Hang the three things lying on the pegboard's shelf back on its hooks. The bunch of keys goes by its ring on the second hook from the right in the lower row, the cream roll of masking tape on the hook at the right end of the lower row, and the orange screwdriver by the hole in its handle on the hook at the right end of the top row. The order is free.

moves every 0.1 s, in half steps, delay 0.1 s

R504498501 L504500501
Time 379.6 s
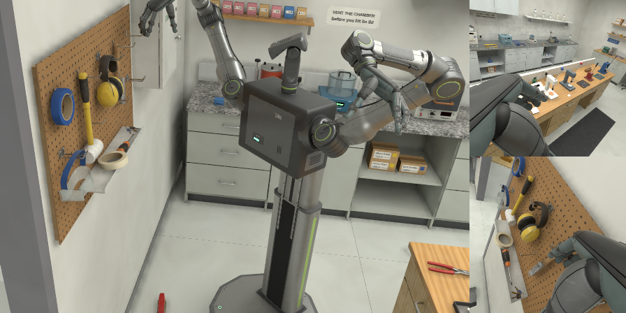C529 R429623733500600500424500435114t518487647i525624648m505625649r485625645l467623622e476622810 L600622536469571437411501545114t518513647i525376648m505376649r485375645l467377622e670610602

hold
Ri501500500r500488501l500497501
Ri502500500m502500500r500451492l502474508 L502498500
Ri503500500r502431465l507437495
Rm502500500r503444438l509430461
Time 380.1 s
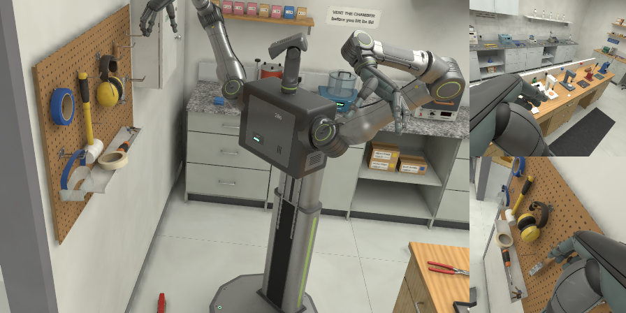C529 R429623733500600500424500435114t518487647i527624649m506625649r485587641l468603629e476622810 L600622536469571437411501545114t518513647i525376648m505376649r485375645l467377622e670610602

Rr503476447l506458446
Rl501490460
Rl500501486
Rr500500498
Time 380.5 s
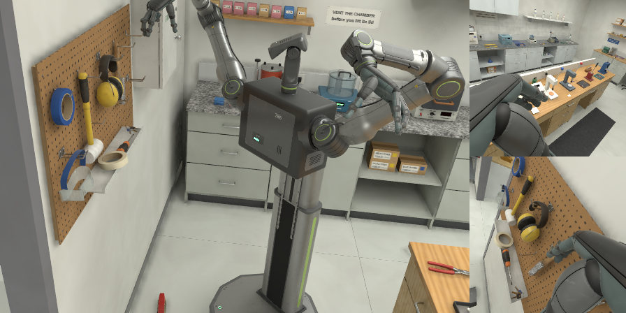C529 R429623733500600500424500435114t518487647i528624648m507625649r488548580l474545575e476622810 L600622536469571437411501545114t518513647i525376648m505376649r485375645l467377622e670610602

R502502500l501500498 L504502501
R501510502e498512500 L504510501e500512498
R501520502l501500498e500522500 L501522502e500522500
R502532500e502534499 L501534502e500534502
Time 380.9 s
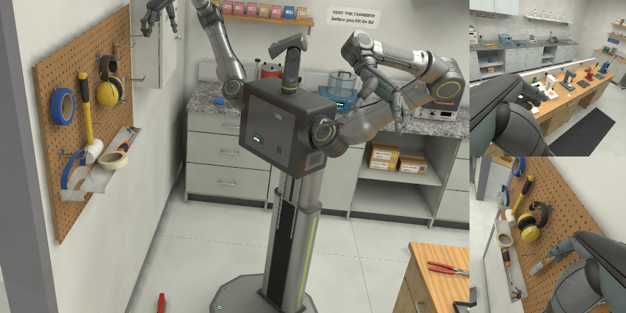C529 R429624733500600500424500435114t518487647i528624648m507625649r488547579l475545573e475624811 L600623536469571437411501545114t518513647i525376648m505376649r485375645l467377622e670611601

R502544500l500501499e498546501 L502544500e500544500
R504556501e489560503 L504556501e502554492
R504560501l500501499e485568504 L504560501e502560490
R502560500e485566503 L502560500e502558492
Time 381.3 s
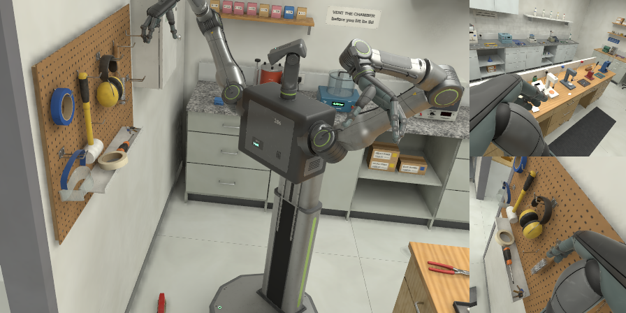C529 R429632733500600499424500435114t518487647i528624648m507625649r488548579l475546572e474633811 L600631536469571437411501545114t518513647i525376648m505376649r485375645l467377622e671620600

R501554502e494558501 L502556500e501554496
R501552502e498554500 L502552500e500554498
R504548501e504548499 L504548501e500550502
R504550501e500550500 L504550501e500552500
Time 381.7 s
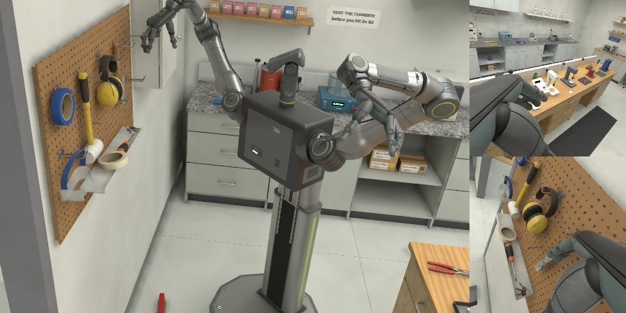C529 R429642733500600500424500435114t518487647i528624648m507625649r488548579l475547571e473643811 L600641536469571437411501545114t518513647i525376648m505376649r485375645l467377622e671629600

R504548501e504548499 L503550503e500550502
R504550501e500554500 L501552502e500552500
R502550500e502550500 L502550500e500550502
R502552500e500554500 L502550500e500552500
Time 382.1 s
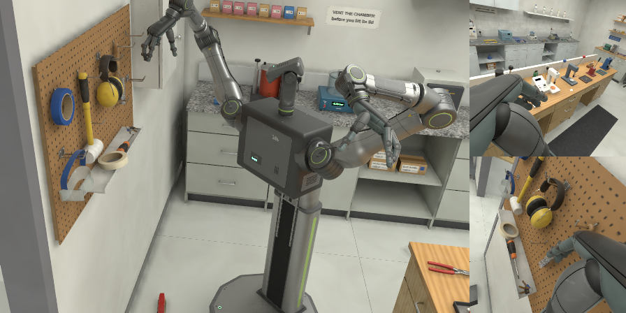C529 R429651733500600500424500435114t518487647i528624648m507625649r488548579l475547571e473651811 L600650536469571437411501545114t518513647i525376648m505376649r485375645l467377622e671638600

R502550500e504550499 L502548500e500552502
R502550500e502550500 L504550501e500552502
R503550503e502550500 L504552501e500552500
R503552503e498556501 L504554501e500554498
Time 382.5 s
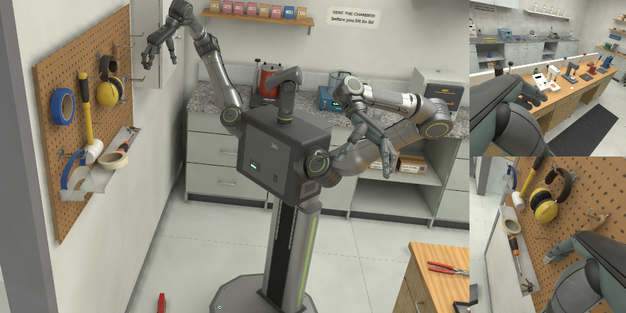C529 R429660733500600500424500435114t518487647i528624648m507625649r488548579l475547571e473660811 L600658536469571437411501545114t518513647i525376648m505376649r485375645l467377622e671647600

R504550501e500552500 L502552500e500552500
R502550500e500552500 L501550502e500552500
R502548500e502548499 L501550502e500550502
R502548500e502548499 L502548500e500550502
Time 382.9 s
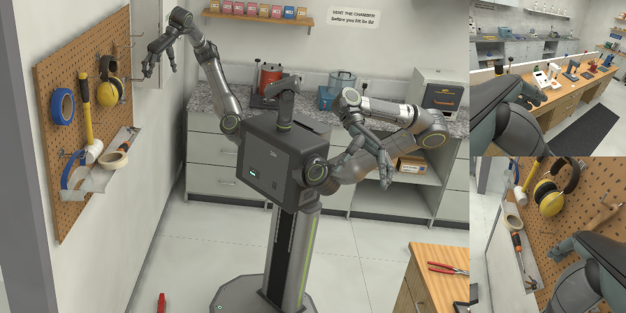C529 R429668733500600500424500435114t518487647i528624648m507625649r488548579l475547571e473669811 L600667536469571437411501545114t518513647i525376648m505376649r485375645l467377622e671656600

R502548500e502548499 L502548500e500550502
R502544500e509544498 L504544501e499548506
R504536501e522532495 L504538501e497542514
R503524503e519522496 L504526501e497530512
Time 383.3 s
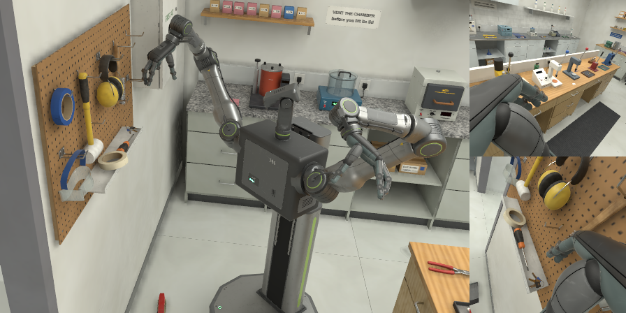C529 R429677733500600499424500434114t518487647i528624648m507625649r488548579l475547571e474677811 L600676536469571437411501545114t518513647i525376648m505376649r485375645l467377622e671664601

hold
hold
hold
R500502498i500499500
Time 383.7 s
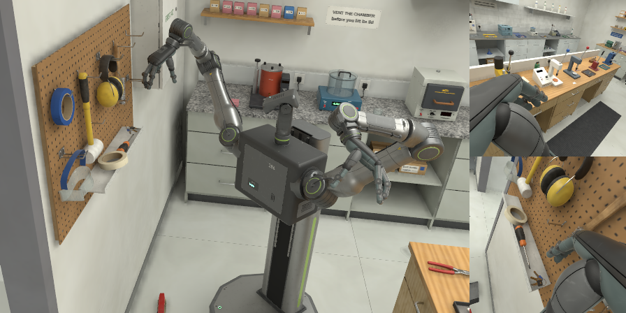C529 R429679733500600500424500435114t518487647i528624648m507625649r488548579l475547571e476678810 L600678536469571437411501545114t518513647i525376648m505376649r485375645l467377622e670666602

R500512490497508497500t500504501i500494501m500496500
R501524480491516496500t500507501i500491501m500493500 L502500500
R499536469487526493500t500509501i500490500m500490500
R497546460483532492500t500510500i500490500m500490500
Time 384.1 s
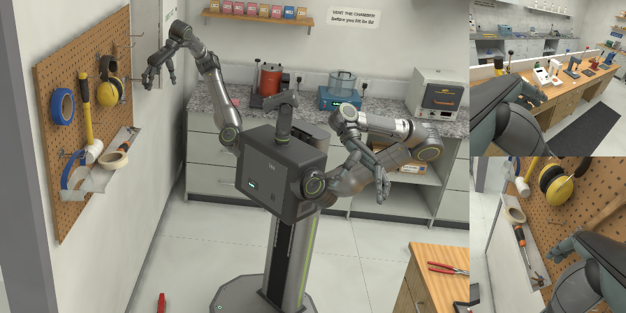C529 R429681731502600497421499439106t518493648i528615650m507619649r488548579l475547571e473681811 L600678536469571437411501545114t518513647i525376648m505376649r485375645l467377622e670666602

R496550458482534491500t500510500i500490500m500490500
R497552454482536491500t500510500i500490500m500490500
R495554452482538491500t500510500i500490500m500489500
R494556447479540493500t500511500i500490500m500489500
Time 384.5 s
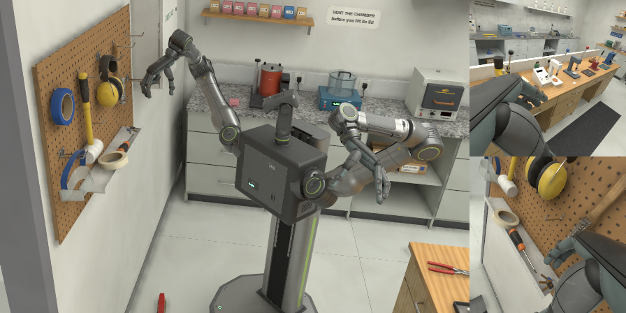C529 R428690723505599485410499457080t518506648i528602649m507605649r488548579l475547571e464687811 L600678536469571437411501545114t518513647i525376648m505376649r485375645l467377622e670666602

R494556441477538492500t500510500i500490500m500489500
R487556435473536491500t500510500i500489500m500490500
R481558423469530491500t500510500i500495500m500490500
R476560412464526489500t500509500i500495500m500495500
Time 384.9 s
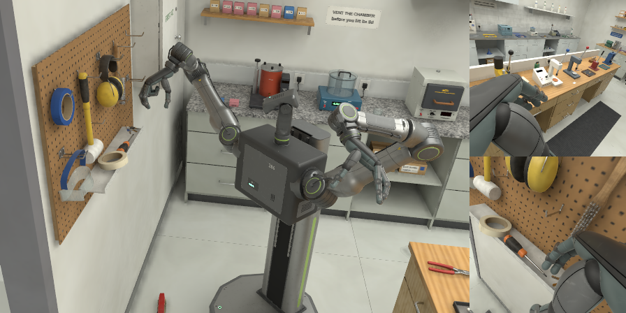C529 R426700712506595471402499478053t518519648i528588649m507591649r488548579l475547571e459689809 L600678536469571437411501545114t518513647i525376648m505376649r485375645l467377622e670666602

R473558409462520487500t500503500i500497500m500495500
R472550413462514487500t500503500
R475538426467510490500t500504499i500497499m500497499r500500499l500500499
R478528439473510491500t500501500i500499500m500499500r500501500
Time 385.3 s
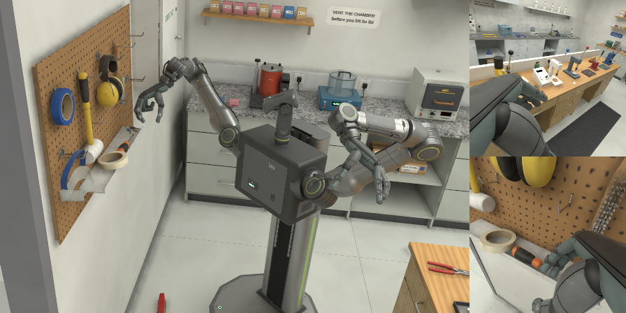C529 R421709696509587451401504489041t518525648i528585649m507585649r488548579l475547571e459686806 L600678536469571437411501545114t518513647i525376648m505376649r485375645l467377622e670666602

R479522452479510493500t500501500
R479520458483508494500t500499500i500501500r500500501
R476518463485508494500
R471520468485510494500
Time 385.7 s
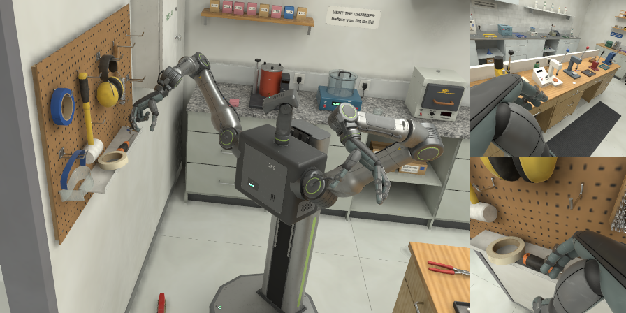C529 R417714686510580441401507493040t518527648i528584649m507584649r488548579l474547571e464676802 L600678536469571437411501545114t518513647i525376648m505376649r485375645l467377622e670666602

R461522472485512494500
R452524476487512495500
R441526482487514493500
R435526486489516493500
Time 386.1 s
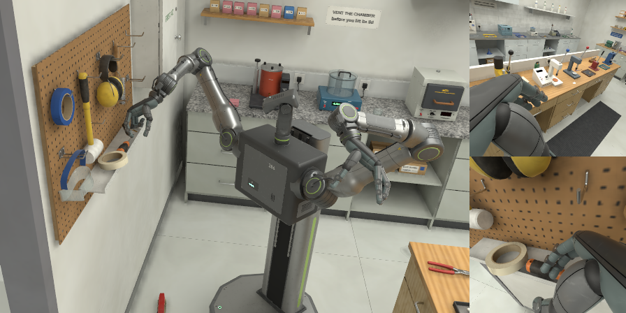C529 R411717681510575434401511498040t518526648i528585649m507584649r488548579l474547571e464672798 L600678536469571437411501545114t518513647i525376648m505376649r485375645l467377622e670666602

R436522491491514494500
R446518493493512496500
R466510498
R484504500498506500500
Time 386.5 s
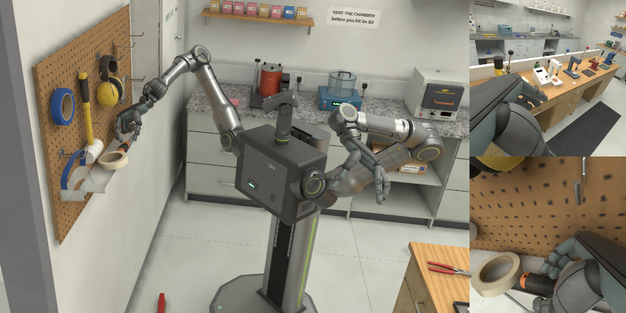C529 R400722679507570429401516505040t518526648i528585649m507584649r488548579l474547571e463666790 L600678536469571437411501545114t518513647i525376648m505376649r485375645l467377622e670666602

hold
hold
hold
hold
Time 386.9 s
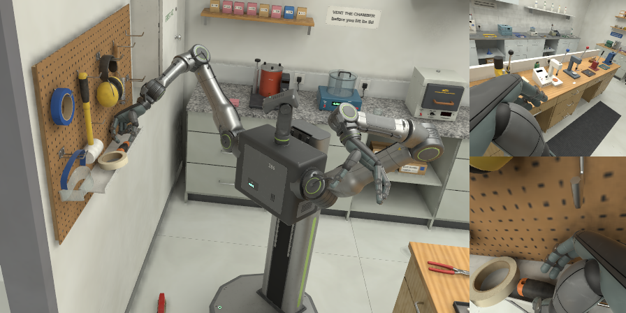C529 R398722679506570429401516507040t518526648i528585649m507584649r488548579l474547571e463666789 L600678536469571437411501545114t518513647i525376648m505376649r485375645l467377622e670666602

hold
hold
R503496503
hold
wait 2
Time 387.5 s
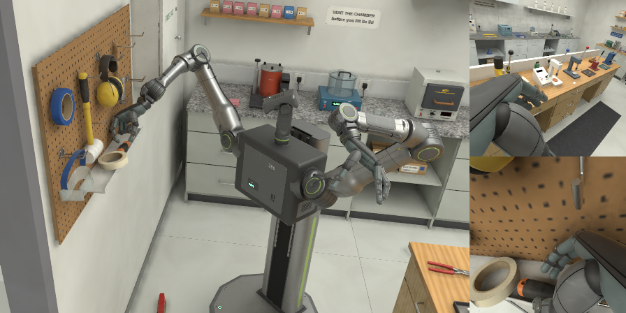C529 R398722679506570429401516507040t518526648i528585649m507584649r488548579l474547571e463666789 L600678536469571437411501545114t518513647i525376648m505376649r485375645l467377622e670666602

R502510499
R503520497
R503526495
R501526496
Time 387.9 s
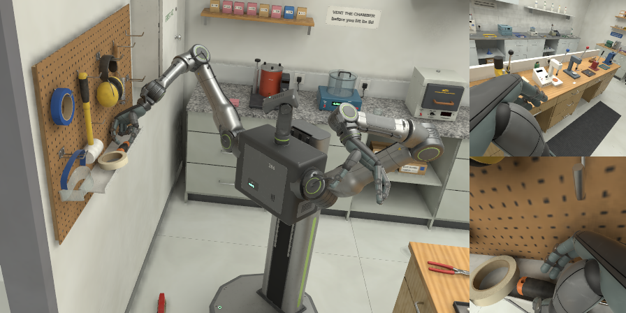C529 R399724678506570429402516507040t518526648i528585649m507584649r488548579l474547571e462665788 L600678536469571437411501545114t518513647i525376648m505376649r485375645l467377622e670666602

R501524496
R503520497
R502512499
hold
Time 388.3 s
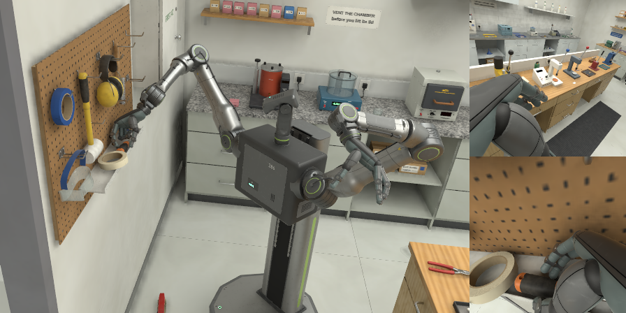C529 R398728677506570429401515507040t518526648i528585649m507584649r488548579l474547571e461665786 L600678536469571437411501545114t518513647i525376648m505376649r485375645l467377622e670666602

Rm500501500
hold
Rm500501501
Rt500501500i500499500m500500501
Rt500505500i500496500m500496501
Rt500508500i500492500m500493500
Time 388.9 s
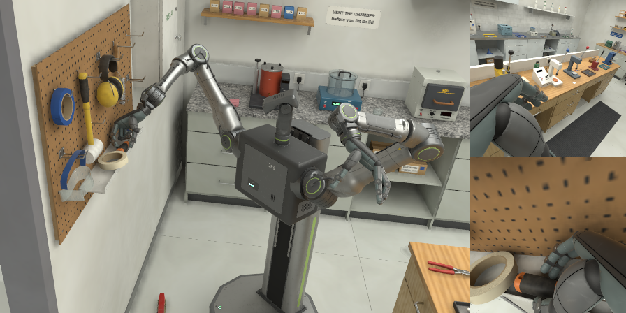C529 R398728677506570429401515507037t518528648i528583649m508583649r488548579l474547571e461665786 L600678536469571437411501545114t518513647i525376648m505376649r485375645l467377622e670666602

Rt500510500i500490500m500490500
Rt500502500i500499500m499499500r500500499
Rt501512497i499497499m499496498r500500497l500500498
Rt502524492i498492497m499490496r500500496l501500497
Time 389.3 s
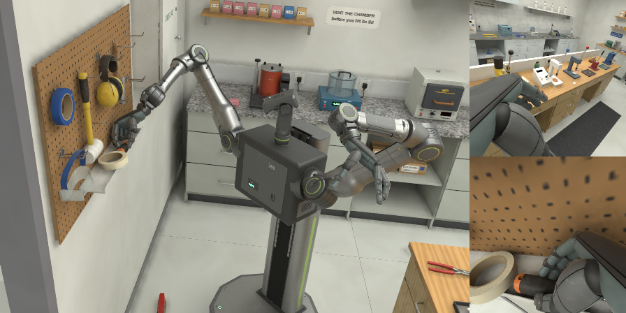C529 R398728677506570429401515507026t518534648i528577649m508578649r488548578l474547570e461665786 L600678536469571437411501545114t518513647i525376648m505376649r485375645l467377622e670666602

Rt503530489i498487495m499486494r500500496l501501497
Rr500500496l501501497
R501490502t502530489i499485496m499484494l501501497
R503478503r500500497l500501497
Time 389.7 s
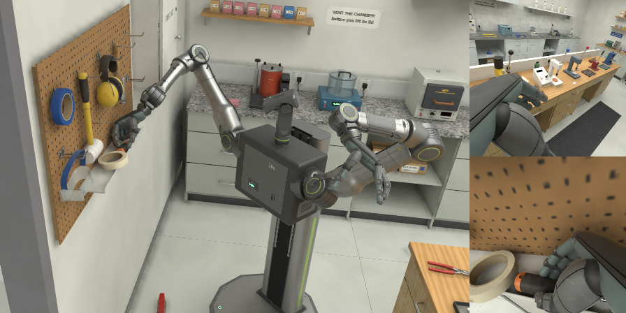C529 R399728677506570429401516507023t519536647i528576648m507577648r488548573l475548566e462665786 L600678536469571437411501545114t518513647i525376648m505376649r485375645l467377622e670666602

R508464502r500501497l500500497
R516458502t502527490i498488496m500485494r500501497l500500497
R520458501t501521493i498491497m500488495r500501497l500501497
R520462501t502524492i498490497m500487495r500501497
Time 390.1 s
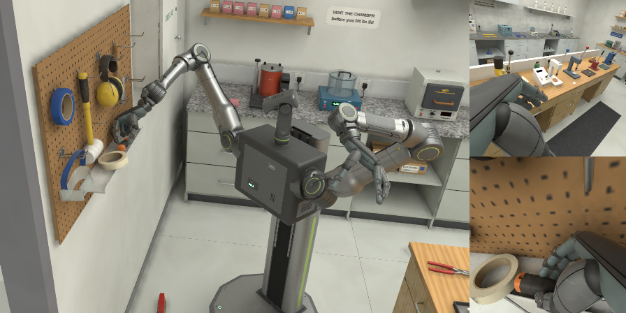C529 R400722677506570429401516507023t518536647i528576649m507577649r489549569l474548562e465663787 L600678536469571437411501545114t518513647i525376648m505376649r485375645l467377622e670666602

R515474499t502527490i498488496m499485494l500501499
Rt503530489i498486495m499484493r499502499
Rr499502499
R501498502t502530489
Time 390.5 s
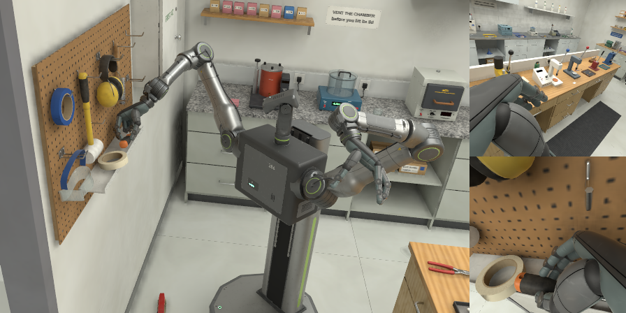C529 R402719677506570429401516507022t518536647i527576649m507577649r488551567l474549561e467662787 L600678536469571437411501545114t518513647i525376648m505376649r485375645l467377622e670666602

hold
hold
R522486510499506504500
R543472517501512506500
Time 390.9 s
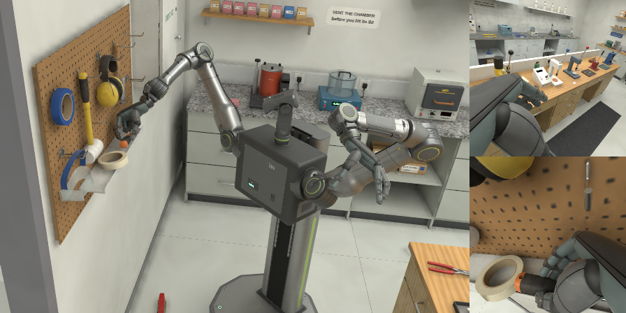C529 R402719677505570429401515508022t518536647i527575649m507577649r488551567l474549561e467662788 L600678536469571437411501545114t518513647i525376648m505376649r485375645l467377622e670666602

R568452527500520510500
R581438538501526513500
R587426550501528515500
R582418561500530516500
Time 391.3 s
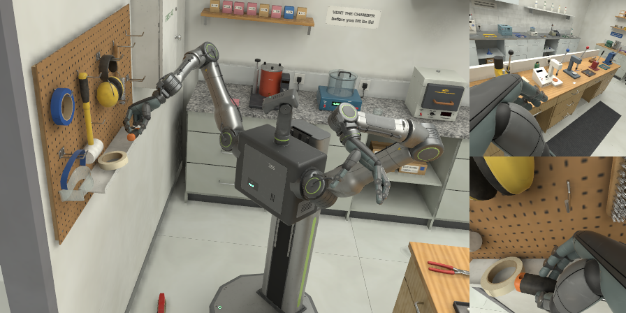C529 R414710683491570429403509521022t518536647i527575649m507577649r488551567l474549561e476662795 L600678536469571437411501545114t518513647i525376648m505376649r485375645l467377622e670666602

R569410570498528518500
R557406580498528518500
R545402585498528516500
R536400589498526516500
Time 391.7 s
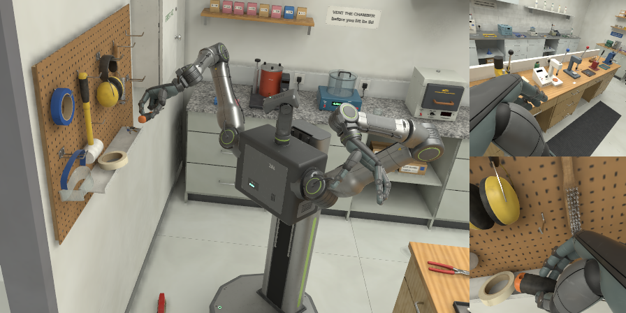C529 R423694695471567431407499538022t518536647i527575649m507577649r488551567l474549561e487666804 L600678536469571437411501545114t518513647i525376648m505376649r485375645l467377622e670666602

R527400591496526516500
R521402593496524516500
R514402594496524516500
R511404597496524516500
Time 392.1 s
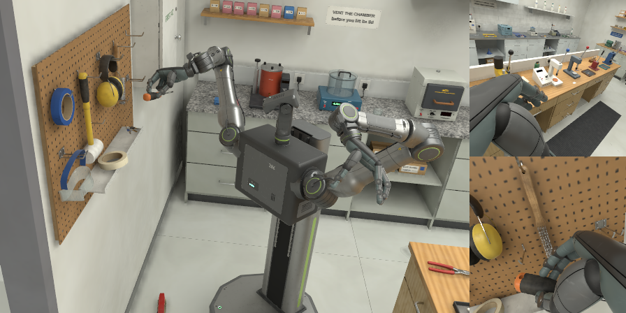C529 R426677711455562435414491551022t518536647i527575649m507577649r488551567l474549561e492672811 L600678536469571437411501545114t518513647i525376648m505376649r485375645l467377622e670666602

R509406597496526516500
R505406598496524517500
R503406599496524517500
R499408598496524517500
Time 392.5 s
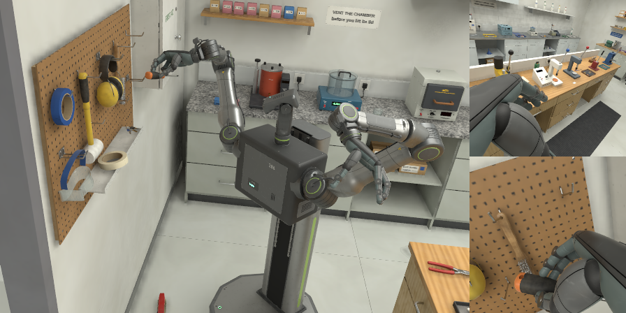C529 R427663726443556440422486561022t518536647i527575649m507577649r488551567l474549561e493676815 L600678536469571437411501545114t518513647i525376648m505376649r485375645l467377622e670666602

R496408600496526516500
R493408599496526516500
R491408599496526516500
R487408596496526516500
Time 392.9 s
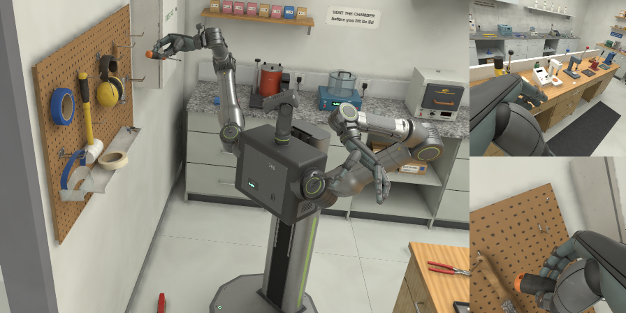C529 R425645745428548449435480573022t518536647i527575649m507577649r488551567l474549561e495679817 L600678536469571437411501545114t518513647i525376648m505376649r485375645l467377622e670666602

R484412591497528514500
R482418582497528512500
R484432564498524510500
R489448547498518508500
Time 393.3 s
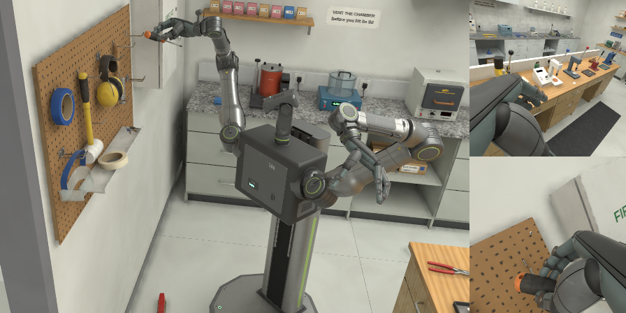C529 R421631760419542459448478582022t518536647i527575649m507577649r488551567l474549561e500676816 L600678536469571437411501545114t518513647i525376648m505376649r485375645l467377622e670666602

R493470527
hold
hold
hold
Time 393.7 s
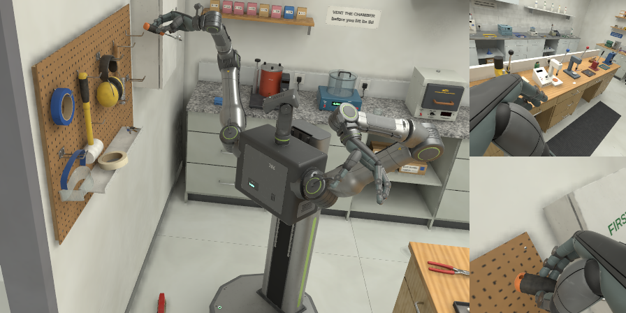C529 R420627763416540463452477585022t518536647i527575649m507577649r488551567l474549561e501674815 L600678536469571437411501545114t518513647i525376648m505376649r485375645l467377622e670666602

hold
Rt501529489m500483493
hold
hold
R500498498
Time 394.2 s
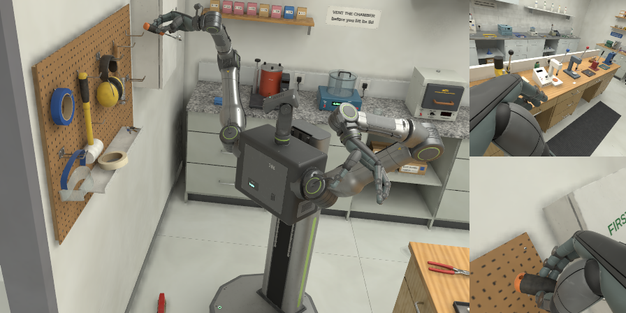C529 R420627763416540463452477585022t517536647i527575649m508577649r488551567l474549561e501674815 L600678536469571437411501545114t518513647i525376648m505376649r485375645l467377622e670666602

hold
hold
hold
hold
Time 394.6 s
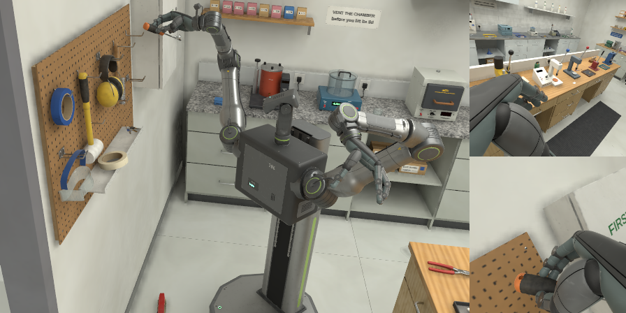C529 R420627763416540463452477585022t517536647i527575649m508577649r488551567l474549561e501674815 L600678536469571437411501545114t518513647i525376648m505376649r485375645l467377622e670666602

R500504498505506505500
R501506494508510508500
R500510492510510511500
R499510494508508508500
R497510497507506504500
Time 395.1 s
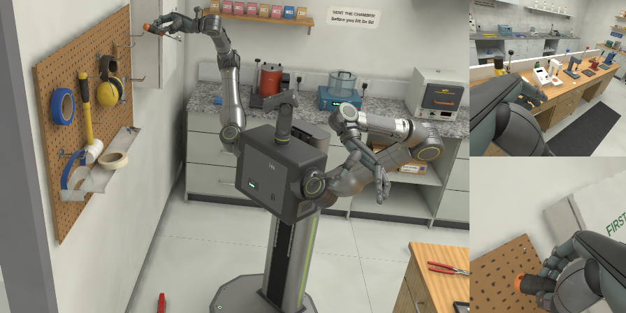C529 R420628762413537469457472586022t517536647i527575649m508577649r488551567l474549561e500675815 L600678536469571437411501545114t518513647i525376648m505376649r485375645l467377622e670666602

R494512501
R494514501500502498500
R494514499498502500500
R497512497496506499500
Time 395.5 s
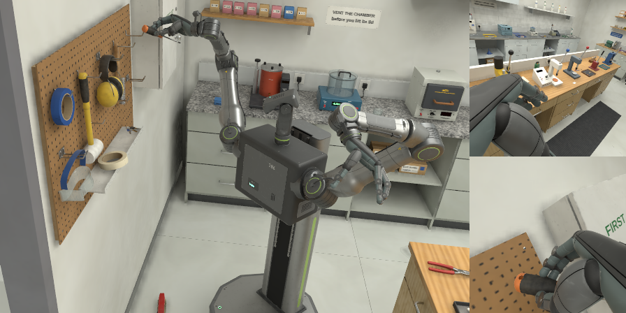C529 R419631762412537472459470586022t517536647i527575649m508577649r488551567l474549561e497676815 L600678536469571437411501545114t518513647i525376648m505376649r485375645l467377622e670666602

R497514495494510499500
R498514493494512501500
R498514491494514501500
R498514493494514501500
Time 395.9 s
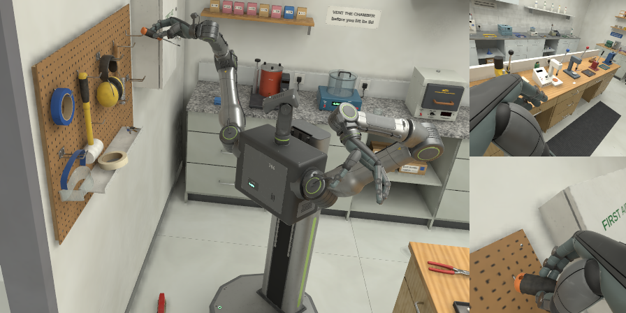C529 R418633762410536475464472589022t517536647i527575649m508577649r488551567l474549561e497674814 L600678536469571437411501545114t518513647i525376648m505376649r485375645l467377622e670666602

R498512493492514500500
R498512493492514500500
R498514493492514500500
R499516496494510507500
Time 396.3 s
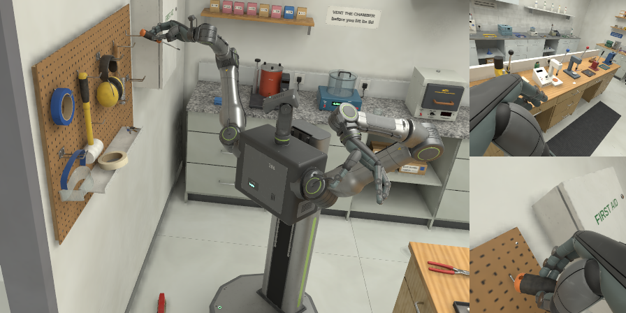C529 R417636761408535481472477593022t517536647i527575649m508577649r488551567l474549561e500670811 L600678536469571437411501545114t518513647i525376648m505376649r485375645l467377622e670666602

R499516498497506514500
R498514501500502518500t503529489i499487496m499482492
R495514503500500516500
R498508501501500513500
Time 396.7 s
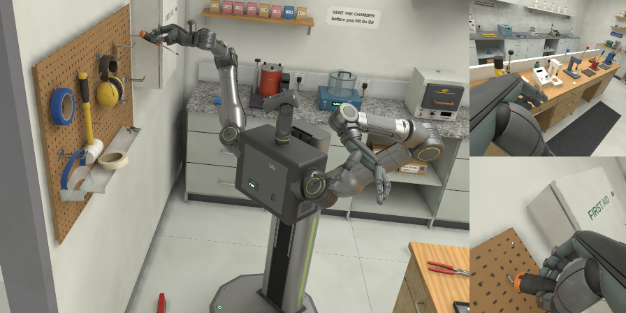C529 R417638760405527484477476595022t518536647i528575649m508577649r488551567l474549561e493674813 L600678536469571437411501545114t518513647i525376648m505376649r485375645l467377622e670666602

hold
hold
hold
hold
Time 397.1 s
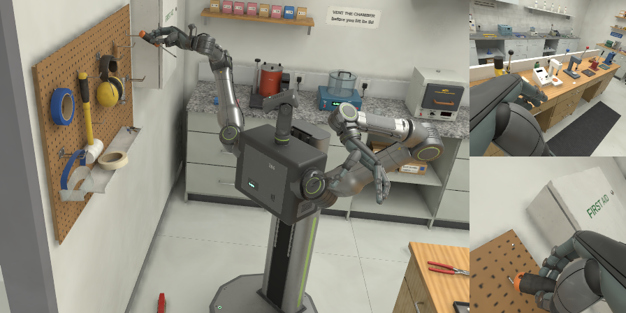C529 R416639760404523484479475594022t518536647i528575649m508577649r488551567l474549561e491676814 L600678536469571437411501545114t518513647i525376648m505376649r485375645l467377622e670666602

hold
Rt500515496i499494498m499491496
Rt499500500i500499500m500499500
Rt500499500i500501500m500501500
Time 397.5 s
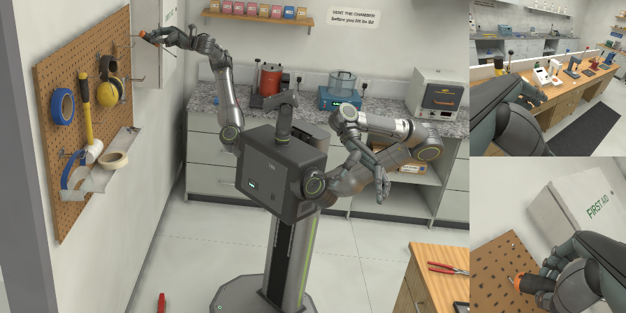C529 R416639760404523484479475594023t518535648i528576649m507577649r488551567l474549561e491676814 L600678536469571437411501545114t518513647i525376648m505376649r485375645l467377622e670666602

hold
Rt501501500i500501500m500501500
Rt501500500i500501500m500501500
Rt500496500i500505500m500505500r500500501
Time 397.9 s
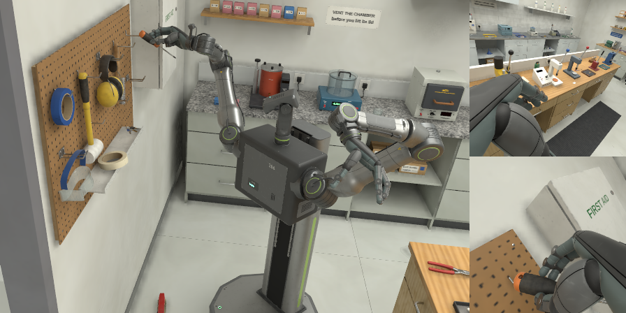C529 R416639760404524484478475594027t518533648i529577649m508579649r488551567l474549561e491675814 L600678536469571437411501545114t518513647i525376648m505376649r485375645l467377622e670666602

Rt500491499i500509500m500508499r500498505l500499502
Rt500490500i500510500m500508500r500499504l501498506
Rt500494500r500498508l500498504
Rl501497504
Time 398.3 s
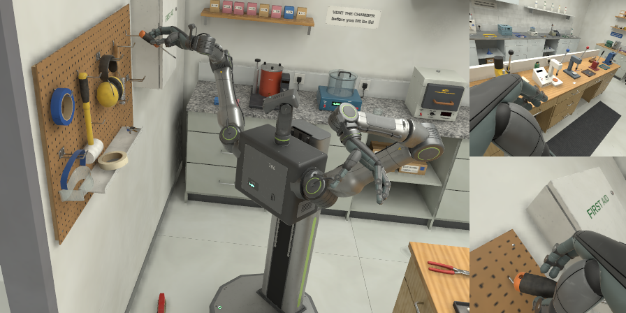C529 R416639760404524484478475594045t518524648i529587649m508588649r488549571l474548565e491675814 L600678536469571437411501545114t518513647i525376648m505376649r485375645l467377622e670666602

Rr500499505l501498503
R510498500l501499503
R526496502r500500502
R544492505502500500500l500501502
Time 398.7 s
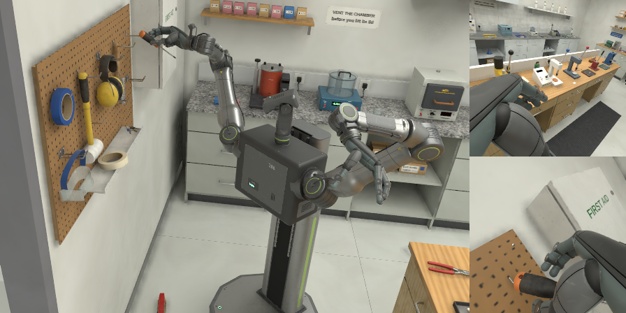C529 R417639760404524484478475594048t518523648i529588649m508588649r488548578l475545569e492675814 L600678536469571437411501545114t518513647i525376648m505376649r485375645l467377622e670666602

R559488504506498501500
R561484502514494503500
R550482496526488504500l500500501
R539482491538484505500
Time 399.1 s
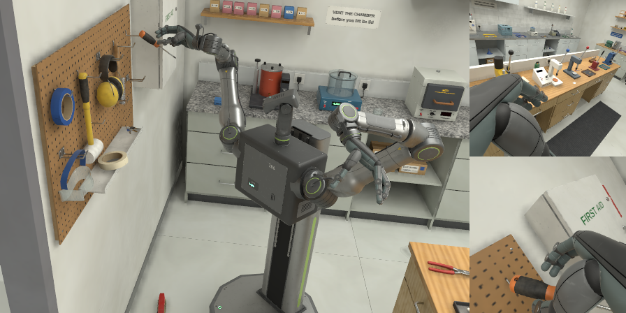C529 R426636761404523484477470593048t518523648i529588649m508588649r488548579l475546570e500676816 L600678536469571437411501545114t518513647i525376648m505376649r485375645l467377622e670666602

R530482487546480505500
R527482482552478506500
R524486477554478505500
R524490469556478505500
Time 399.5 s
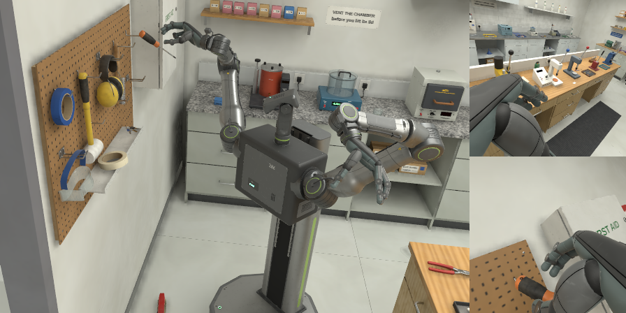C529 R431634758406525479468446578048t518523648i529588649m508588649r488548579l474546571e499682820 L600678536469571437411501545114t518513647i525376648m505376649r485375645l467377622e670666602

R520496462555478503500
R515502454555478501500
R510510449556480499500
R507516444558480500500
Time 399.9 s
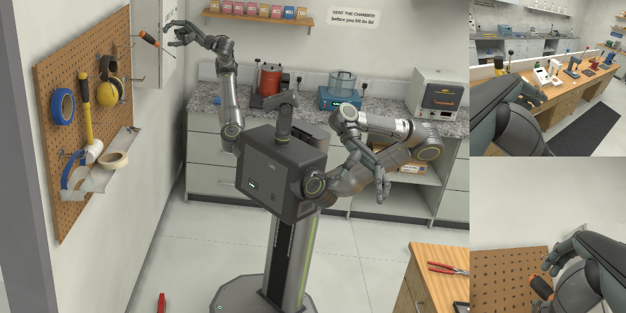C529 R435633751408532477461424551048t518523648i529588649m508588649r488548579l474546571e497685821 L600678536469571437411501545114t518513647i525376648m505376649r485375645l467377622e670666602

R504522441558482500500
R500526440556482497500
R498532440556482497500
R496538439556482497500
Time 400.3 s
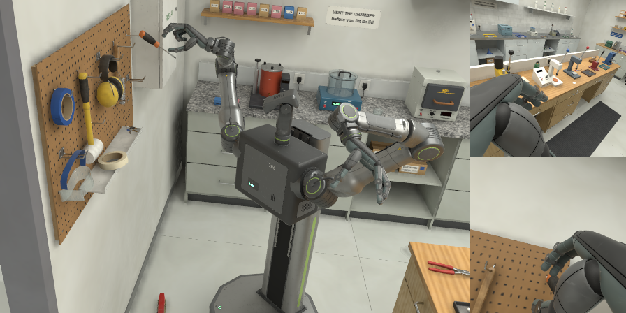C529 R435638741410540480457412518048t518523648i529588649m508588649r488548579l474546571e498684821 L600678536469571437411501545114t518513647i525376648m505376649r485375645l467377622e670666602

R492542438556482497500
R490546440556482497500
R487550441556482497500
R487552443556482497500
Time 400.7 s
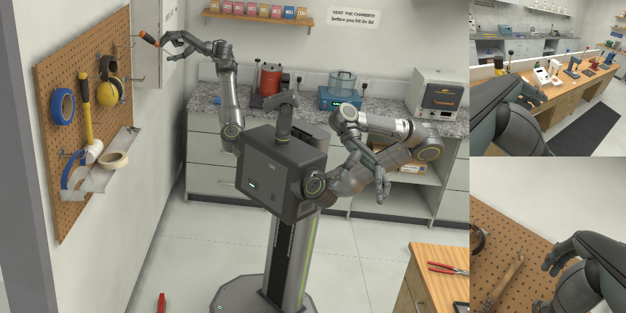C529 R434645731413547486455412484048t518523648i529588649m508588649r488548579l474546571e497682820 L600678536469571437411501545114t518513647i525376648m505376649r485375645l467377622e670666602

R485556445558482498500
R484554447556482497500
R485554451552484496500
R488546458544486496500
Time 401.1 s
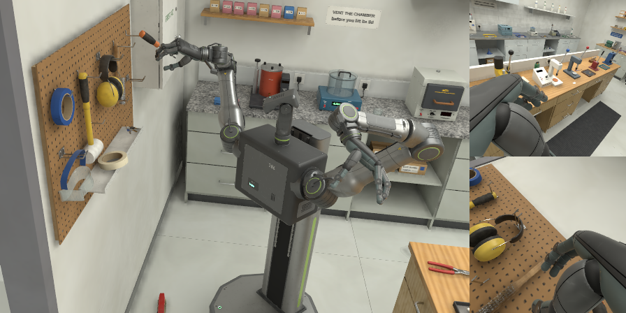C529 R431655722414551495458424451048t518523648i529588649m508588649r488548579l474546571e496678817 L600678536469571437411501545114t518513647i525376648m505376649r485375645l467377622e670666602

R491536469533488498500
R495522480521492499500
R496512491511496498500
hold
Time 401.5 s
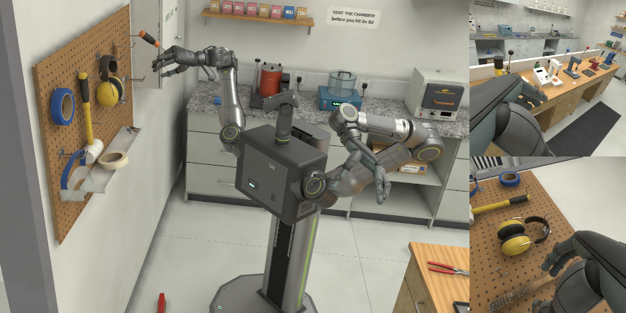C529 R430661717415553500460435435048t518523648i529588649m508588649r488548579l474546571e497676815 L600678536469571437411501545114t518513647i525376648m505376649r485375645l467377622e670666602

hold
hold
Rt500499501i500502501m500499500
Rt500492502i498511503m499488494
Rt500479502i495523502m498474476
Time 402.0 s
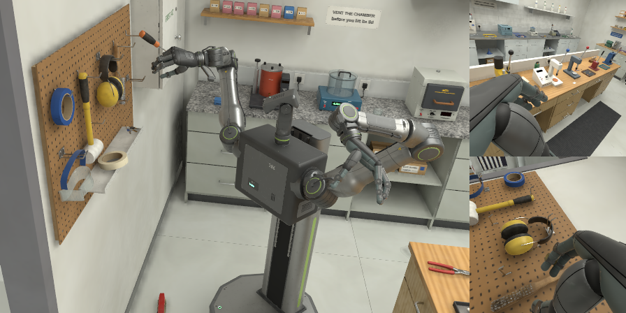C529 R430661716415553500460436434049t518522648i529591650m508587649r488548579l474546571e497675815 L600678536469571437411501545114t518513647i525376648m505376649r485375645l467377622e670666602

Rt500472499i493524499m499467454
Rt500475497i493521496m501479450
Ri494513497m501493470
Rm501499488
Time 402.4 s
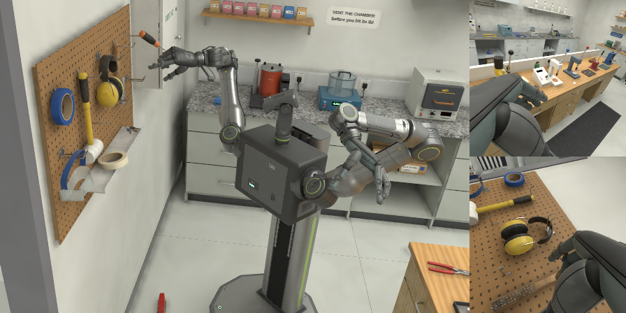C529 R430661716415553500460436434080t518489647i519622648m507552592r488548579l474546571e497675815 L600678536469571437411501545114t518513647i525376648m505376649r485375645l467377622e670666602

Rm501500497
hold
Rm500500499
R501500502 L501500502
R501508502e496512501 L501508502e500508500
R502520500e498522501 L500520502e500520500
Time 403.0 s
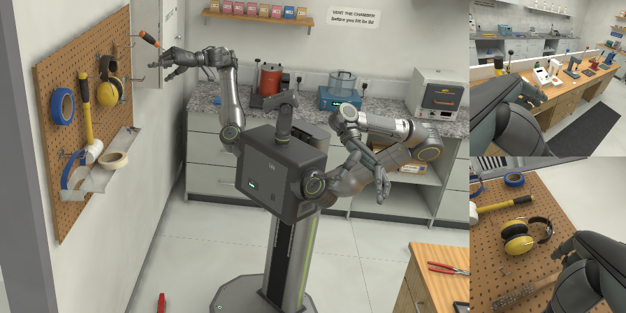C529 R430662716415553500460436434083t518487647i518624648m507552589r488548579l474546571e497676815 L600678536469571437411501545114t518513647i525376648m505376649r485375645l467377622e670666602

R500534500e500536500 L500534500e500534502
R500544500e498548500 L500546500e500546500
R502556500e491558502 L502556500e501556494
R502560500e487560503 L502560500e502560490
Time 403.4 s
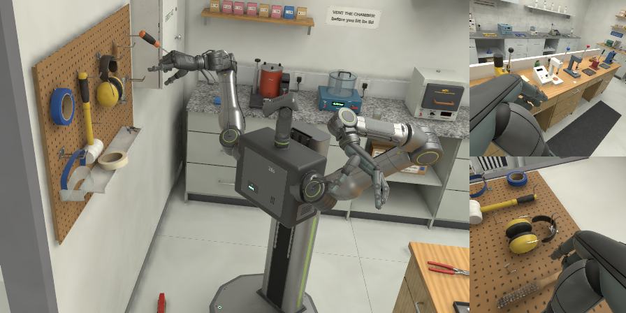C529 R430668716415553500460436434083t518487647i518624648m507552589r488548579l474546571e496683815 L600685536469571437411501545114t518513647i525376648m505376649r485375645l467377622e671674601

R502558500e491558502 L501558502e502558492
R500554502500500500500e496554501 L500554502e500554498
R501552502e500552500 L500552502e500552500
R501552502e498554500 L502552500e500552500
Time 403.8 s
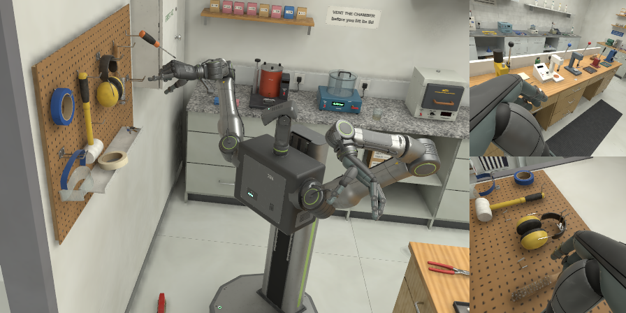C529 R430678716415553500461436434083t518487647i518624648m507552589r488548579l474546571e495692815 L600695536469571437411501545114t518513647i525376648m505376649r485375645l467377622e671683600

R501552502e500554500 L502552500e500554498
R502550500e502552499 L502550500e500552502
R500550500e502552499 L500550500e500552502
R500552500e502552499 L500550502e500552502
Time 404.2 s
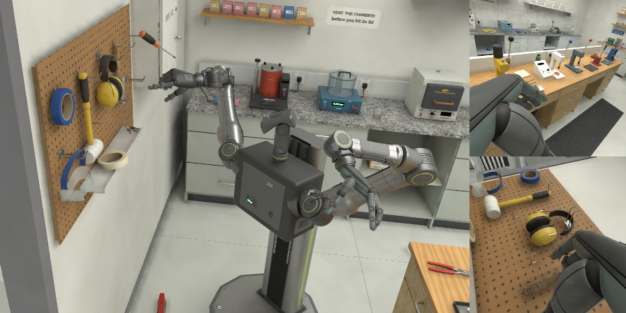C529 R430687716415553500461436434083t518487647i518624648m507552589r488548579l474546571e495702815 L600704536469571437411501545114t518513647i525376648m505376649r485375645l467377622e671692600

R501552502e500554500 L501552502e500554500
R501552502e500554500 L501552502e500552500
R501550502e502552500 L501550502e500552500
R502550500e500552500 L500550500e500552500
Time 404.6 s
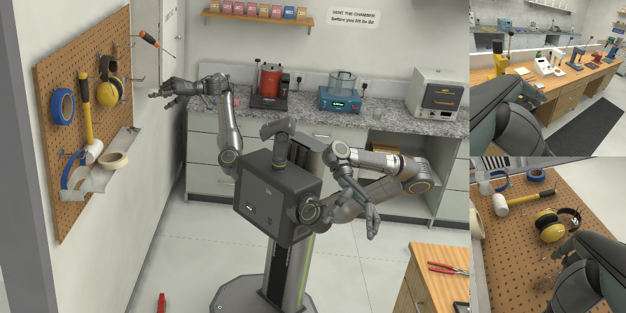C529 R430696716415553500461436434083t518487647i518624648m507552589r488548579l474546571e495711816 L600713536469571437411501545114t518513647i525376648m505376649r485375645l467377622e671701600

R500550500e502550500 L500550500e500550500
R500550500e502550500 L500550500e500552500
R500550502e502552500 L501550502e500552500
R501546502e506550499 L501546502e499550506
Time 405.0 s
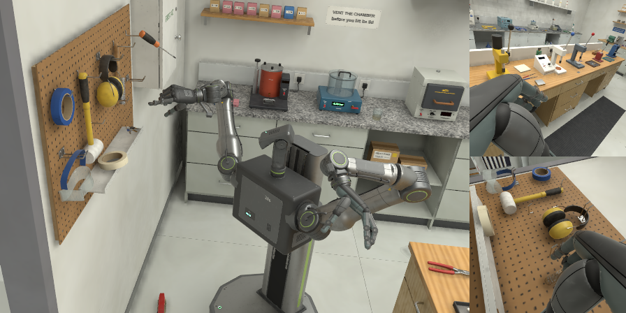C529 R430705716415553500461436434083t518487647i518624648m507552589r488548579l474546571e495719815 L600722536469571437411501545114t518513647i525376648m505376649r485375645l467377622e671710600

R501538502e515544496 L501538502e497544514
R501524502e515530497 L502524500e497530512
R502512500 L502512500
hold
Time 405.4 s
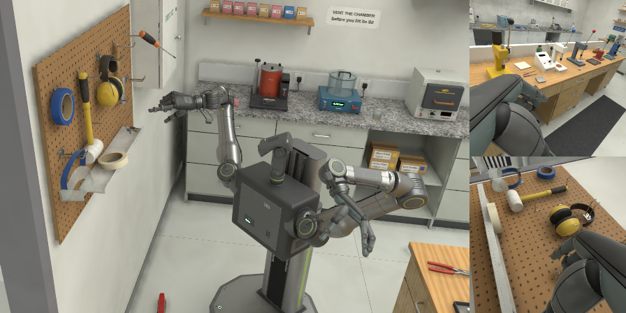C529 R430711716415553500460436434083t518487647i518624648m507552589r488548579l474546571e497725815 L600728536469571437411501545114t518513647i525376648m505376649r485375645l467377622e670716602

hold
hold
hold
hold
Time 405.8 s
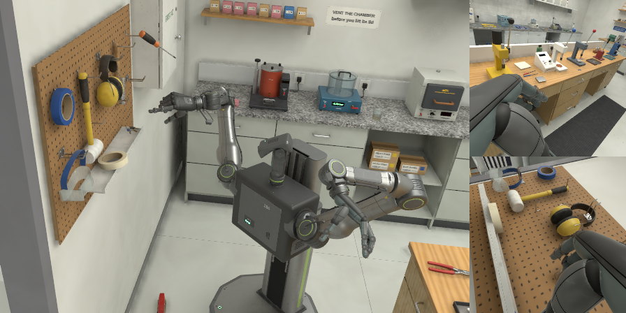C529 R430711716415553500461436434083t518487647i518624648m507552589r488548579l474546571e497725815 L600728536469571437411501545114t518513647i525376648m505376649r485375645l467377622e670716602

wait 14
R493502504503498497500t500504501i500495501
R486504509508496494500t500508501i500491502
R481508512511494490500t500510501i500489501
R479508511511492488500t500510500i500489500
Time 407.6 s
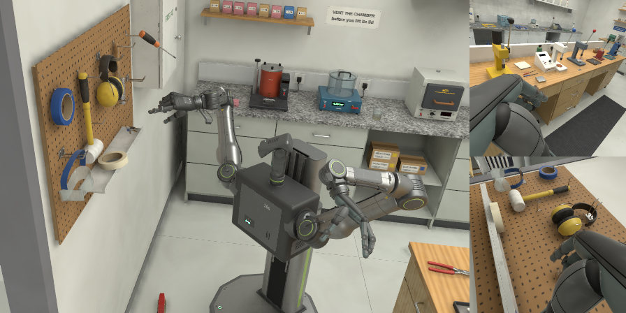C529 R428712717416555500460439432072t518494648i518617649m507552589r488548579l474546571e492727815 L600728536469571437411501545114t518513647i525376648m505376649r485375645l467377622e670716602

R479508511512492486500t500510500i500490500
R477508511513492487500t500510500i500490500
R476510513513492487500t500509499i500490495
R476510513513492487500t500510493i500490489
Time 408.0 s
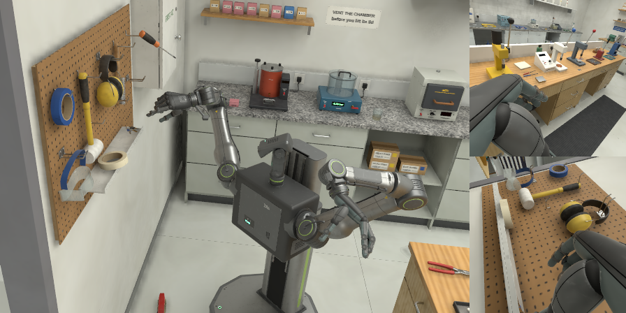C529 R425714719421561500459447425052t518507648i518602649m507552589r488548579l474546571e484730815 L600728536469571437411501545114t518513647i525376648m505376649r485375645l467377622e670716602

R476510515512492486500t500511486i501491485
R476510515513492487500t500509484i501492486
R476510515513490487500t501506488i502491492
R474510514513490487500t501506493i501496497
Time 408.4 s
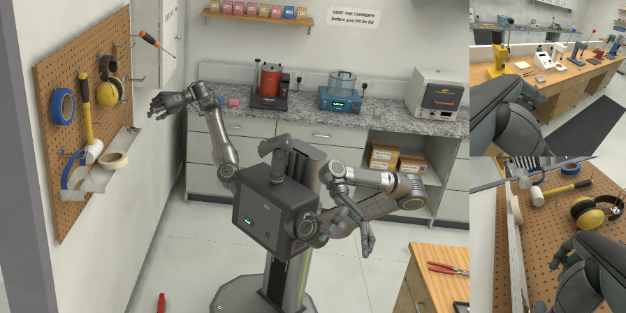C529 R420716721426567501460457420031t519521632i519588631m507552589r488548579l474546571e476733815 L600728536469571437411501545114t518513647i525376648m505376649r485375645l467377622e670716602

R473512516513490487500t501505497i501497499
R472514516514488485500i500496500
R471514518514488485500
R471514518514488485500t500502500
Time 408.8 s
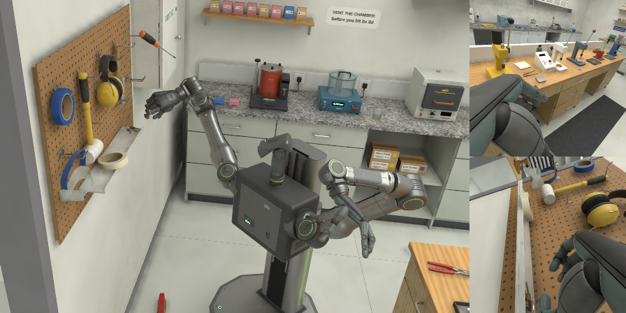C529 R416719723432573502462467414023t520526628i520582630m507552589r488548579l474546571e468737813 L600728536469571437411501545114t518513647i525376648m505376649r485375645l467377622e670716602

R471514518513488487500t500501500
R471516518513488487500t500503499i500497499m500500499r500500499l501501499
R472516516513486487500t500501500i500500499m500501500r500500501l501500500
R470516515513488487500i500500499m500501500r500500501
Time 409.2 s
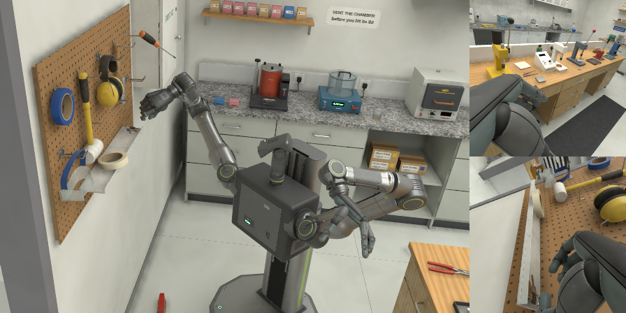C529 R410722726438578503467477409019t520529628i520580629m507552588r488548578l475547570e463739811 L600728536469571437411501545114t518513647i525376648m505376649r485375645l467377622e670716602

R472514514511488488500t501501500i500501500m500500501
R477510511508490492500
R478510507508490492500t500501500r500500499
R478508505508492494500
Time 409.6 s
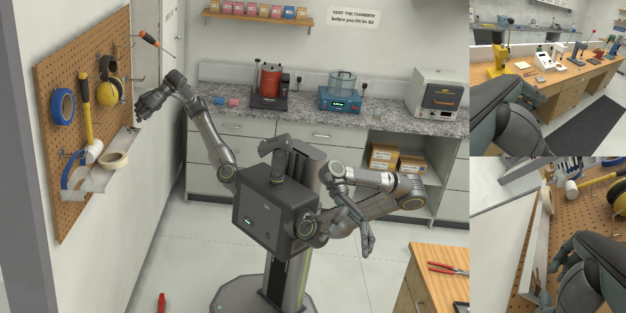C529 R406725728443582503472485405018t520530628i520581629m507552589r488548579l475546571e462738810 L600728536469571437411501545114t518513647i525376648m505376649r485375645l467377622e670716602

R481506504506492493500
R484502500505492495500
R484502498505494495500
R484500498505494495500
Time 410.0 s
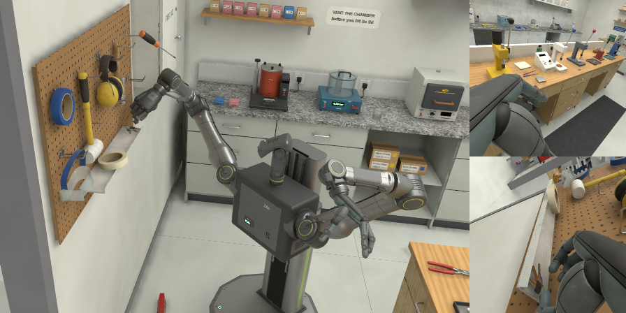C529 R402726729446584504476489404018t520530628i520581629m507552589r488548578l475546571e464735809 L600728536469571437411501545114t518513647i525376648m505376649r485375645l467377622e670716602

R486498497503494497500
R486498497503494497500
R486500497503496497500
R486500497503496497500
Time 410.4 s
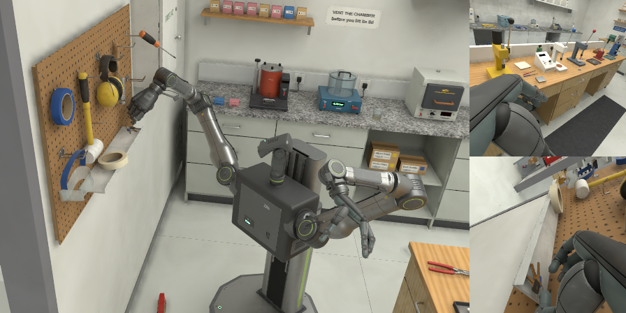C529 R399727728449586505479493402018t520530628i520581629m507552589r488548578l475546571e469728807 L600728536469571437411501545114t518513647i525376648m505376649r485375645l467377622e670716602

R493498496
hold
hold
hold
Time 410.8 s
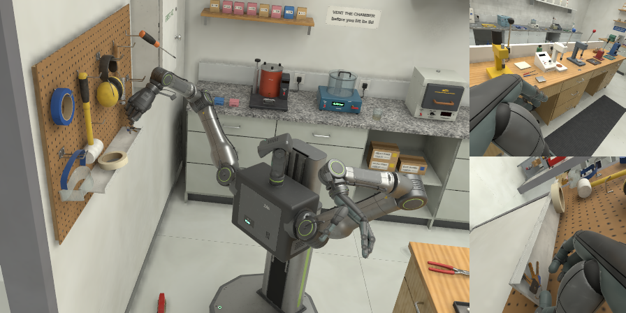C529 R398727728450586505481494402018t520530628i520581629m507552589r488548578l475546571e470726805 L600728536469571437411501545114t518513647i525376648m505376649r485375645l467377622e670716602

hold
R502498500
R500504502
R500514502
R498522501
R498524501
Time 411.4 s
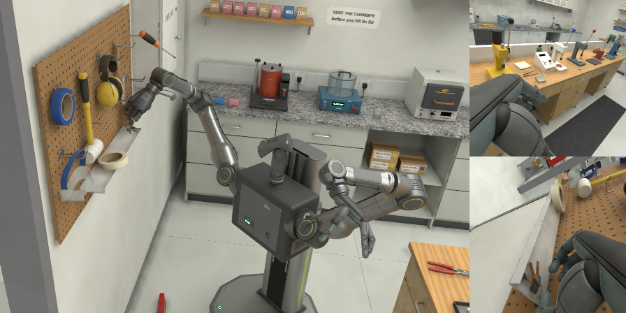C529 R397728728450586505481494402018t520530628i520581629m507552589r488548578l475546571e467729806 L600728536469571437411501545114t518513647i525376648m505376649r485375645l467377622e670716602

R498522501
R500520502
R500520502
R500518502
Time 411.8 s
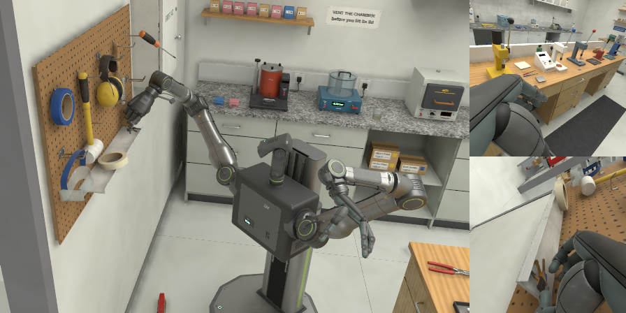C529 R396732728450586505481494402018t520530628i520581629m507552589r488548578l475546571e460736808 L600728536469571437411501545114t518513647i525376648m505376649r485375645l467377622e670716602

R500514500
R502508500
Ri500501501
R504502501502500499500
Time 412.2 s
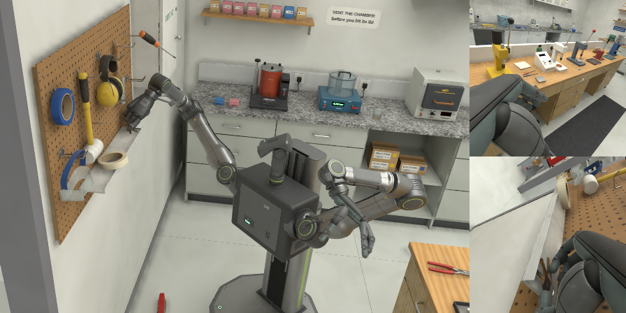C529 R396734728450586504481494402018t520530628i520581628m507552589r488548578l475546571e456741808 L600728536469571437411501545114t518513647i525376648m505376649r485375645l467377622e670716602

hold
Ri500501502
R502502500
hold
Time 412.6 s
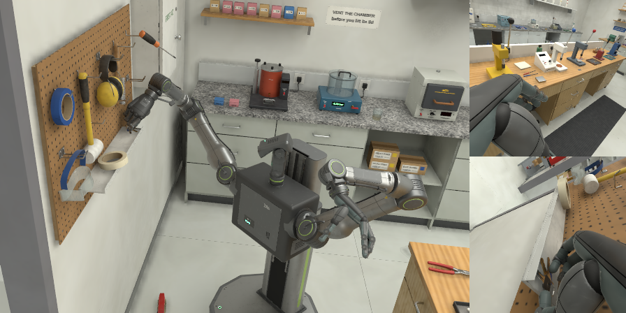C529 R396734728450586505480494402018t520530628i520581629m507552589r488548578l475546571e457739808 L600728536469571437411501545114t518513647i525376648m505376649r485375645l467377622e670716602

Rt500502500i500499501
Rt500505500i500496501
hold
Ri501495500
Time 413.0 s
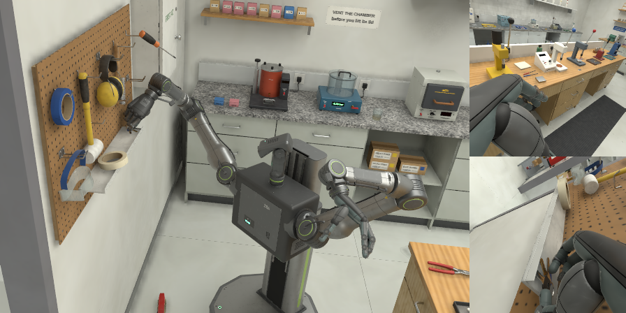C529 R396734727450587505481494402014t520534628i520580629m507552589r488548578l475546571e457739808 L600728536469571437411501545114t518513647i525376648m505376649r485375645l467377622e670716602

Ri501495500
Rt500497500
Ri500496501
Rt500497500i500496501
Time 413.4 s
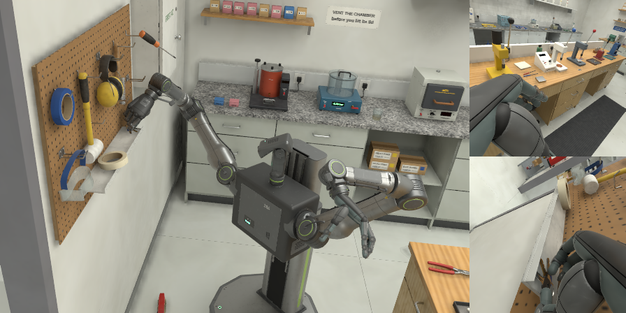C529 R396734727450587505481494402013t520533628i521575629m507552589r488548578l475546571e457739808 L600728536469571437411501545114t518513647i525376648m505376649r485375645l467377622e670716602

Ri500496501
Ri500496501
Ri500496501
Ri500496501
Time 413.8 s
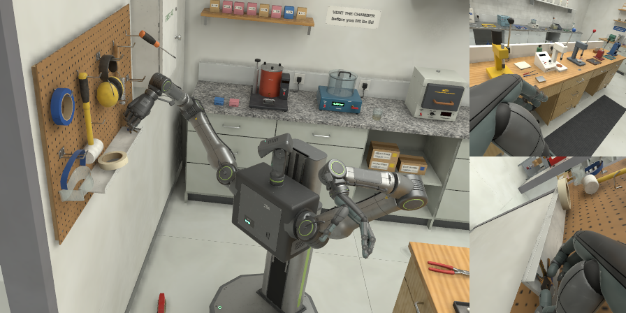C529 R396734727450587505481494402012t520532628i521571629m508552589r488548578l475546571e457739808 L600728536469571437411501545114t518513647i525376648m505376649r485375645l467377622e670716602

Ri500496501
Ri500501501
Rt500503499i500499499m500500499r500500499l500501499
Rt501505499i501497499m500500496r500500497l500500497
Rt501506498i501495498r500500496l501500497
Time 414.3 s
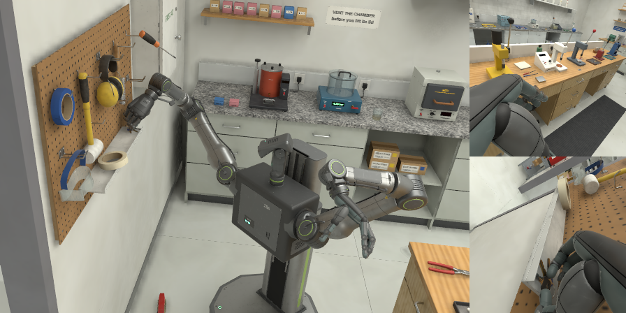C529 R396734728450587505481494402009t520534628i522569628m508552587r488548577l475547569e457739808 L600728536469571437411501545114t518513647i525376648m505376649r485375645l467377622e670716602

Rm500500496l501501497
Rt501505498i501494499m500500496r500500497l501501497
Rm500500496r500500497l500500497
Rm500500496r500500497l500500497
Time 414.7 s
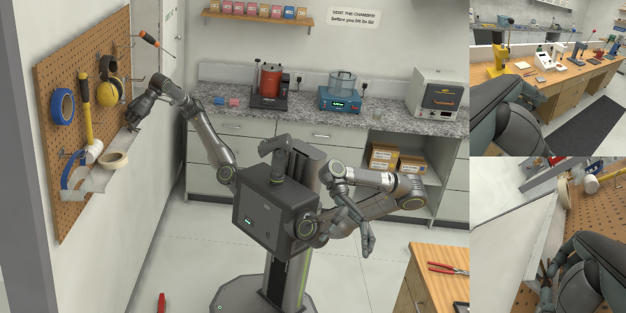C529 R396734728450586505481494402008t521535629i522570629m508552582r488548573l475547565e458739808 L600728536469571437411501545114t518513647i525376648m505376649r485375645l467377622e670716602

R502498500t500504497m500500496r500501497l500501497
R502490500m500500496r500501497l500501497
R504484501
R508476500m500501497r499501498l500501498
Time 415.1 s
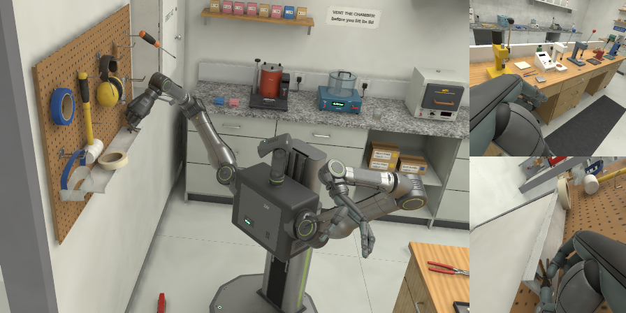C529 R396733728450587505481495402007t521536628i522570630m508552577r489548569l475548562e461735808 L600728536469571437411501545114t518513647i525376648m505376649r485375645l467377622e670716602

R515466499t500501498i500495497r499501498
R519456498t500499499i500496497m500501500r500502499l500501500
R523450497t500501500i500496499m500500502r500501501l500500502
R523452497t500502500i500498500m500500503
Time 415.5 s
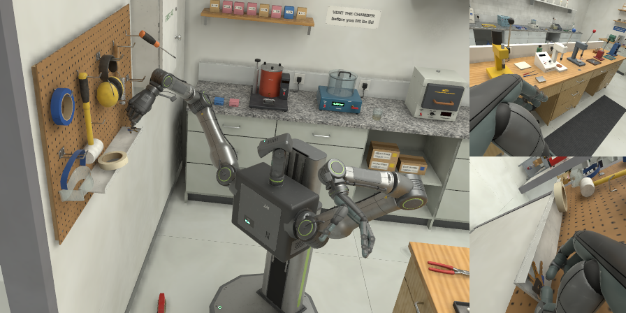C529 R399727728450587505481495402006t521536627i522566628m508553576r488550568l474549562e470725805 L600728536469571437411501545114t518513647i525376648m505376649r485375645l467377622e670716602

R517466498t500500501i500501502m500499513r500498511l501497509
R508482500t500503501i500498502r500498510
Rt500505501i500496501
Rt500506500l500500502
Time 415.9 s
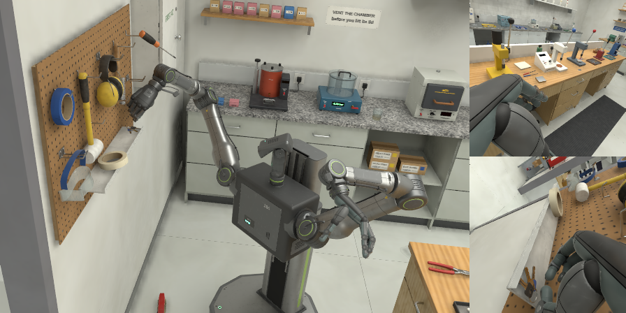C529 R401723727450587505481495402001t521540628i522564630m508552588r488548578l475546570e475721804 L600728536469571437411501545114t518513647i525376648m505376649r485375645l467377622e670716602

Rt500506500
Rt500505500
Rt500505500i500499500
R502500500t500498500i499507500
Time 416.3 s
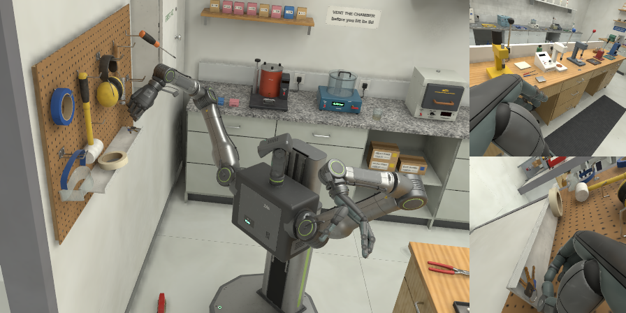C529 R401723727450587505481495402000t521546628i522562630m508552589r488548579l474546571e475721804 L600728536469571437411501545114t518513647i525376648m505376649r485375645l467377622e670716602

R500504502t500493500i499510500
R498508501t500490500i499512500
R495510503500498502500t500489500i499511500
R495510503t500491500i499509500
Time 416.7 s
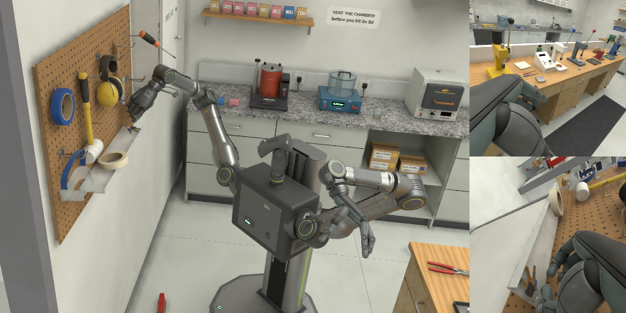C529 R400724727450586505481495402010t521536628i521576630m508552589r488548579l474546571e473723804 L600728536469571437411501545114t518513647i525376648m505376649r485375645l467377622e670716602

R495510503
R498512501
R498510501501498502500
R498510501
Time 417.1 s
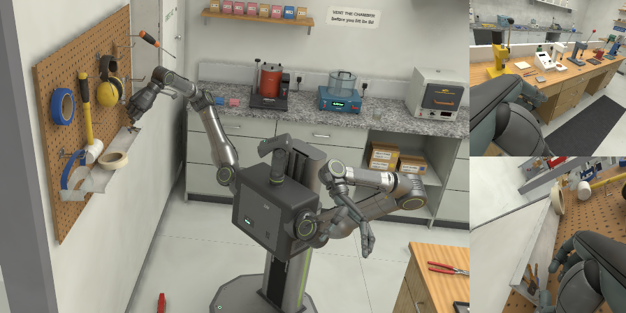C529 R399726727449586505482494402018t521531628i521581630m508552589r488548579l474546571e470726806 L600728536469571437411501545114t518513647i525376648m505376649r485375645l467377622e670716602

R498510501
R497512503
R498514501
R497516503
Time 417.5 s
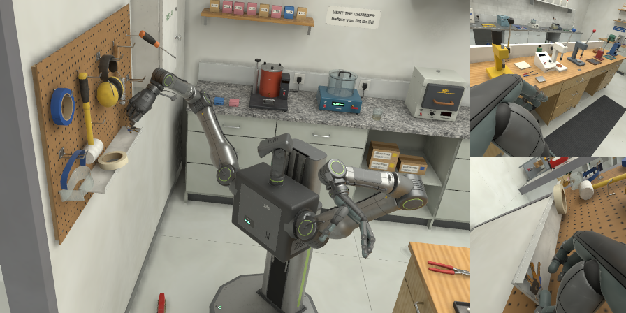C529 R398728728449586505483495402018t521531628i521581630m508552589r488548579l474546571e467729807 L600728536469571437411501545114t518513647i525376648m505376649r485375645l467377622e670716602

R497516503
R497518503
R500520502
R500520502
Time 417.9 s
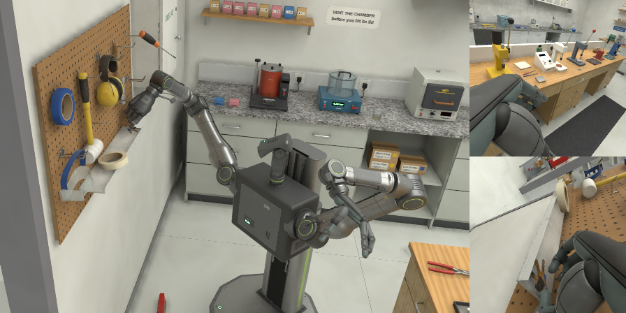C529 R397732728449586504483495402018t521531628i521581630m508552589r488548579l474546571e461735808 L600728536469571437411501545114t518513647i525376648m505376649r485375645l467377622e670716602

R500520502
R500514500
hold
R502504500
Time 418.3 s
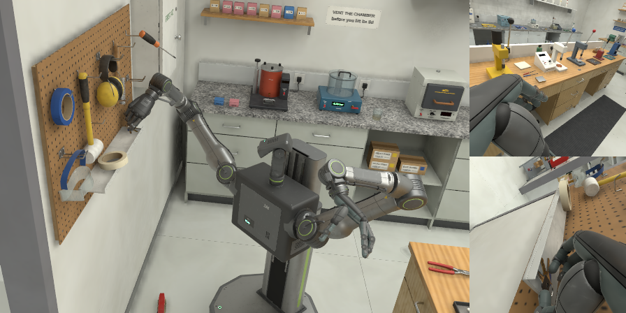C529 R397734728448586504483494402017t521531628i520580629m508552589r488548579l474546571e454743807 L600728536469571437411501545114t518513647i525376648m505376649r485375645l467377622e670716602

hold
hold
Ri500501501
R502502500
R502498500
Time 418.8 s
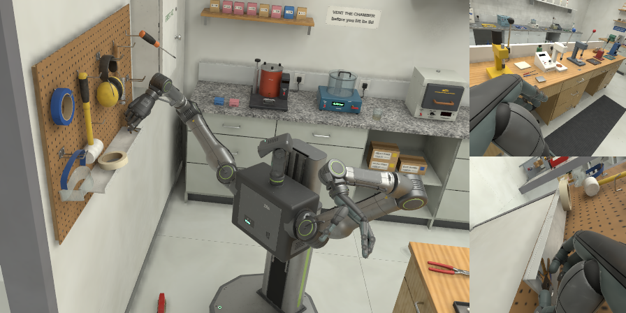C529 R397734728449586504482494402017t521531628i520581629m508552589r488548579l474546571e453743807 L600728536469571437411501545114t518513647i525376648m505376649r485375645l467377622e670716602

R502490500
R502486500
R502482500
hold
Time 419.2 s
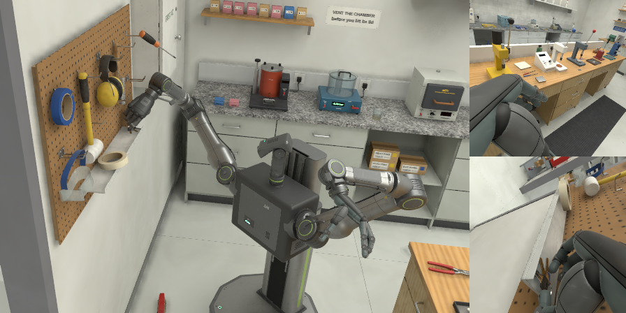C529 R396733728449586505483495402018t521531628i520581630m508552589r488548579l474546571e460736808 L600728536469571437411501545114t518513647i525376648m505376649r485375645l467377622e670716602

R502490500
R502496500
hold
hold
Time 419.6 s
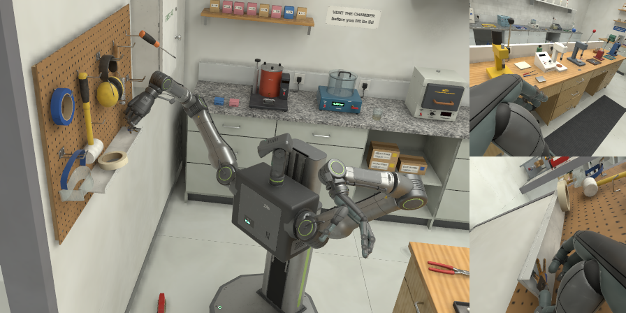C529 R396732728449586505483495402018t521531628i520581630m508552589r488548579l474546571e462735808 L600728536469571437411501545114t518513647i525376648m505376649r485375645l467377622e670716602

hold
hold
R504496501
hold
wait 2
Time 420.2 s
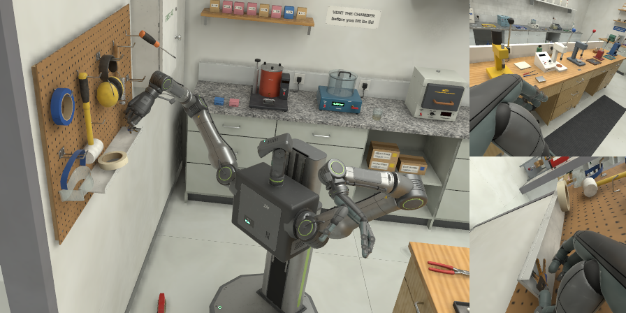C529 R397731728449586505483495402018t521531628i520581630m508552589r488548579l474546571e462734808 L600728536469571437411501545114t518513647i525376648m505376649r485375645l467377622e670716602

hold
R503496503e508496500 L502504500
Re524488495 L504514501e500514500
Re539482491 L504524501e500524500
Re547478485 L504532501e500532502
R504498499e546482480 L504534501e500536502
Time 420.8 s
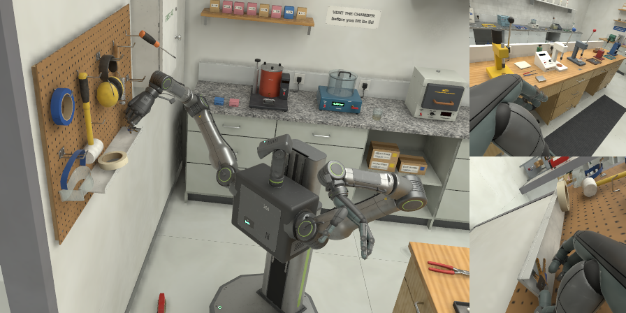C529 R397731728449586505483495402018t521531628i520581630m508552589r488548579l474546571e467732806 L600731536469571437411501545114t518513647i525376648m505376649r485375645l467377622e670720601

Re538488480 L502532500e500534502
Re529494482 L502526500e500528502
L502516500e500518500
hold
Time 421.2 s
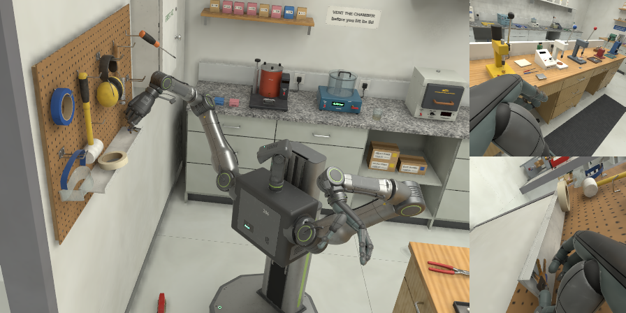C529 R397731728449586505483495402018t521531628i520581630m508552589r488548579l474546571e473730803 L600736536469571437411501545114t518513647i525376648m505376649r485375645l467377622e670724602

hold
hold
R501502502494498501500
R501504502486498499500
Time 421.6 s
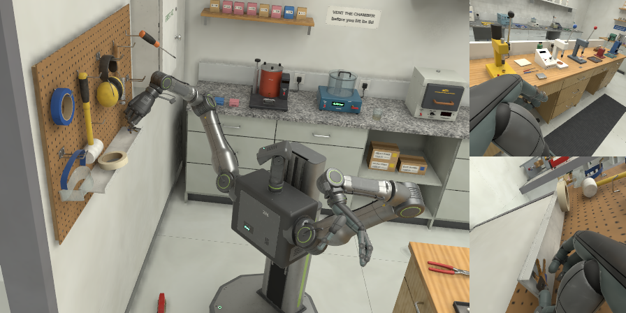C529 R397731728449586504483494402018t521531628i520581630m508552589r488548579l474546571e473731803 L600737536469571437411501545114t518513647i525376648m505376649r485375645l467377622e670725602

R499508504480498497500
R497510503478498497500
R498510501483498496500
R500508500488500497500
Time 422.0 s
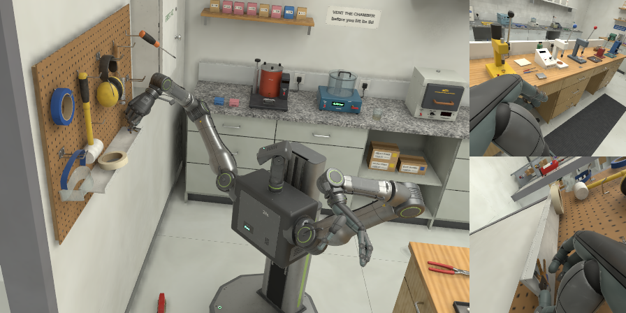C529 R396733728450586494484484403018t521531628i520581630m508552589r488548579l474546571e465740807 L600737536469571437411501545114t518513647i525376648m505376649r485375645l467377622e670725602

R502508499
R504508499
hold
hold
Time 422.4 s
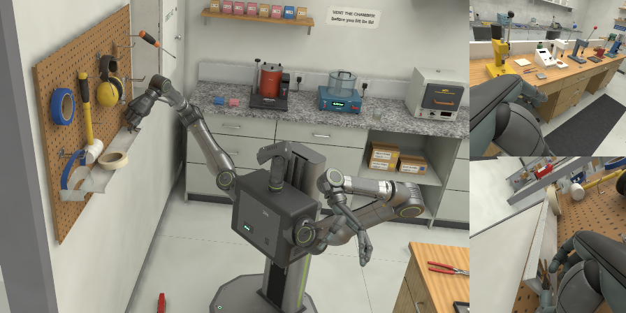C529 R396734728451586491483480403017t519532627i520581630m508552589r488548579l474546571e455750808 L600737536469571437411501545114t518513647i525376648m505376649r485375645l467377622e670725602

hold
hold
Rt502502501i500496500
Rt502504501i500495500
R500502498i500495500
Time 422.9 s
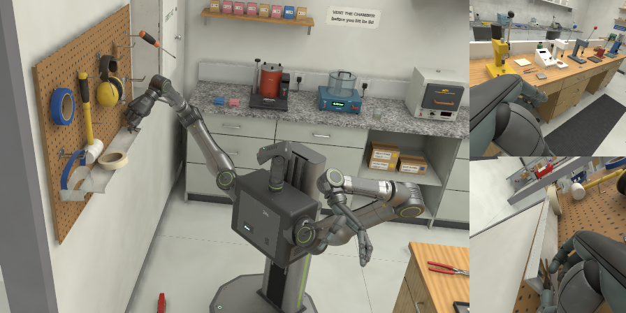C529 R396734728451587491483481403014t519533627i520579630m508552589r488548579l474546571e455751808 L600737536469571437411501545114t518513647i525376648m505376649r485375645l467377622e670725602

Ri501495500
Ri501494500
Rt502497501
Ri501494499
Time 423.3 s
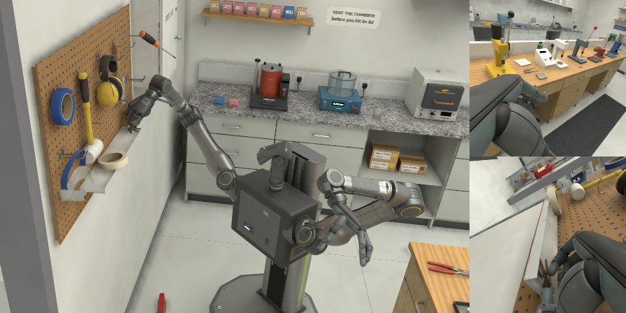C529 R397734728451586491483480403011t519535628i521574630m508552589r488548579l474546571e455751808 L600737536469571437411501545114t518513647i525376648m505376649r485375645l467377622e670725602

Rt501497500
Ri500495500
Ri500496501
Ri500496501 L501498502
Ri500495501
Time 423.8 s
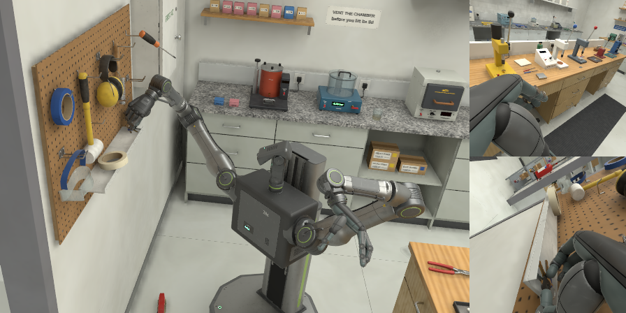C529 R397734727451587491483480403011t519532627i522570629m508552589r488548579l474546571e455751808 L600737536469571437411501545114t518513647i525376648m505376649r485375645l467377622e670725602

Ri501495500
Ri501495500
Rt501501500i500499499m500500499
Rt501504499i501497498m500500497r500500497l501501498
Rt501506499i501495498m500500496r500500496l501501497
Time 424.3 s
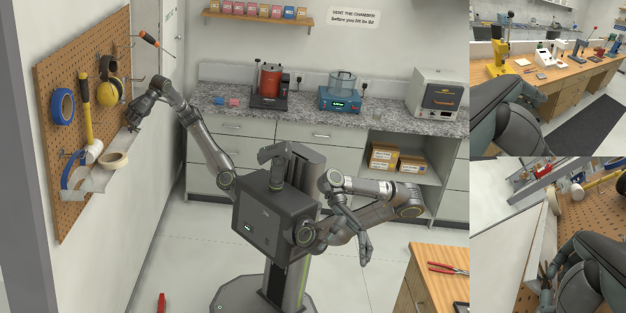C529 R397734728451587491483480403009t520533627i522569629m508552587r488548578l475546570e455751808 L600737536469571437411501545114t518513647i525376648m505376649r485375645l467377622e670725602

Rm500500496
Rm500500496r500500497l501500497
Rt501502498i501493497m500500496r500500497l501500497
hold
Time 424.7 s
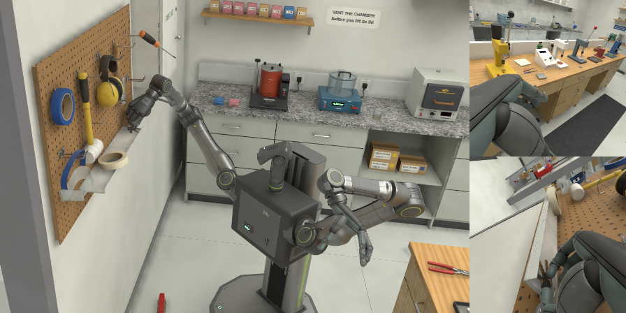C529 R397734728451587491483480403008t520535628i522570630m508552582r488548573l475547566e455751808 L600737536469571437411501545114t518513647i525376648m505376649r485375645l467377622e670725602

Rm500500496r500501497l500500497
hold
Rm500500496r500501497l500501497
hold
Rm500501497r500501497l500501498
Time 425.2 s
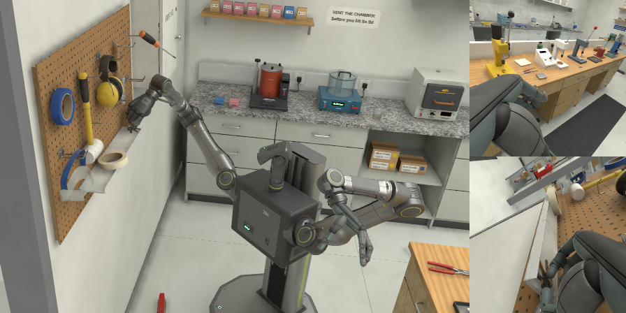C529 R397734728451587491483480403008t520535628i522570630m508552577r488549570l475548563e455751808 L600737536469571437411501545114t518513647i525376648m505376649r485375645l467377622e670725602

hold
R499502498
R499498498r499502499l500501499
R499494498
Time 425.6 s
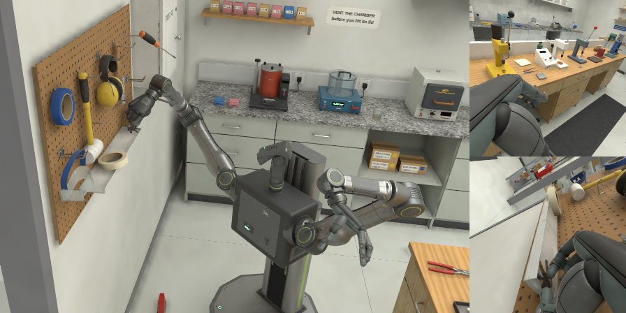C529 R397734728451587491483481403009t520535628i522570630m508553575r488550567l474549561e456749808 L600737536469571437411501545114t518513647i525376648m505376649r485375645l467377622e670725602

R497490497
R497486497t500502498
R498484500t500500499i501496498
Rt500501500i500497500m500500502r500499501l501500502
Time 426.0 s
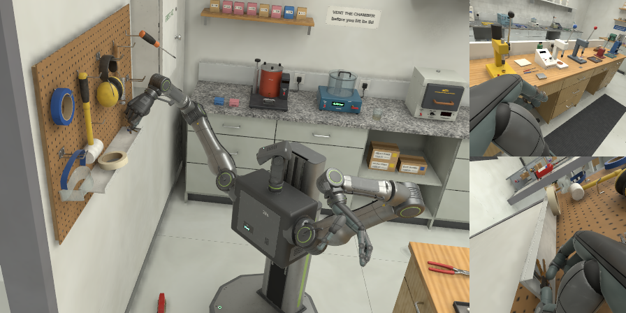C529 R396733727451587491483481403005t520536627i523564627m508553575r488551567l474549560e462743808 L600737536469571437411501545114t518513647i525376648m505376649r485375645l467377622e670725602

R502492500t501502500i500499501m500500503r500499502l501499502
Rt500500501i499501502m499499513r500497512l501497510
Rt500503501i500498502
Rt500505501i500497501r500499507
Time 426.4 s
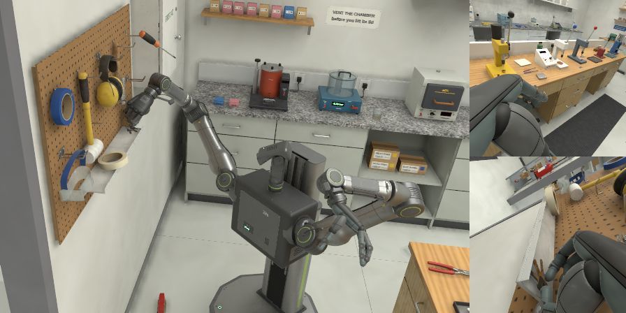C529 R396732727451587491483481403003t521537628i522565630m507552586r488548577l475546569e463742808 L600737536469571437411501545114t518513647i525376648m505376649r485375645l467377622e670725602

Rm500500503
Rt500506500
Rt500506500
Rt500501500i499506500
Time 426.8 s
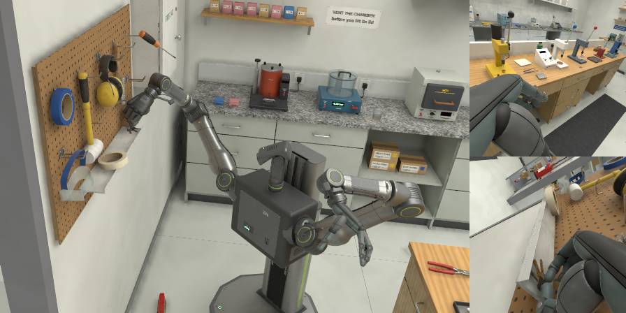C529 R396732727451587491483481403000t521544628i522562630m507551588r488548579l475546571e463742808 L600737536469571437411501545114t518513647i525376648m505376649r485375645l467377622e670725602

R502498500504500501500t500496499i499510499
R502496500507498504500t500491500i499512500
R502496499509498504500t500490501i499511500
R500496498511498505500t500490501i499509500
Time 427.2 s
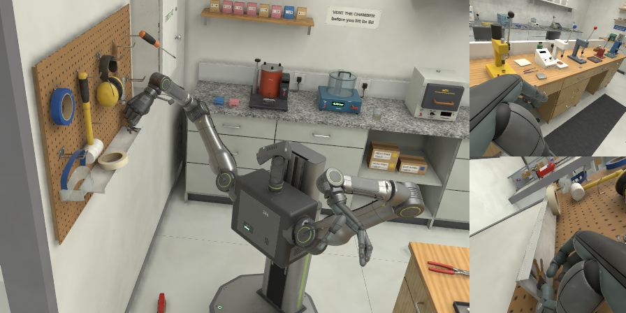C529 R396732727450586494484484403009t521537628i521575630m507552589r488548579l475546571e466739807 L600737536469571437411501545114t518513647i525376648m505376649r485375645l467377622e670725602

R500496498511500505500t500494500
R500496500511500505500
R502496500509498504500
R500496500509498504500
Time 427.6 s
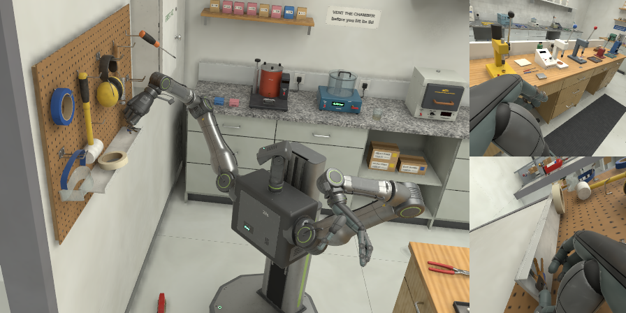C529 R395731727448585499485490402017t521531628i521581630m507552589r488548579l475546571e470733805 L600737536469571437411501545114t518513647i525376648m505376649r485375645l467377622e670725602

R500496500509498504500
R500498500509498504500
R502500500
R502506500
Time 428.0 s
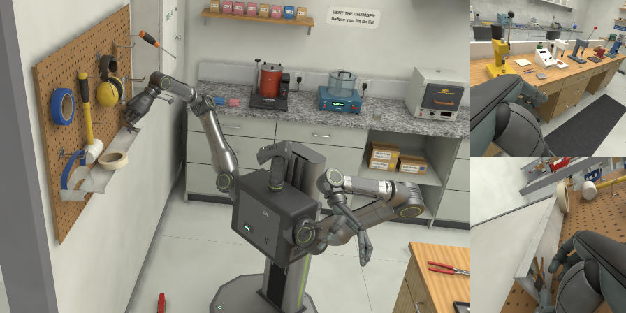C529 R395731727446584503486495401017t521531628i521581630m507552589r488548579l475546571e472730803 L600737536469571437411501545114t518513647i525376648m505376649r485375645l467377622e670725602

R501508502
R501510502
R504508501
R504508501
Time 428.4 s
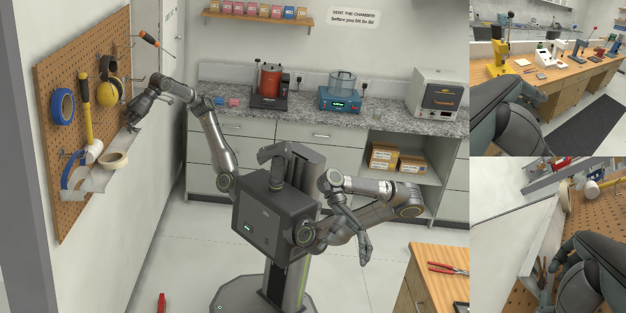C529 R395733727445584503486495401017t521531628i521581630m507552589r488548579l475546571e471732804 L600737536469571437411501545114t518513647i525376648m505376649r485375645l467377622e670725602

R504508501
R502508500
hold
hold
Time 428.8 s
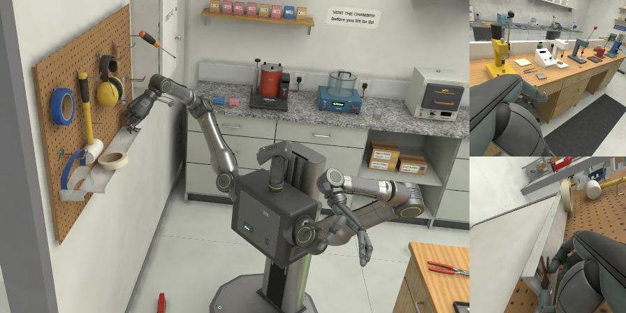C529 R395734727445584503487495401017t521531628i521581629m507552589r488548579l475546571e469734805 L600737536469571437411501545114t518513647i525376648m505376649r485375645l467377622e670725602

hold
R502502500t499500500
Rt500502500i500498500
R501504502t500505500i500495500
hold
R501502502t500502500i500495500
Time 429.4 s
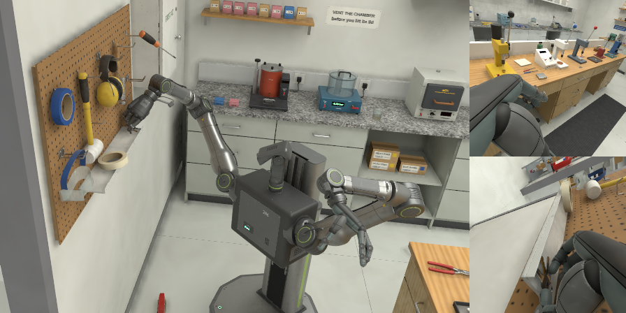C529 R395734727445584503486494401014t520534628i520579630m507552589r488548579l475546571e469735805 L600737536469571437411501545114t518513647i525376648m505376649r485375645l467377622e670725602

Rt500500499i500498499m500500499
Rt501502498i501496498m500500497r500500497l500500498
Rt501505498i501494498m500500496r500500496l501500497
Rm500500496
Rt501506498m500500496r500500497l501501497
R501496502i501494498m500500496r500500497l501501497
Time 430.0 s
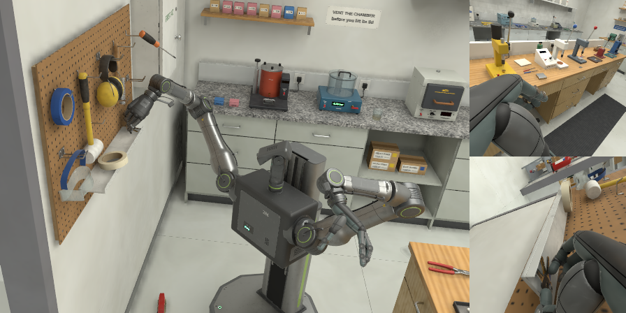C529 R395734727445584503486494401014t520533628i521578629m507552584r488548575l475547568e469735805 L600737536469571437411501545114t518513647i525376648m505376649r485375645l467377622e670725602

R502490500m500500496r500500497l501501497
R502484500m500500496r500501497l500500497
R502478500t500503500i500496499m500500496r500501497l500500497
R502476500t500501500i500498500m500501498r500501497l500501498
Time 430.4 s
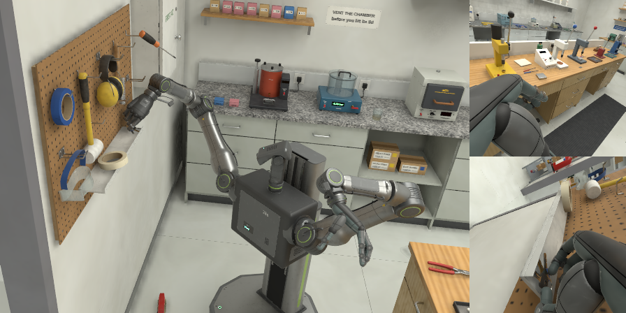C529 R395733727446584503486495401011t521535627i521576629m507552578r488548571l475548564e471732804 L600737536469571437411501545114t518513647i525376648m505376649r485375645l467377622e670725602

R502478500m500501500r499502499
R502484500t500502499i500498499m500501502l500501501
Ri500498499r500500501
Rt500503499i500497499
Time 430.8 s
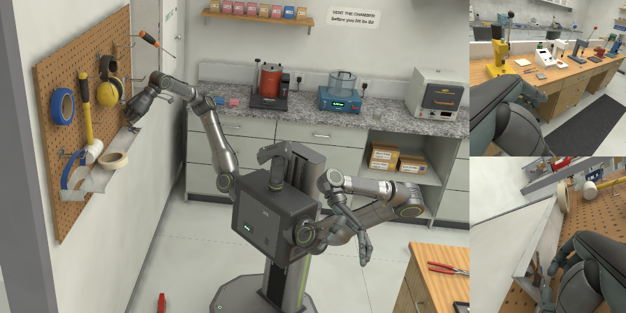C529 R394730727446584503486495401009t520537627i521574629m507553578r488550569l474549563e474729802 L600737536469571437411501545114t518513647i525376648m505376649r485375645l467377622e670725602

Rt500501501i500499501m500499510r500498509l501498508
Rt500503501i500497501
Rt500503501i500497501
Rt500503500i500496500
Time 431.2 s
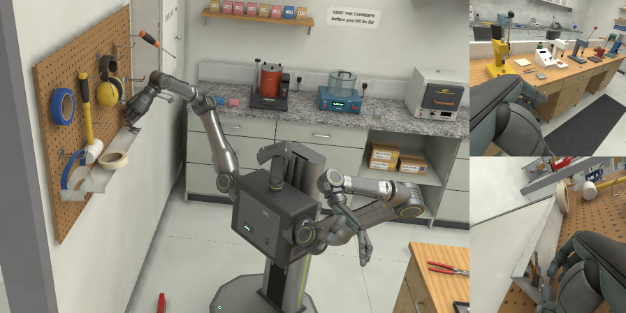C529 R394730727446584503487495401005t521539627i521572629m507551586r488548577l475547570e473729802 L600737536469571437411501545114t518513647i525376648m505376649r485375645l467377622e670725602

Rt500503500i501495500
Rt500503500i501495500
Rt500503500i501495500
Rt500503500i500495500
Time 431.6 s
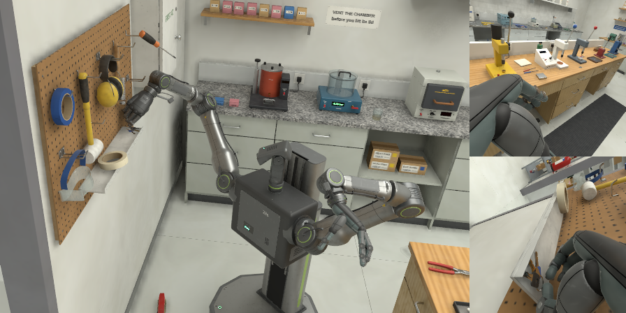C529 R394730727445584503487495401000t521543628i522566630m507552588r488548579l475547571e473729802 L600737536469571437411501545114t518513647i525376648m505376649r485375645l467377622e670725602

Rt500504500i500496500
R506496501498500500500t500504500
R508492500496498499500t500504500
Rt500499500
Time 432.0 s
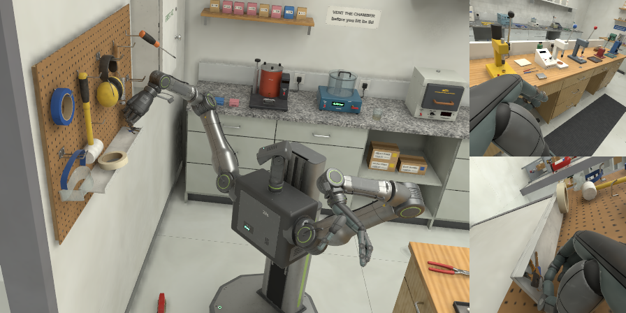C529 R395730727446584503487494401000t521547628i522563630m507552588r488548579l475547571e473729802 L600737536469571437411501545114t518513647i525376648m505376649r485375645l467377622e670725602

Rt500501498i500496498m500500499r500500499l500500499
Ri501496498m500500497r500500497l500500497
Rt501504498i501495497m500500496r500500496
R506494499496498499500t500502500i500498499m500500496r500500496l501500497
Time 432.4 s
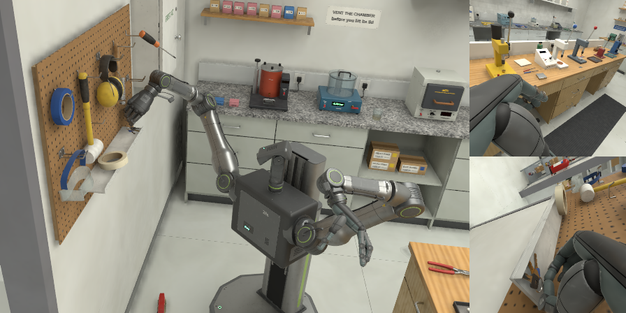C529 R395729727446584501487493401000t521547627i523561630m508552586r488548576l475547569e473729802 L600737536469571437411501545114t518513647i525376648m505376649r485375645l467377622e670725602

R513486497492496498500i500498499m500500496r500500497l501501497
R519480496488494497500r500501497
R524478495486492497500l500501499
R522478495486492497500
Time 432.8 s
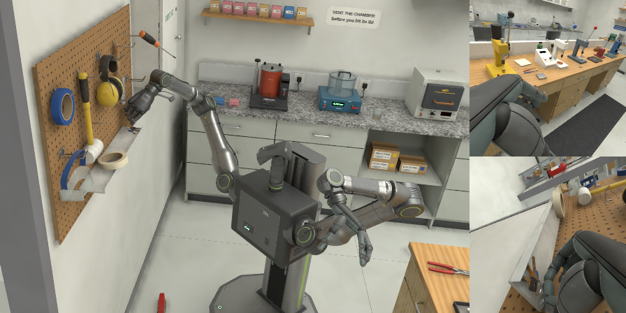C529 R397727726447585496490489401000t520547628i523561630m508552581r488548572l475548566e473730803 L600737536469571437411501545114t518513647i525376648m505376649r485375645l467377622e670725602

R518482494488492497500i500499499
R511488497
R507494498497498497500
R504496501
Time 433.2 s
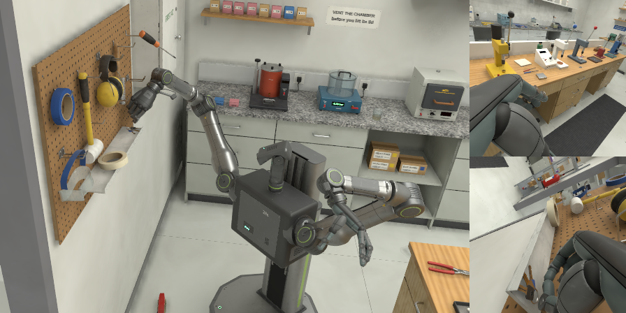C529 R400725725449585489493483402000t520547628i523562630m508552581r488549572l474548565e473731804 L600737536469571437411501545114t518513647i525376648m505376649r485375645l467377622e670725602

R504498501498500500500
hold
hold
hold
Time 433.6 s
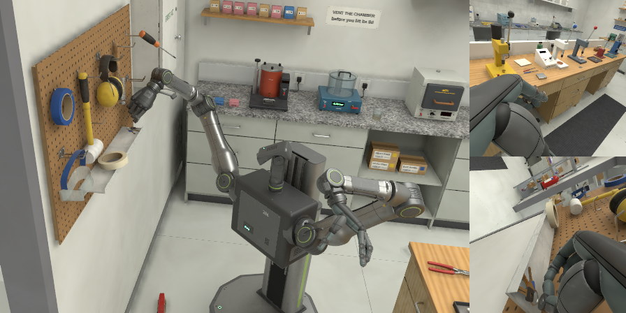C529 R400724725449585488493482402000t520547628i523562630m508552581r488549572l474548565e473731804 L600737536469571437411501545114t518513647i525376648m505376649r485375645l467377622e670725602

Rt502502499i500501501
Rt520510501i498515510m499499514r500498503
Rt543526495i498560513m498517550r499500532l501497511
Rt549543482i503591494m496574565r495538567l496510544
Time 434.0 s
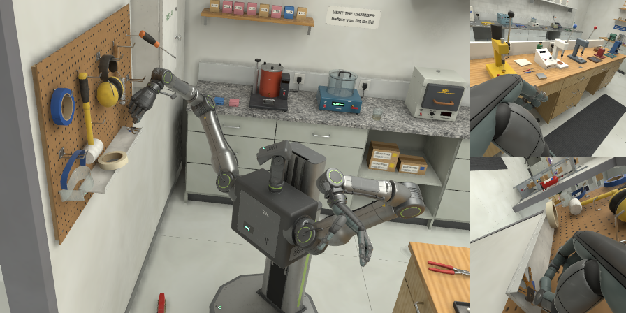C529 R400725725449585488493482402000t544558629i520586643m507551604r488545583l475546569e473732804 L600737536469571437411501545114t518513647i525376648m505376649r485375645l467377622e670725602

Rt532552469i507579479m498623525r489603552l484555556
Rt501551464i511545474m500601490r492619506l474593524
Rt489534474r496579474l480579492
Rt493514489i503503496l491535484
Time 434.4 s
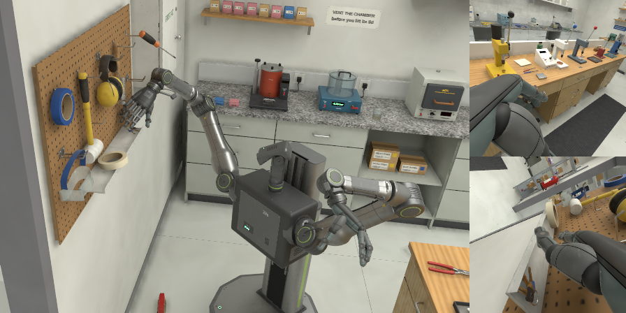C529 R400725725449585488493482402034t571620590i531668619m505674630r479666623l451632614e473731804 L600737536469571437411501545114t518513647i525376648m505376649r485375645l467377622e670725602

Rt499496505i495482516m500483511r501500500l499508493
Rt497477514i489444532m499429520r502461522l503484510
Rt484460515i492411526m501389486r506402513l513438513
Rt469450504i497421509m502409450r508390463l521412480
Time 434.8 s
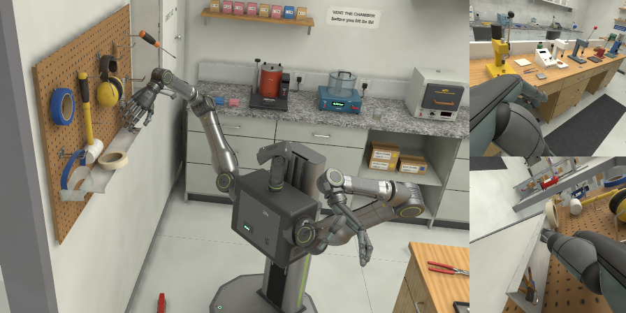C529 R400725725449585488493482402000t565607601i522624648m505621649r480641638l452627617e473732804 L600737536469571437411501545114t518513647i525376648m505376649r485375645l467377622e670725602

Rt467455494i500454497m499457445r507429441l518434452
Rt477471495i499487497m500490472l513476458
Rt489488496i499496499m501498492
Rt494497497i500498499m501499496r500500493l501500494
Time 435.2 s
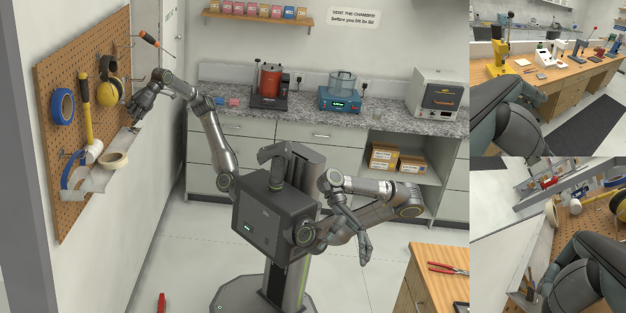C529 R400725725449585488493482402000t529555599i520561649m506552591r488547584l474546576e473732804 L600737536469571437411501545114t518513647i525376648m505376649r485375645l467377622e670725602

R500500500t497498498i500497499r500501495l500500495
R499508498t497498498i500498499
R495516495
R494520492
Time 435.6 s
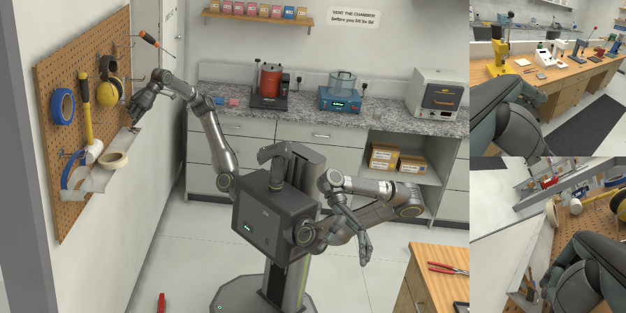C529 R399726724449585488493482402000t525553596i520557648m507552588r488548579l474546571e472733805 L600737536469571437411501545114t518513647i525376648m505376649r485375645l467377622e670725602

R494518492i500498500
Ri500497499
Ri500499500
Ri500502501
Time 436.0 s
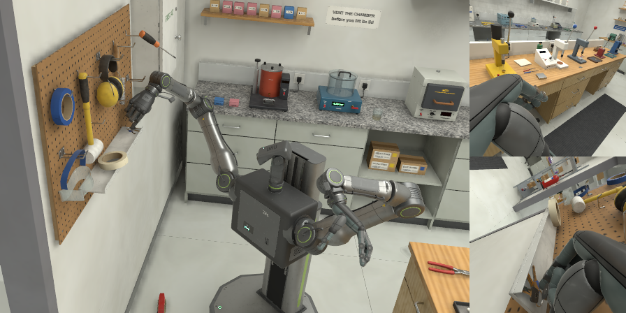C529 R398728723449585488493482402000t525553596i521556648m507552588r488548579l474546571e470734805 L600737536469571437411501545114t518513647i525376648m505376649r485375645l467377622e670725602

Ri500502501
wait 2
R502504500
R502508500
R501510504
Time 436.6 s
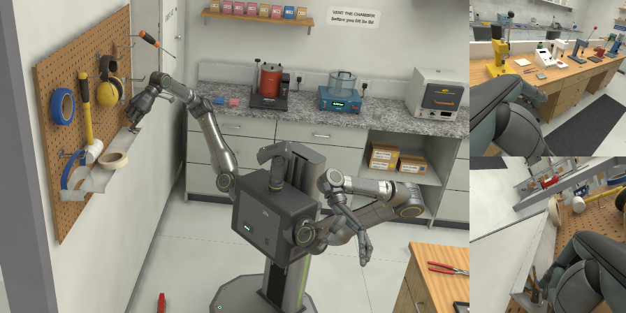C529 R398729723449585488493482402000t525553596i521557648m507552588r488548579l474546571e469735806 L600737536469571437411501545114t518513647i525376648m505376649r485375645l467377622e670725602

R500508508
R501504513
R502502517
R504500519
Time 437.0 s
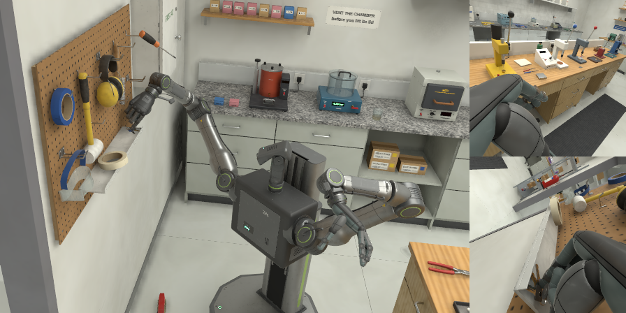C529 R398730725449585488493482402000t525553596i521558649m507552588r488548579l474546571e466739807 L600737536469571437411501545114t518513647i525376648m505376649r485375645l467377622e670725602

R501500521
R502500519
R502500517i500499499
R501500513i500498499
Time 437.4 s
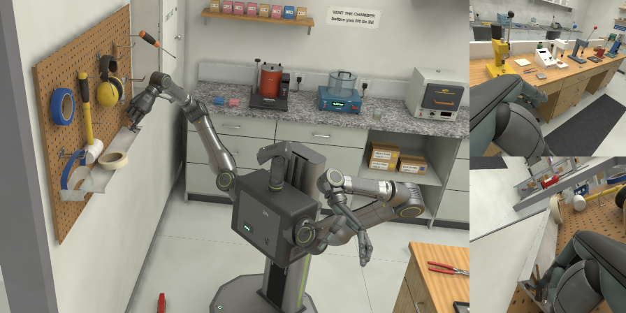C529 R398730728449585488493482402000t525553596i521558648m507552588r488548579l474546571e463743808 L600737536469571437411501545114t518513647i525376648m505376649r485375645l467377622e670725602

Ri500497499
Ri499502501
Ri499500500
Ri500499500
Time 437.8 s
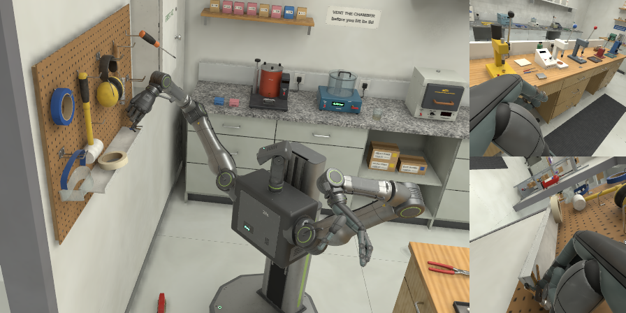C529 R398730729449585488493482402000t525553596i520557648m507552588r488548579l474546571e462744808 L600737536469571437411501545114t518513647i525376648m505376649r485375645l467377622e670725602

Ri500498499
R501498502
R503494503
R505486505
R507476504
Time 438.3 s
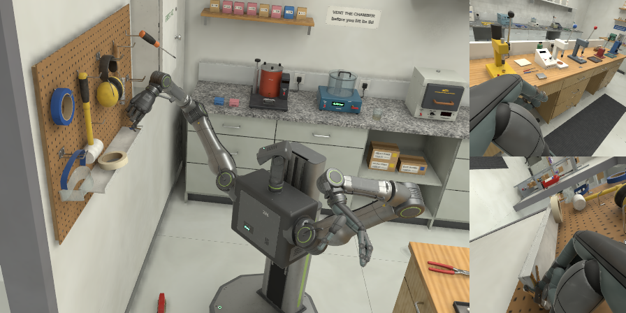C529 R398730729449585488493482402000t525552596i521554647m507552588r488548579l474546571e463743808 L600737536469571437411501545114t518513647i525376648m505376649r485375645l467377622e670725602

R516466500499498504500
R535462492497494512500
R553466484497488520500
R572478476496482526500
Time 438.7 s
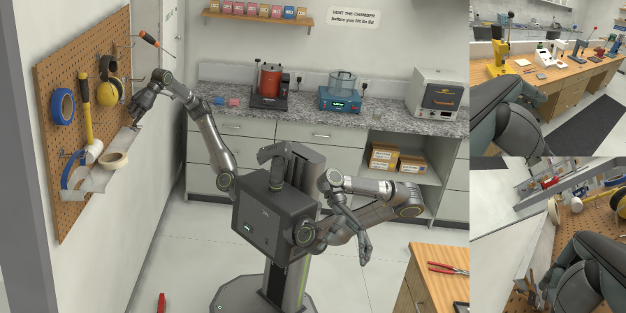C529 R401725728446583487496482402000t525552596i521554647m507552588r488548579l474546571e468739808 L600737536469571437411501545114t518513647i525376648m505376649r485375645l467377622e670725602

R585496465499478529500
R593520448506472528500
R592546434515470524500
R582568425520470519500
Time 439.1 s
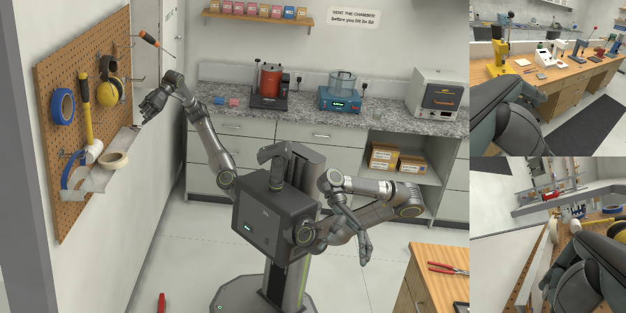C529 R414724722435574479512483402000t525552596i521554647m507552588r488548579l474546571e461749811 L600737536469571437411501545114t518513647i525376648m505376649r485375645l467377622e670725602

R569584420521470515500
R555594419520470513500
R542602420518472512500
R533606422514472510500
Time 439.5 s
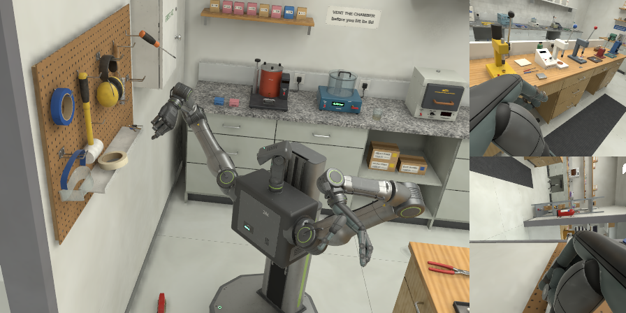C529 R426738708432569477529497404000t525552596i521554647m507552588r488548579l474546571e459750810 L600737536469571437411501545114t518513647i525376648m505376649r485375645l467377622e670725602

R527610422512472511500
R521612423510472511500
R516612426506474510500
R515606431504476509500
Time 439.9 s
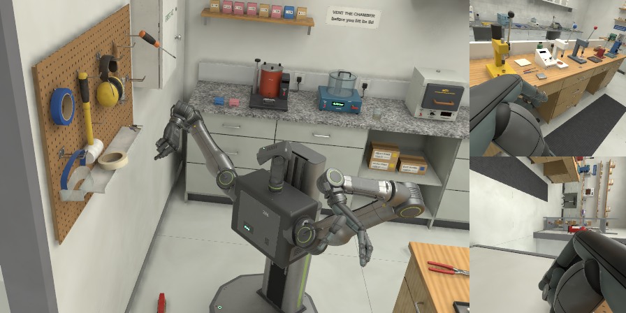C529 R429757694431566471544507410000t525552596i521554647m507552588r488548579l474546571e456750808 L600737536469571437411501545114t518513647i525376648m505376649r485375645l467377622e670725602

R513600437502478509500
R510596443500478510500
R509590447500480510500
R505574456498482508500
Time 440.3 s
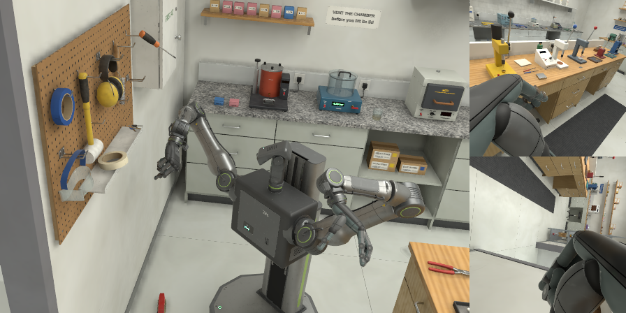C529 R431774683431562464554511416000t525552596i521554647m507552588r488548579l474546571e461742805 L600737536469571437411501545114t518513647i525376648m505376649r485375645l467377622e670725602

R504556468499488504500
R502532482500492502500
hold
hold
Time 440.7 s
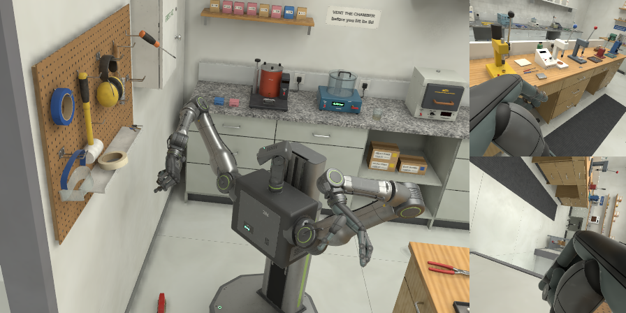C529 R432783678432560459559513420000t525552596i521554647m507552588r488548579l474546571e464734801 L600737536469571437411501545114t518513647i525376648m505376649r485375645l467377622e670725602

hold
hold
hold
hold
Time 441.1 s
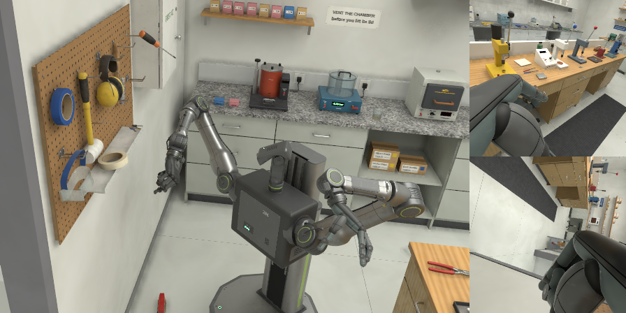C529 R432783678432560459559512420000t525552596i521554647m507552588r488548579l474546571e464734801 L600737536469571437411501545114t518513647i525376648m505376649r485375645l467377622e670725602

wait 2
R500500502
hold
R498502500498500500500
R497506497497500497500
R493512494495500497500
R490516491493500494500
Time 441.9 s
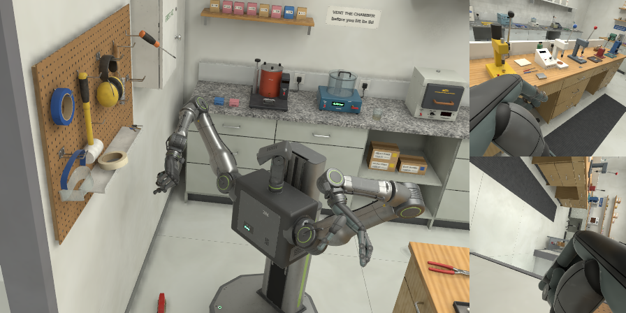C529 R431784677432561458559511420000t525552596i521554647m507552588r488548579l474546571e462735801 L600737536469571437411501545114t518513647i525376648m505376649r485375645l467377622e670725602

R486520490491500494500
R484524490490500491500
R482530488488498489500
R480536487487500487500
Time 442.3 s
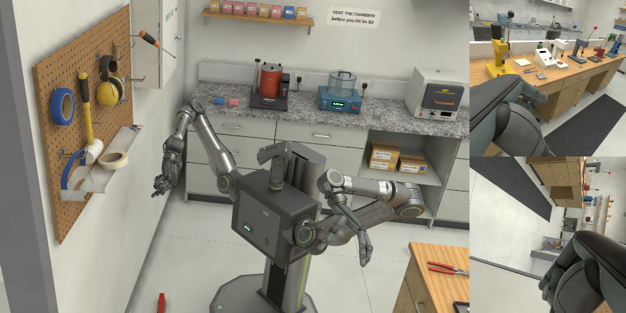C529 R428788675435561455560504420000t525552596i521554647m507552588r488548579l474546571e457740801 L600737536469571437411501545114t518513647i525376648m505376649r485375645l467377622e670725602

R479540487485500486500
R478544489483500486500
R478548490481500483500
R477552492479502483500
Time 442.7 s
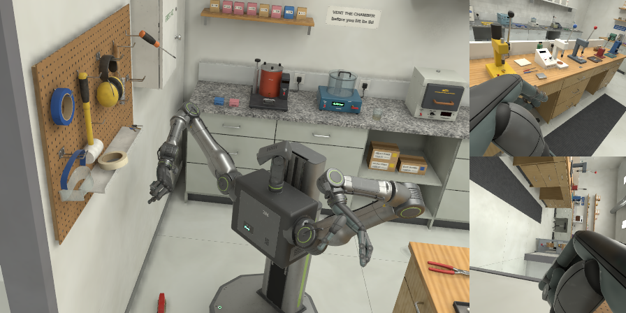C529 R425795672441562449560492420000t525552596i521554647m507552588r488548579l474546571e450748801 L600737536469571437411501545114t518513647i525376648m505376649r485375645l467377622e671725601

R477556494478502480500
R480560499478504480500e463582516
R481562504476504480500e471586520
R484564508476506480500e478586522
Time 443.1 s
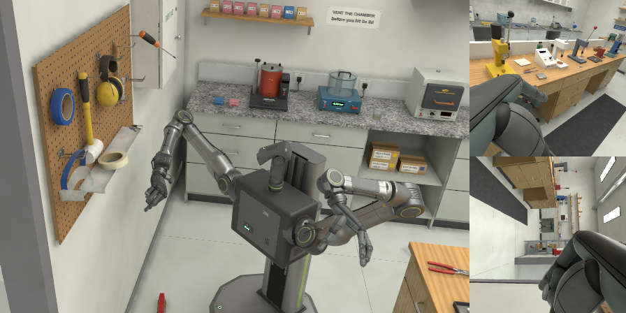C529 R421805671447562442557475422000t525552596i521554647m507552588r488548579l474546571e443762804 L600737536469571437411501545114t518513647i525376648m505376649r485375645l467377622e671725601

R487566513477506478500e486588523
R489566518477506478500e493590527
R490566522475508477500e500592533
R493566529474508479500e508590533
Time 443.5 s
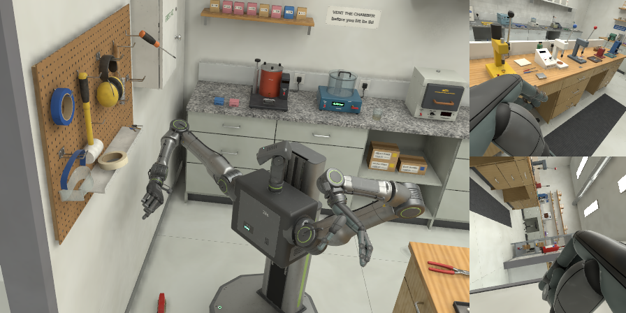C529 R419817673453559435550457425000t525552596i521554647m507552588r488548579l474546571e441778809 L600737536469571437411501545114t518513647i525376648m505376649r485375645l467377622e671725601

R496566534476510480500
R501564539478510480500
R505562540478510480500
R508560543478510482500
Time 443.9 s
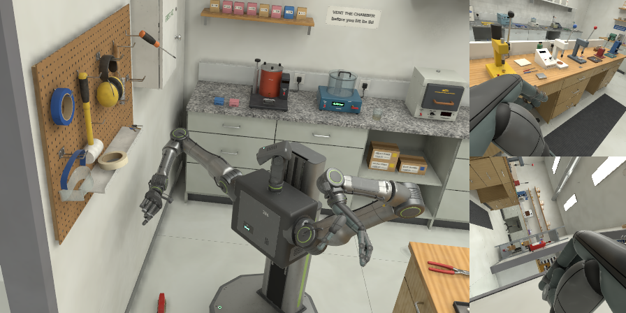C529 R418828678456555429539440430000t525552596i521554647m507552588r488548579l474546571e445792815 L600737536469571437411501545114t518513647i525376648m505376649r485375645l467377622e671725602

R512556546479510483500
R515552549481510485500
R519548550483510486500
R519546548482510488500
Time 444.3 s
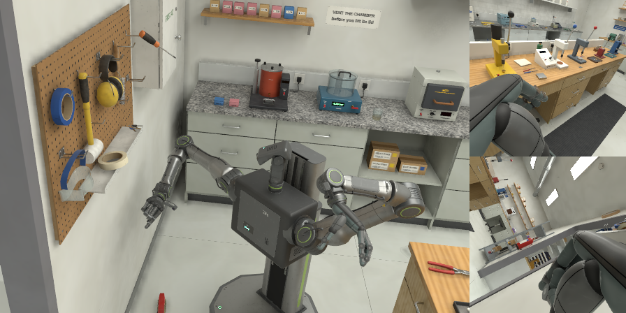C529 R420838686457550424529428437000t525552596i521554647m507552588r488548579l474546571e453805821 L600737536469571437411501545114t518513647i525376648m505376649r485375645l467377622e670725602

R521542548484508488500
R522536546486508490500
R523532543488508491500
R522528538490508491500
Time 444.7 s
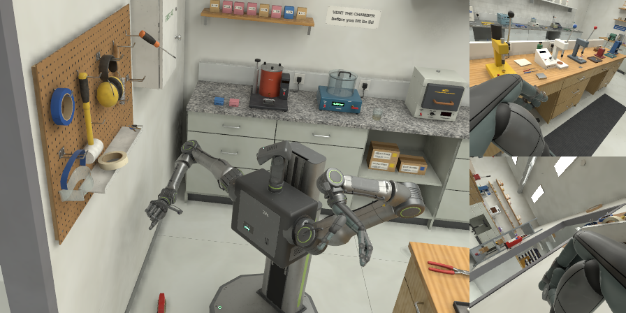C529 R423845694456545422521421443000t525552596i521554647m507552588r488548579l474546571e463813827 L600737536469571437411501545114t518513647i525376648m505376649r485375645l467377622e670725602

R519524533491506494500
R518518529493504494500
R517514525495504497500
R514510520495504497500
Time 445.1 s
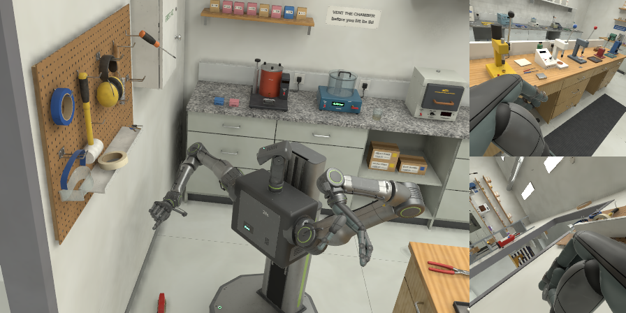C529 R426849700455542421515417446000t525552596i521554647m507552588r488548579l474546571e469816830 L600737536469571437411501545114t518513647i525376648m505376649r485375645l467377622e670725602

R511508515
hold
hold
hold
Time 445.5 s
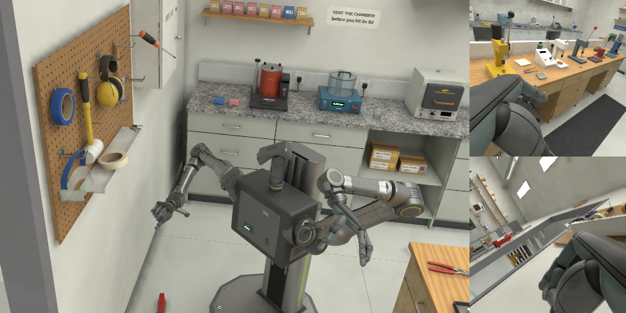C529 R427850702454541421513416448000t525552596i521554647m507552588r488548579l474546571e472817831 L600737536469571437411501545114t518513647i525376648m505376649r485375645l467377622e670725602

hold
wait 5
R500494498 L502496500
R500488498e500492500 L502488500e500490500
R502480499e502484500 L502480500e500480498
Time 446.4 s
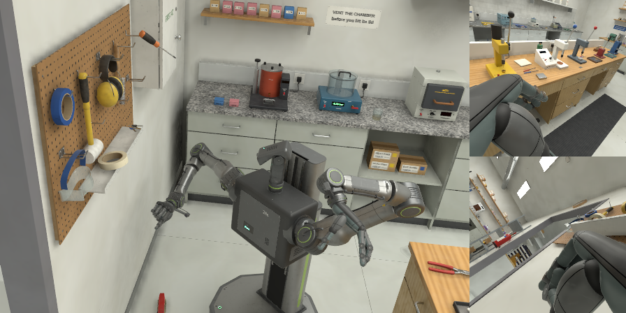C529 R427850702454541421514416448000t525552596i521554647m507552588r488548579l474546571e471816831 L600736536469571437411501545114t518513647i525376648m505376649r485375645l467377622e670724602

R502472500e504476501 L502472500e501472496
R502464500e504468501 L502466500e501464496
R502456500e502458500 L502456500e500456498
R502448500e498448500 L502448500e500450500
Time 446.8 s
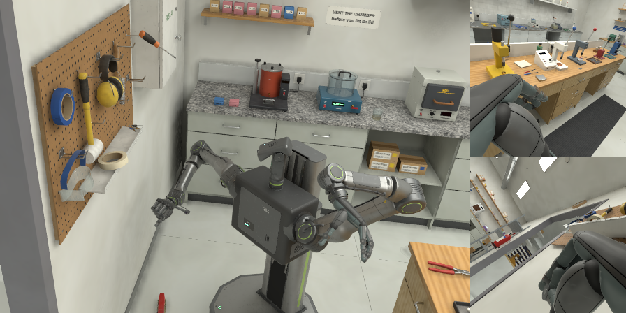C529 R428844702454542421513416448000t525552596i521554647m507552588r488548579l474546571e472811831 L600730536469571437411501545114t518513647i525376648m505376649r485375645l467377622e670719602

R502440500e494434499 L502442500e499444506
R500434500e486420499 L502436500e496440509
R500436500e488424497 L502438500e496442507
R500442500e496440499 L502444500e499446504
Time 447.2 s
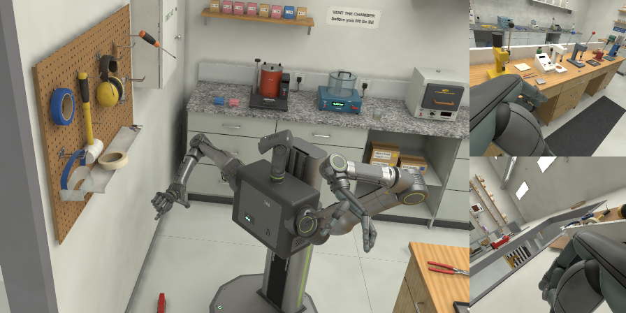C529 R427835702454542421514416448000t525552596i521554647m507552588r488548579l474546571e471802831 L600721536469571437411501545114t518513647i525376648m505376649r485375645l467377622e670711603

R502444500e500444500 L502446500e500446502
R502444500e500448500 L502446499e500446500
R502444500e500446500 L502446499e500446500
R502448500e504454501 L502448500e500448498
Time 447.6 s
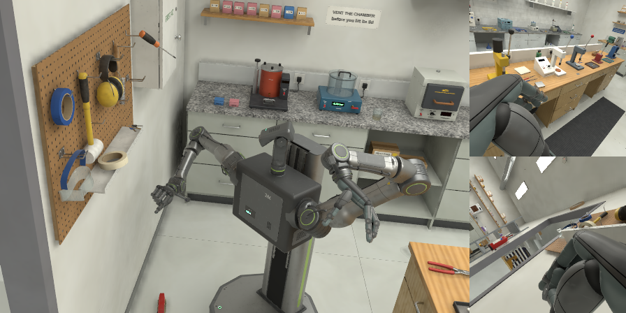C529 R427824702454542421513416448000t525552596i521554647m507552588r488548579l474546571e470789831 L600711536469571437411501545114t518513647i525376648m505376649r485375645l467377622e670699603

R502448500e504454501 L502448500e500448498
R502446500e502450500 L502446500e500448500
R500446500e500448500 L502446500e500448498
R500444500e498444500 L502446500e500446500
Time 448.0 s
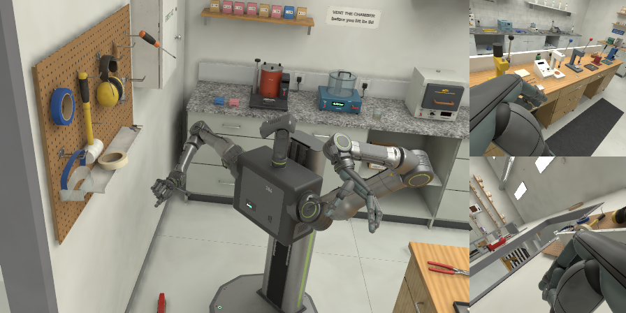C529 R428815702454541421513416448000t525552596i521554647m507552588r488548579l474546571e470780831 L600702536469571437411501545114t518513647i525376648m505376649r485375645l467377622e670690603

R500446500e502448500 L502448500e500448498
R502444500e498444500 L502444500e500446500
R502446500e500448500 L502446500e500446500
R502446500e500448500 L502446500e500448500
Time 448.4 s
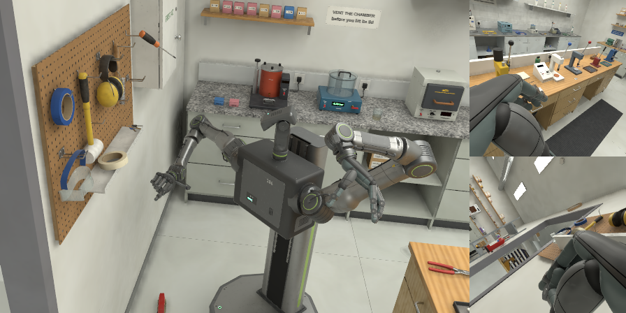C529 R427807702454542421513416448000t525552596i521554647m507552588r488548579l474546571e470774831 L600694536469571437411501545114t518513647i525376648m505376649r485375645l467377622e670684603

R502448500e502452500 L502448500e500450498
R502448500e502452500 L502450499e500450498
R502448500e502452500 L502450499e500450498
R502448500e502452500 L502450500e500450498
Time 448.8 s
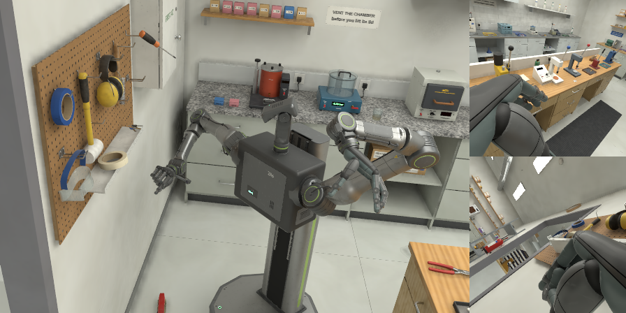C529 R427797702454541421513416448000t525552596i521554647m507552588r488548579l474546571e470763831 L600684536469571437411501545114t518513647i525376648m505376649r485375645l467377622e670672603

R502444500e498446500 L502446500e500448500
R502444500e500448500 L502446500e500448500
R502444500e498444500 L502444500e500446500
R502446500e502450500 L502448500e500448498
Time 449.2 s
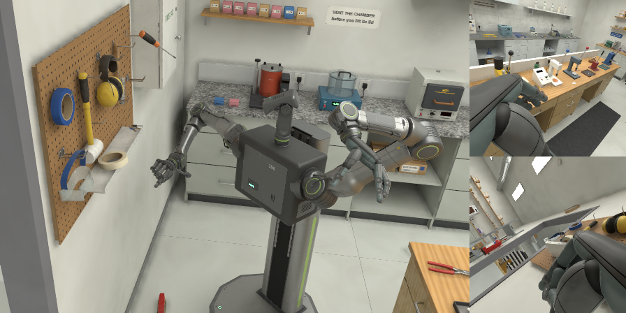C529 R427788702454541421513416448000t525552596i521554647m507552588r488548579l474546571e470753831 L600675536469571437411501545114t518513647i525376648m505376649r485375645l467377622e670663603

R502444500e500448500 L502446500e500448500
R502444500e500448500 L504446501e500446500
R502444499e498446500 L504444501e500446500
R502444499e498446500 L504446501e500448500
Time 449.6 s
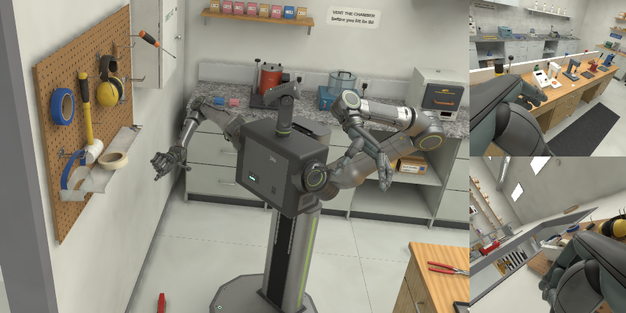C529 R427779702454541421513416448000t525552596i521554647m507552588r488548579l474546571e470744831 L600665536469571437411501545114t518513647i525376648m505376649r485375645l467377622e670654603

R500446500e500448500 L502446500e500448500
R500448500e502452500 L502448499e500448498
R502446500e500450500 L502448499e500448500
R502448500e502454500 L502450500e500450498
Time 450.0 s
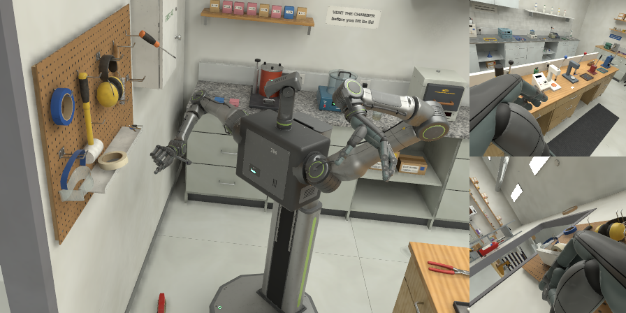C529 R427770702454541421513416448000t525552596i521554647m507552588r488548579l474546571e470735831 L600656536469571437411501545114t518513647i525376648m505376649r485375645l467377622e670645603

R502446500e500448500 L502448500e500448500
R502446500e502450500 L502448500e500448500
R502446500e500446500 L502446500e500446500
R502448500e502450500 L502448500e500448498
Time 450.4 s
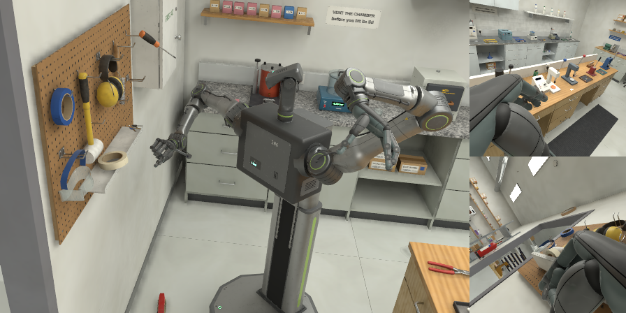C529 R427762702454541421514416448000t525552596i521554647m507552588r488548579l474546571e470729831 L600649536469571437411501545114t518513647i525376648m505376649r485375645l467377622e670638603

R502450500e504456501 L502450500e501450496
R502454500e510466502 L504454501e502454492
R502460500e514476501 L504460499e505458489
R502468500e510480500 L502470499e502468490
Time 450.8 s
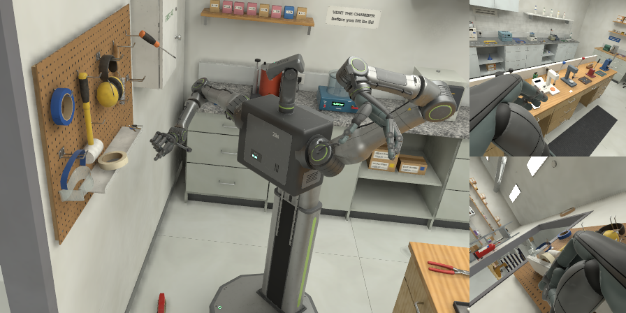C529 R427753702454541421513416448000t525552596i521554647m507552588r488548579l474546571e471720831 L600640536469571437411501545114t518513647i525376648m505376649r485375645l467377622e670628602

R502476500e504484501 L502478499e501476494
R502484499e500486500 L502486500
hold
hold
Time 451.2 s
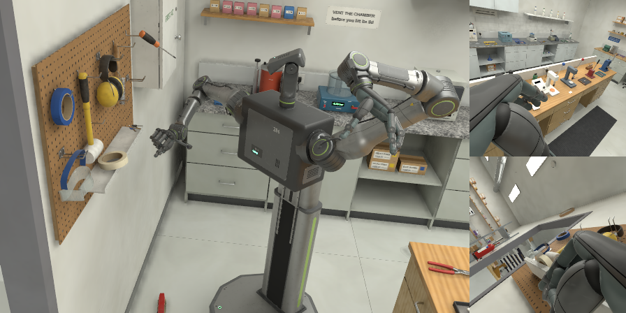C529 R427751702454542421513416448000t525552596i521554647m507552588r488548579l474546571e472718831 L600637536469571437411501545114t518513647i525376648m505376649r485375645l467377622e670625601

hold
hold
R502496500
R502488500e500490500 L504490501e500492500
R502474500e500476500 L504476501e500478500
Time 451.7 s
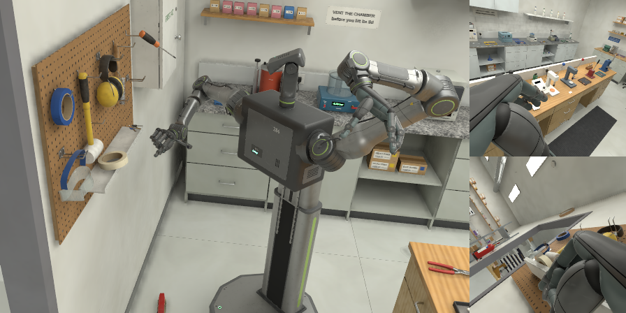C529 R427750702454541421513416448000t525552596i521554647m507552588r488548579l474546571e472717831 L600637536469571437411501545114t518513647i525376648m505376649r485375645l467377622e670625602

R502456500e498456500 L504458501e500460502
R502442500e490432498 L502442500e498446508
R502436500e486422499 L502436500e495440511
R502440500e492432498 L502440500e496442507
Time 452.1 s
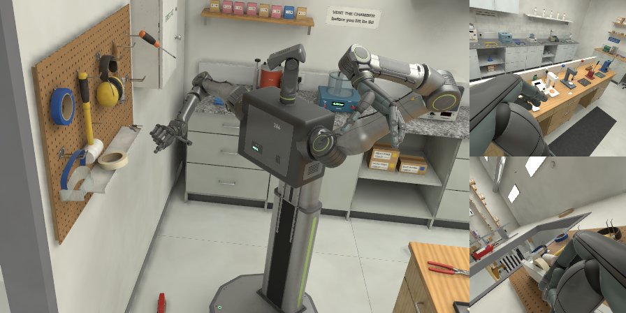C529 R427743702455541421513416448000t525552596i521554647m507552588r488548579l474546571e470707831 L600629536469571437411501545114t518513647i525376648m505376649r485375645l467377622e670616603

R502444500e496440499 L502444500e500446502
R502444500e500446500 L502446499e500448500
R502446500e502452500 L502448499e500448498
R502446500e502452500 L504448499e500448498
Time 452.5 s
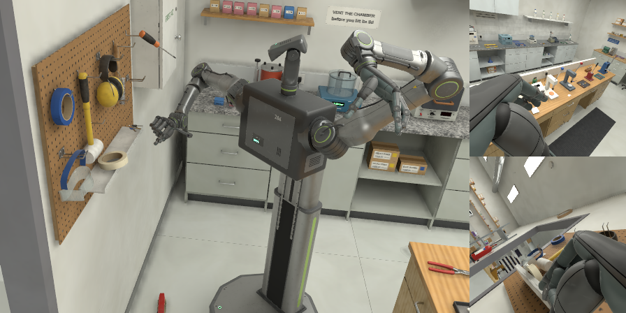C529 R427733702454542421513416448000t525552596i521554647m507552588r488548579l474546571e470697831 L600620536469571437411501545114t518513647i525376648m505376649r485375645l467377622e670607603

R502452500e508464502 L504454501e501452494
R502464500e514482501 L504464501e505462487
hold
hold
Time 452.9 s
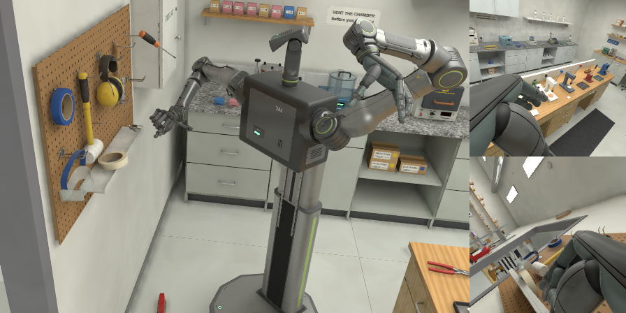C529 R427726702454541421514416448000t525552596i521554647m507552588r488548579l474546571e472693831 L600612536469571437411501545114t518513647i525376648m505376649r485375645l467377622e670600602

hold
L502498500
hold
hold
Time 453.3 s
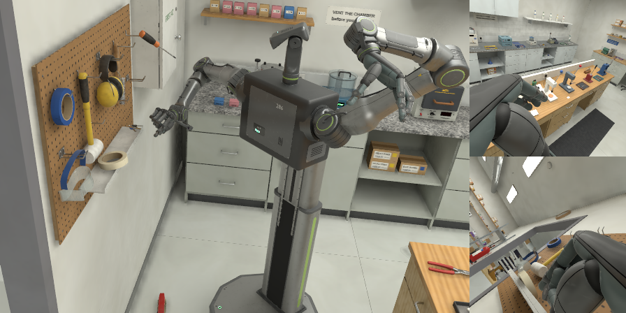C529 R427726702454541421513416448000t525552596i521554647m507552588r488548579l474546571e472693831 L600612536469571437411501545114t518513647i525376648m505376649r485375645l467377622e670600601

hold
Rt501502504i499509503
Rt498495529i497524506
Rt495470550i496547505
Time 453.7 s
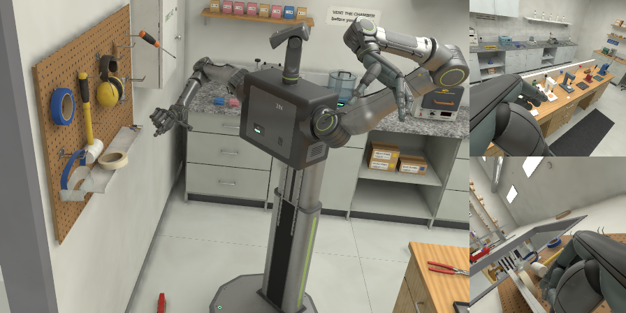C529 R427726702454541421513416448000t525553606i520564650m507552588r488548579l474546571e472693831 L600612536469571437411501545114t518513647i525376648m505376649r485375645l467377622e670600602

Rt493440543i498556499l501501500
Rt496446520i500539496
Rt499467500
Rt500488497i501509497
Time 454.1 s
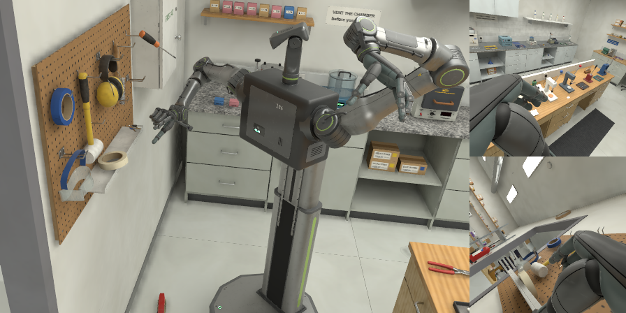C529 R427726702454541421513416448074t518493649i518618649m507552588r488548579l474546571e472693831 L600612536469571437411501545114t518513647i525376648m505376649r485375645l467377622e670600602

hold
Ri500504499
hold
hold
hold
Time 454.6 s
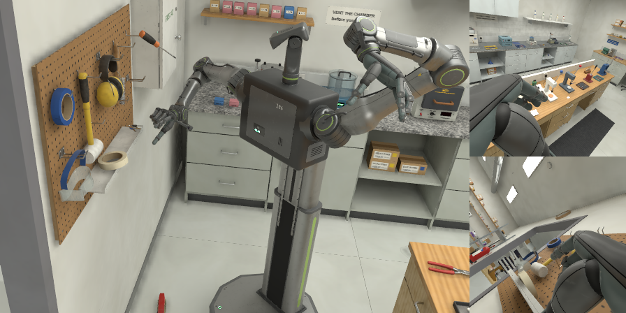C529 R427726702454541421513416448082t518488647i518624648m507552588r488548579l475547571e472693831 L600612536469571437411501545114t518513647i525376648m505376649r485375645l467377622e670600602

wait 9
R501502513496502499500t500505501i500494502
R498504526492506500500t500509501i500490501
R497506538490508500500t500511501i500488501
R496506542490508500500t500510500i500490500
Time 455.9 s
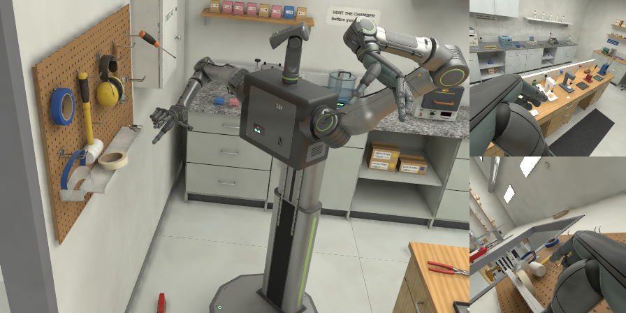C529 R427726704453539421512414450070t518495648i518615649m507552588r488548579l475547571e473693832 L600612536469571437411501545114t518513647i525376648m505376649r485375645l467377622e670600602

R498508543488508499500t500510500i500491500
R496508542488508499500t500510500i500490500
R496508542487510501500t500510500i500490500
R496506540489508502500t500511500i500490500
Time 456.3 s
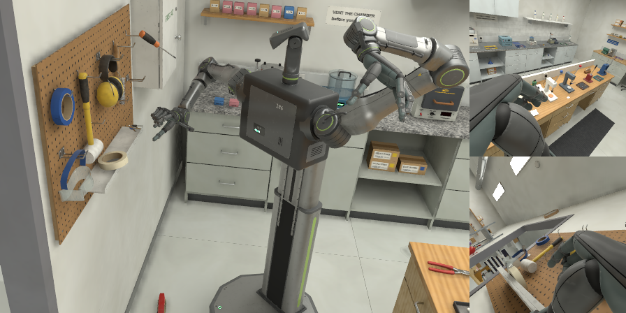C529 R426727713449533421509411456048t518510648i518600649m507552588r488548579l475547571e479694834 L600612536469571437411501545114t518513647i525376648m505376649r485375645l467377622e670600602

R496506540490508500500t500510500i500490500
R494508542490508500500t500510500i500489500
R494508542488508499500t500509500i500489500
R492508541488510499500t500510500i500489500
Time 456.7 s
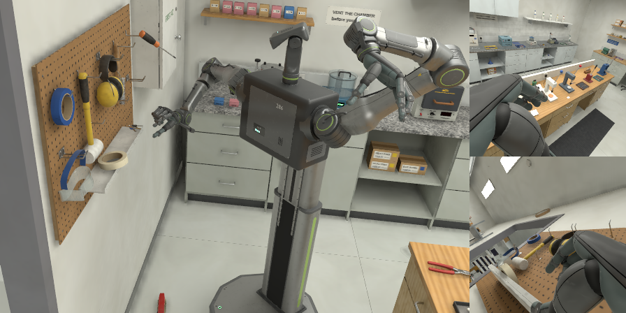C529 R424729720445528421507408462029t518522648i518586649m507552588r488548579l475547571e484695836 L600612536469571437411501545114t518513647i525376648m505376649r485375645l467377622e670600602

R493506539488510499500t500510500i500489500
R493506539490508500500t500510500i500494500
R493506539489508502500t500504500i500496500
R491506539489508502500t500504500
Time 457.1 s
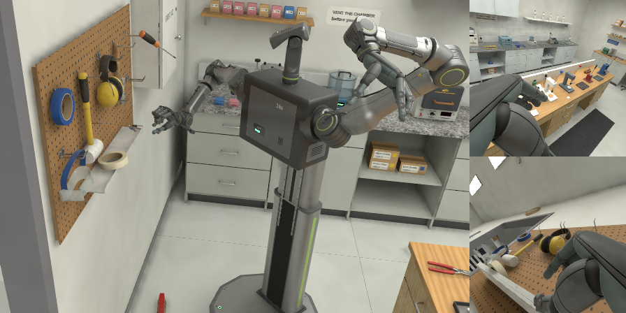C529 R423730727441523422505406468013t518533648i519577650m507552588r488548579l475547571e489697836 L600612536469571437411501545114t518513647i525376648m505376649r485375645l467377622e670600602

R491506539487510501500t500503499i500495499r500500499l500500499
R489506538488510499500t500502500i500499500l501500500
R488506540488510499500
R487506538488508499500i499502500
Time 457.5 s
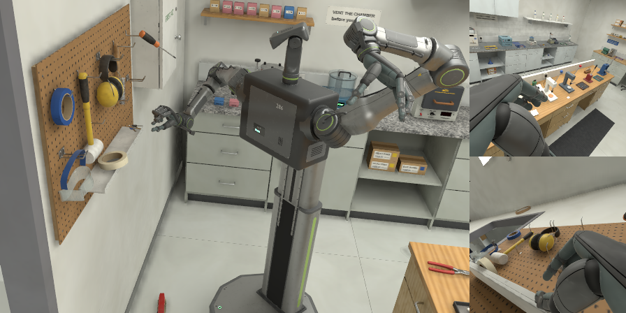C529 R421731734437518424504403474010t518536648i519575649m507552588r488548578l475547571e493700837 L600612536469571437411501545114t518513647i525376648m505376649r485375645l467377622e670600602

R485506537488508499500
R481504535485508501500
R479504534486510499500
R478504530485510501500
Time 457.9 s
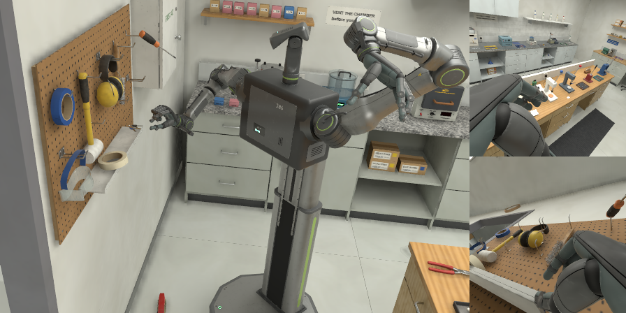C529 R417731740434512426502402482010t518535648i518575649m507552588r488548578l475547571e495704836 L600612536469571437411501545114t518513647i525376648m505376649r485375645l467377622e670600602

R478504523486510499500
R477504517486510499500
R475504510488508499500
R474504504488508499500
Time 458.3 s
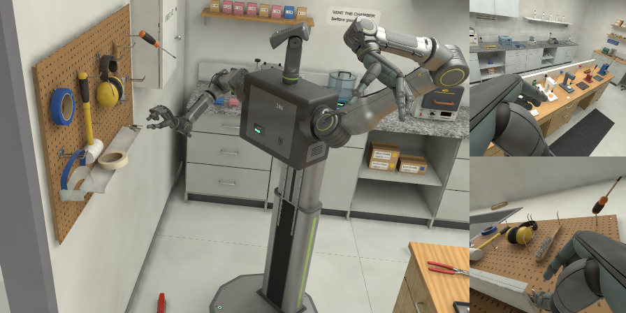C529 R413732744430507429501401490010t518535648i518575649m507552588r488548578l475547571e497710835 L600612536469571437411501545114t518513647i525376648m505376649r485375645l467377622e670600602

R472506495488508499500
R472504487488508499500
R473504483490506500500
R478504482490506500500
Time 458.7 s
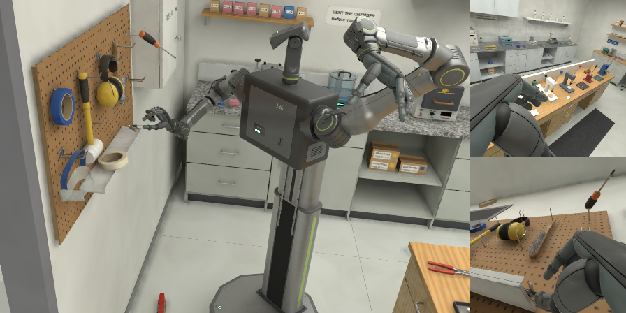C529 R408733743427502432500400497010t518535648i518575649m507552588r488548578l475547571e497719831 L600612536469571437411501545114t518513647i525376648m505376649r485375645l467377622e670600602

R486502488
R494500492
hold
hold
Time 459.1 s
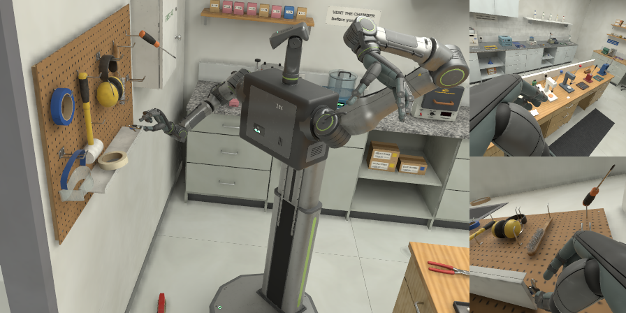C529 R406733741426500433500400500010t518535648i518575649m507552588r488548578l475547571e497723829 L600612536469571437411501545114t518513647i525376648m505376649r485375645l467377622e670600602

R502498500i501500500
hold
R497498497
R490498489i499500500
R481498483
R478498478
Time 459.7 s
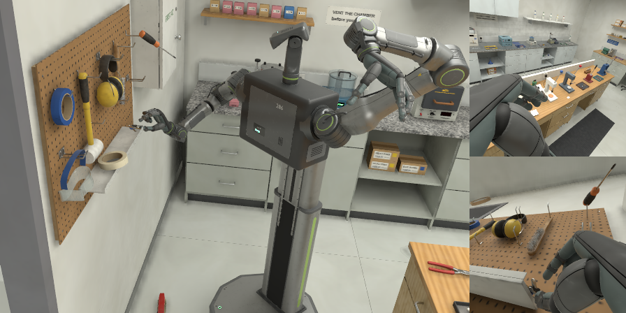C529 R405733740426500433500400500010t518535648i519575649m507552588r488548578l475547571e496724828 L600612536469571437411501545114t518513647i525376648m505376649r485375645l467377622e670600602

R478498478
R480498481
R485498486
hold
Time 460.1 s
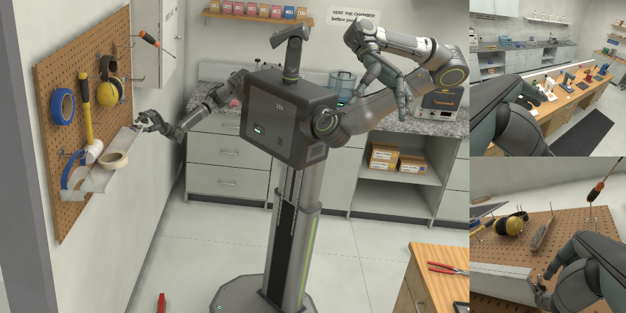C529 R401733737426500433500400500010t518535648i518575649m507552588r488548578l475547571e493727826 L600612536469571437411501545114t518513647i525376648m505376649r485375645l467377622e670600602

hold
hold
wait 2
Rt500503500i500499500
Rt499506499i500496500
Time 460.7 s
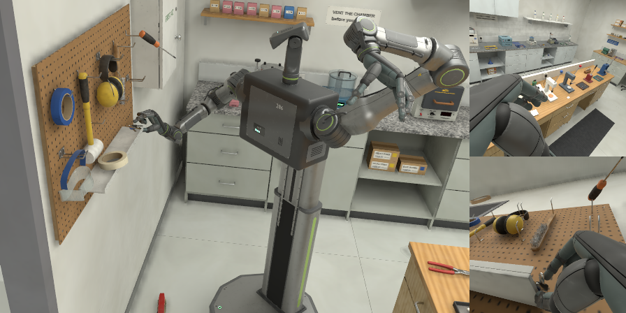C529 R400733736426500433500400500009t518536648i518575649m507552588r488548578l475547571e493727826 L600612536469571437411501545114t518513647i525376648m505376649r485375645l467377622e670600602

Rt499506499i500495500
Rt500505500i501495500
Ri500495500
Rt500503500i500495500
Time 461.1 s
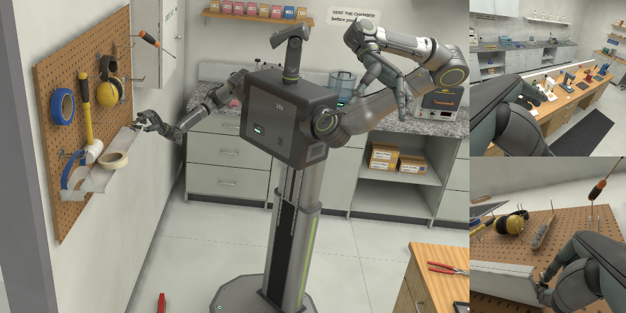C529 R400733736426500433500400500000t518543648i519569649m507552588r488548578l475547571e493727826 L600612536469571437411501545114t518513647i525376648m505376649r485375645l467377622e670600602

Rt500505500i500495500
Rt500505500i501495500
Rt500505500i501495500
Rt501506498i501494498
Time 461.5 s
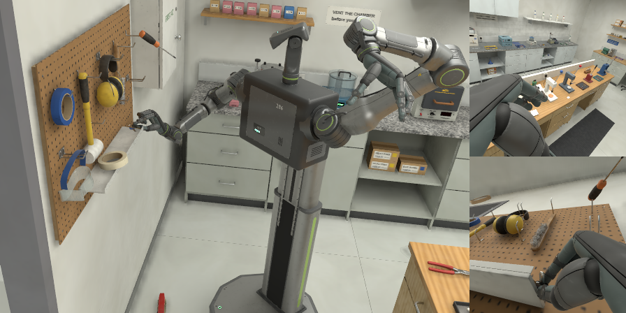C529 R400733736426500433500400500000t518546649i520564650m507552588r488548578l475547571e493727826 L600612536469571437411501545114t518513647i525376648m505376649r485375645l467377622e670600602

Rt502516494i503484493m500500497r500501497l500500497
Rt504526488i505475487m500500496r500500496
Rt504528487i505473486m500500496l501500497
Rt504528487i505472486m500500496r500500497l501501497
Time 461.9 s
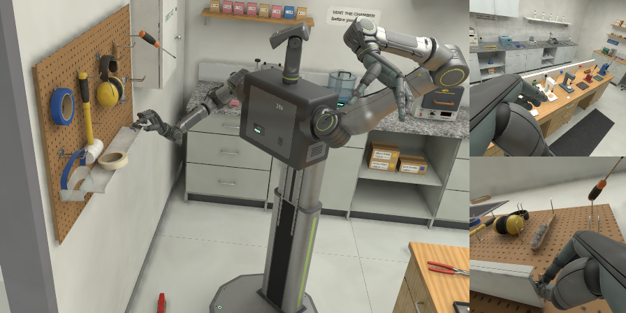C529 R400733736426500433500400500000t518549647i520562649m507552584r489548575l475547568e493727826 L600612536469571437411501545114t518513647i525376648m505376649r485375645l467377622e670600602

Rt504525489i505475488m500500496r500500497l501501497
Rt503517494i503483493m500500496r500500497l500500497
Rt502513496i502486495m500500496r499501497l500500497
Rt502513495m500500496r499501497
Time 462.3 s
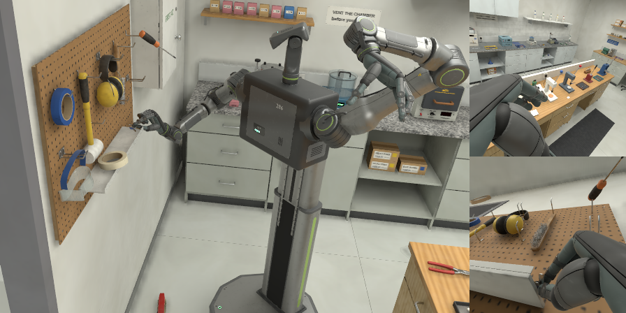C529 R400733736426500433500400500000t517548648i520563649m507552579r489548571l475547564e493727826 L600612536469571437411501545114t518513647i525376648m505376649r485375645l467377622e670600602

Rm500500497r500501497l500501497
R500496500m500501497r500501497
R500490500
R500484500t503515495m500501499r499502499l500501499
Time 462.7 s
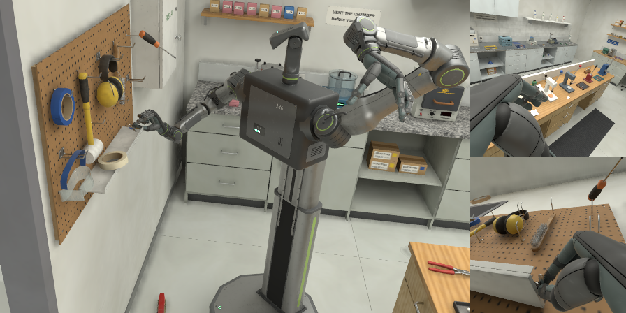C529 R400733736426500433500400500000t517547648i520562649m507553575r488549567l475548561e492727826 L600612536469571437411501545114t518513647i525376648m505376649r485375645l467377622e670600602

R500478500
R500474500
R502472500
R502476499
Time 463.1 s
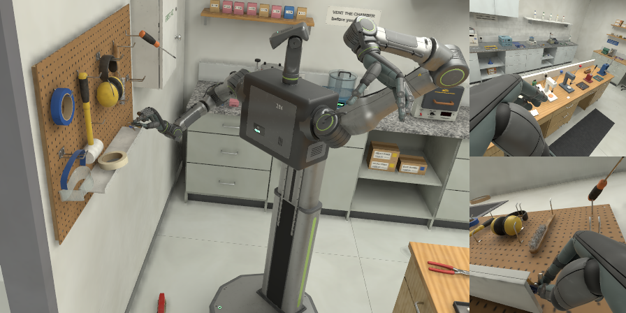C529 R400730736426500433500400500000t518548648i520562649m507553575r488551567l474549561e491724827 L600612536469571437411501545114t518513647i525376648m505376649r485375645l467377622e670600602

R502484500
hold
hold
hold
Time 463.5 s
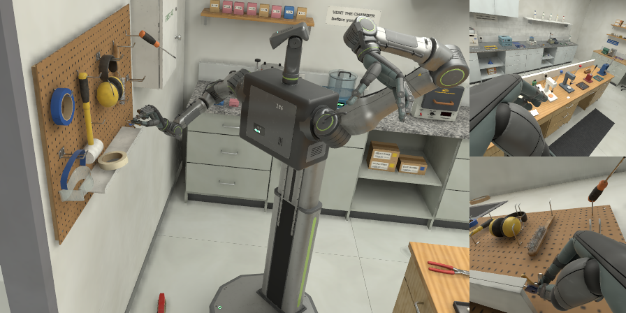C529 R400727736426500433500400500000t518548648i520562649m507553575r488551567l474549561e490720829 L600612536469571437411501545114t518513647i525376648m505376649r485375645l467377622e670600602

R507490504491496502500
R513482507483490502500
R520472511470484503500
R525464514460478503500
R530458513453474505500
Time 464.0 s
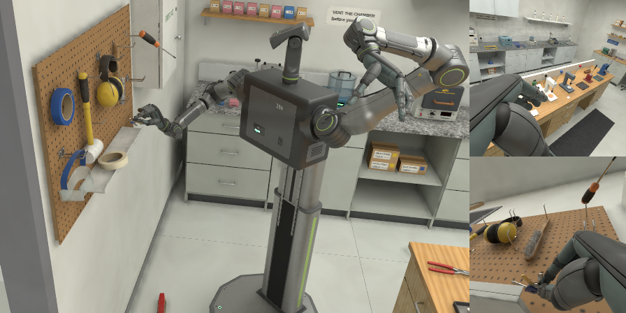C529 R402724737430492429501401511000t518548648i520562649m507553575r488551567l474549561e490723828 L600612536469571437411501545114t518513647i525376648m505376649r485375645l467377622e670600602

R532456512449472506500t504516494i503485493r500501499l500501500
R534456506447472506500
R535458500447472506500t504519493i504482492
R536458494448472504500t504522491i504478490
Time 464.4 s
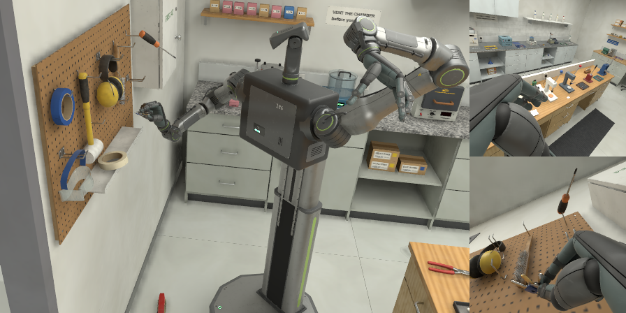C529 R408715739443468424499408540000t518548647i521562649m507553575r488551567l474550560e491731823 L600612536469571437411501545114t518513647i525376648m505376649r485375645l467377622e670600602

R536460488447472506500t503524490i501475488
R535462484447472506500t505516494i498482492m500501499
R535464482447472506500t509512496i502486495
R534466477447470506500
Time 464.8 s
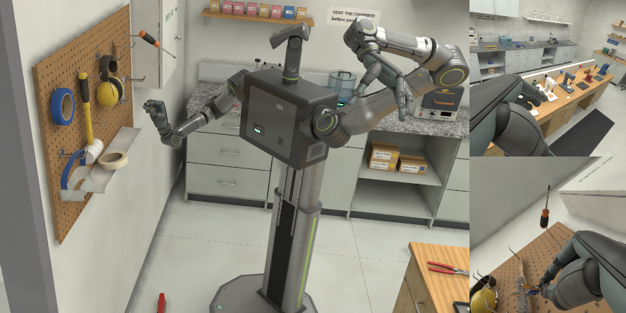C529 R414708737456443430493425566000t516550647i524561649m507554574r488551567l474550560e492744814 L600612536469571437411501545114t518513647i525376648m505376649r485375645l467377622e670600602

R533466475447470506500i498486494
R530468470449472506500i500486494
R528470470449472506500
R524472467449472506500
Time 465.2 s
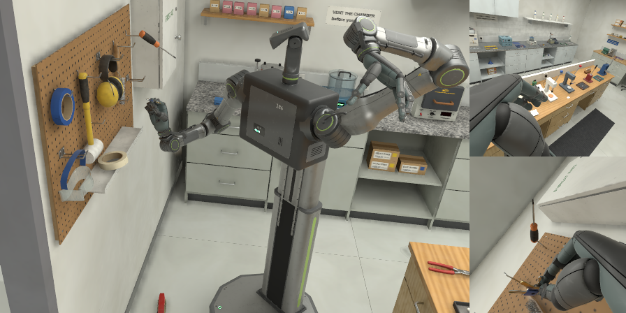C529 R420701734469423445482448583000t515548647i520562649m507554574r488551567l474550560e493758799 L600612536469571437411501545114t518513647i525376648m505376649r485375645l467377622e670600602

R523474466449470506500t509514495i502487495m500499500
R517476463449470506500
R513480462451470507500
R509482461451472509500
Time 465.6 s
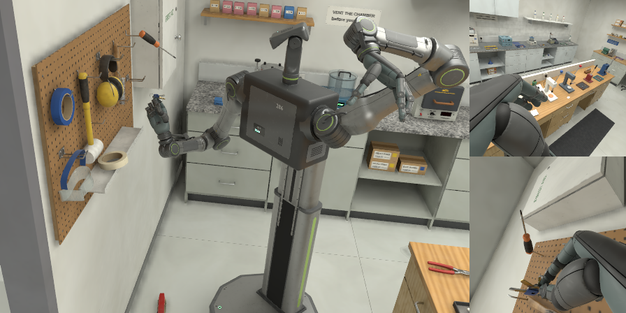C529 R424696728480408467468474591000t515549647i520562649m507554574r488551567l474550560e493771778 L600612536469571437411501545114t518513647i525376648m505376649r485375645l467377622e670600602

R506486458451472509500t510514495i502487495
R500488457451470509500
R494488455451470509500
R490490454450470511500
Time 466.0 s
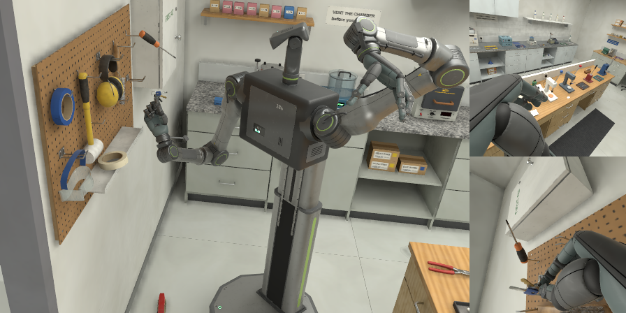C529 R425694722488401493453499588000t516548647i520562649m507553574r488551567l474550560e492778753 L600612536469571437411501545114t518513647i525376648m505376649r485375645l467377622e670600602

R487492454450470511500
R483492453451470509500
R481492450451470509500
R477488449451470509500
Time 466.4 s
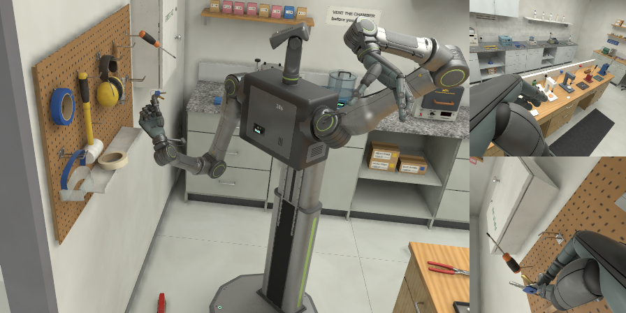C529 R422693715493402521437521575000t518548647i520562649m507553574r488551567l474550560e489780729 L600612536469571437411501545114t518513647i525376648m505376649r485375645l467377622e671600602

R476488447451468509500
R474484446451468509500
R472482444453466507500t507516494i503485494
R473478442453466507500t505514495i502487495
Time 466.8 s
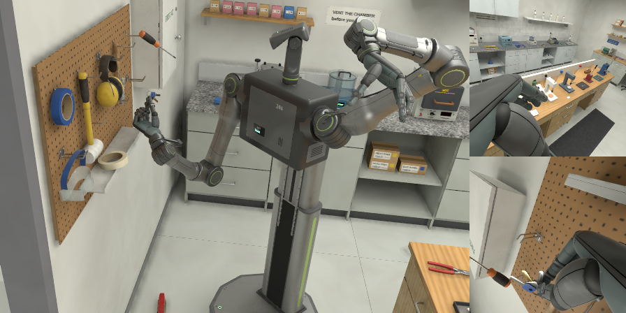C529 R418691706492412547424536553000t520548648i520562649m507553574r488551567l474550560e486776708 L600612536469571437411501545114t518513647i525376648m505376649r485375645l467377622e671600602

R471474442453464505500t505517494i503484493
R473470442453464505500t504516495i502485494
R472466444455462506500t504517494i503484493
R474466446458462504500t504520492i503480491
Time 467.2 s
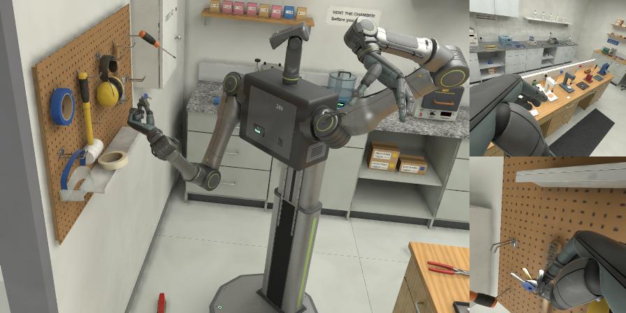C529 R413688696482428567414544525000t521548648i520563649m507553574r488551567l474550560e483769691 L600612536469571437411501545114t518513647i525376648m505376649r485375645l467377622e671600602

R475468451462466503500t505523490i505477489
R481472460470472503500t502519492i499478489
R486480472479480503500t502518493
R493488488487488501500t506514495i502485494
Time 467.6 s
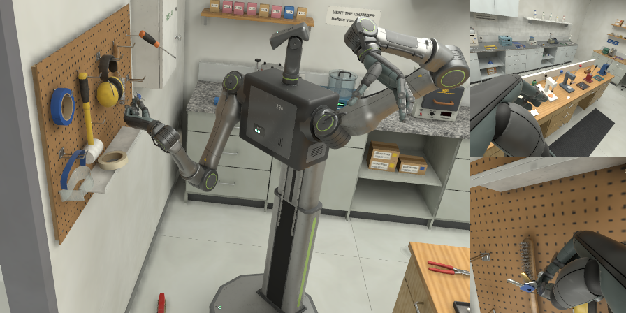C529 R408683688470443577411545498000t519548648i520562649m507553574r488551567l474550560e481764681 L600612536469571437411501545114t518513647i525376648m505376649r485375645l467377622e671600602

R497494497t506513495i502487495
hold
hold
hold
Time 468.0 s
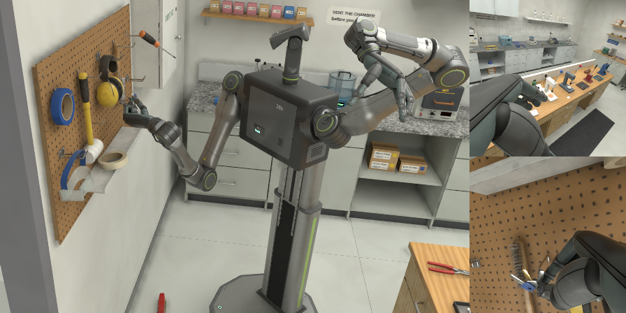C529 R407682687468446578411544493000t520548647i520563649m507553574r488551567l474550560e480763680 L600612536469571437411501545114t518513647i525376648m505376649r485375645l467377622e671600602

hold
hold
R501500506
R500500510t503513496
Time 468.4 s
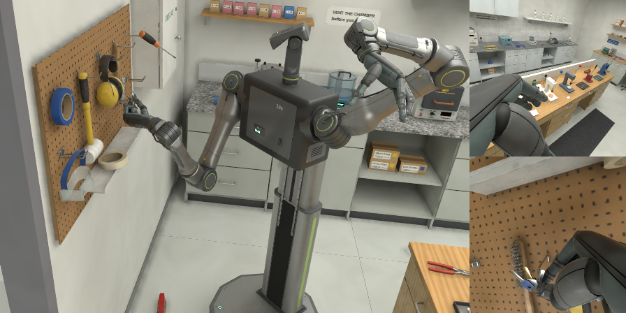C529 R407682687468446578411544493000t521548647i520563649m507553574r488551567l474550560e481763680 L600612536469571437411501545114t518513647i525376648m505376649r485375645l467377622e671600602

hold
hold
hold
hold
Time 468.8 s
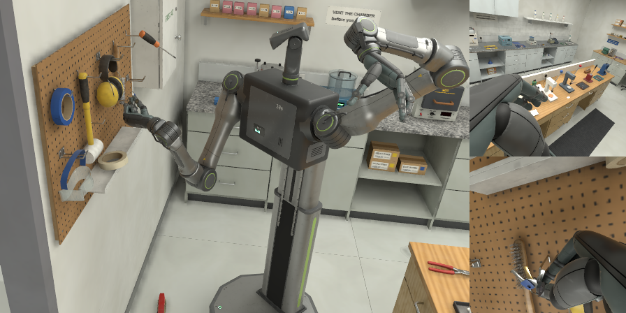C529 R407683687468446578411544493000t521548648i520563649m507553574r488551567l474550560e480763681 L600612536469571437411501545114t518513647i525376648m505376649r485375645l467377622e671600602

R498500501501502494500t502513495
R496500499501506486500
R495500497503508480500
R493500494503510478500
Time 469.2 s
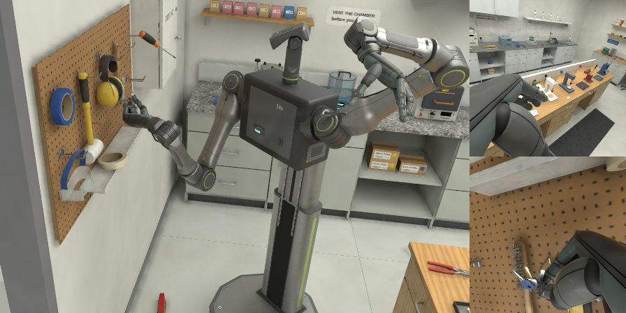C529 R407683687466447578413550496000t521548648i520563649m507553574r488551567l474550560e478761679 L600612536469571437411501545114t518513647i525376648m505376649r485375645l467377622e671600602

R493502496503510478500
R495500497502508482500
R498500500501504488500t501513495i502485494
R500498502
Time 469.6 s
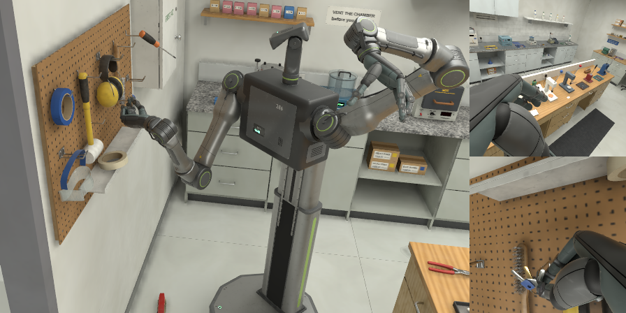C529 R405683685464449578419559501000t520548648i520563649m507553574r488551567l474550560e474759677 L600612536469571437411501545114t518513647i525376648m505376649r485375645l467377622e671600602

hold
hold
hold
R497504503498502500500
R493510504498504500500
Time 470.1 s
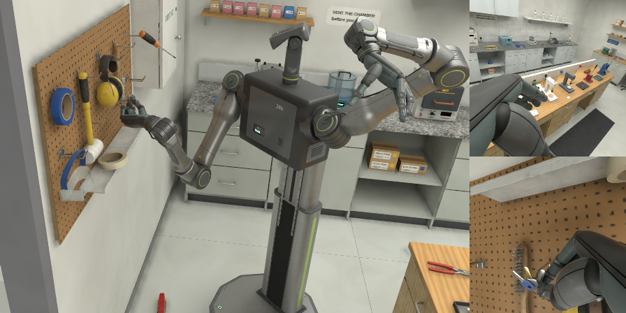C529 R406683685464450579420560501000t520548647i520563649m507553574r488551567l474550560e474758677 L600612536469571437411501545114t518513647i525376648m505376649r485375645l467377622e671600602

R491516504
R489518503498504501500
R489518503
R489516503499502504500
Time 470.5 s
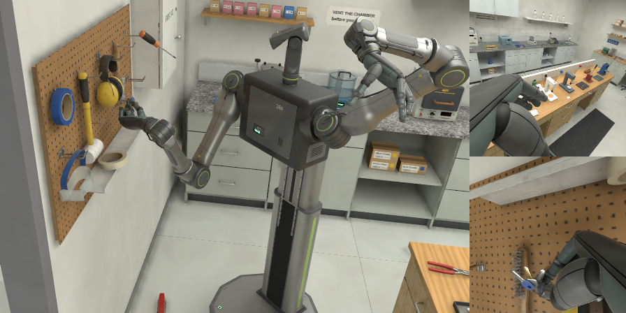C529 R404686685465450580420560502000t520548647i520563649m507553574r488551567l474550560e473759678 L600612536469571437411501545114t518513647i525376648m505376649r485375645l467377622e671600602

R490516506499500506500
R490516506500500508500t500513495
R488516505500500508500
R488516507500500510500
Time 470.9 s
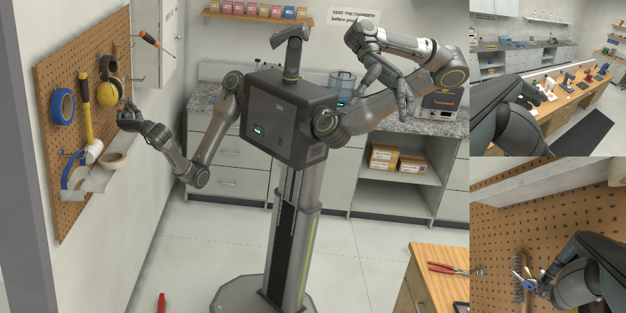C529 R402689685468450580418557503000t520548647i520563649m507553574r488551567l474550560e473760681 L600612536469571437411501545114t518513647i525376648m505376649r485375645l467377622e671600602

R486512509501500515500
R484506508502498519500
R482504508502498517500
R482504506501500513500
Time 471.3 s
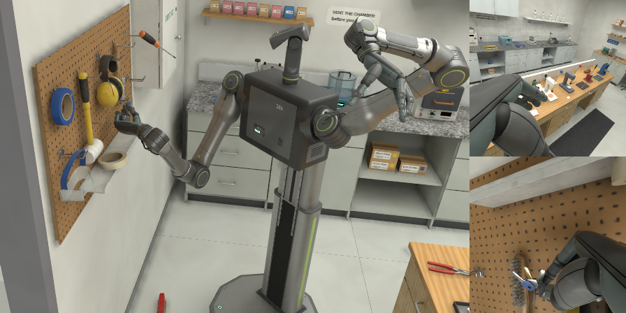C529 R400691686473447580413549503000t519548647i520563649m507553574r488551567l474550560e472762685 L600612536469571437411501545114t518513647i525376648m505376649r485375645l467377622e671600602

R482504506
R485502504501500504500
R489502503
hold
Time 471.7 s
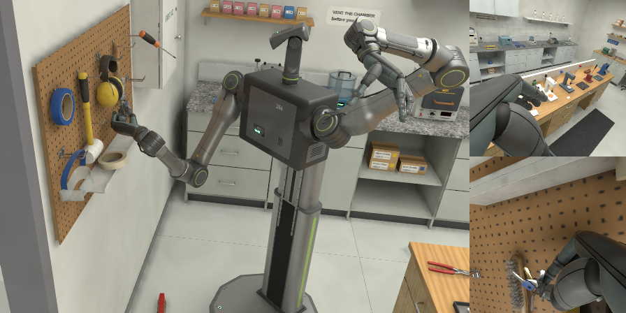C529 R397691686475445580411545504000t519548647i520563649m507553574r488551567l474550560e470762687 L600612536469571437411501545114t518513647i525376648m505376649r485375645l467377622e671600602

hold
hold
R501500504
R501504504t500509497i502488496
Rt500503499i501496499
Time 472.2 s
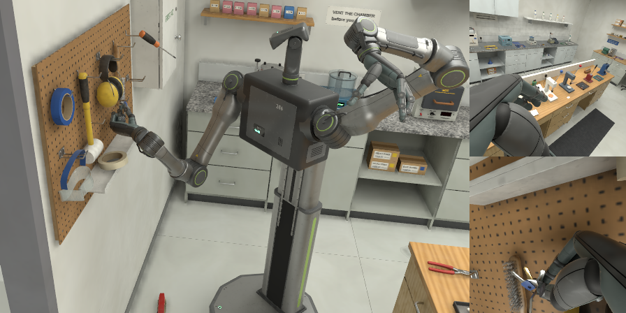C529 R397692686475445580411545503000t519548647i520563649m507553574r488551567l474550560e470762688 L600612536469571437411501545114t518513647i525376648m505376649r485375645l467377622e671600602

Rt500499500i500501500
hold
Ri500501500
Rt500499500
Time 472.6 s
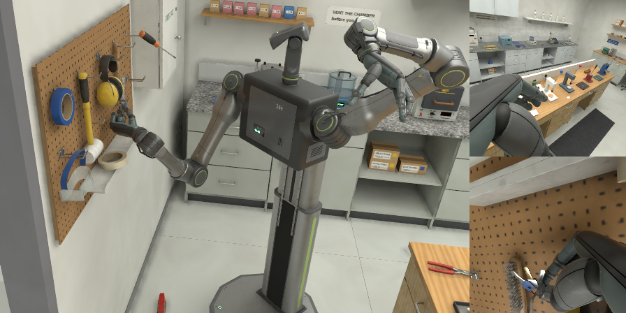C529 R397692686475445579411545503000t519546648i520565650m507553574r488551567l474550560e470763688 L600612536469571437411501545114t518513647i525376648m505376649r485375645l467377622e671600602

Rt500497500i499503500
Rt500492500i499508499m500498503r500498503l501498502
Rt499490500i498511499m500499505r500497504l500499504
Rt499493500i499508500m500499509r500498508l500498504
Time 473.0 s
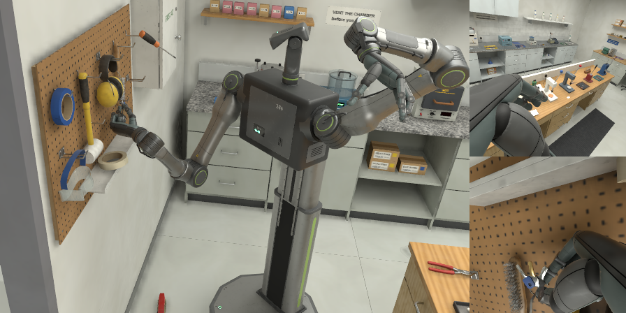C529 R397692686475445579411545503005t519539648i519572649m508552577r488549569l474549563e470763688 L600612536469571437411501545114t518513647i525376648m505376649r485375645l467377622e671600602

Rr500499506l501497505
Rr500499505l501498504
R500500502m500500503r500500502l501499503
R504508491r500500503l501500502
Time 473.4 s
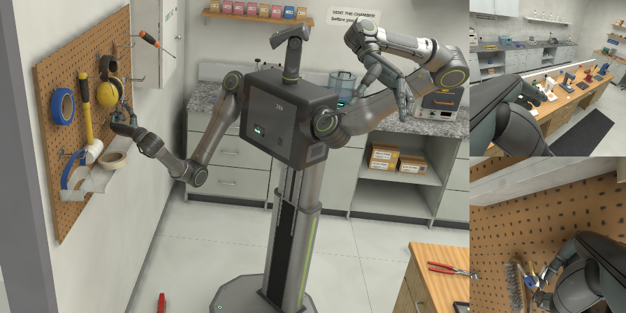C529 R397692686475445579411545503010t518536648i518576649m508551584r488548576l474546568e470763688 L600612536469571437411501545114t518513647i525376648m505376649r485375645l467377622e671600602

R511516478498500500500m500500503l501500502
R520520462497504497500m500500503
R523518448496506493500l500500502
R508512440494512482500
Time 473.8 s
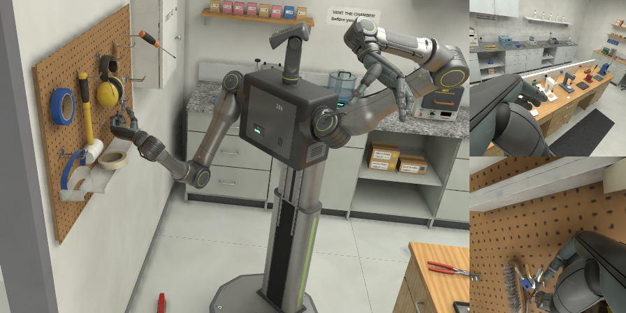C529 R399695680476446581411546504010t518536648i518576649m508551588r488548578l475546570e474762682 L600612536469571437411501545114t518513647i525376648m505376649r485375645l467377622e671600602

R493508445491516471500m500501501
R498508489492516465500
R515516539496510466500
R527518568498504475500
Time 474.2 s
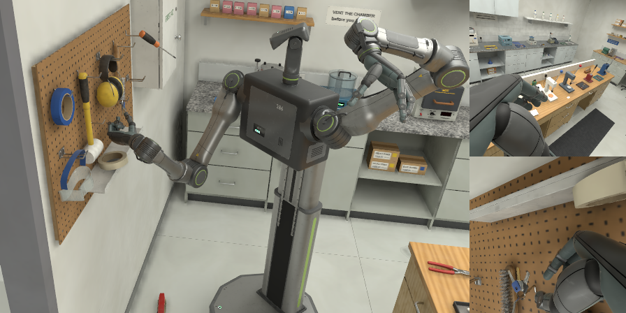C529 R399698676473453584422562509010t518536648i518576649m508552589r488548579l475546571e470756677 L600612535469571437411501545114t518513647i525376648m505376649r485375645l467377622e671600602

R527512566500500484500
R518504544
hold
hold
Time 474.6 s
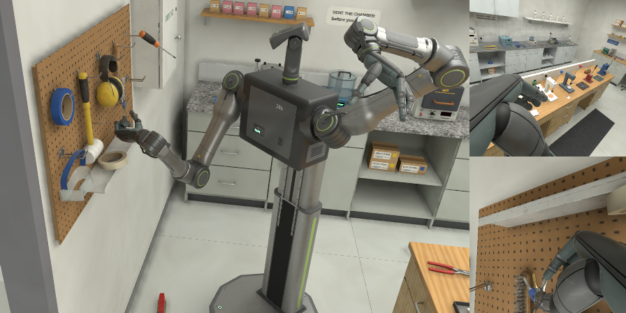C529 R403700684470455584426567509010t518536648i518576649m508552589r488548579l475546571e473760680 L601612536469571437411501545114t518513647i525376648m505376649r485375645l467377622e671601602

hold
hold
hold
hold
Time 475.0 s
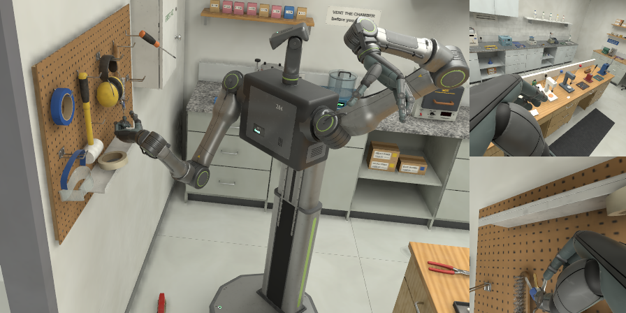C529 R402700684470455584426567509010t518536648i518576649m508552589r488548579l475546571e473760681 L600612536469571437411501545114t518513647i525376648m505376649r485375645l467377622e671600602

hold
R503498505
R501498504
hold
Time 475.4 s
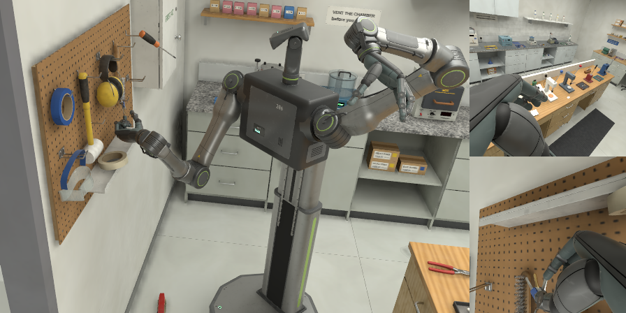C529 R403700684470455584426567509010t518536648i518576649m508552589r488548579l475546571e473760681 L600612536469571437411501545114t518513647i525376648m505376649r485375645l467377622e671600602

hold
hold
hold
R515508499499500498500
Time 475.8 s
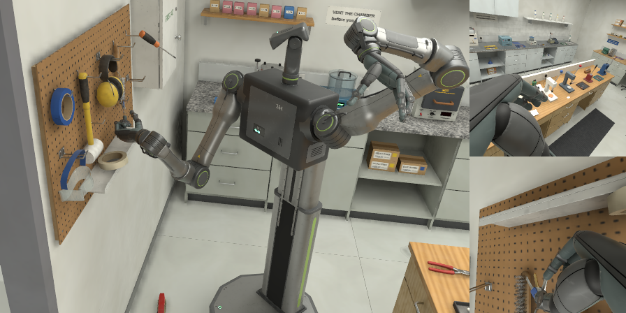C529 R403700684470455584426567509010t518536648i518576649m508552589r488548579l475546571e473760681 L600612536469571437411501545114t518513647i525376648m505376649r485375645l467377622e671600602

R527518498499502498500
R531530509494506490500
R526536529492512484500
R520538546490510473500
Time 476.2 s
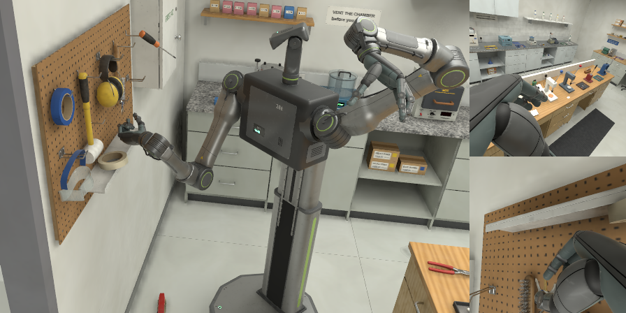C529 R407703684470458586429570510010t518536648i518576649m508552589r488548579l475546571e477761680 L600612536469571437411501545114t518513647i525376648m505376649r485375645l467377622e671600602

R512532552493506469500
R497502536500492473500
R486470515509480482500
R482452500511476490500
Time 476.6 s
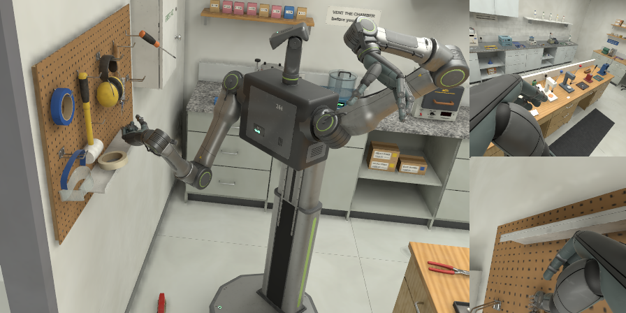C529 R407706691462464585442581508010t518536648i518576649m508552589r488548579l475546571e475762683 L600612536469571437411501545114t518513647i525376648m505376649r485375645l467377622e671600602

R483454494511478497500
R488470497
hold
hold
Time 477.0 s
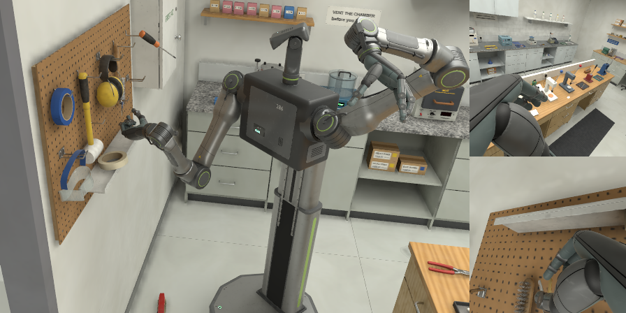C529 R404700690454461580442582506010t518536648i518576649m508552589r488548579l475546571e473761682 L600612535469571437411501545114t518513647i525376648m505376649r485375645l467377622e671600602

hold
R501498504
hold
hold
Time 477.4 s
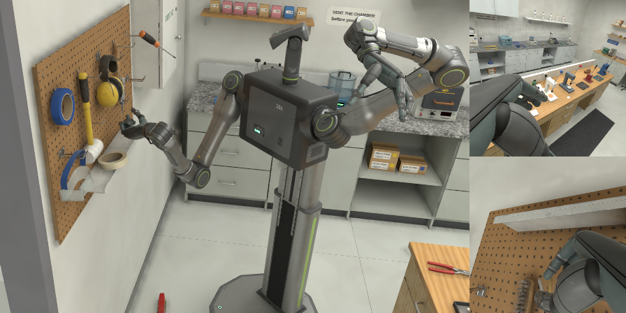C529 R404700690454461580442581507010t518536648i518576649m508552589r488548579l475546571e473761682 L600612536469571437411501545114t518513647i525376648m505376649r485375645l467377622e671600602

hold
R500500500
hold
hold
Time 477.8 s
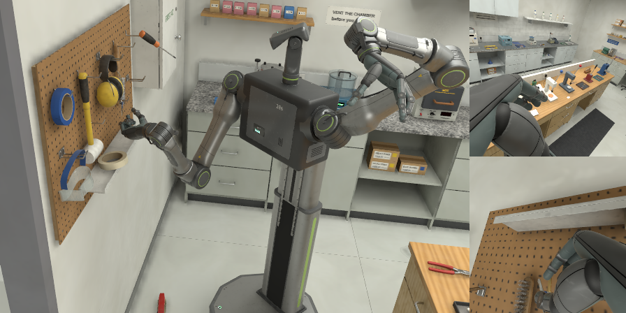C529 R404700690454461580442581507010t518536648i518576649m508552589r488548579l475546571e474761682 L600612536469571437411501545114t518513647i525376648m505376649r485375645l467377622e671600602

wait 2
Rt499496501i500506501m499500503
Rt499482503i501518503m499503522
Rt499467502i504534502m497527548
Rt501462499i508536499m497554552
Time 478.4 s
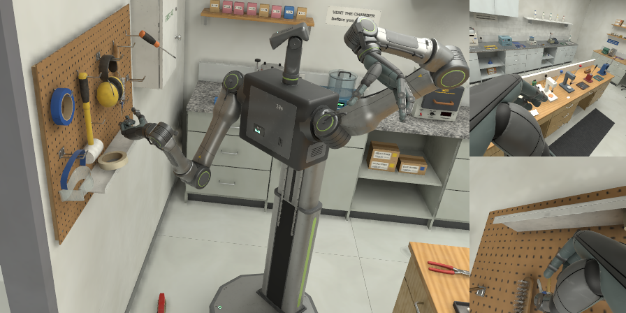C529 R404700689454461580442581507030t517523650i519590652m507553605r488548579l475546571e474761682 L600612536469571437411501545114t518513647i525376648m505376649r485375645l467377622e671600602

Rt501471497i507527497m500559532
Rt500484497i506514497m503544510
Rm503522500
Rm502509499
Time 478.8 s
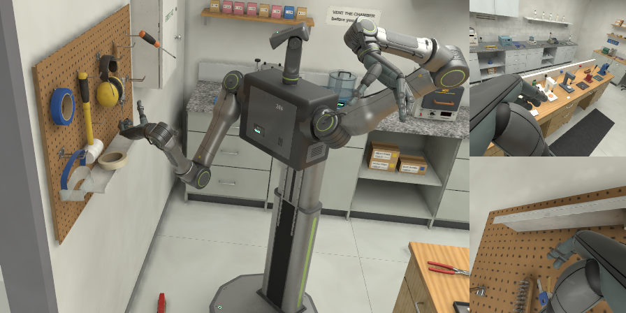C529 R404700689454461580442581507114t518488647i528623649m507619650r488548579l475546571e474761682 L600612536469571437411501545114t518513647i525376648m505376649r485375645l467377622e671600602

Rt500502501i500497501m500498500
R501500502501494494500t500506501i500493501m500493500
R502500500505488487500t500509501i500490500m500490500
R502502499508480477500t500511500i500490499m500490500
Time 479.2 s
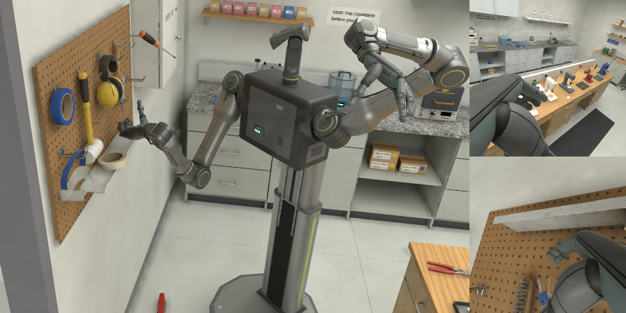C529 R404700689452461579444582506109t517491648i528618650m507618649r488548579l475546571e474761682 L600612536469571437411501545114t518513647i525376648m505376649r485375645l467377622e671600602

R503502497512474468500i500491499m500490500
R503502495515468464500i500491500m500490500
R503502495519464463500t500503499i500490500m500489500
R503502495521462466500t500506500i500490500m500489500
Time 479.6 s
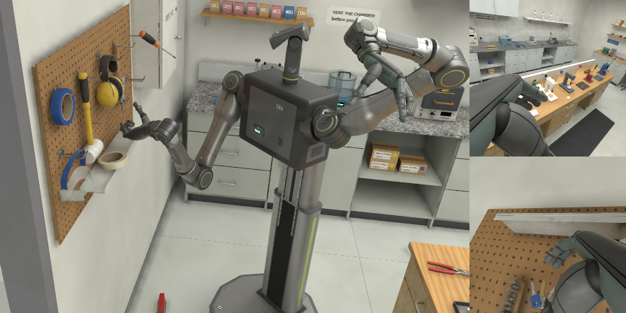C529 R404701687434466567458591505086t518501648i528605649m507605649r488548579l475546571e477762681 L600612536469571437411501545114t518513647i525376648m505376649r485375645l467377622e671600602

R501500494524460467500t500509500i500490500m500489500
R498500491525458471500t500511500i500490500m500490500
R496500491529458474500t500511500i500489500m500490500
R492502490530460478500t500511500i500490500m500495500
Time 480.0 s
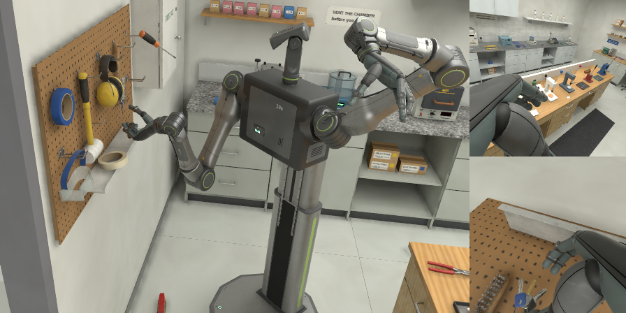C529 R403701684414473543475596510061t518512648i528591649m507590649r488548579l475546571e479763681 L600612536469571437411501545114t518513647i525376648m505376649r485375645l467377622e671600602

R490504489533462483500t500511500i500496500m500495500
R487506487536464486500t500510500i500498500
R483510484540464487500t501505499i500497500m500495499r500500499l500501499
R480512481542464488500t500499500i500500501m500499500r500500501l500501500
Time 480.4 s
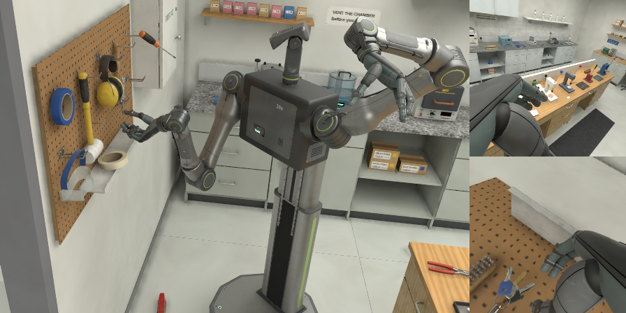C529 R401703680404476517481595525041t518526648i528584649m507584649r488548578l475546571e479765685 L600612536469571437411501545114t518513647i525376648m505376649r485375645l467377622e671600602

R480512479544466490500t500501500i500500501r500500501
R483510477545466492500t500507499i500497499m500498499r500500499l501500500
R487508478545466492500t501517497i499491498m500493498r500500496l501500497
R491506477547466493500t500500501i500501500m500501501r500499500l501500500
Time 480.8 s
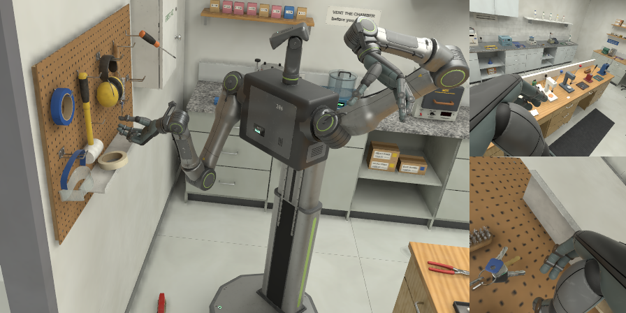C529 R397705675402481492479587545033t518530647i528581649m507581648r488548578l475547571e479767690 L600612536469571437411501545114t518513647i525376648m505376649r485375645l467377622e671600602

R495506476547466495500r500500501l500500501
R498504475547466495500
R500502473547468495500t500497500
R502502474548468495500
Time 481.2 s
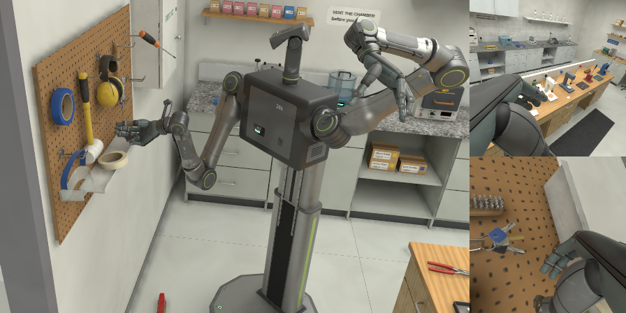C529 R396706669406490468471573562037t518528648i528583649m507583649r488548578l475547571e479769692 L600612536469571437411501545114t518513647i525376648m505376649r485375645l467377622e671600602

R505504472548470495500
R507502471548470495500
R508500469548470495500
R508498469548470497500
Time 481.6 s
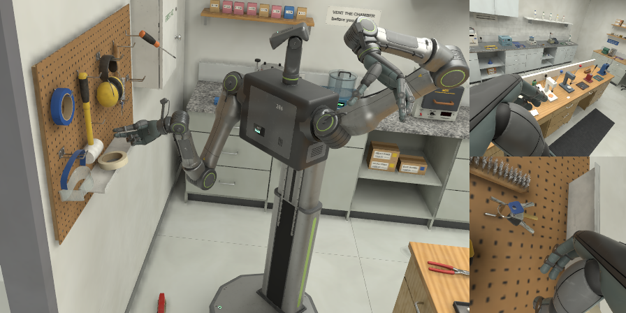C529 R398708663413505451460553575038t518528648i528584649m507583649r488548578l475547571e479768692 L600612536469571437411501545114t518513647i525376648m505376649r485375645l467377622e671600602

R508498469550470498500
R507498471550470498500
R509498469548468497500
R509500469548468499500
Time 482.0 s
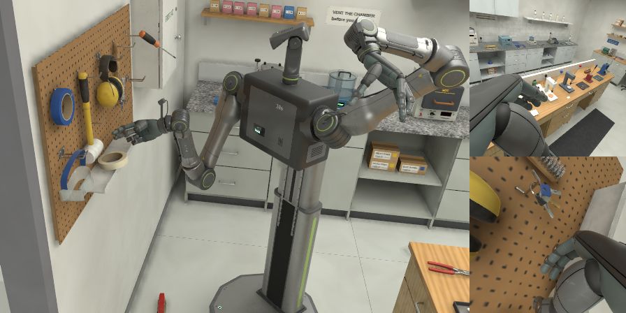C529 R399708656423522440447531579038t518528648i528584649m507583649r488548578l475547571e477767690 L600612536469571437411501545114t518513647i525376648m505376649r485375645l467377622e671600602

R511500470548468499500
R511502472548468499500
R512502474548468499500
R512506476548466499500
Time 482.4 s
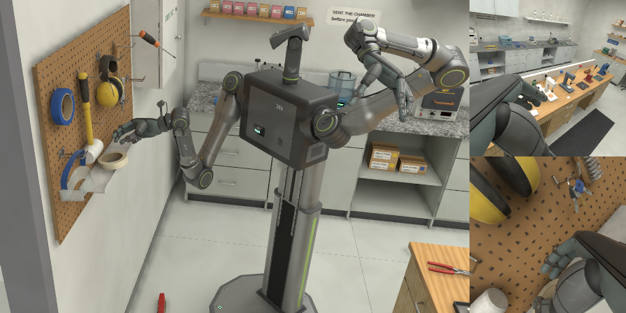C529 R402709650435541436433509573038t518528648i528584649m507583649r488548578l475547571e475765689 L600612536469571437411501545114t518513647i525376648m505376649r485375645l467377622e671600602

R513508479546466499500
R513510480546464499500
R512512482545464501500
R512514486545464501500
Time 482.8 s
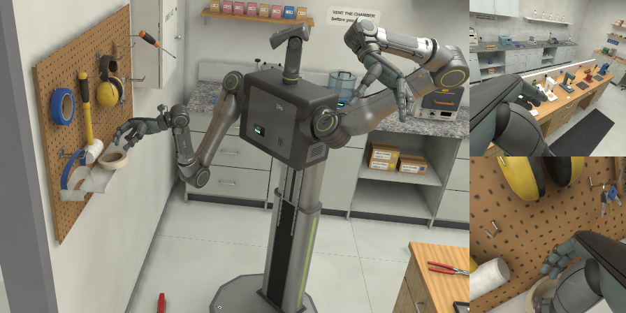C529 R404712646449559438419491558038t518528648i528584649m507583649r488548578l475547571e471763689 L600612536469571437411501545114t518513647i525376648m505376649r485375645l467377622e671600602

R511518488545464501500
R508518492541466502500
R508520494539468501500
R505516497531474501500
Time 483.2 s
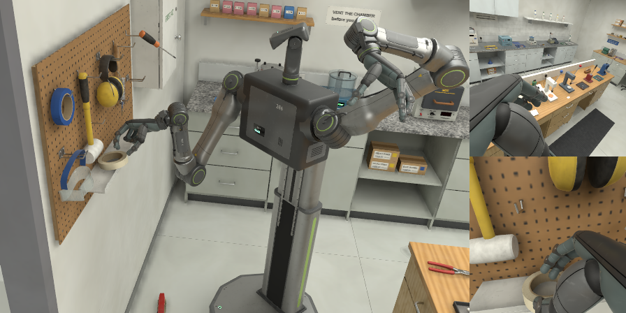C529 R407716644460574446410478536038t518528648i528584649m507583649r488548578l475547571e467762691 L600612536469571437411501545114t518513647i525376648m505376649r485375645l467377622e671600602

R504512499522480501500
R504506501513488499500
hold
hold
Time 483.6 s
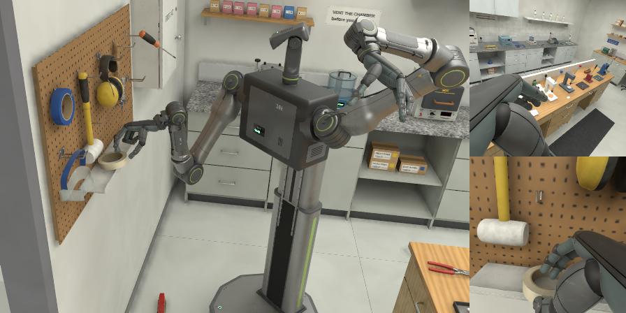C529 R408718643466581452406474523038t518528648i528584649m507583649r488548578l475547571e464762692 L600612536469571437411501545114t518513647i525376648m505376649r485375645l467377622e671600602

hold
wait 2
R499500504
R499500506
hold
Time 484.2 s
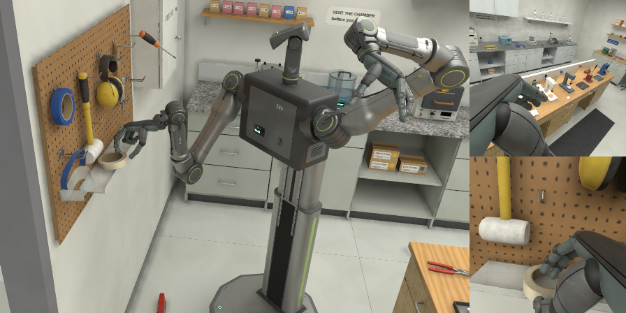C529 R408718643466581452406474522038t518528648i528584649m507583649r488548578l475547571e464762692 L600612536469571437411501545114t518513647i525376648m505376649r485375645l467377622e671600602

hold
hold
R498508501
R498518500
R496526499
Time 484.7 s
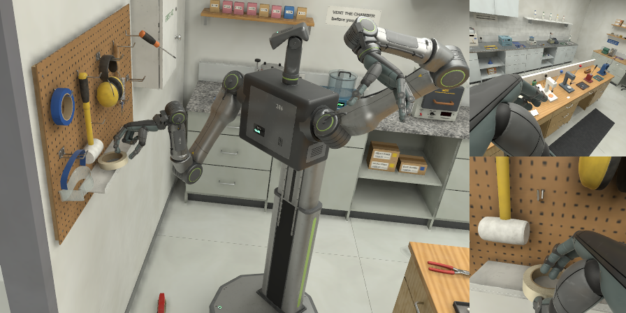C529 R407719643466581452406474522038t518528648i528584649m507583649r488548578l475547571e465762693 L600612536469571437411501545114t518513647i525376648m505376649r485375645l467377622e671600602

R496528499
R496526501
R498522501
hold
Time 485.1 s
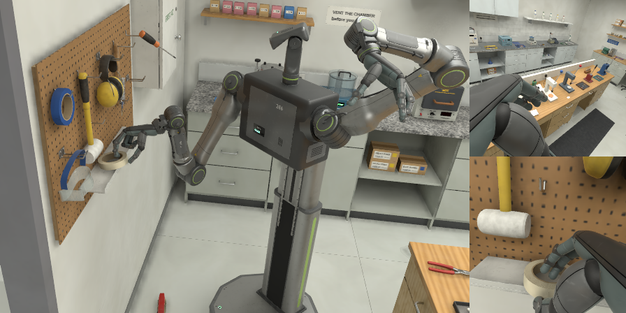C529 R407724642466581452406474522038t518528648i528584649m507583649r488548578l475547571e469765695 L600612536469571437411501545114t518513647i525376648m505376649r485375645l467377622e671600602

R500506502
hold
hold
hold
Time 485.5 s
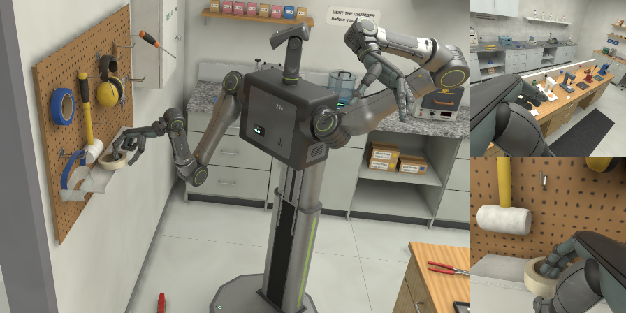C529 R406725642466581452406474522038t518528648i528584649m507583649r488548578l475547571e470766695 L600612536469571437411501545114t518513647i525376648m505376649r485375645l467377622e671600602

Rt500504500i500496500m500496500
Rt500508500i500493500m500492500
Rt500510500i500490500m500490500
Rt500511500i500489500m500490500
Rt500509500i500494500m500494500
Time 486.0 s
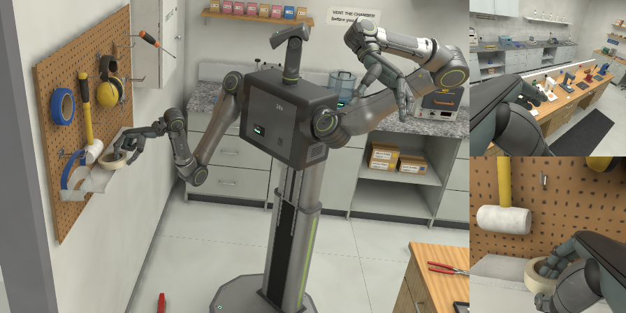C529 R406725642466581452406474522020t518536648i528575650m507574650r488548578l475547571e470766695 L600612536469571437411501545114t518513647i525376648m505376649r485375645l467377622e671600602

Rt500500499i500498499m500499499
Rt502511496i498493497m500495497r500500499l500500499
Rt503522491i498487495m499490494r500500496l501500497
R501492504t504529488i497484494m499487494
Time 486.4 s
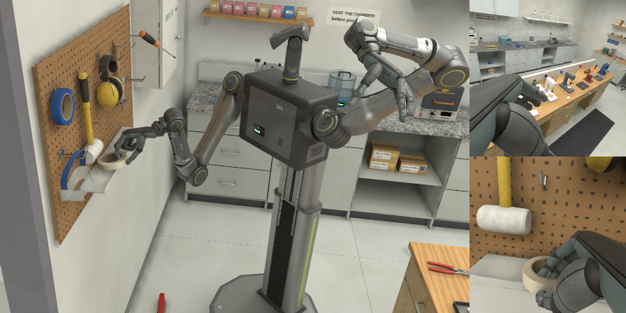C529 R406725642466581452406474522015t518539648i528573649m507570648r488548578l474547570e470766695 L600612536469571437411501545114t518513647i525376648m505376649r485375645l467377622e671600602

R503482505t504530488i497484494r500500496l501501497
R509472504i497483494m500487494r500500497l501501497
R520466503r500500497
R527464500t504530488r500501497l500500497
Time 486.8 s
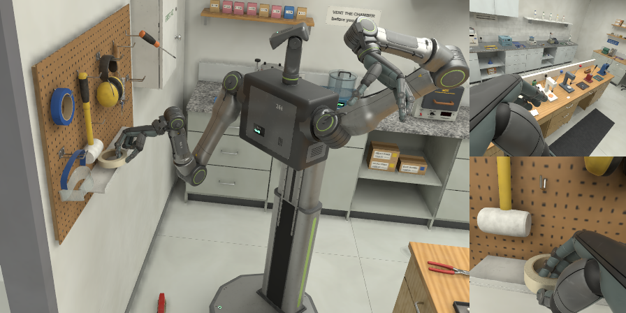C529 R407723642466581452406474522012t517540647i528572649m508568648r488548573l475548566e468764693 L600612536469571437411501545114t518513647i525376648m505376649r485375645l467377622e671600602

R529466501
R524476502t505529488i498485495m498489495r500501497l500500497
R514484503
Rt506528489i498486495m499490496r500501497l500501498
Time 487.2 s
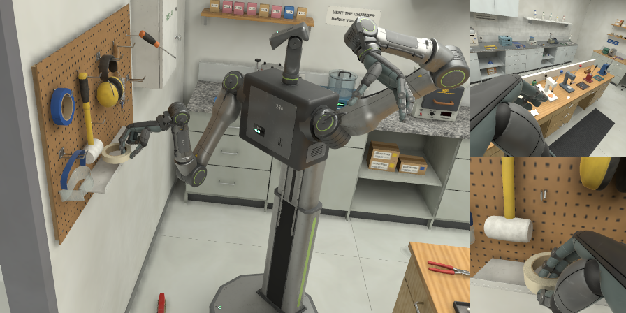C529 R412718642466581452406474522012t516540647i528571649m507568648r488549569l475548562e469762687 L600612536469571437411501545114t518513647i525376648m505376649r485375645l467377622e671600602

R501498504
Rt506527490r499502499l500501499
Rt505526490i497487495r499502499l500501499
R501498502500500502500t505525491m499491496
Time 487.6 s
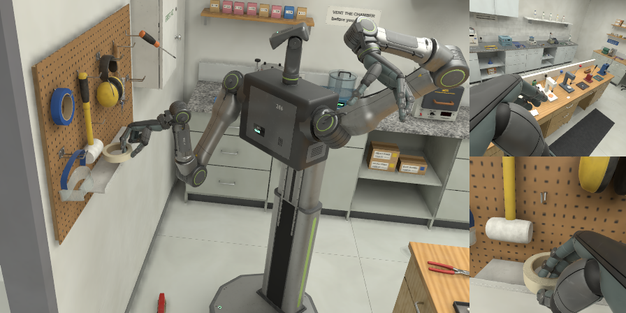C529 R412717642466581452406474522012t517540647i528571649m508569648r488550567l474549561e469762687 L600612536469571437411501545114t518513647i525376648m505376649r485375645l467377622e671600602

R502500507496498509500
R503502513493494519500
R504504519489490528500
R505506524485490536500
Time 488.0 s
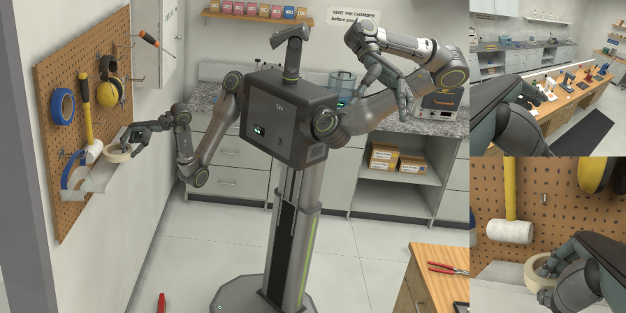C529 R412718642462578450407469521012t517540647i527571649m507568648r488551567l474550560e475766690 L600612535469571437411501545114t518513647i525376648m505376649r485375645l467377622e671600602

R504508526483488537500
R506508526482488539500
R506508524485488537500
R509510523485490537500
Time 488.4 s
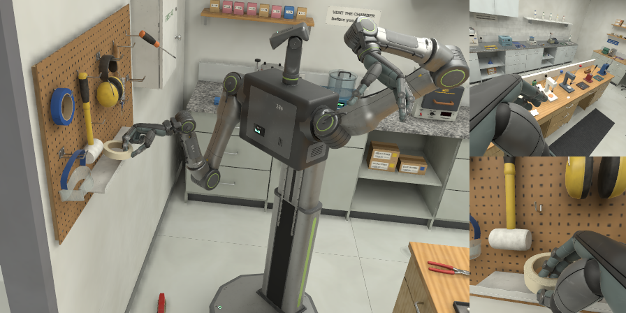C529 R412718646451563440415451519012t517540647i527571649m507568648r488551567l474550560e489775704 L600612536469571437411501545114t518513647i525376648m505376649r485375645l467377622e671600602

R509510523485490537500
R511512523482490539500
R512512526485490537500
R514512526486492534500
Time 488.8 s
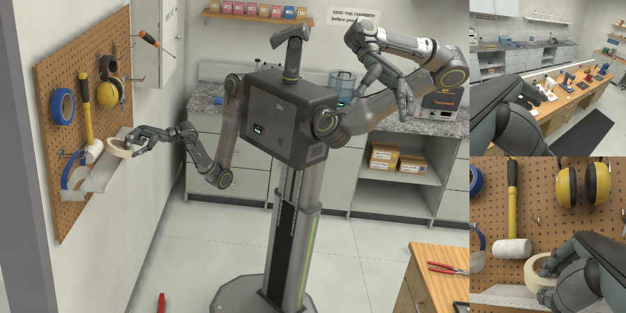C529 R413720649442546433426435519012t517540647i527571649m507568648r488551567l474550560e504781718 L600612536469571437411501545114t518513647i525376648m505376649r485375645l467377622e671600602

R515510524489494530500
R515510522490494524500
R517510523492494523500
R522512530493496521500
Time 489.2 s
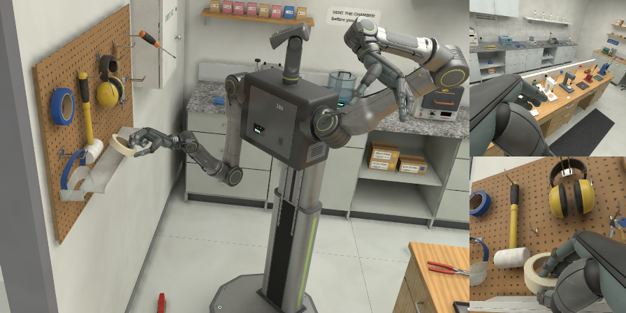C529 R415721652438532428437425521012t517540647i527571649m507568648r488551567l474550560e513782729 L600612536469571437411501545114t518513647i525376648m505376649r485375645l467377622e671600602

R534518545493498521500t506525491m499492497
R543524562493498521500
R541522568494502517500
R534518564493504511500
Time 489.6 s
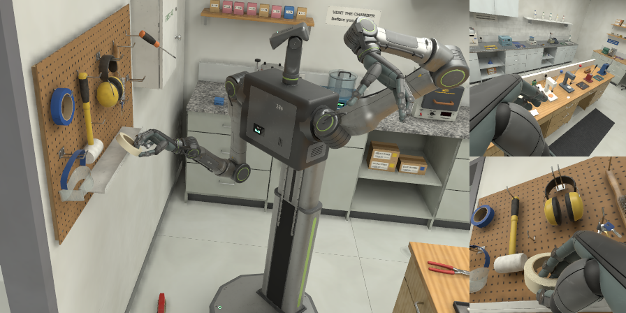C529 R421724660436521426447419523012t517540647i527571649m507568648r488551567l474550560e525782740 L600612536469571437411501545114t518513647i525376648m505376649r485375645l467377622e671600602

R524512555494506507500
R514512551493508502500
R510510552493508502500
R510508554491510502500i499488496m500493497
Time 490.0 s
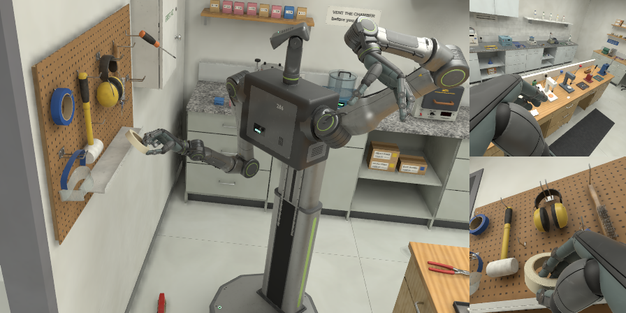C529 R425726669432516428451418528012t518540647i527571649m507568648r488551567l474550560e532780748 L600612536469571437411501545114t518513647i525376648m505376649r485375645l467377622e670600602

R512506554491510502500
R512504552489510502500
R514502551491510504500
R515502549491512504500t505524491m499493497
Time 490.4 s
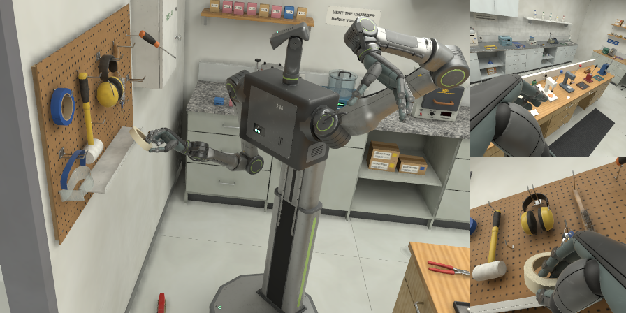C529 R426727678428512431453419535012t518540647i528571649m507568648r488551567l474550560e538778753 L600612536469571437411501545114t518513647i525376648m505376649r485375645l467377622e670600602

R515500547490510506500
R515498547488510505500
R517496547488510507500
R517496547490510508500
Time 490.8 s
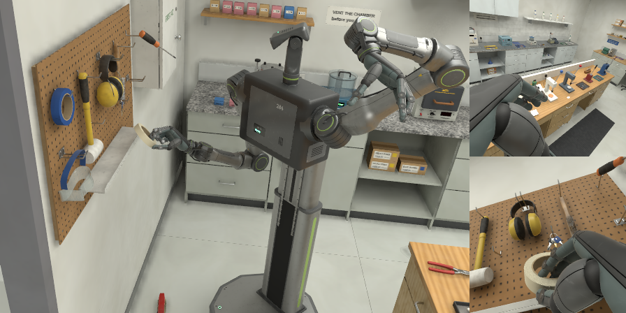C529 R429727686424506435458419542012t518540647i528571649m507568649r488551567l474550560e545776757 L600612536469571437411501545114t518513647i525376648m505376649r485375645l467377622e670600602

R515494547490510508500
R515494547490510508500
R513490550487512509500
R513486557485514511500
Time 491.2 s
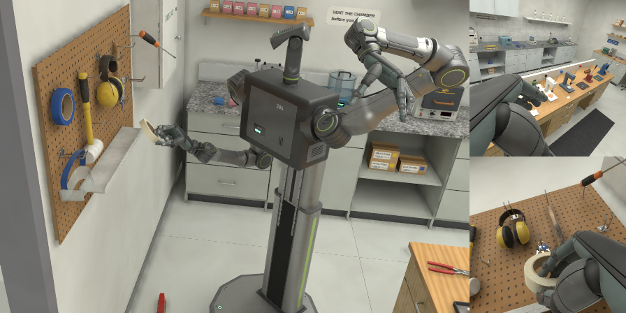C529 R431726694420499440464420549012t518540647i528571649m507568649r488551567l474550560e549774760 L600612536469571437411501545114t518513647i525376648m505376649r485375645l467377622e670600602

R511476575480518516500
R507464592475524519500
R499452607470530524500
R488440610465534526500
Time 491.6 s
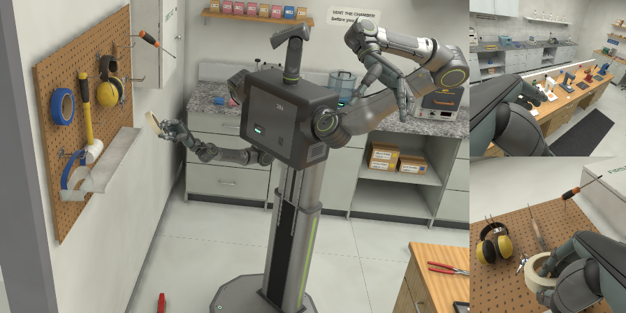C529 R433721707415485450477424561012t518540647i528571649m507568648r488551567l474550560e549772766 L601612536469571437411501545114t518513647i525376648m505376649r485375645l467377622e670600602

R476434607462534530500
R465430603460536529500
R455428594460536529500
R446428586460534527500
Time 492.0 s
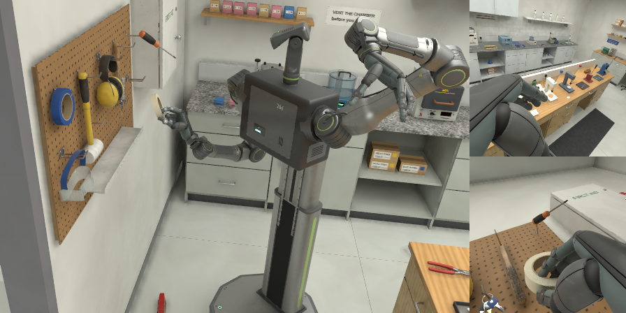C529 R429709726412462472502438578012t518540647i528571649m507568648r488551567l474550560e530774775 L601612536469571437411501545114t518513647i525376648m505376649r485375645l467377622e671600602

R442430577460532527500
R442434568463530524500
R452446554471526520500
R466460539478520513500
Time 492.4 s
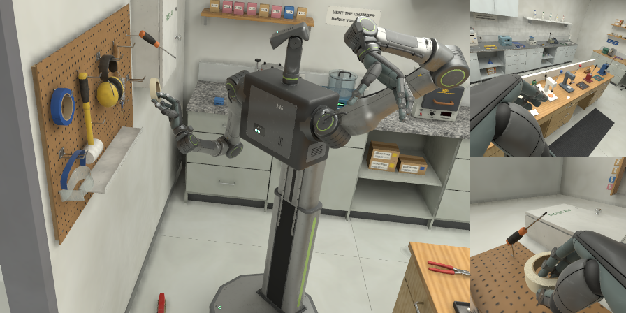C529 R420697740417445497525458587011t518540647i528571649m507568648r488551567l474550560e500771780 L600612536469571437411501545114t518513647i525376648m505376649r485375645l467377622e671600602

R480476524486512507500
hold
hold
hold
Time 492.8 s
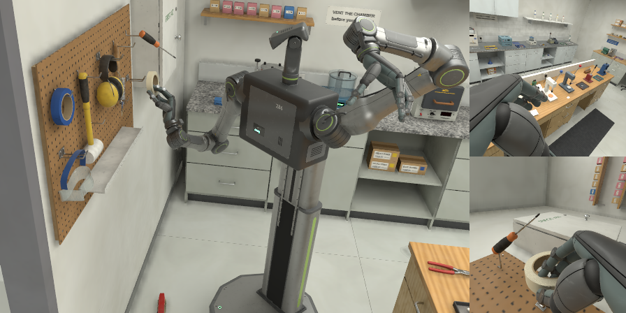C529 R417693744420441507533466588011t518540647i528571649m507568648r488551567l474550560e492769781 L600612536469571437411501545114t518513647i525376648m505376649r485375645l467377622e670600602

hold
hold
hold
Rt504523491m500494497
R502498500
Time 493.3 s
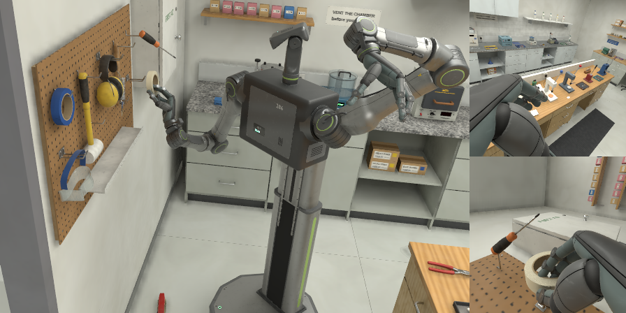C529 R417693744419441508533466588011t518540647i528571649m507568648r488551567l474550560e491769780 L600612536469571437411501545114t518513647i525376648m505376649r485375645l467377622e670600602

hold
hold
Rt504524491i498487495
hold
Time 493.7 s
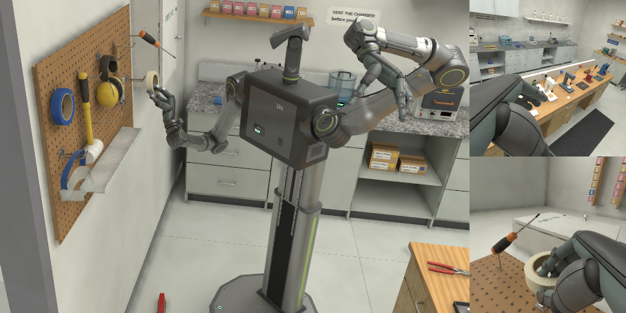C529 R417693744419441508533466588011t518540647i528571649m507568648r488551567l474550560e491769780 L600612536469571437411501545114t518513647i525376648m505376649r485375645l467377622e670600602

hold
R497498505500494502500
R490496508499490506500
R479496509501488506500t504525490i497487495m500493496
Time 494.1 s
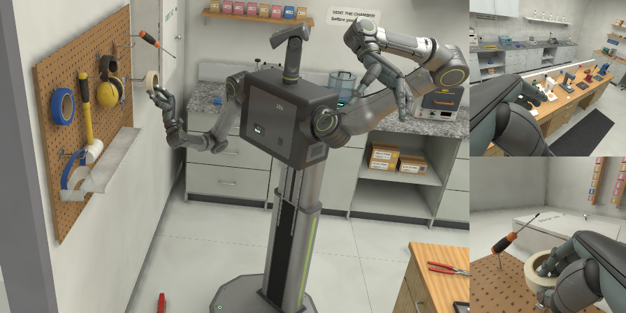C529 R416693744420440506531467589011t518540647i529571649m507568648r488551567l474550560e491768782 L600612536469571437411501545114t518513647i525376648m505376649r485375645l467377622e670600602

R471496507
R461498507
R453498505500498500500t505526490i498486495m499492497
R449502506t505527489i498485495m499491497
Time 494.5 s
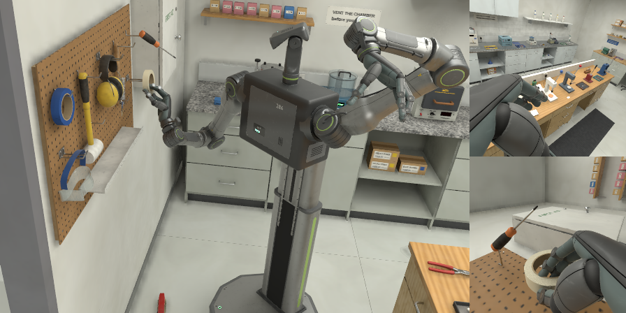C529 R410692745421439503528467590011t517541647i528571649m507569648r488551567l474550560e484764786 L600612536469571437411501545114t518513647i525376648m505376649r485375645l467377622e670600602

R450504504
R458514504500500502500m500491496
R466524504
R478532505499500504500t505526490
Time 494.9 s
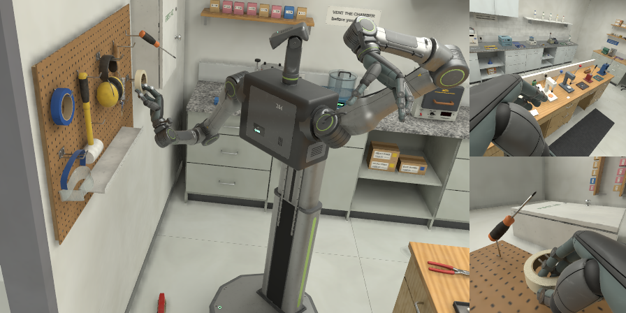C529 R402695746422438502528468590011t517541647i528571649m507568648r488551567l474550560e479762786 L600612536469571437411501545114t518513647i525376648m505376649r485375645l467377622e670600602

R489532503
R498524501t505525491i497486495m499492497
hold
R502502500t505524491i498487495m499493497
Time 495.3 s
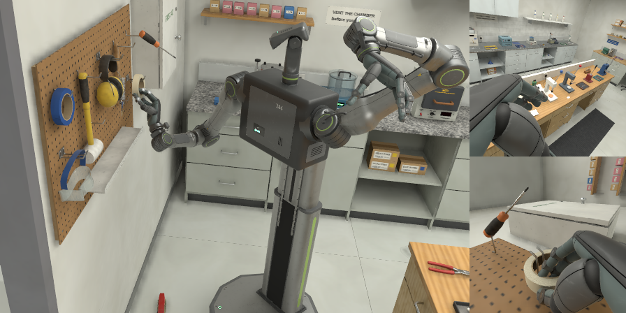C529 R400699746423437503529468590011t517541647i528571649m507568649r488551567l474550560e480763785 L600612536469571437411501545114t518513647i525376648m505376649r485375645l467377622e671600602

Rm500493497
Rt505523491
hold
hold
hold
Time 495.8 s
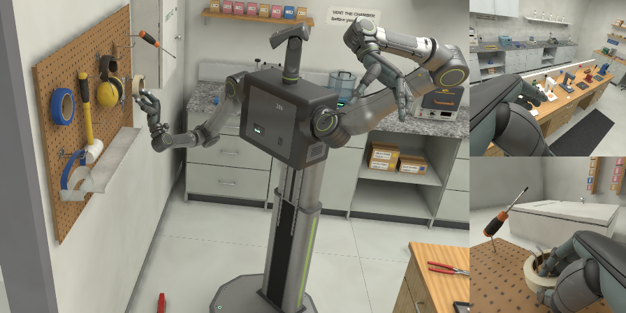C529 R400699746422437503529468590011t518541647i529571649m508568649r488551567l474550560e480763785 L600612536469571437411501545114t518513647i525376648m505376649r485375645l467377622e670600602

R503496503
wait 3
Rt504517494i498491497m499495498
Rt501506498i499497499m500498499
Rt500499500i500501500m500501500
hold
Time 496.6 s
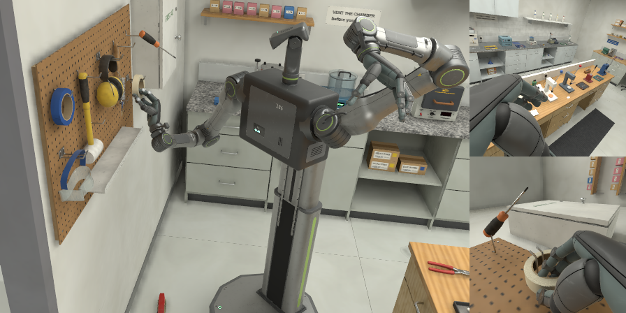C529 R400699746422437503529468590014t518539647i529572649m507569649r488551567l474550560e480763785 L600612536469571437411501545114t518513647i525376648m505376649r485375645l467377622e670600602

Rm500501500
Rt500500499i500501500m500501500
Rt500498500i500503500m500503500
Rt500493500i500507500m500508500r500498503l501498502
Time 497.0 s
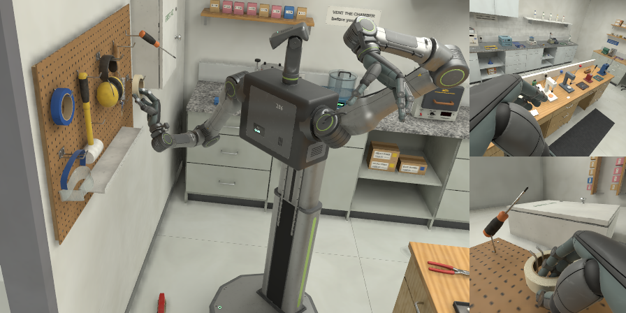C529 R400699746422437503529468590017t517537647i529574649m507571649r488551567l474550560e480763785 L600612536469571437411501545114t518513647i525376648m505376649r485375645l467377622e670600602

Rt500490501i500512500m500511500r500499505l500498503
Rt500493500i500507500m500509500r500497506l501498507
Rt500497500i500502500r500499507
hold
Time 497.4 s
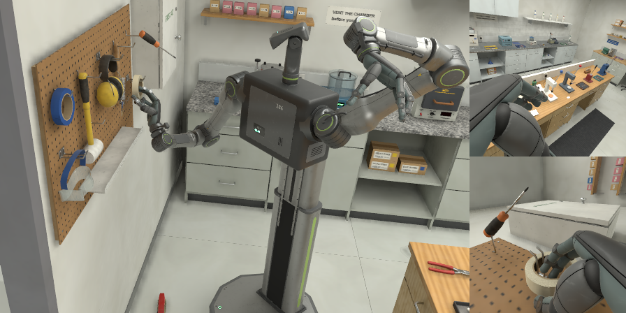C529 R400699746422437503529468590036t517529648i529583649m507582649r488548574l474547567e480763785 L600612536469571437411501545114t518513647i525376648m505376649r485375645l467377622e670600602

R506500501r500501504l500500502
R516502500r500500503l500500502
R531504499l500500502
R548508499500500502500
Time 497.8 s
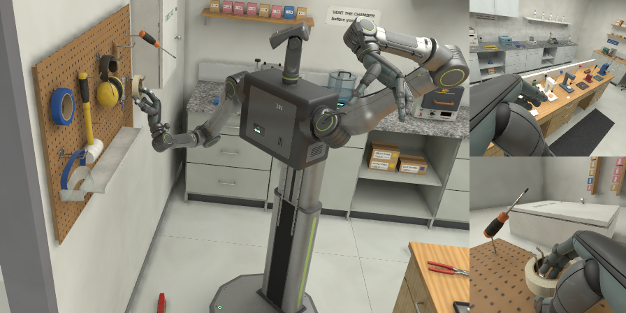C529 R402700746422437502529468590036t517529648i529583649m507583649r488548578l474547570e482764785 L600612536469571437411501545114t518513647i525376648m505376649r485375645l467377622e670600602

R561514496l501500501
R573522487
R580530476
R584536469
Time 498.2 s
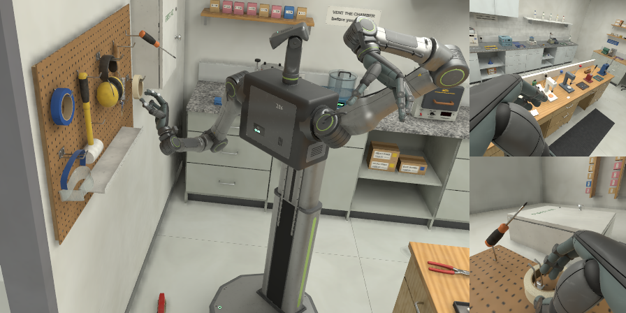C529 R411702744423437503529468590036t517529648i529583649m507583649r488548579l475547570e490768782 L600612536469571437411501545114t518513647i525376648m505376649r485375645l467377622e670600602

R580538468
R566532473
R550524481
R529514491
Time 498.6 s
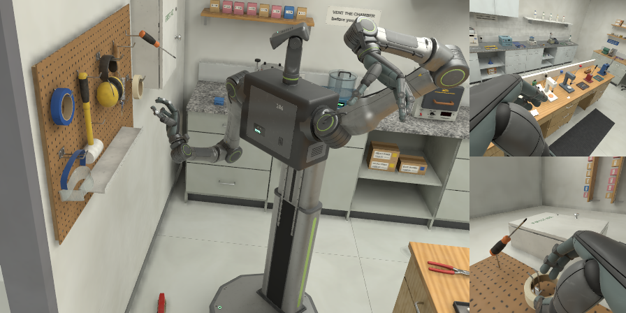C529 R425709738423437503529469590036t517529648i529583649m507583649r488548579l475547570e512777770 L600612536469571437411501545114t518513647i525376648m505376649r485375645l467377622e670600602

hold
hold
hold
hold
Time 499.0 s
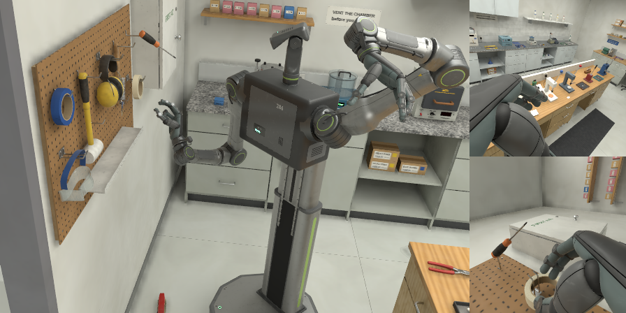C529 R427710738423436503529468590036t517529648i529583649m507583649r488548579l475547570e515777768 L600612536469571437411501545114t518513647i525376648m505376649r485375645l467377622e670600602

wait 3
R500500502
R499502504
hold
hold
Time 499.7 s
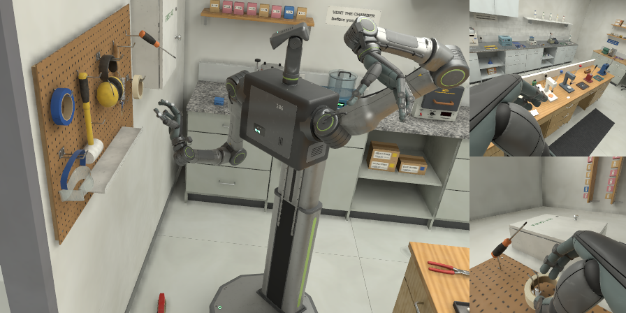C529 R427710738423436503529468590036t517529648i529583649m507583649r488548579l475547570e515777768 L600612536469571437411501545114t518513647i525376648m505376649r485375645l467377622e670600602

hold
hold
hold
hold
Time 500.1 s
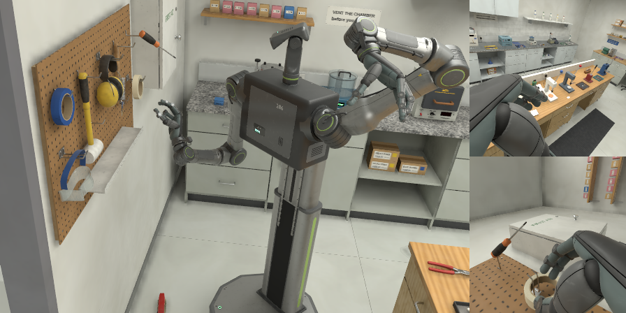C529 R427710738423436503529468590036t517529648i529583649m507583649r488548579l475547570e515777768 L600612536469571437411501545114t518513647i525376648m505376649r485375645l467377622e670600602

hold
hold
hold
hold
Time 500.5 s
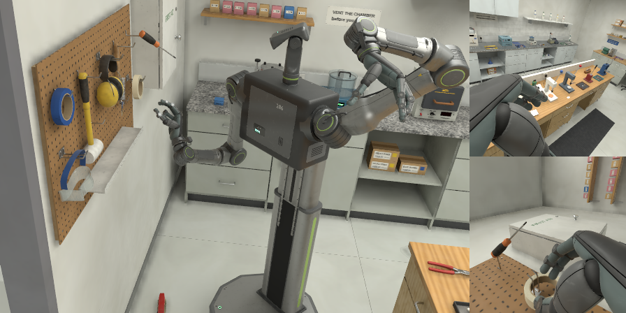C529 R426710738423436503529468590036t517529648i529583649m507583649r488548579l475547570e515777768 L600612536469571437411501545114t518513647i525376648m505376649r485375645l467377622e670600602

done
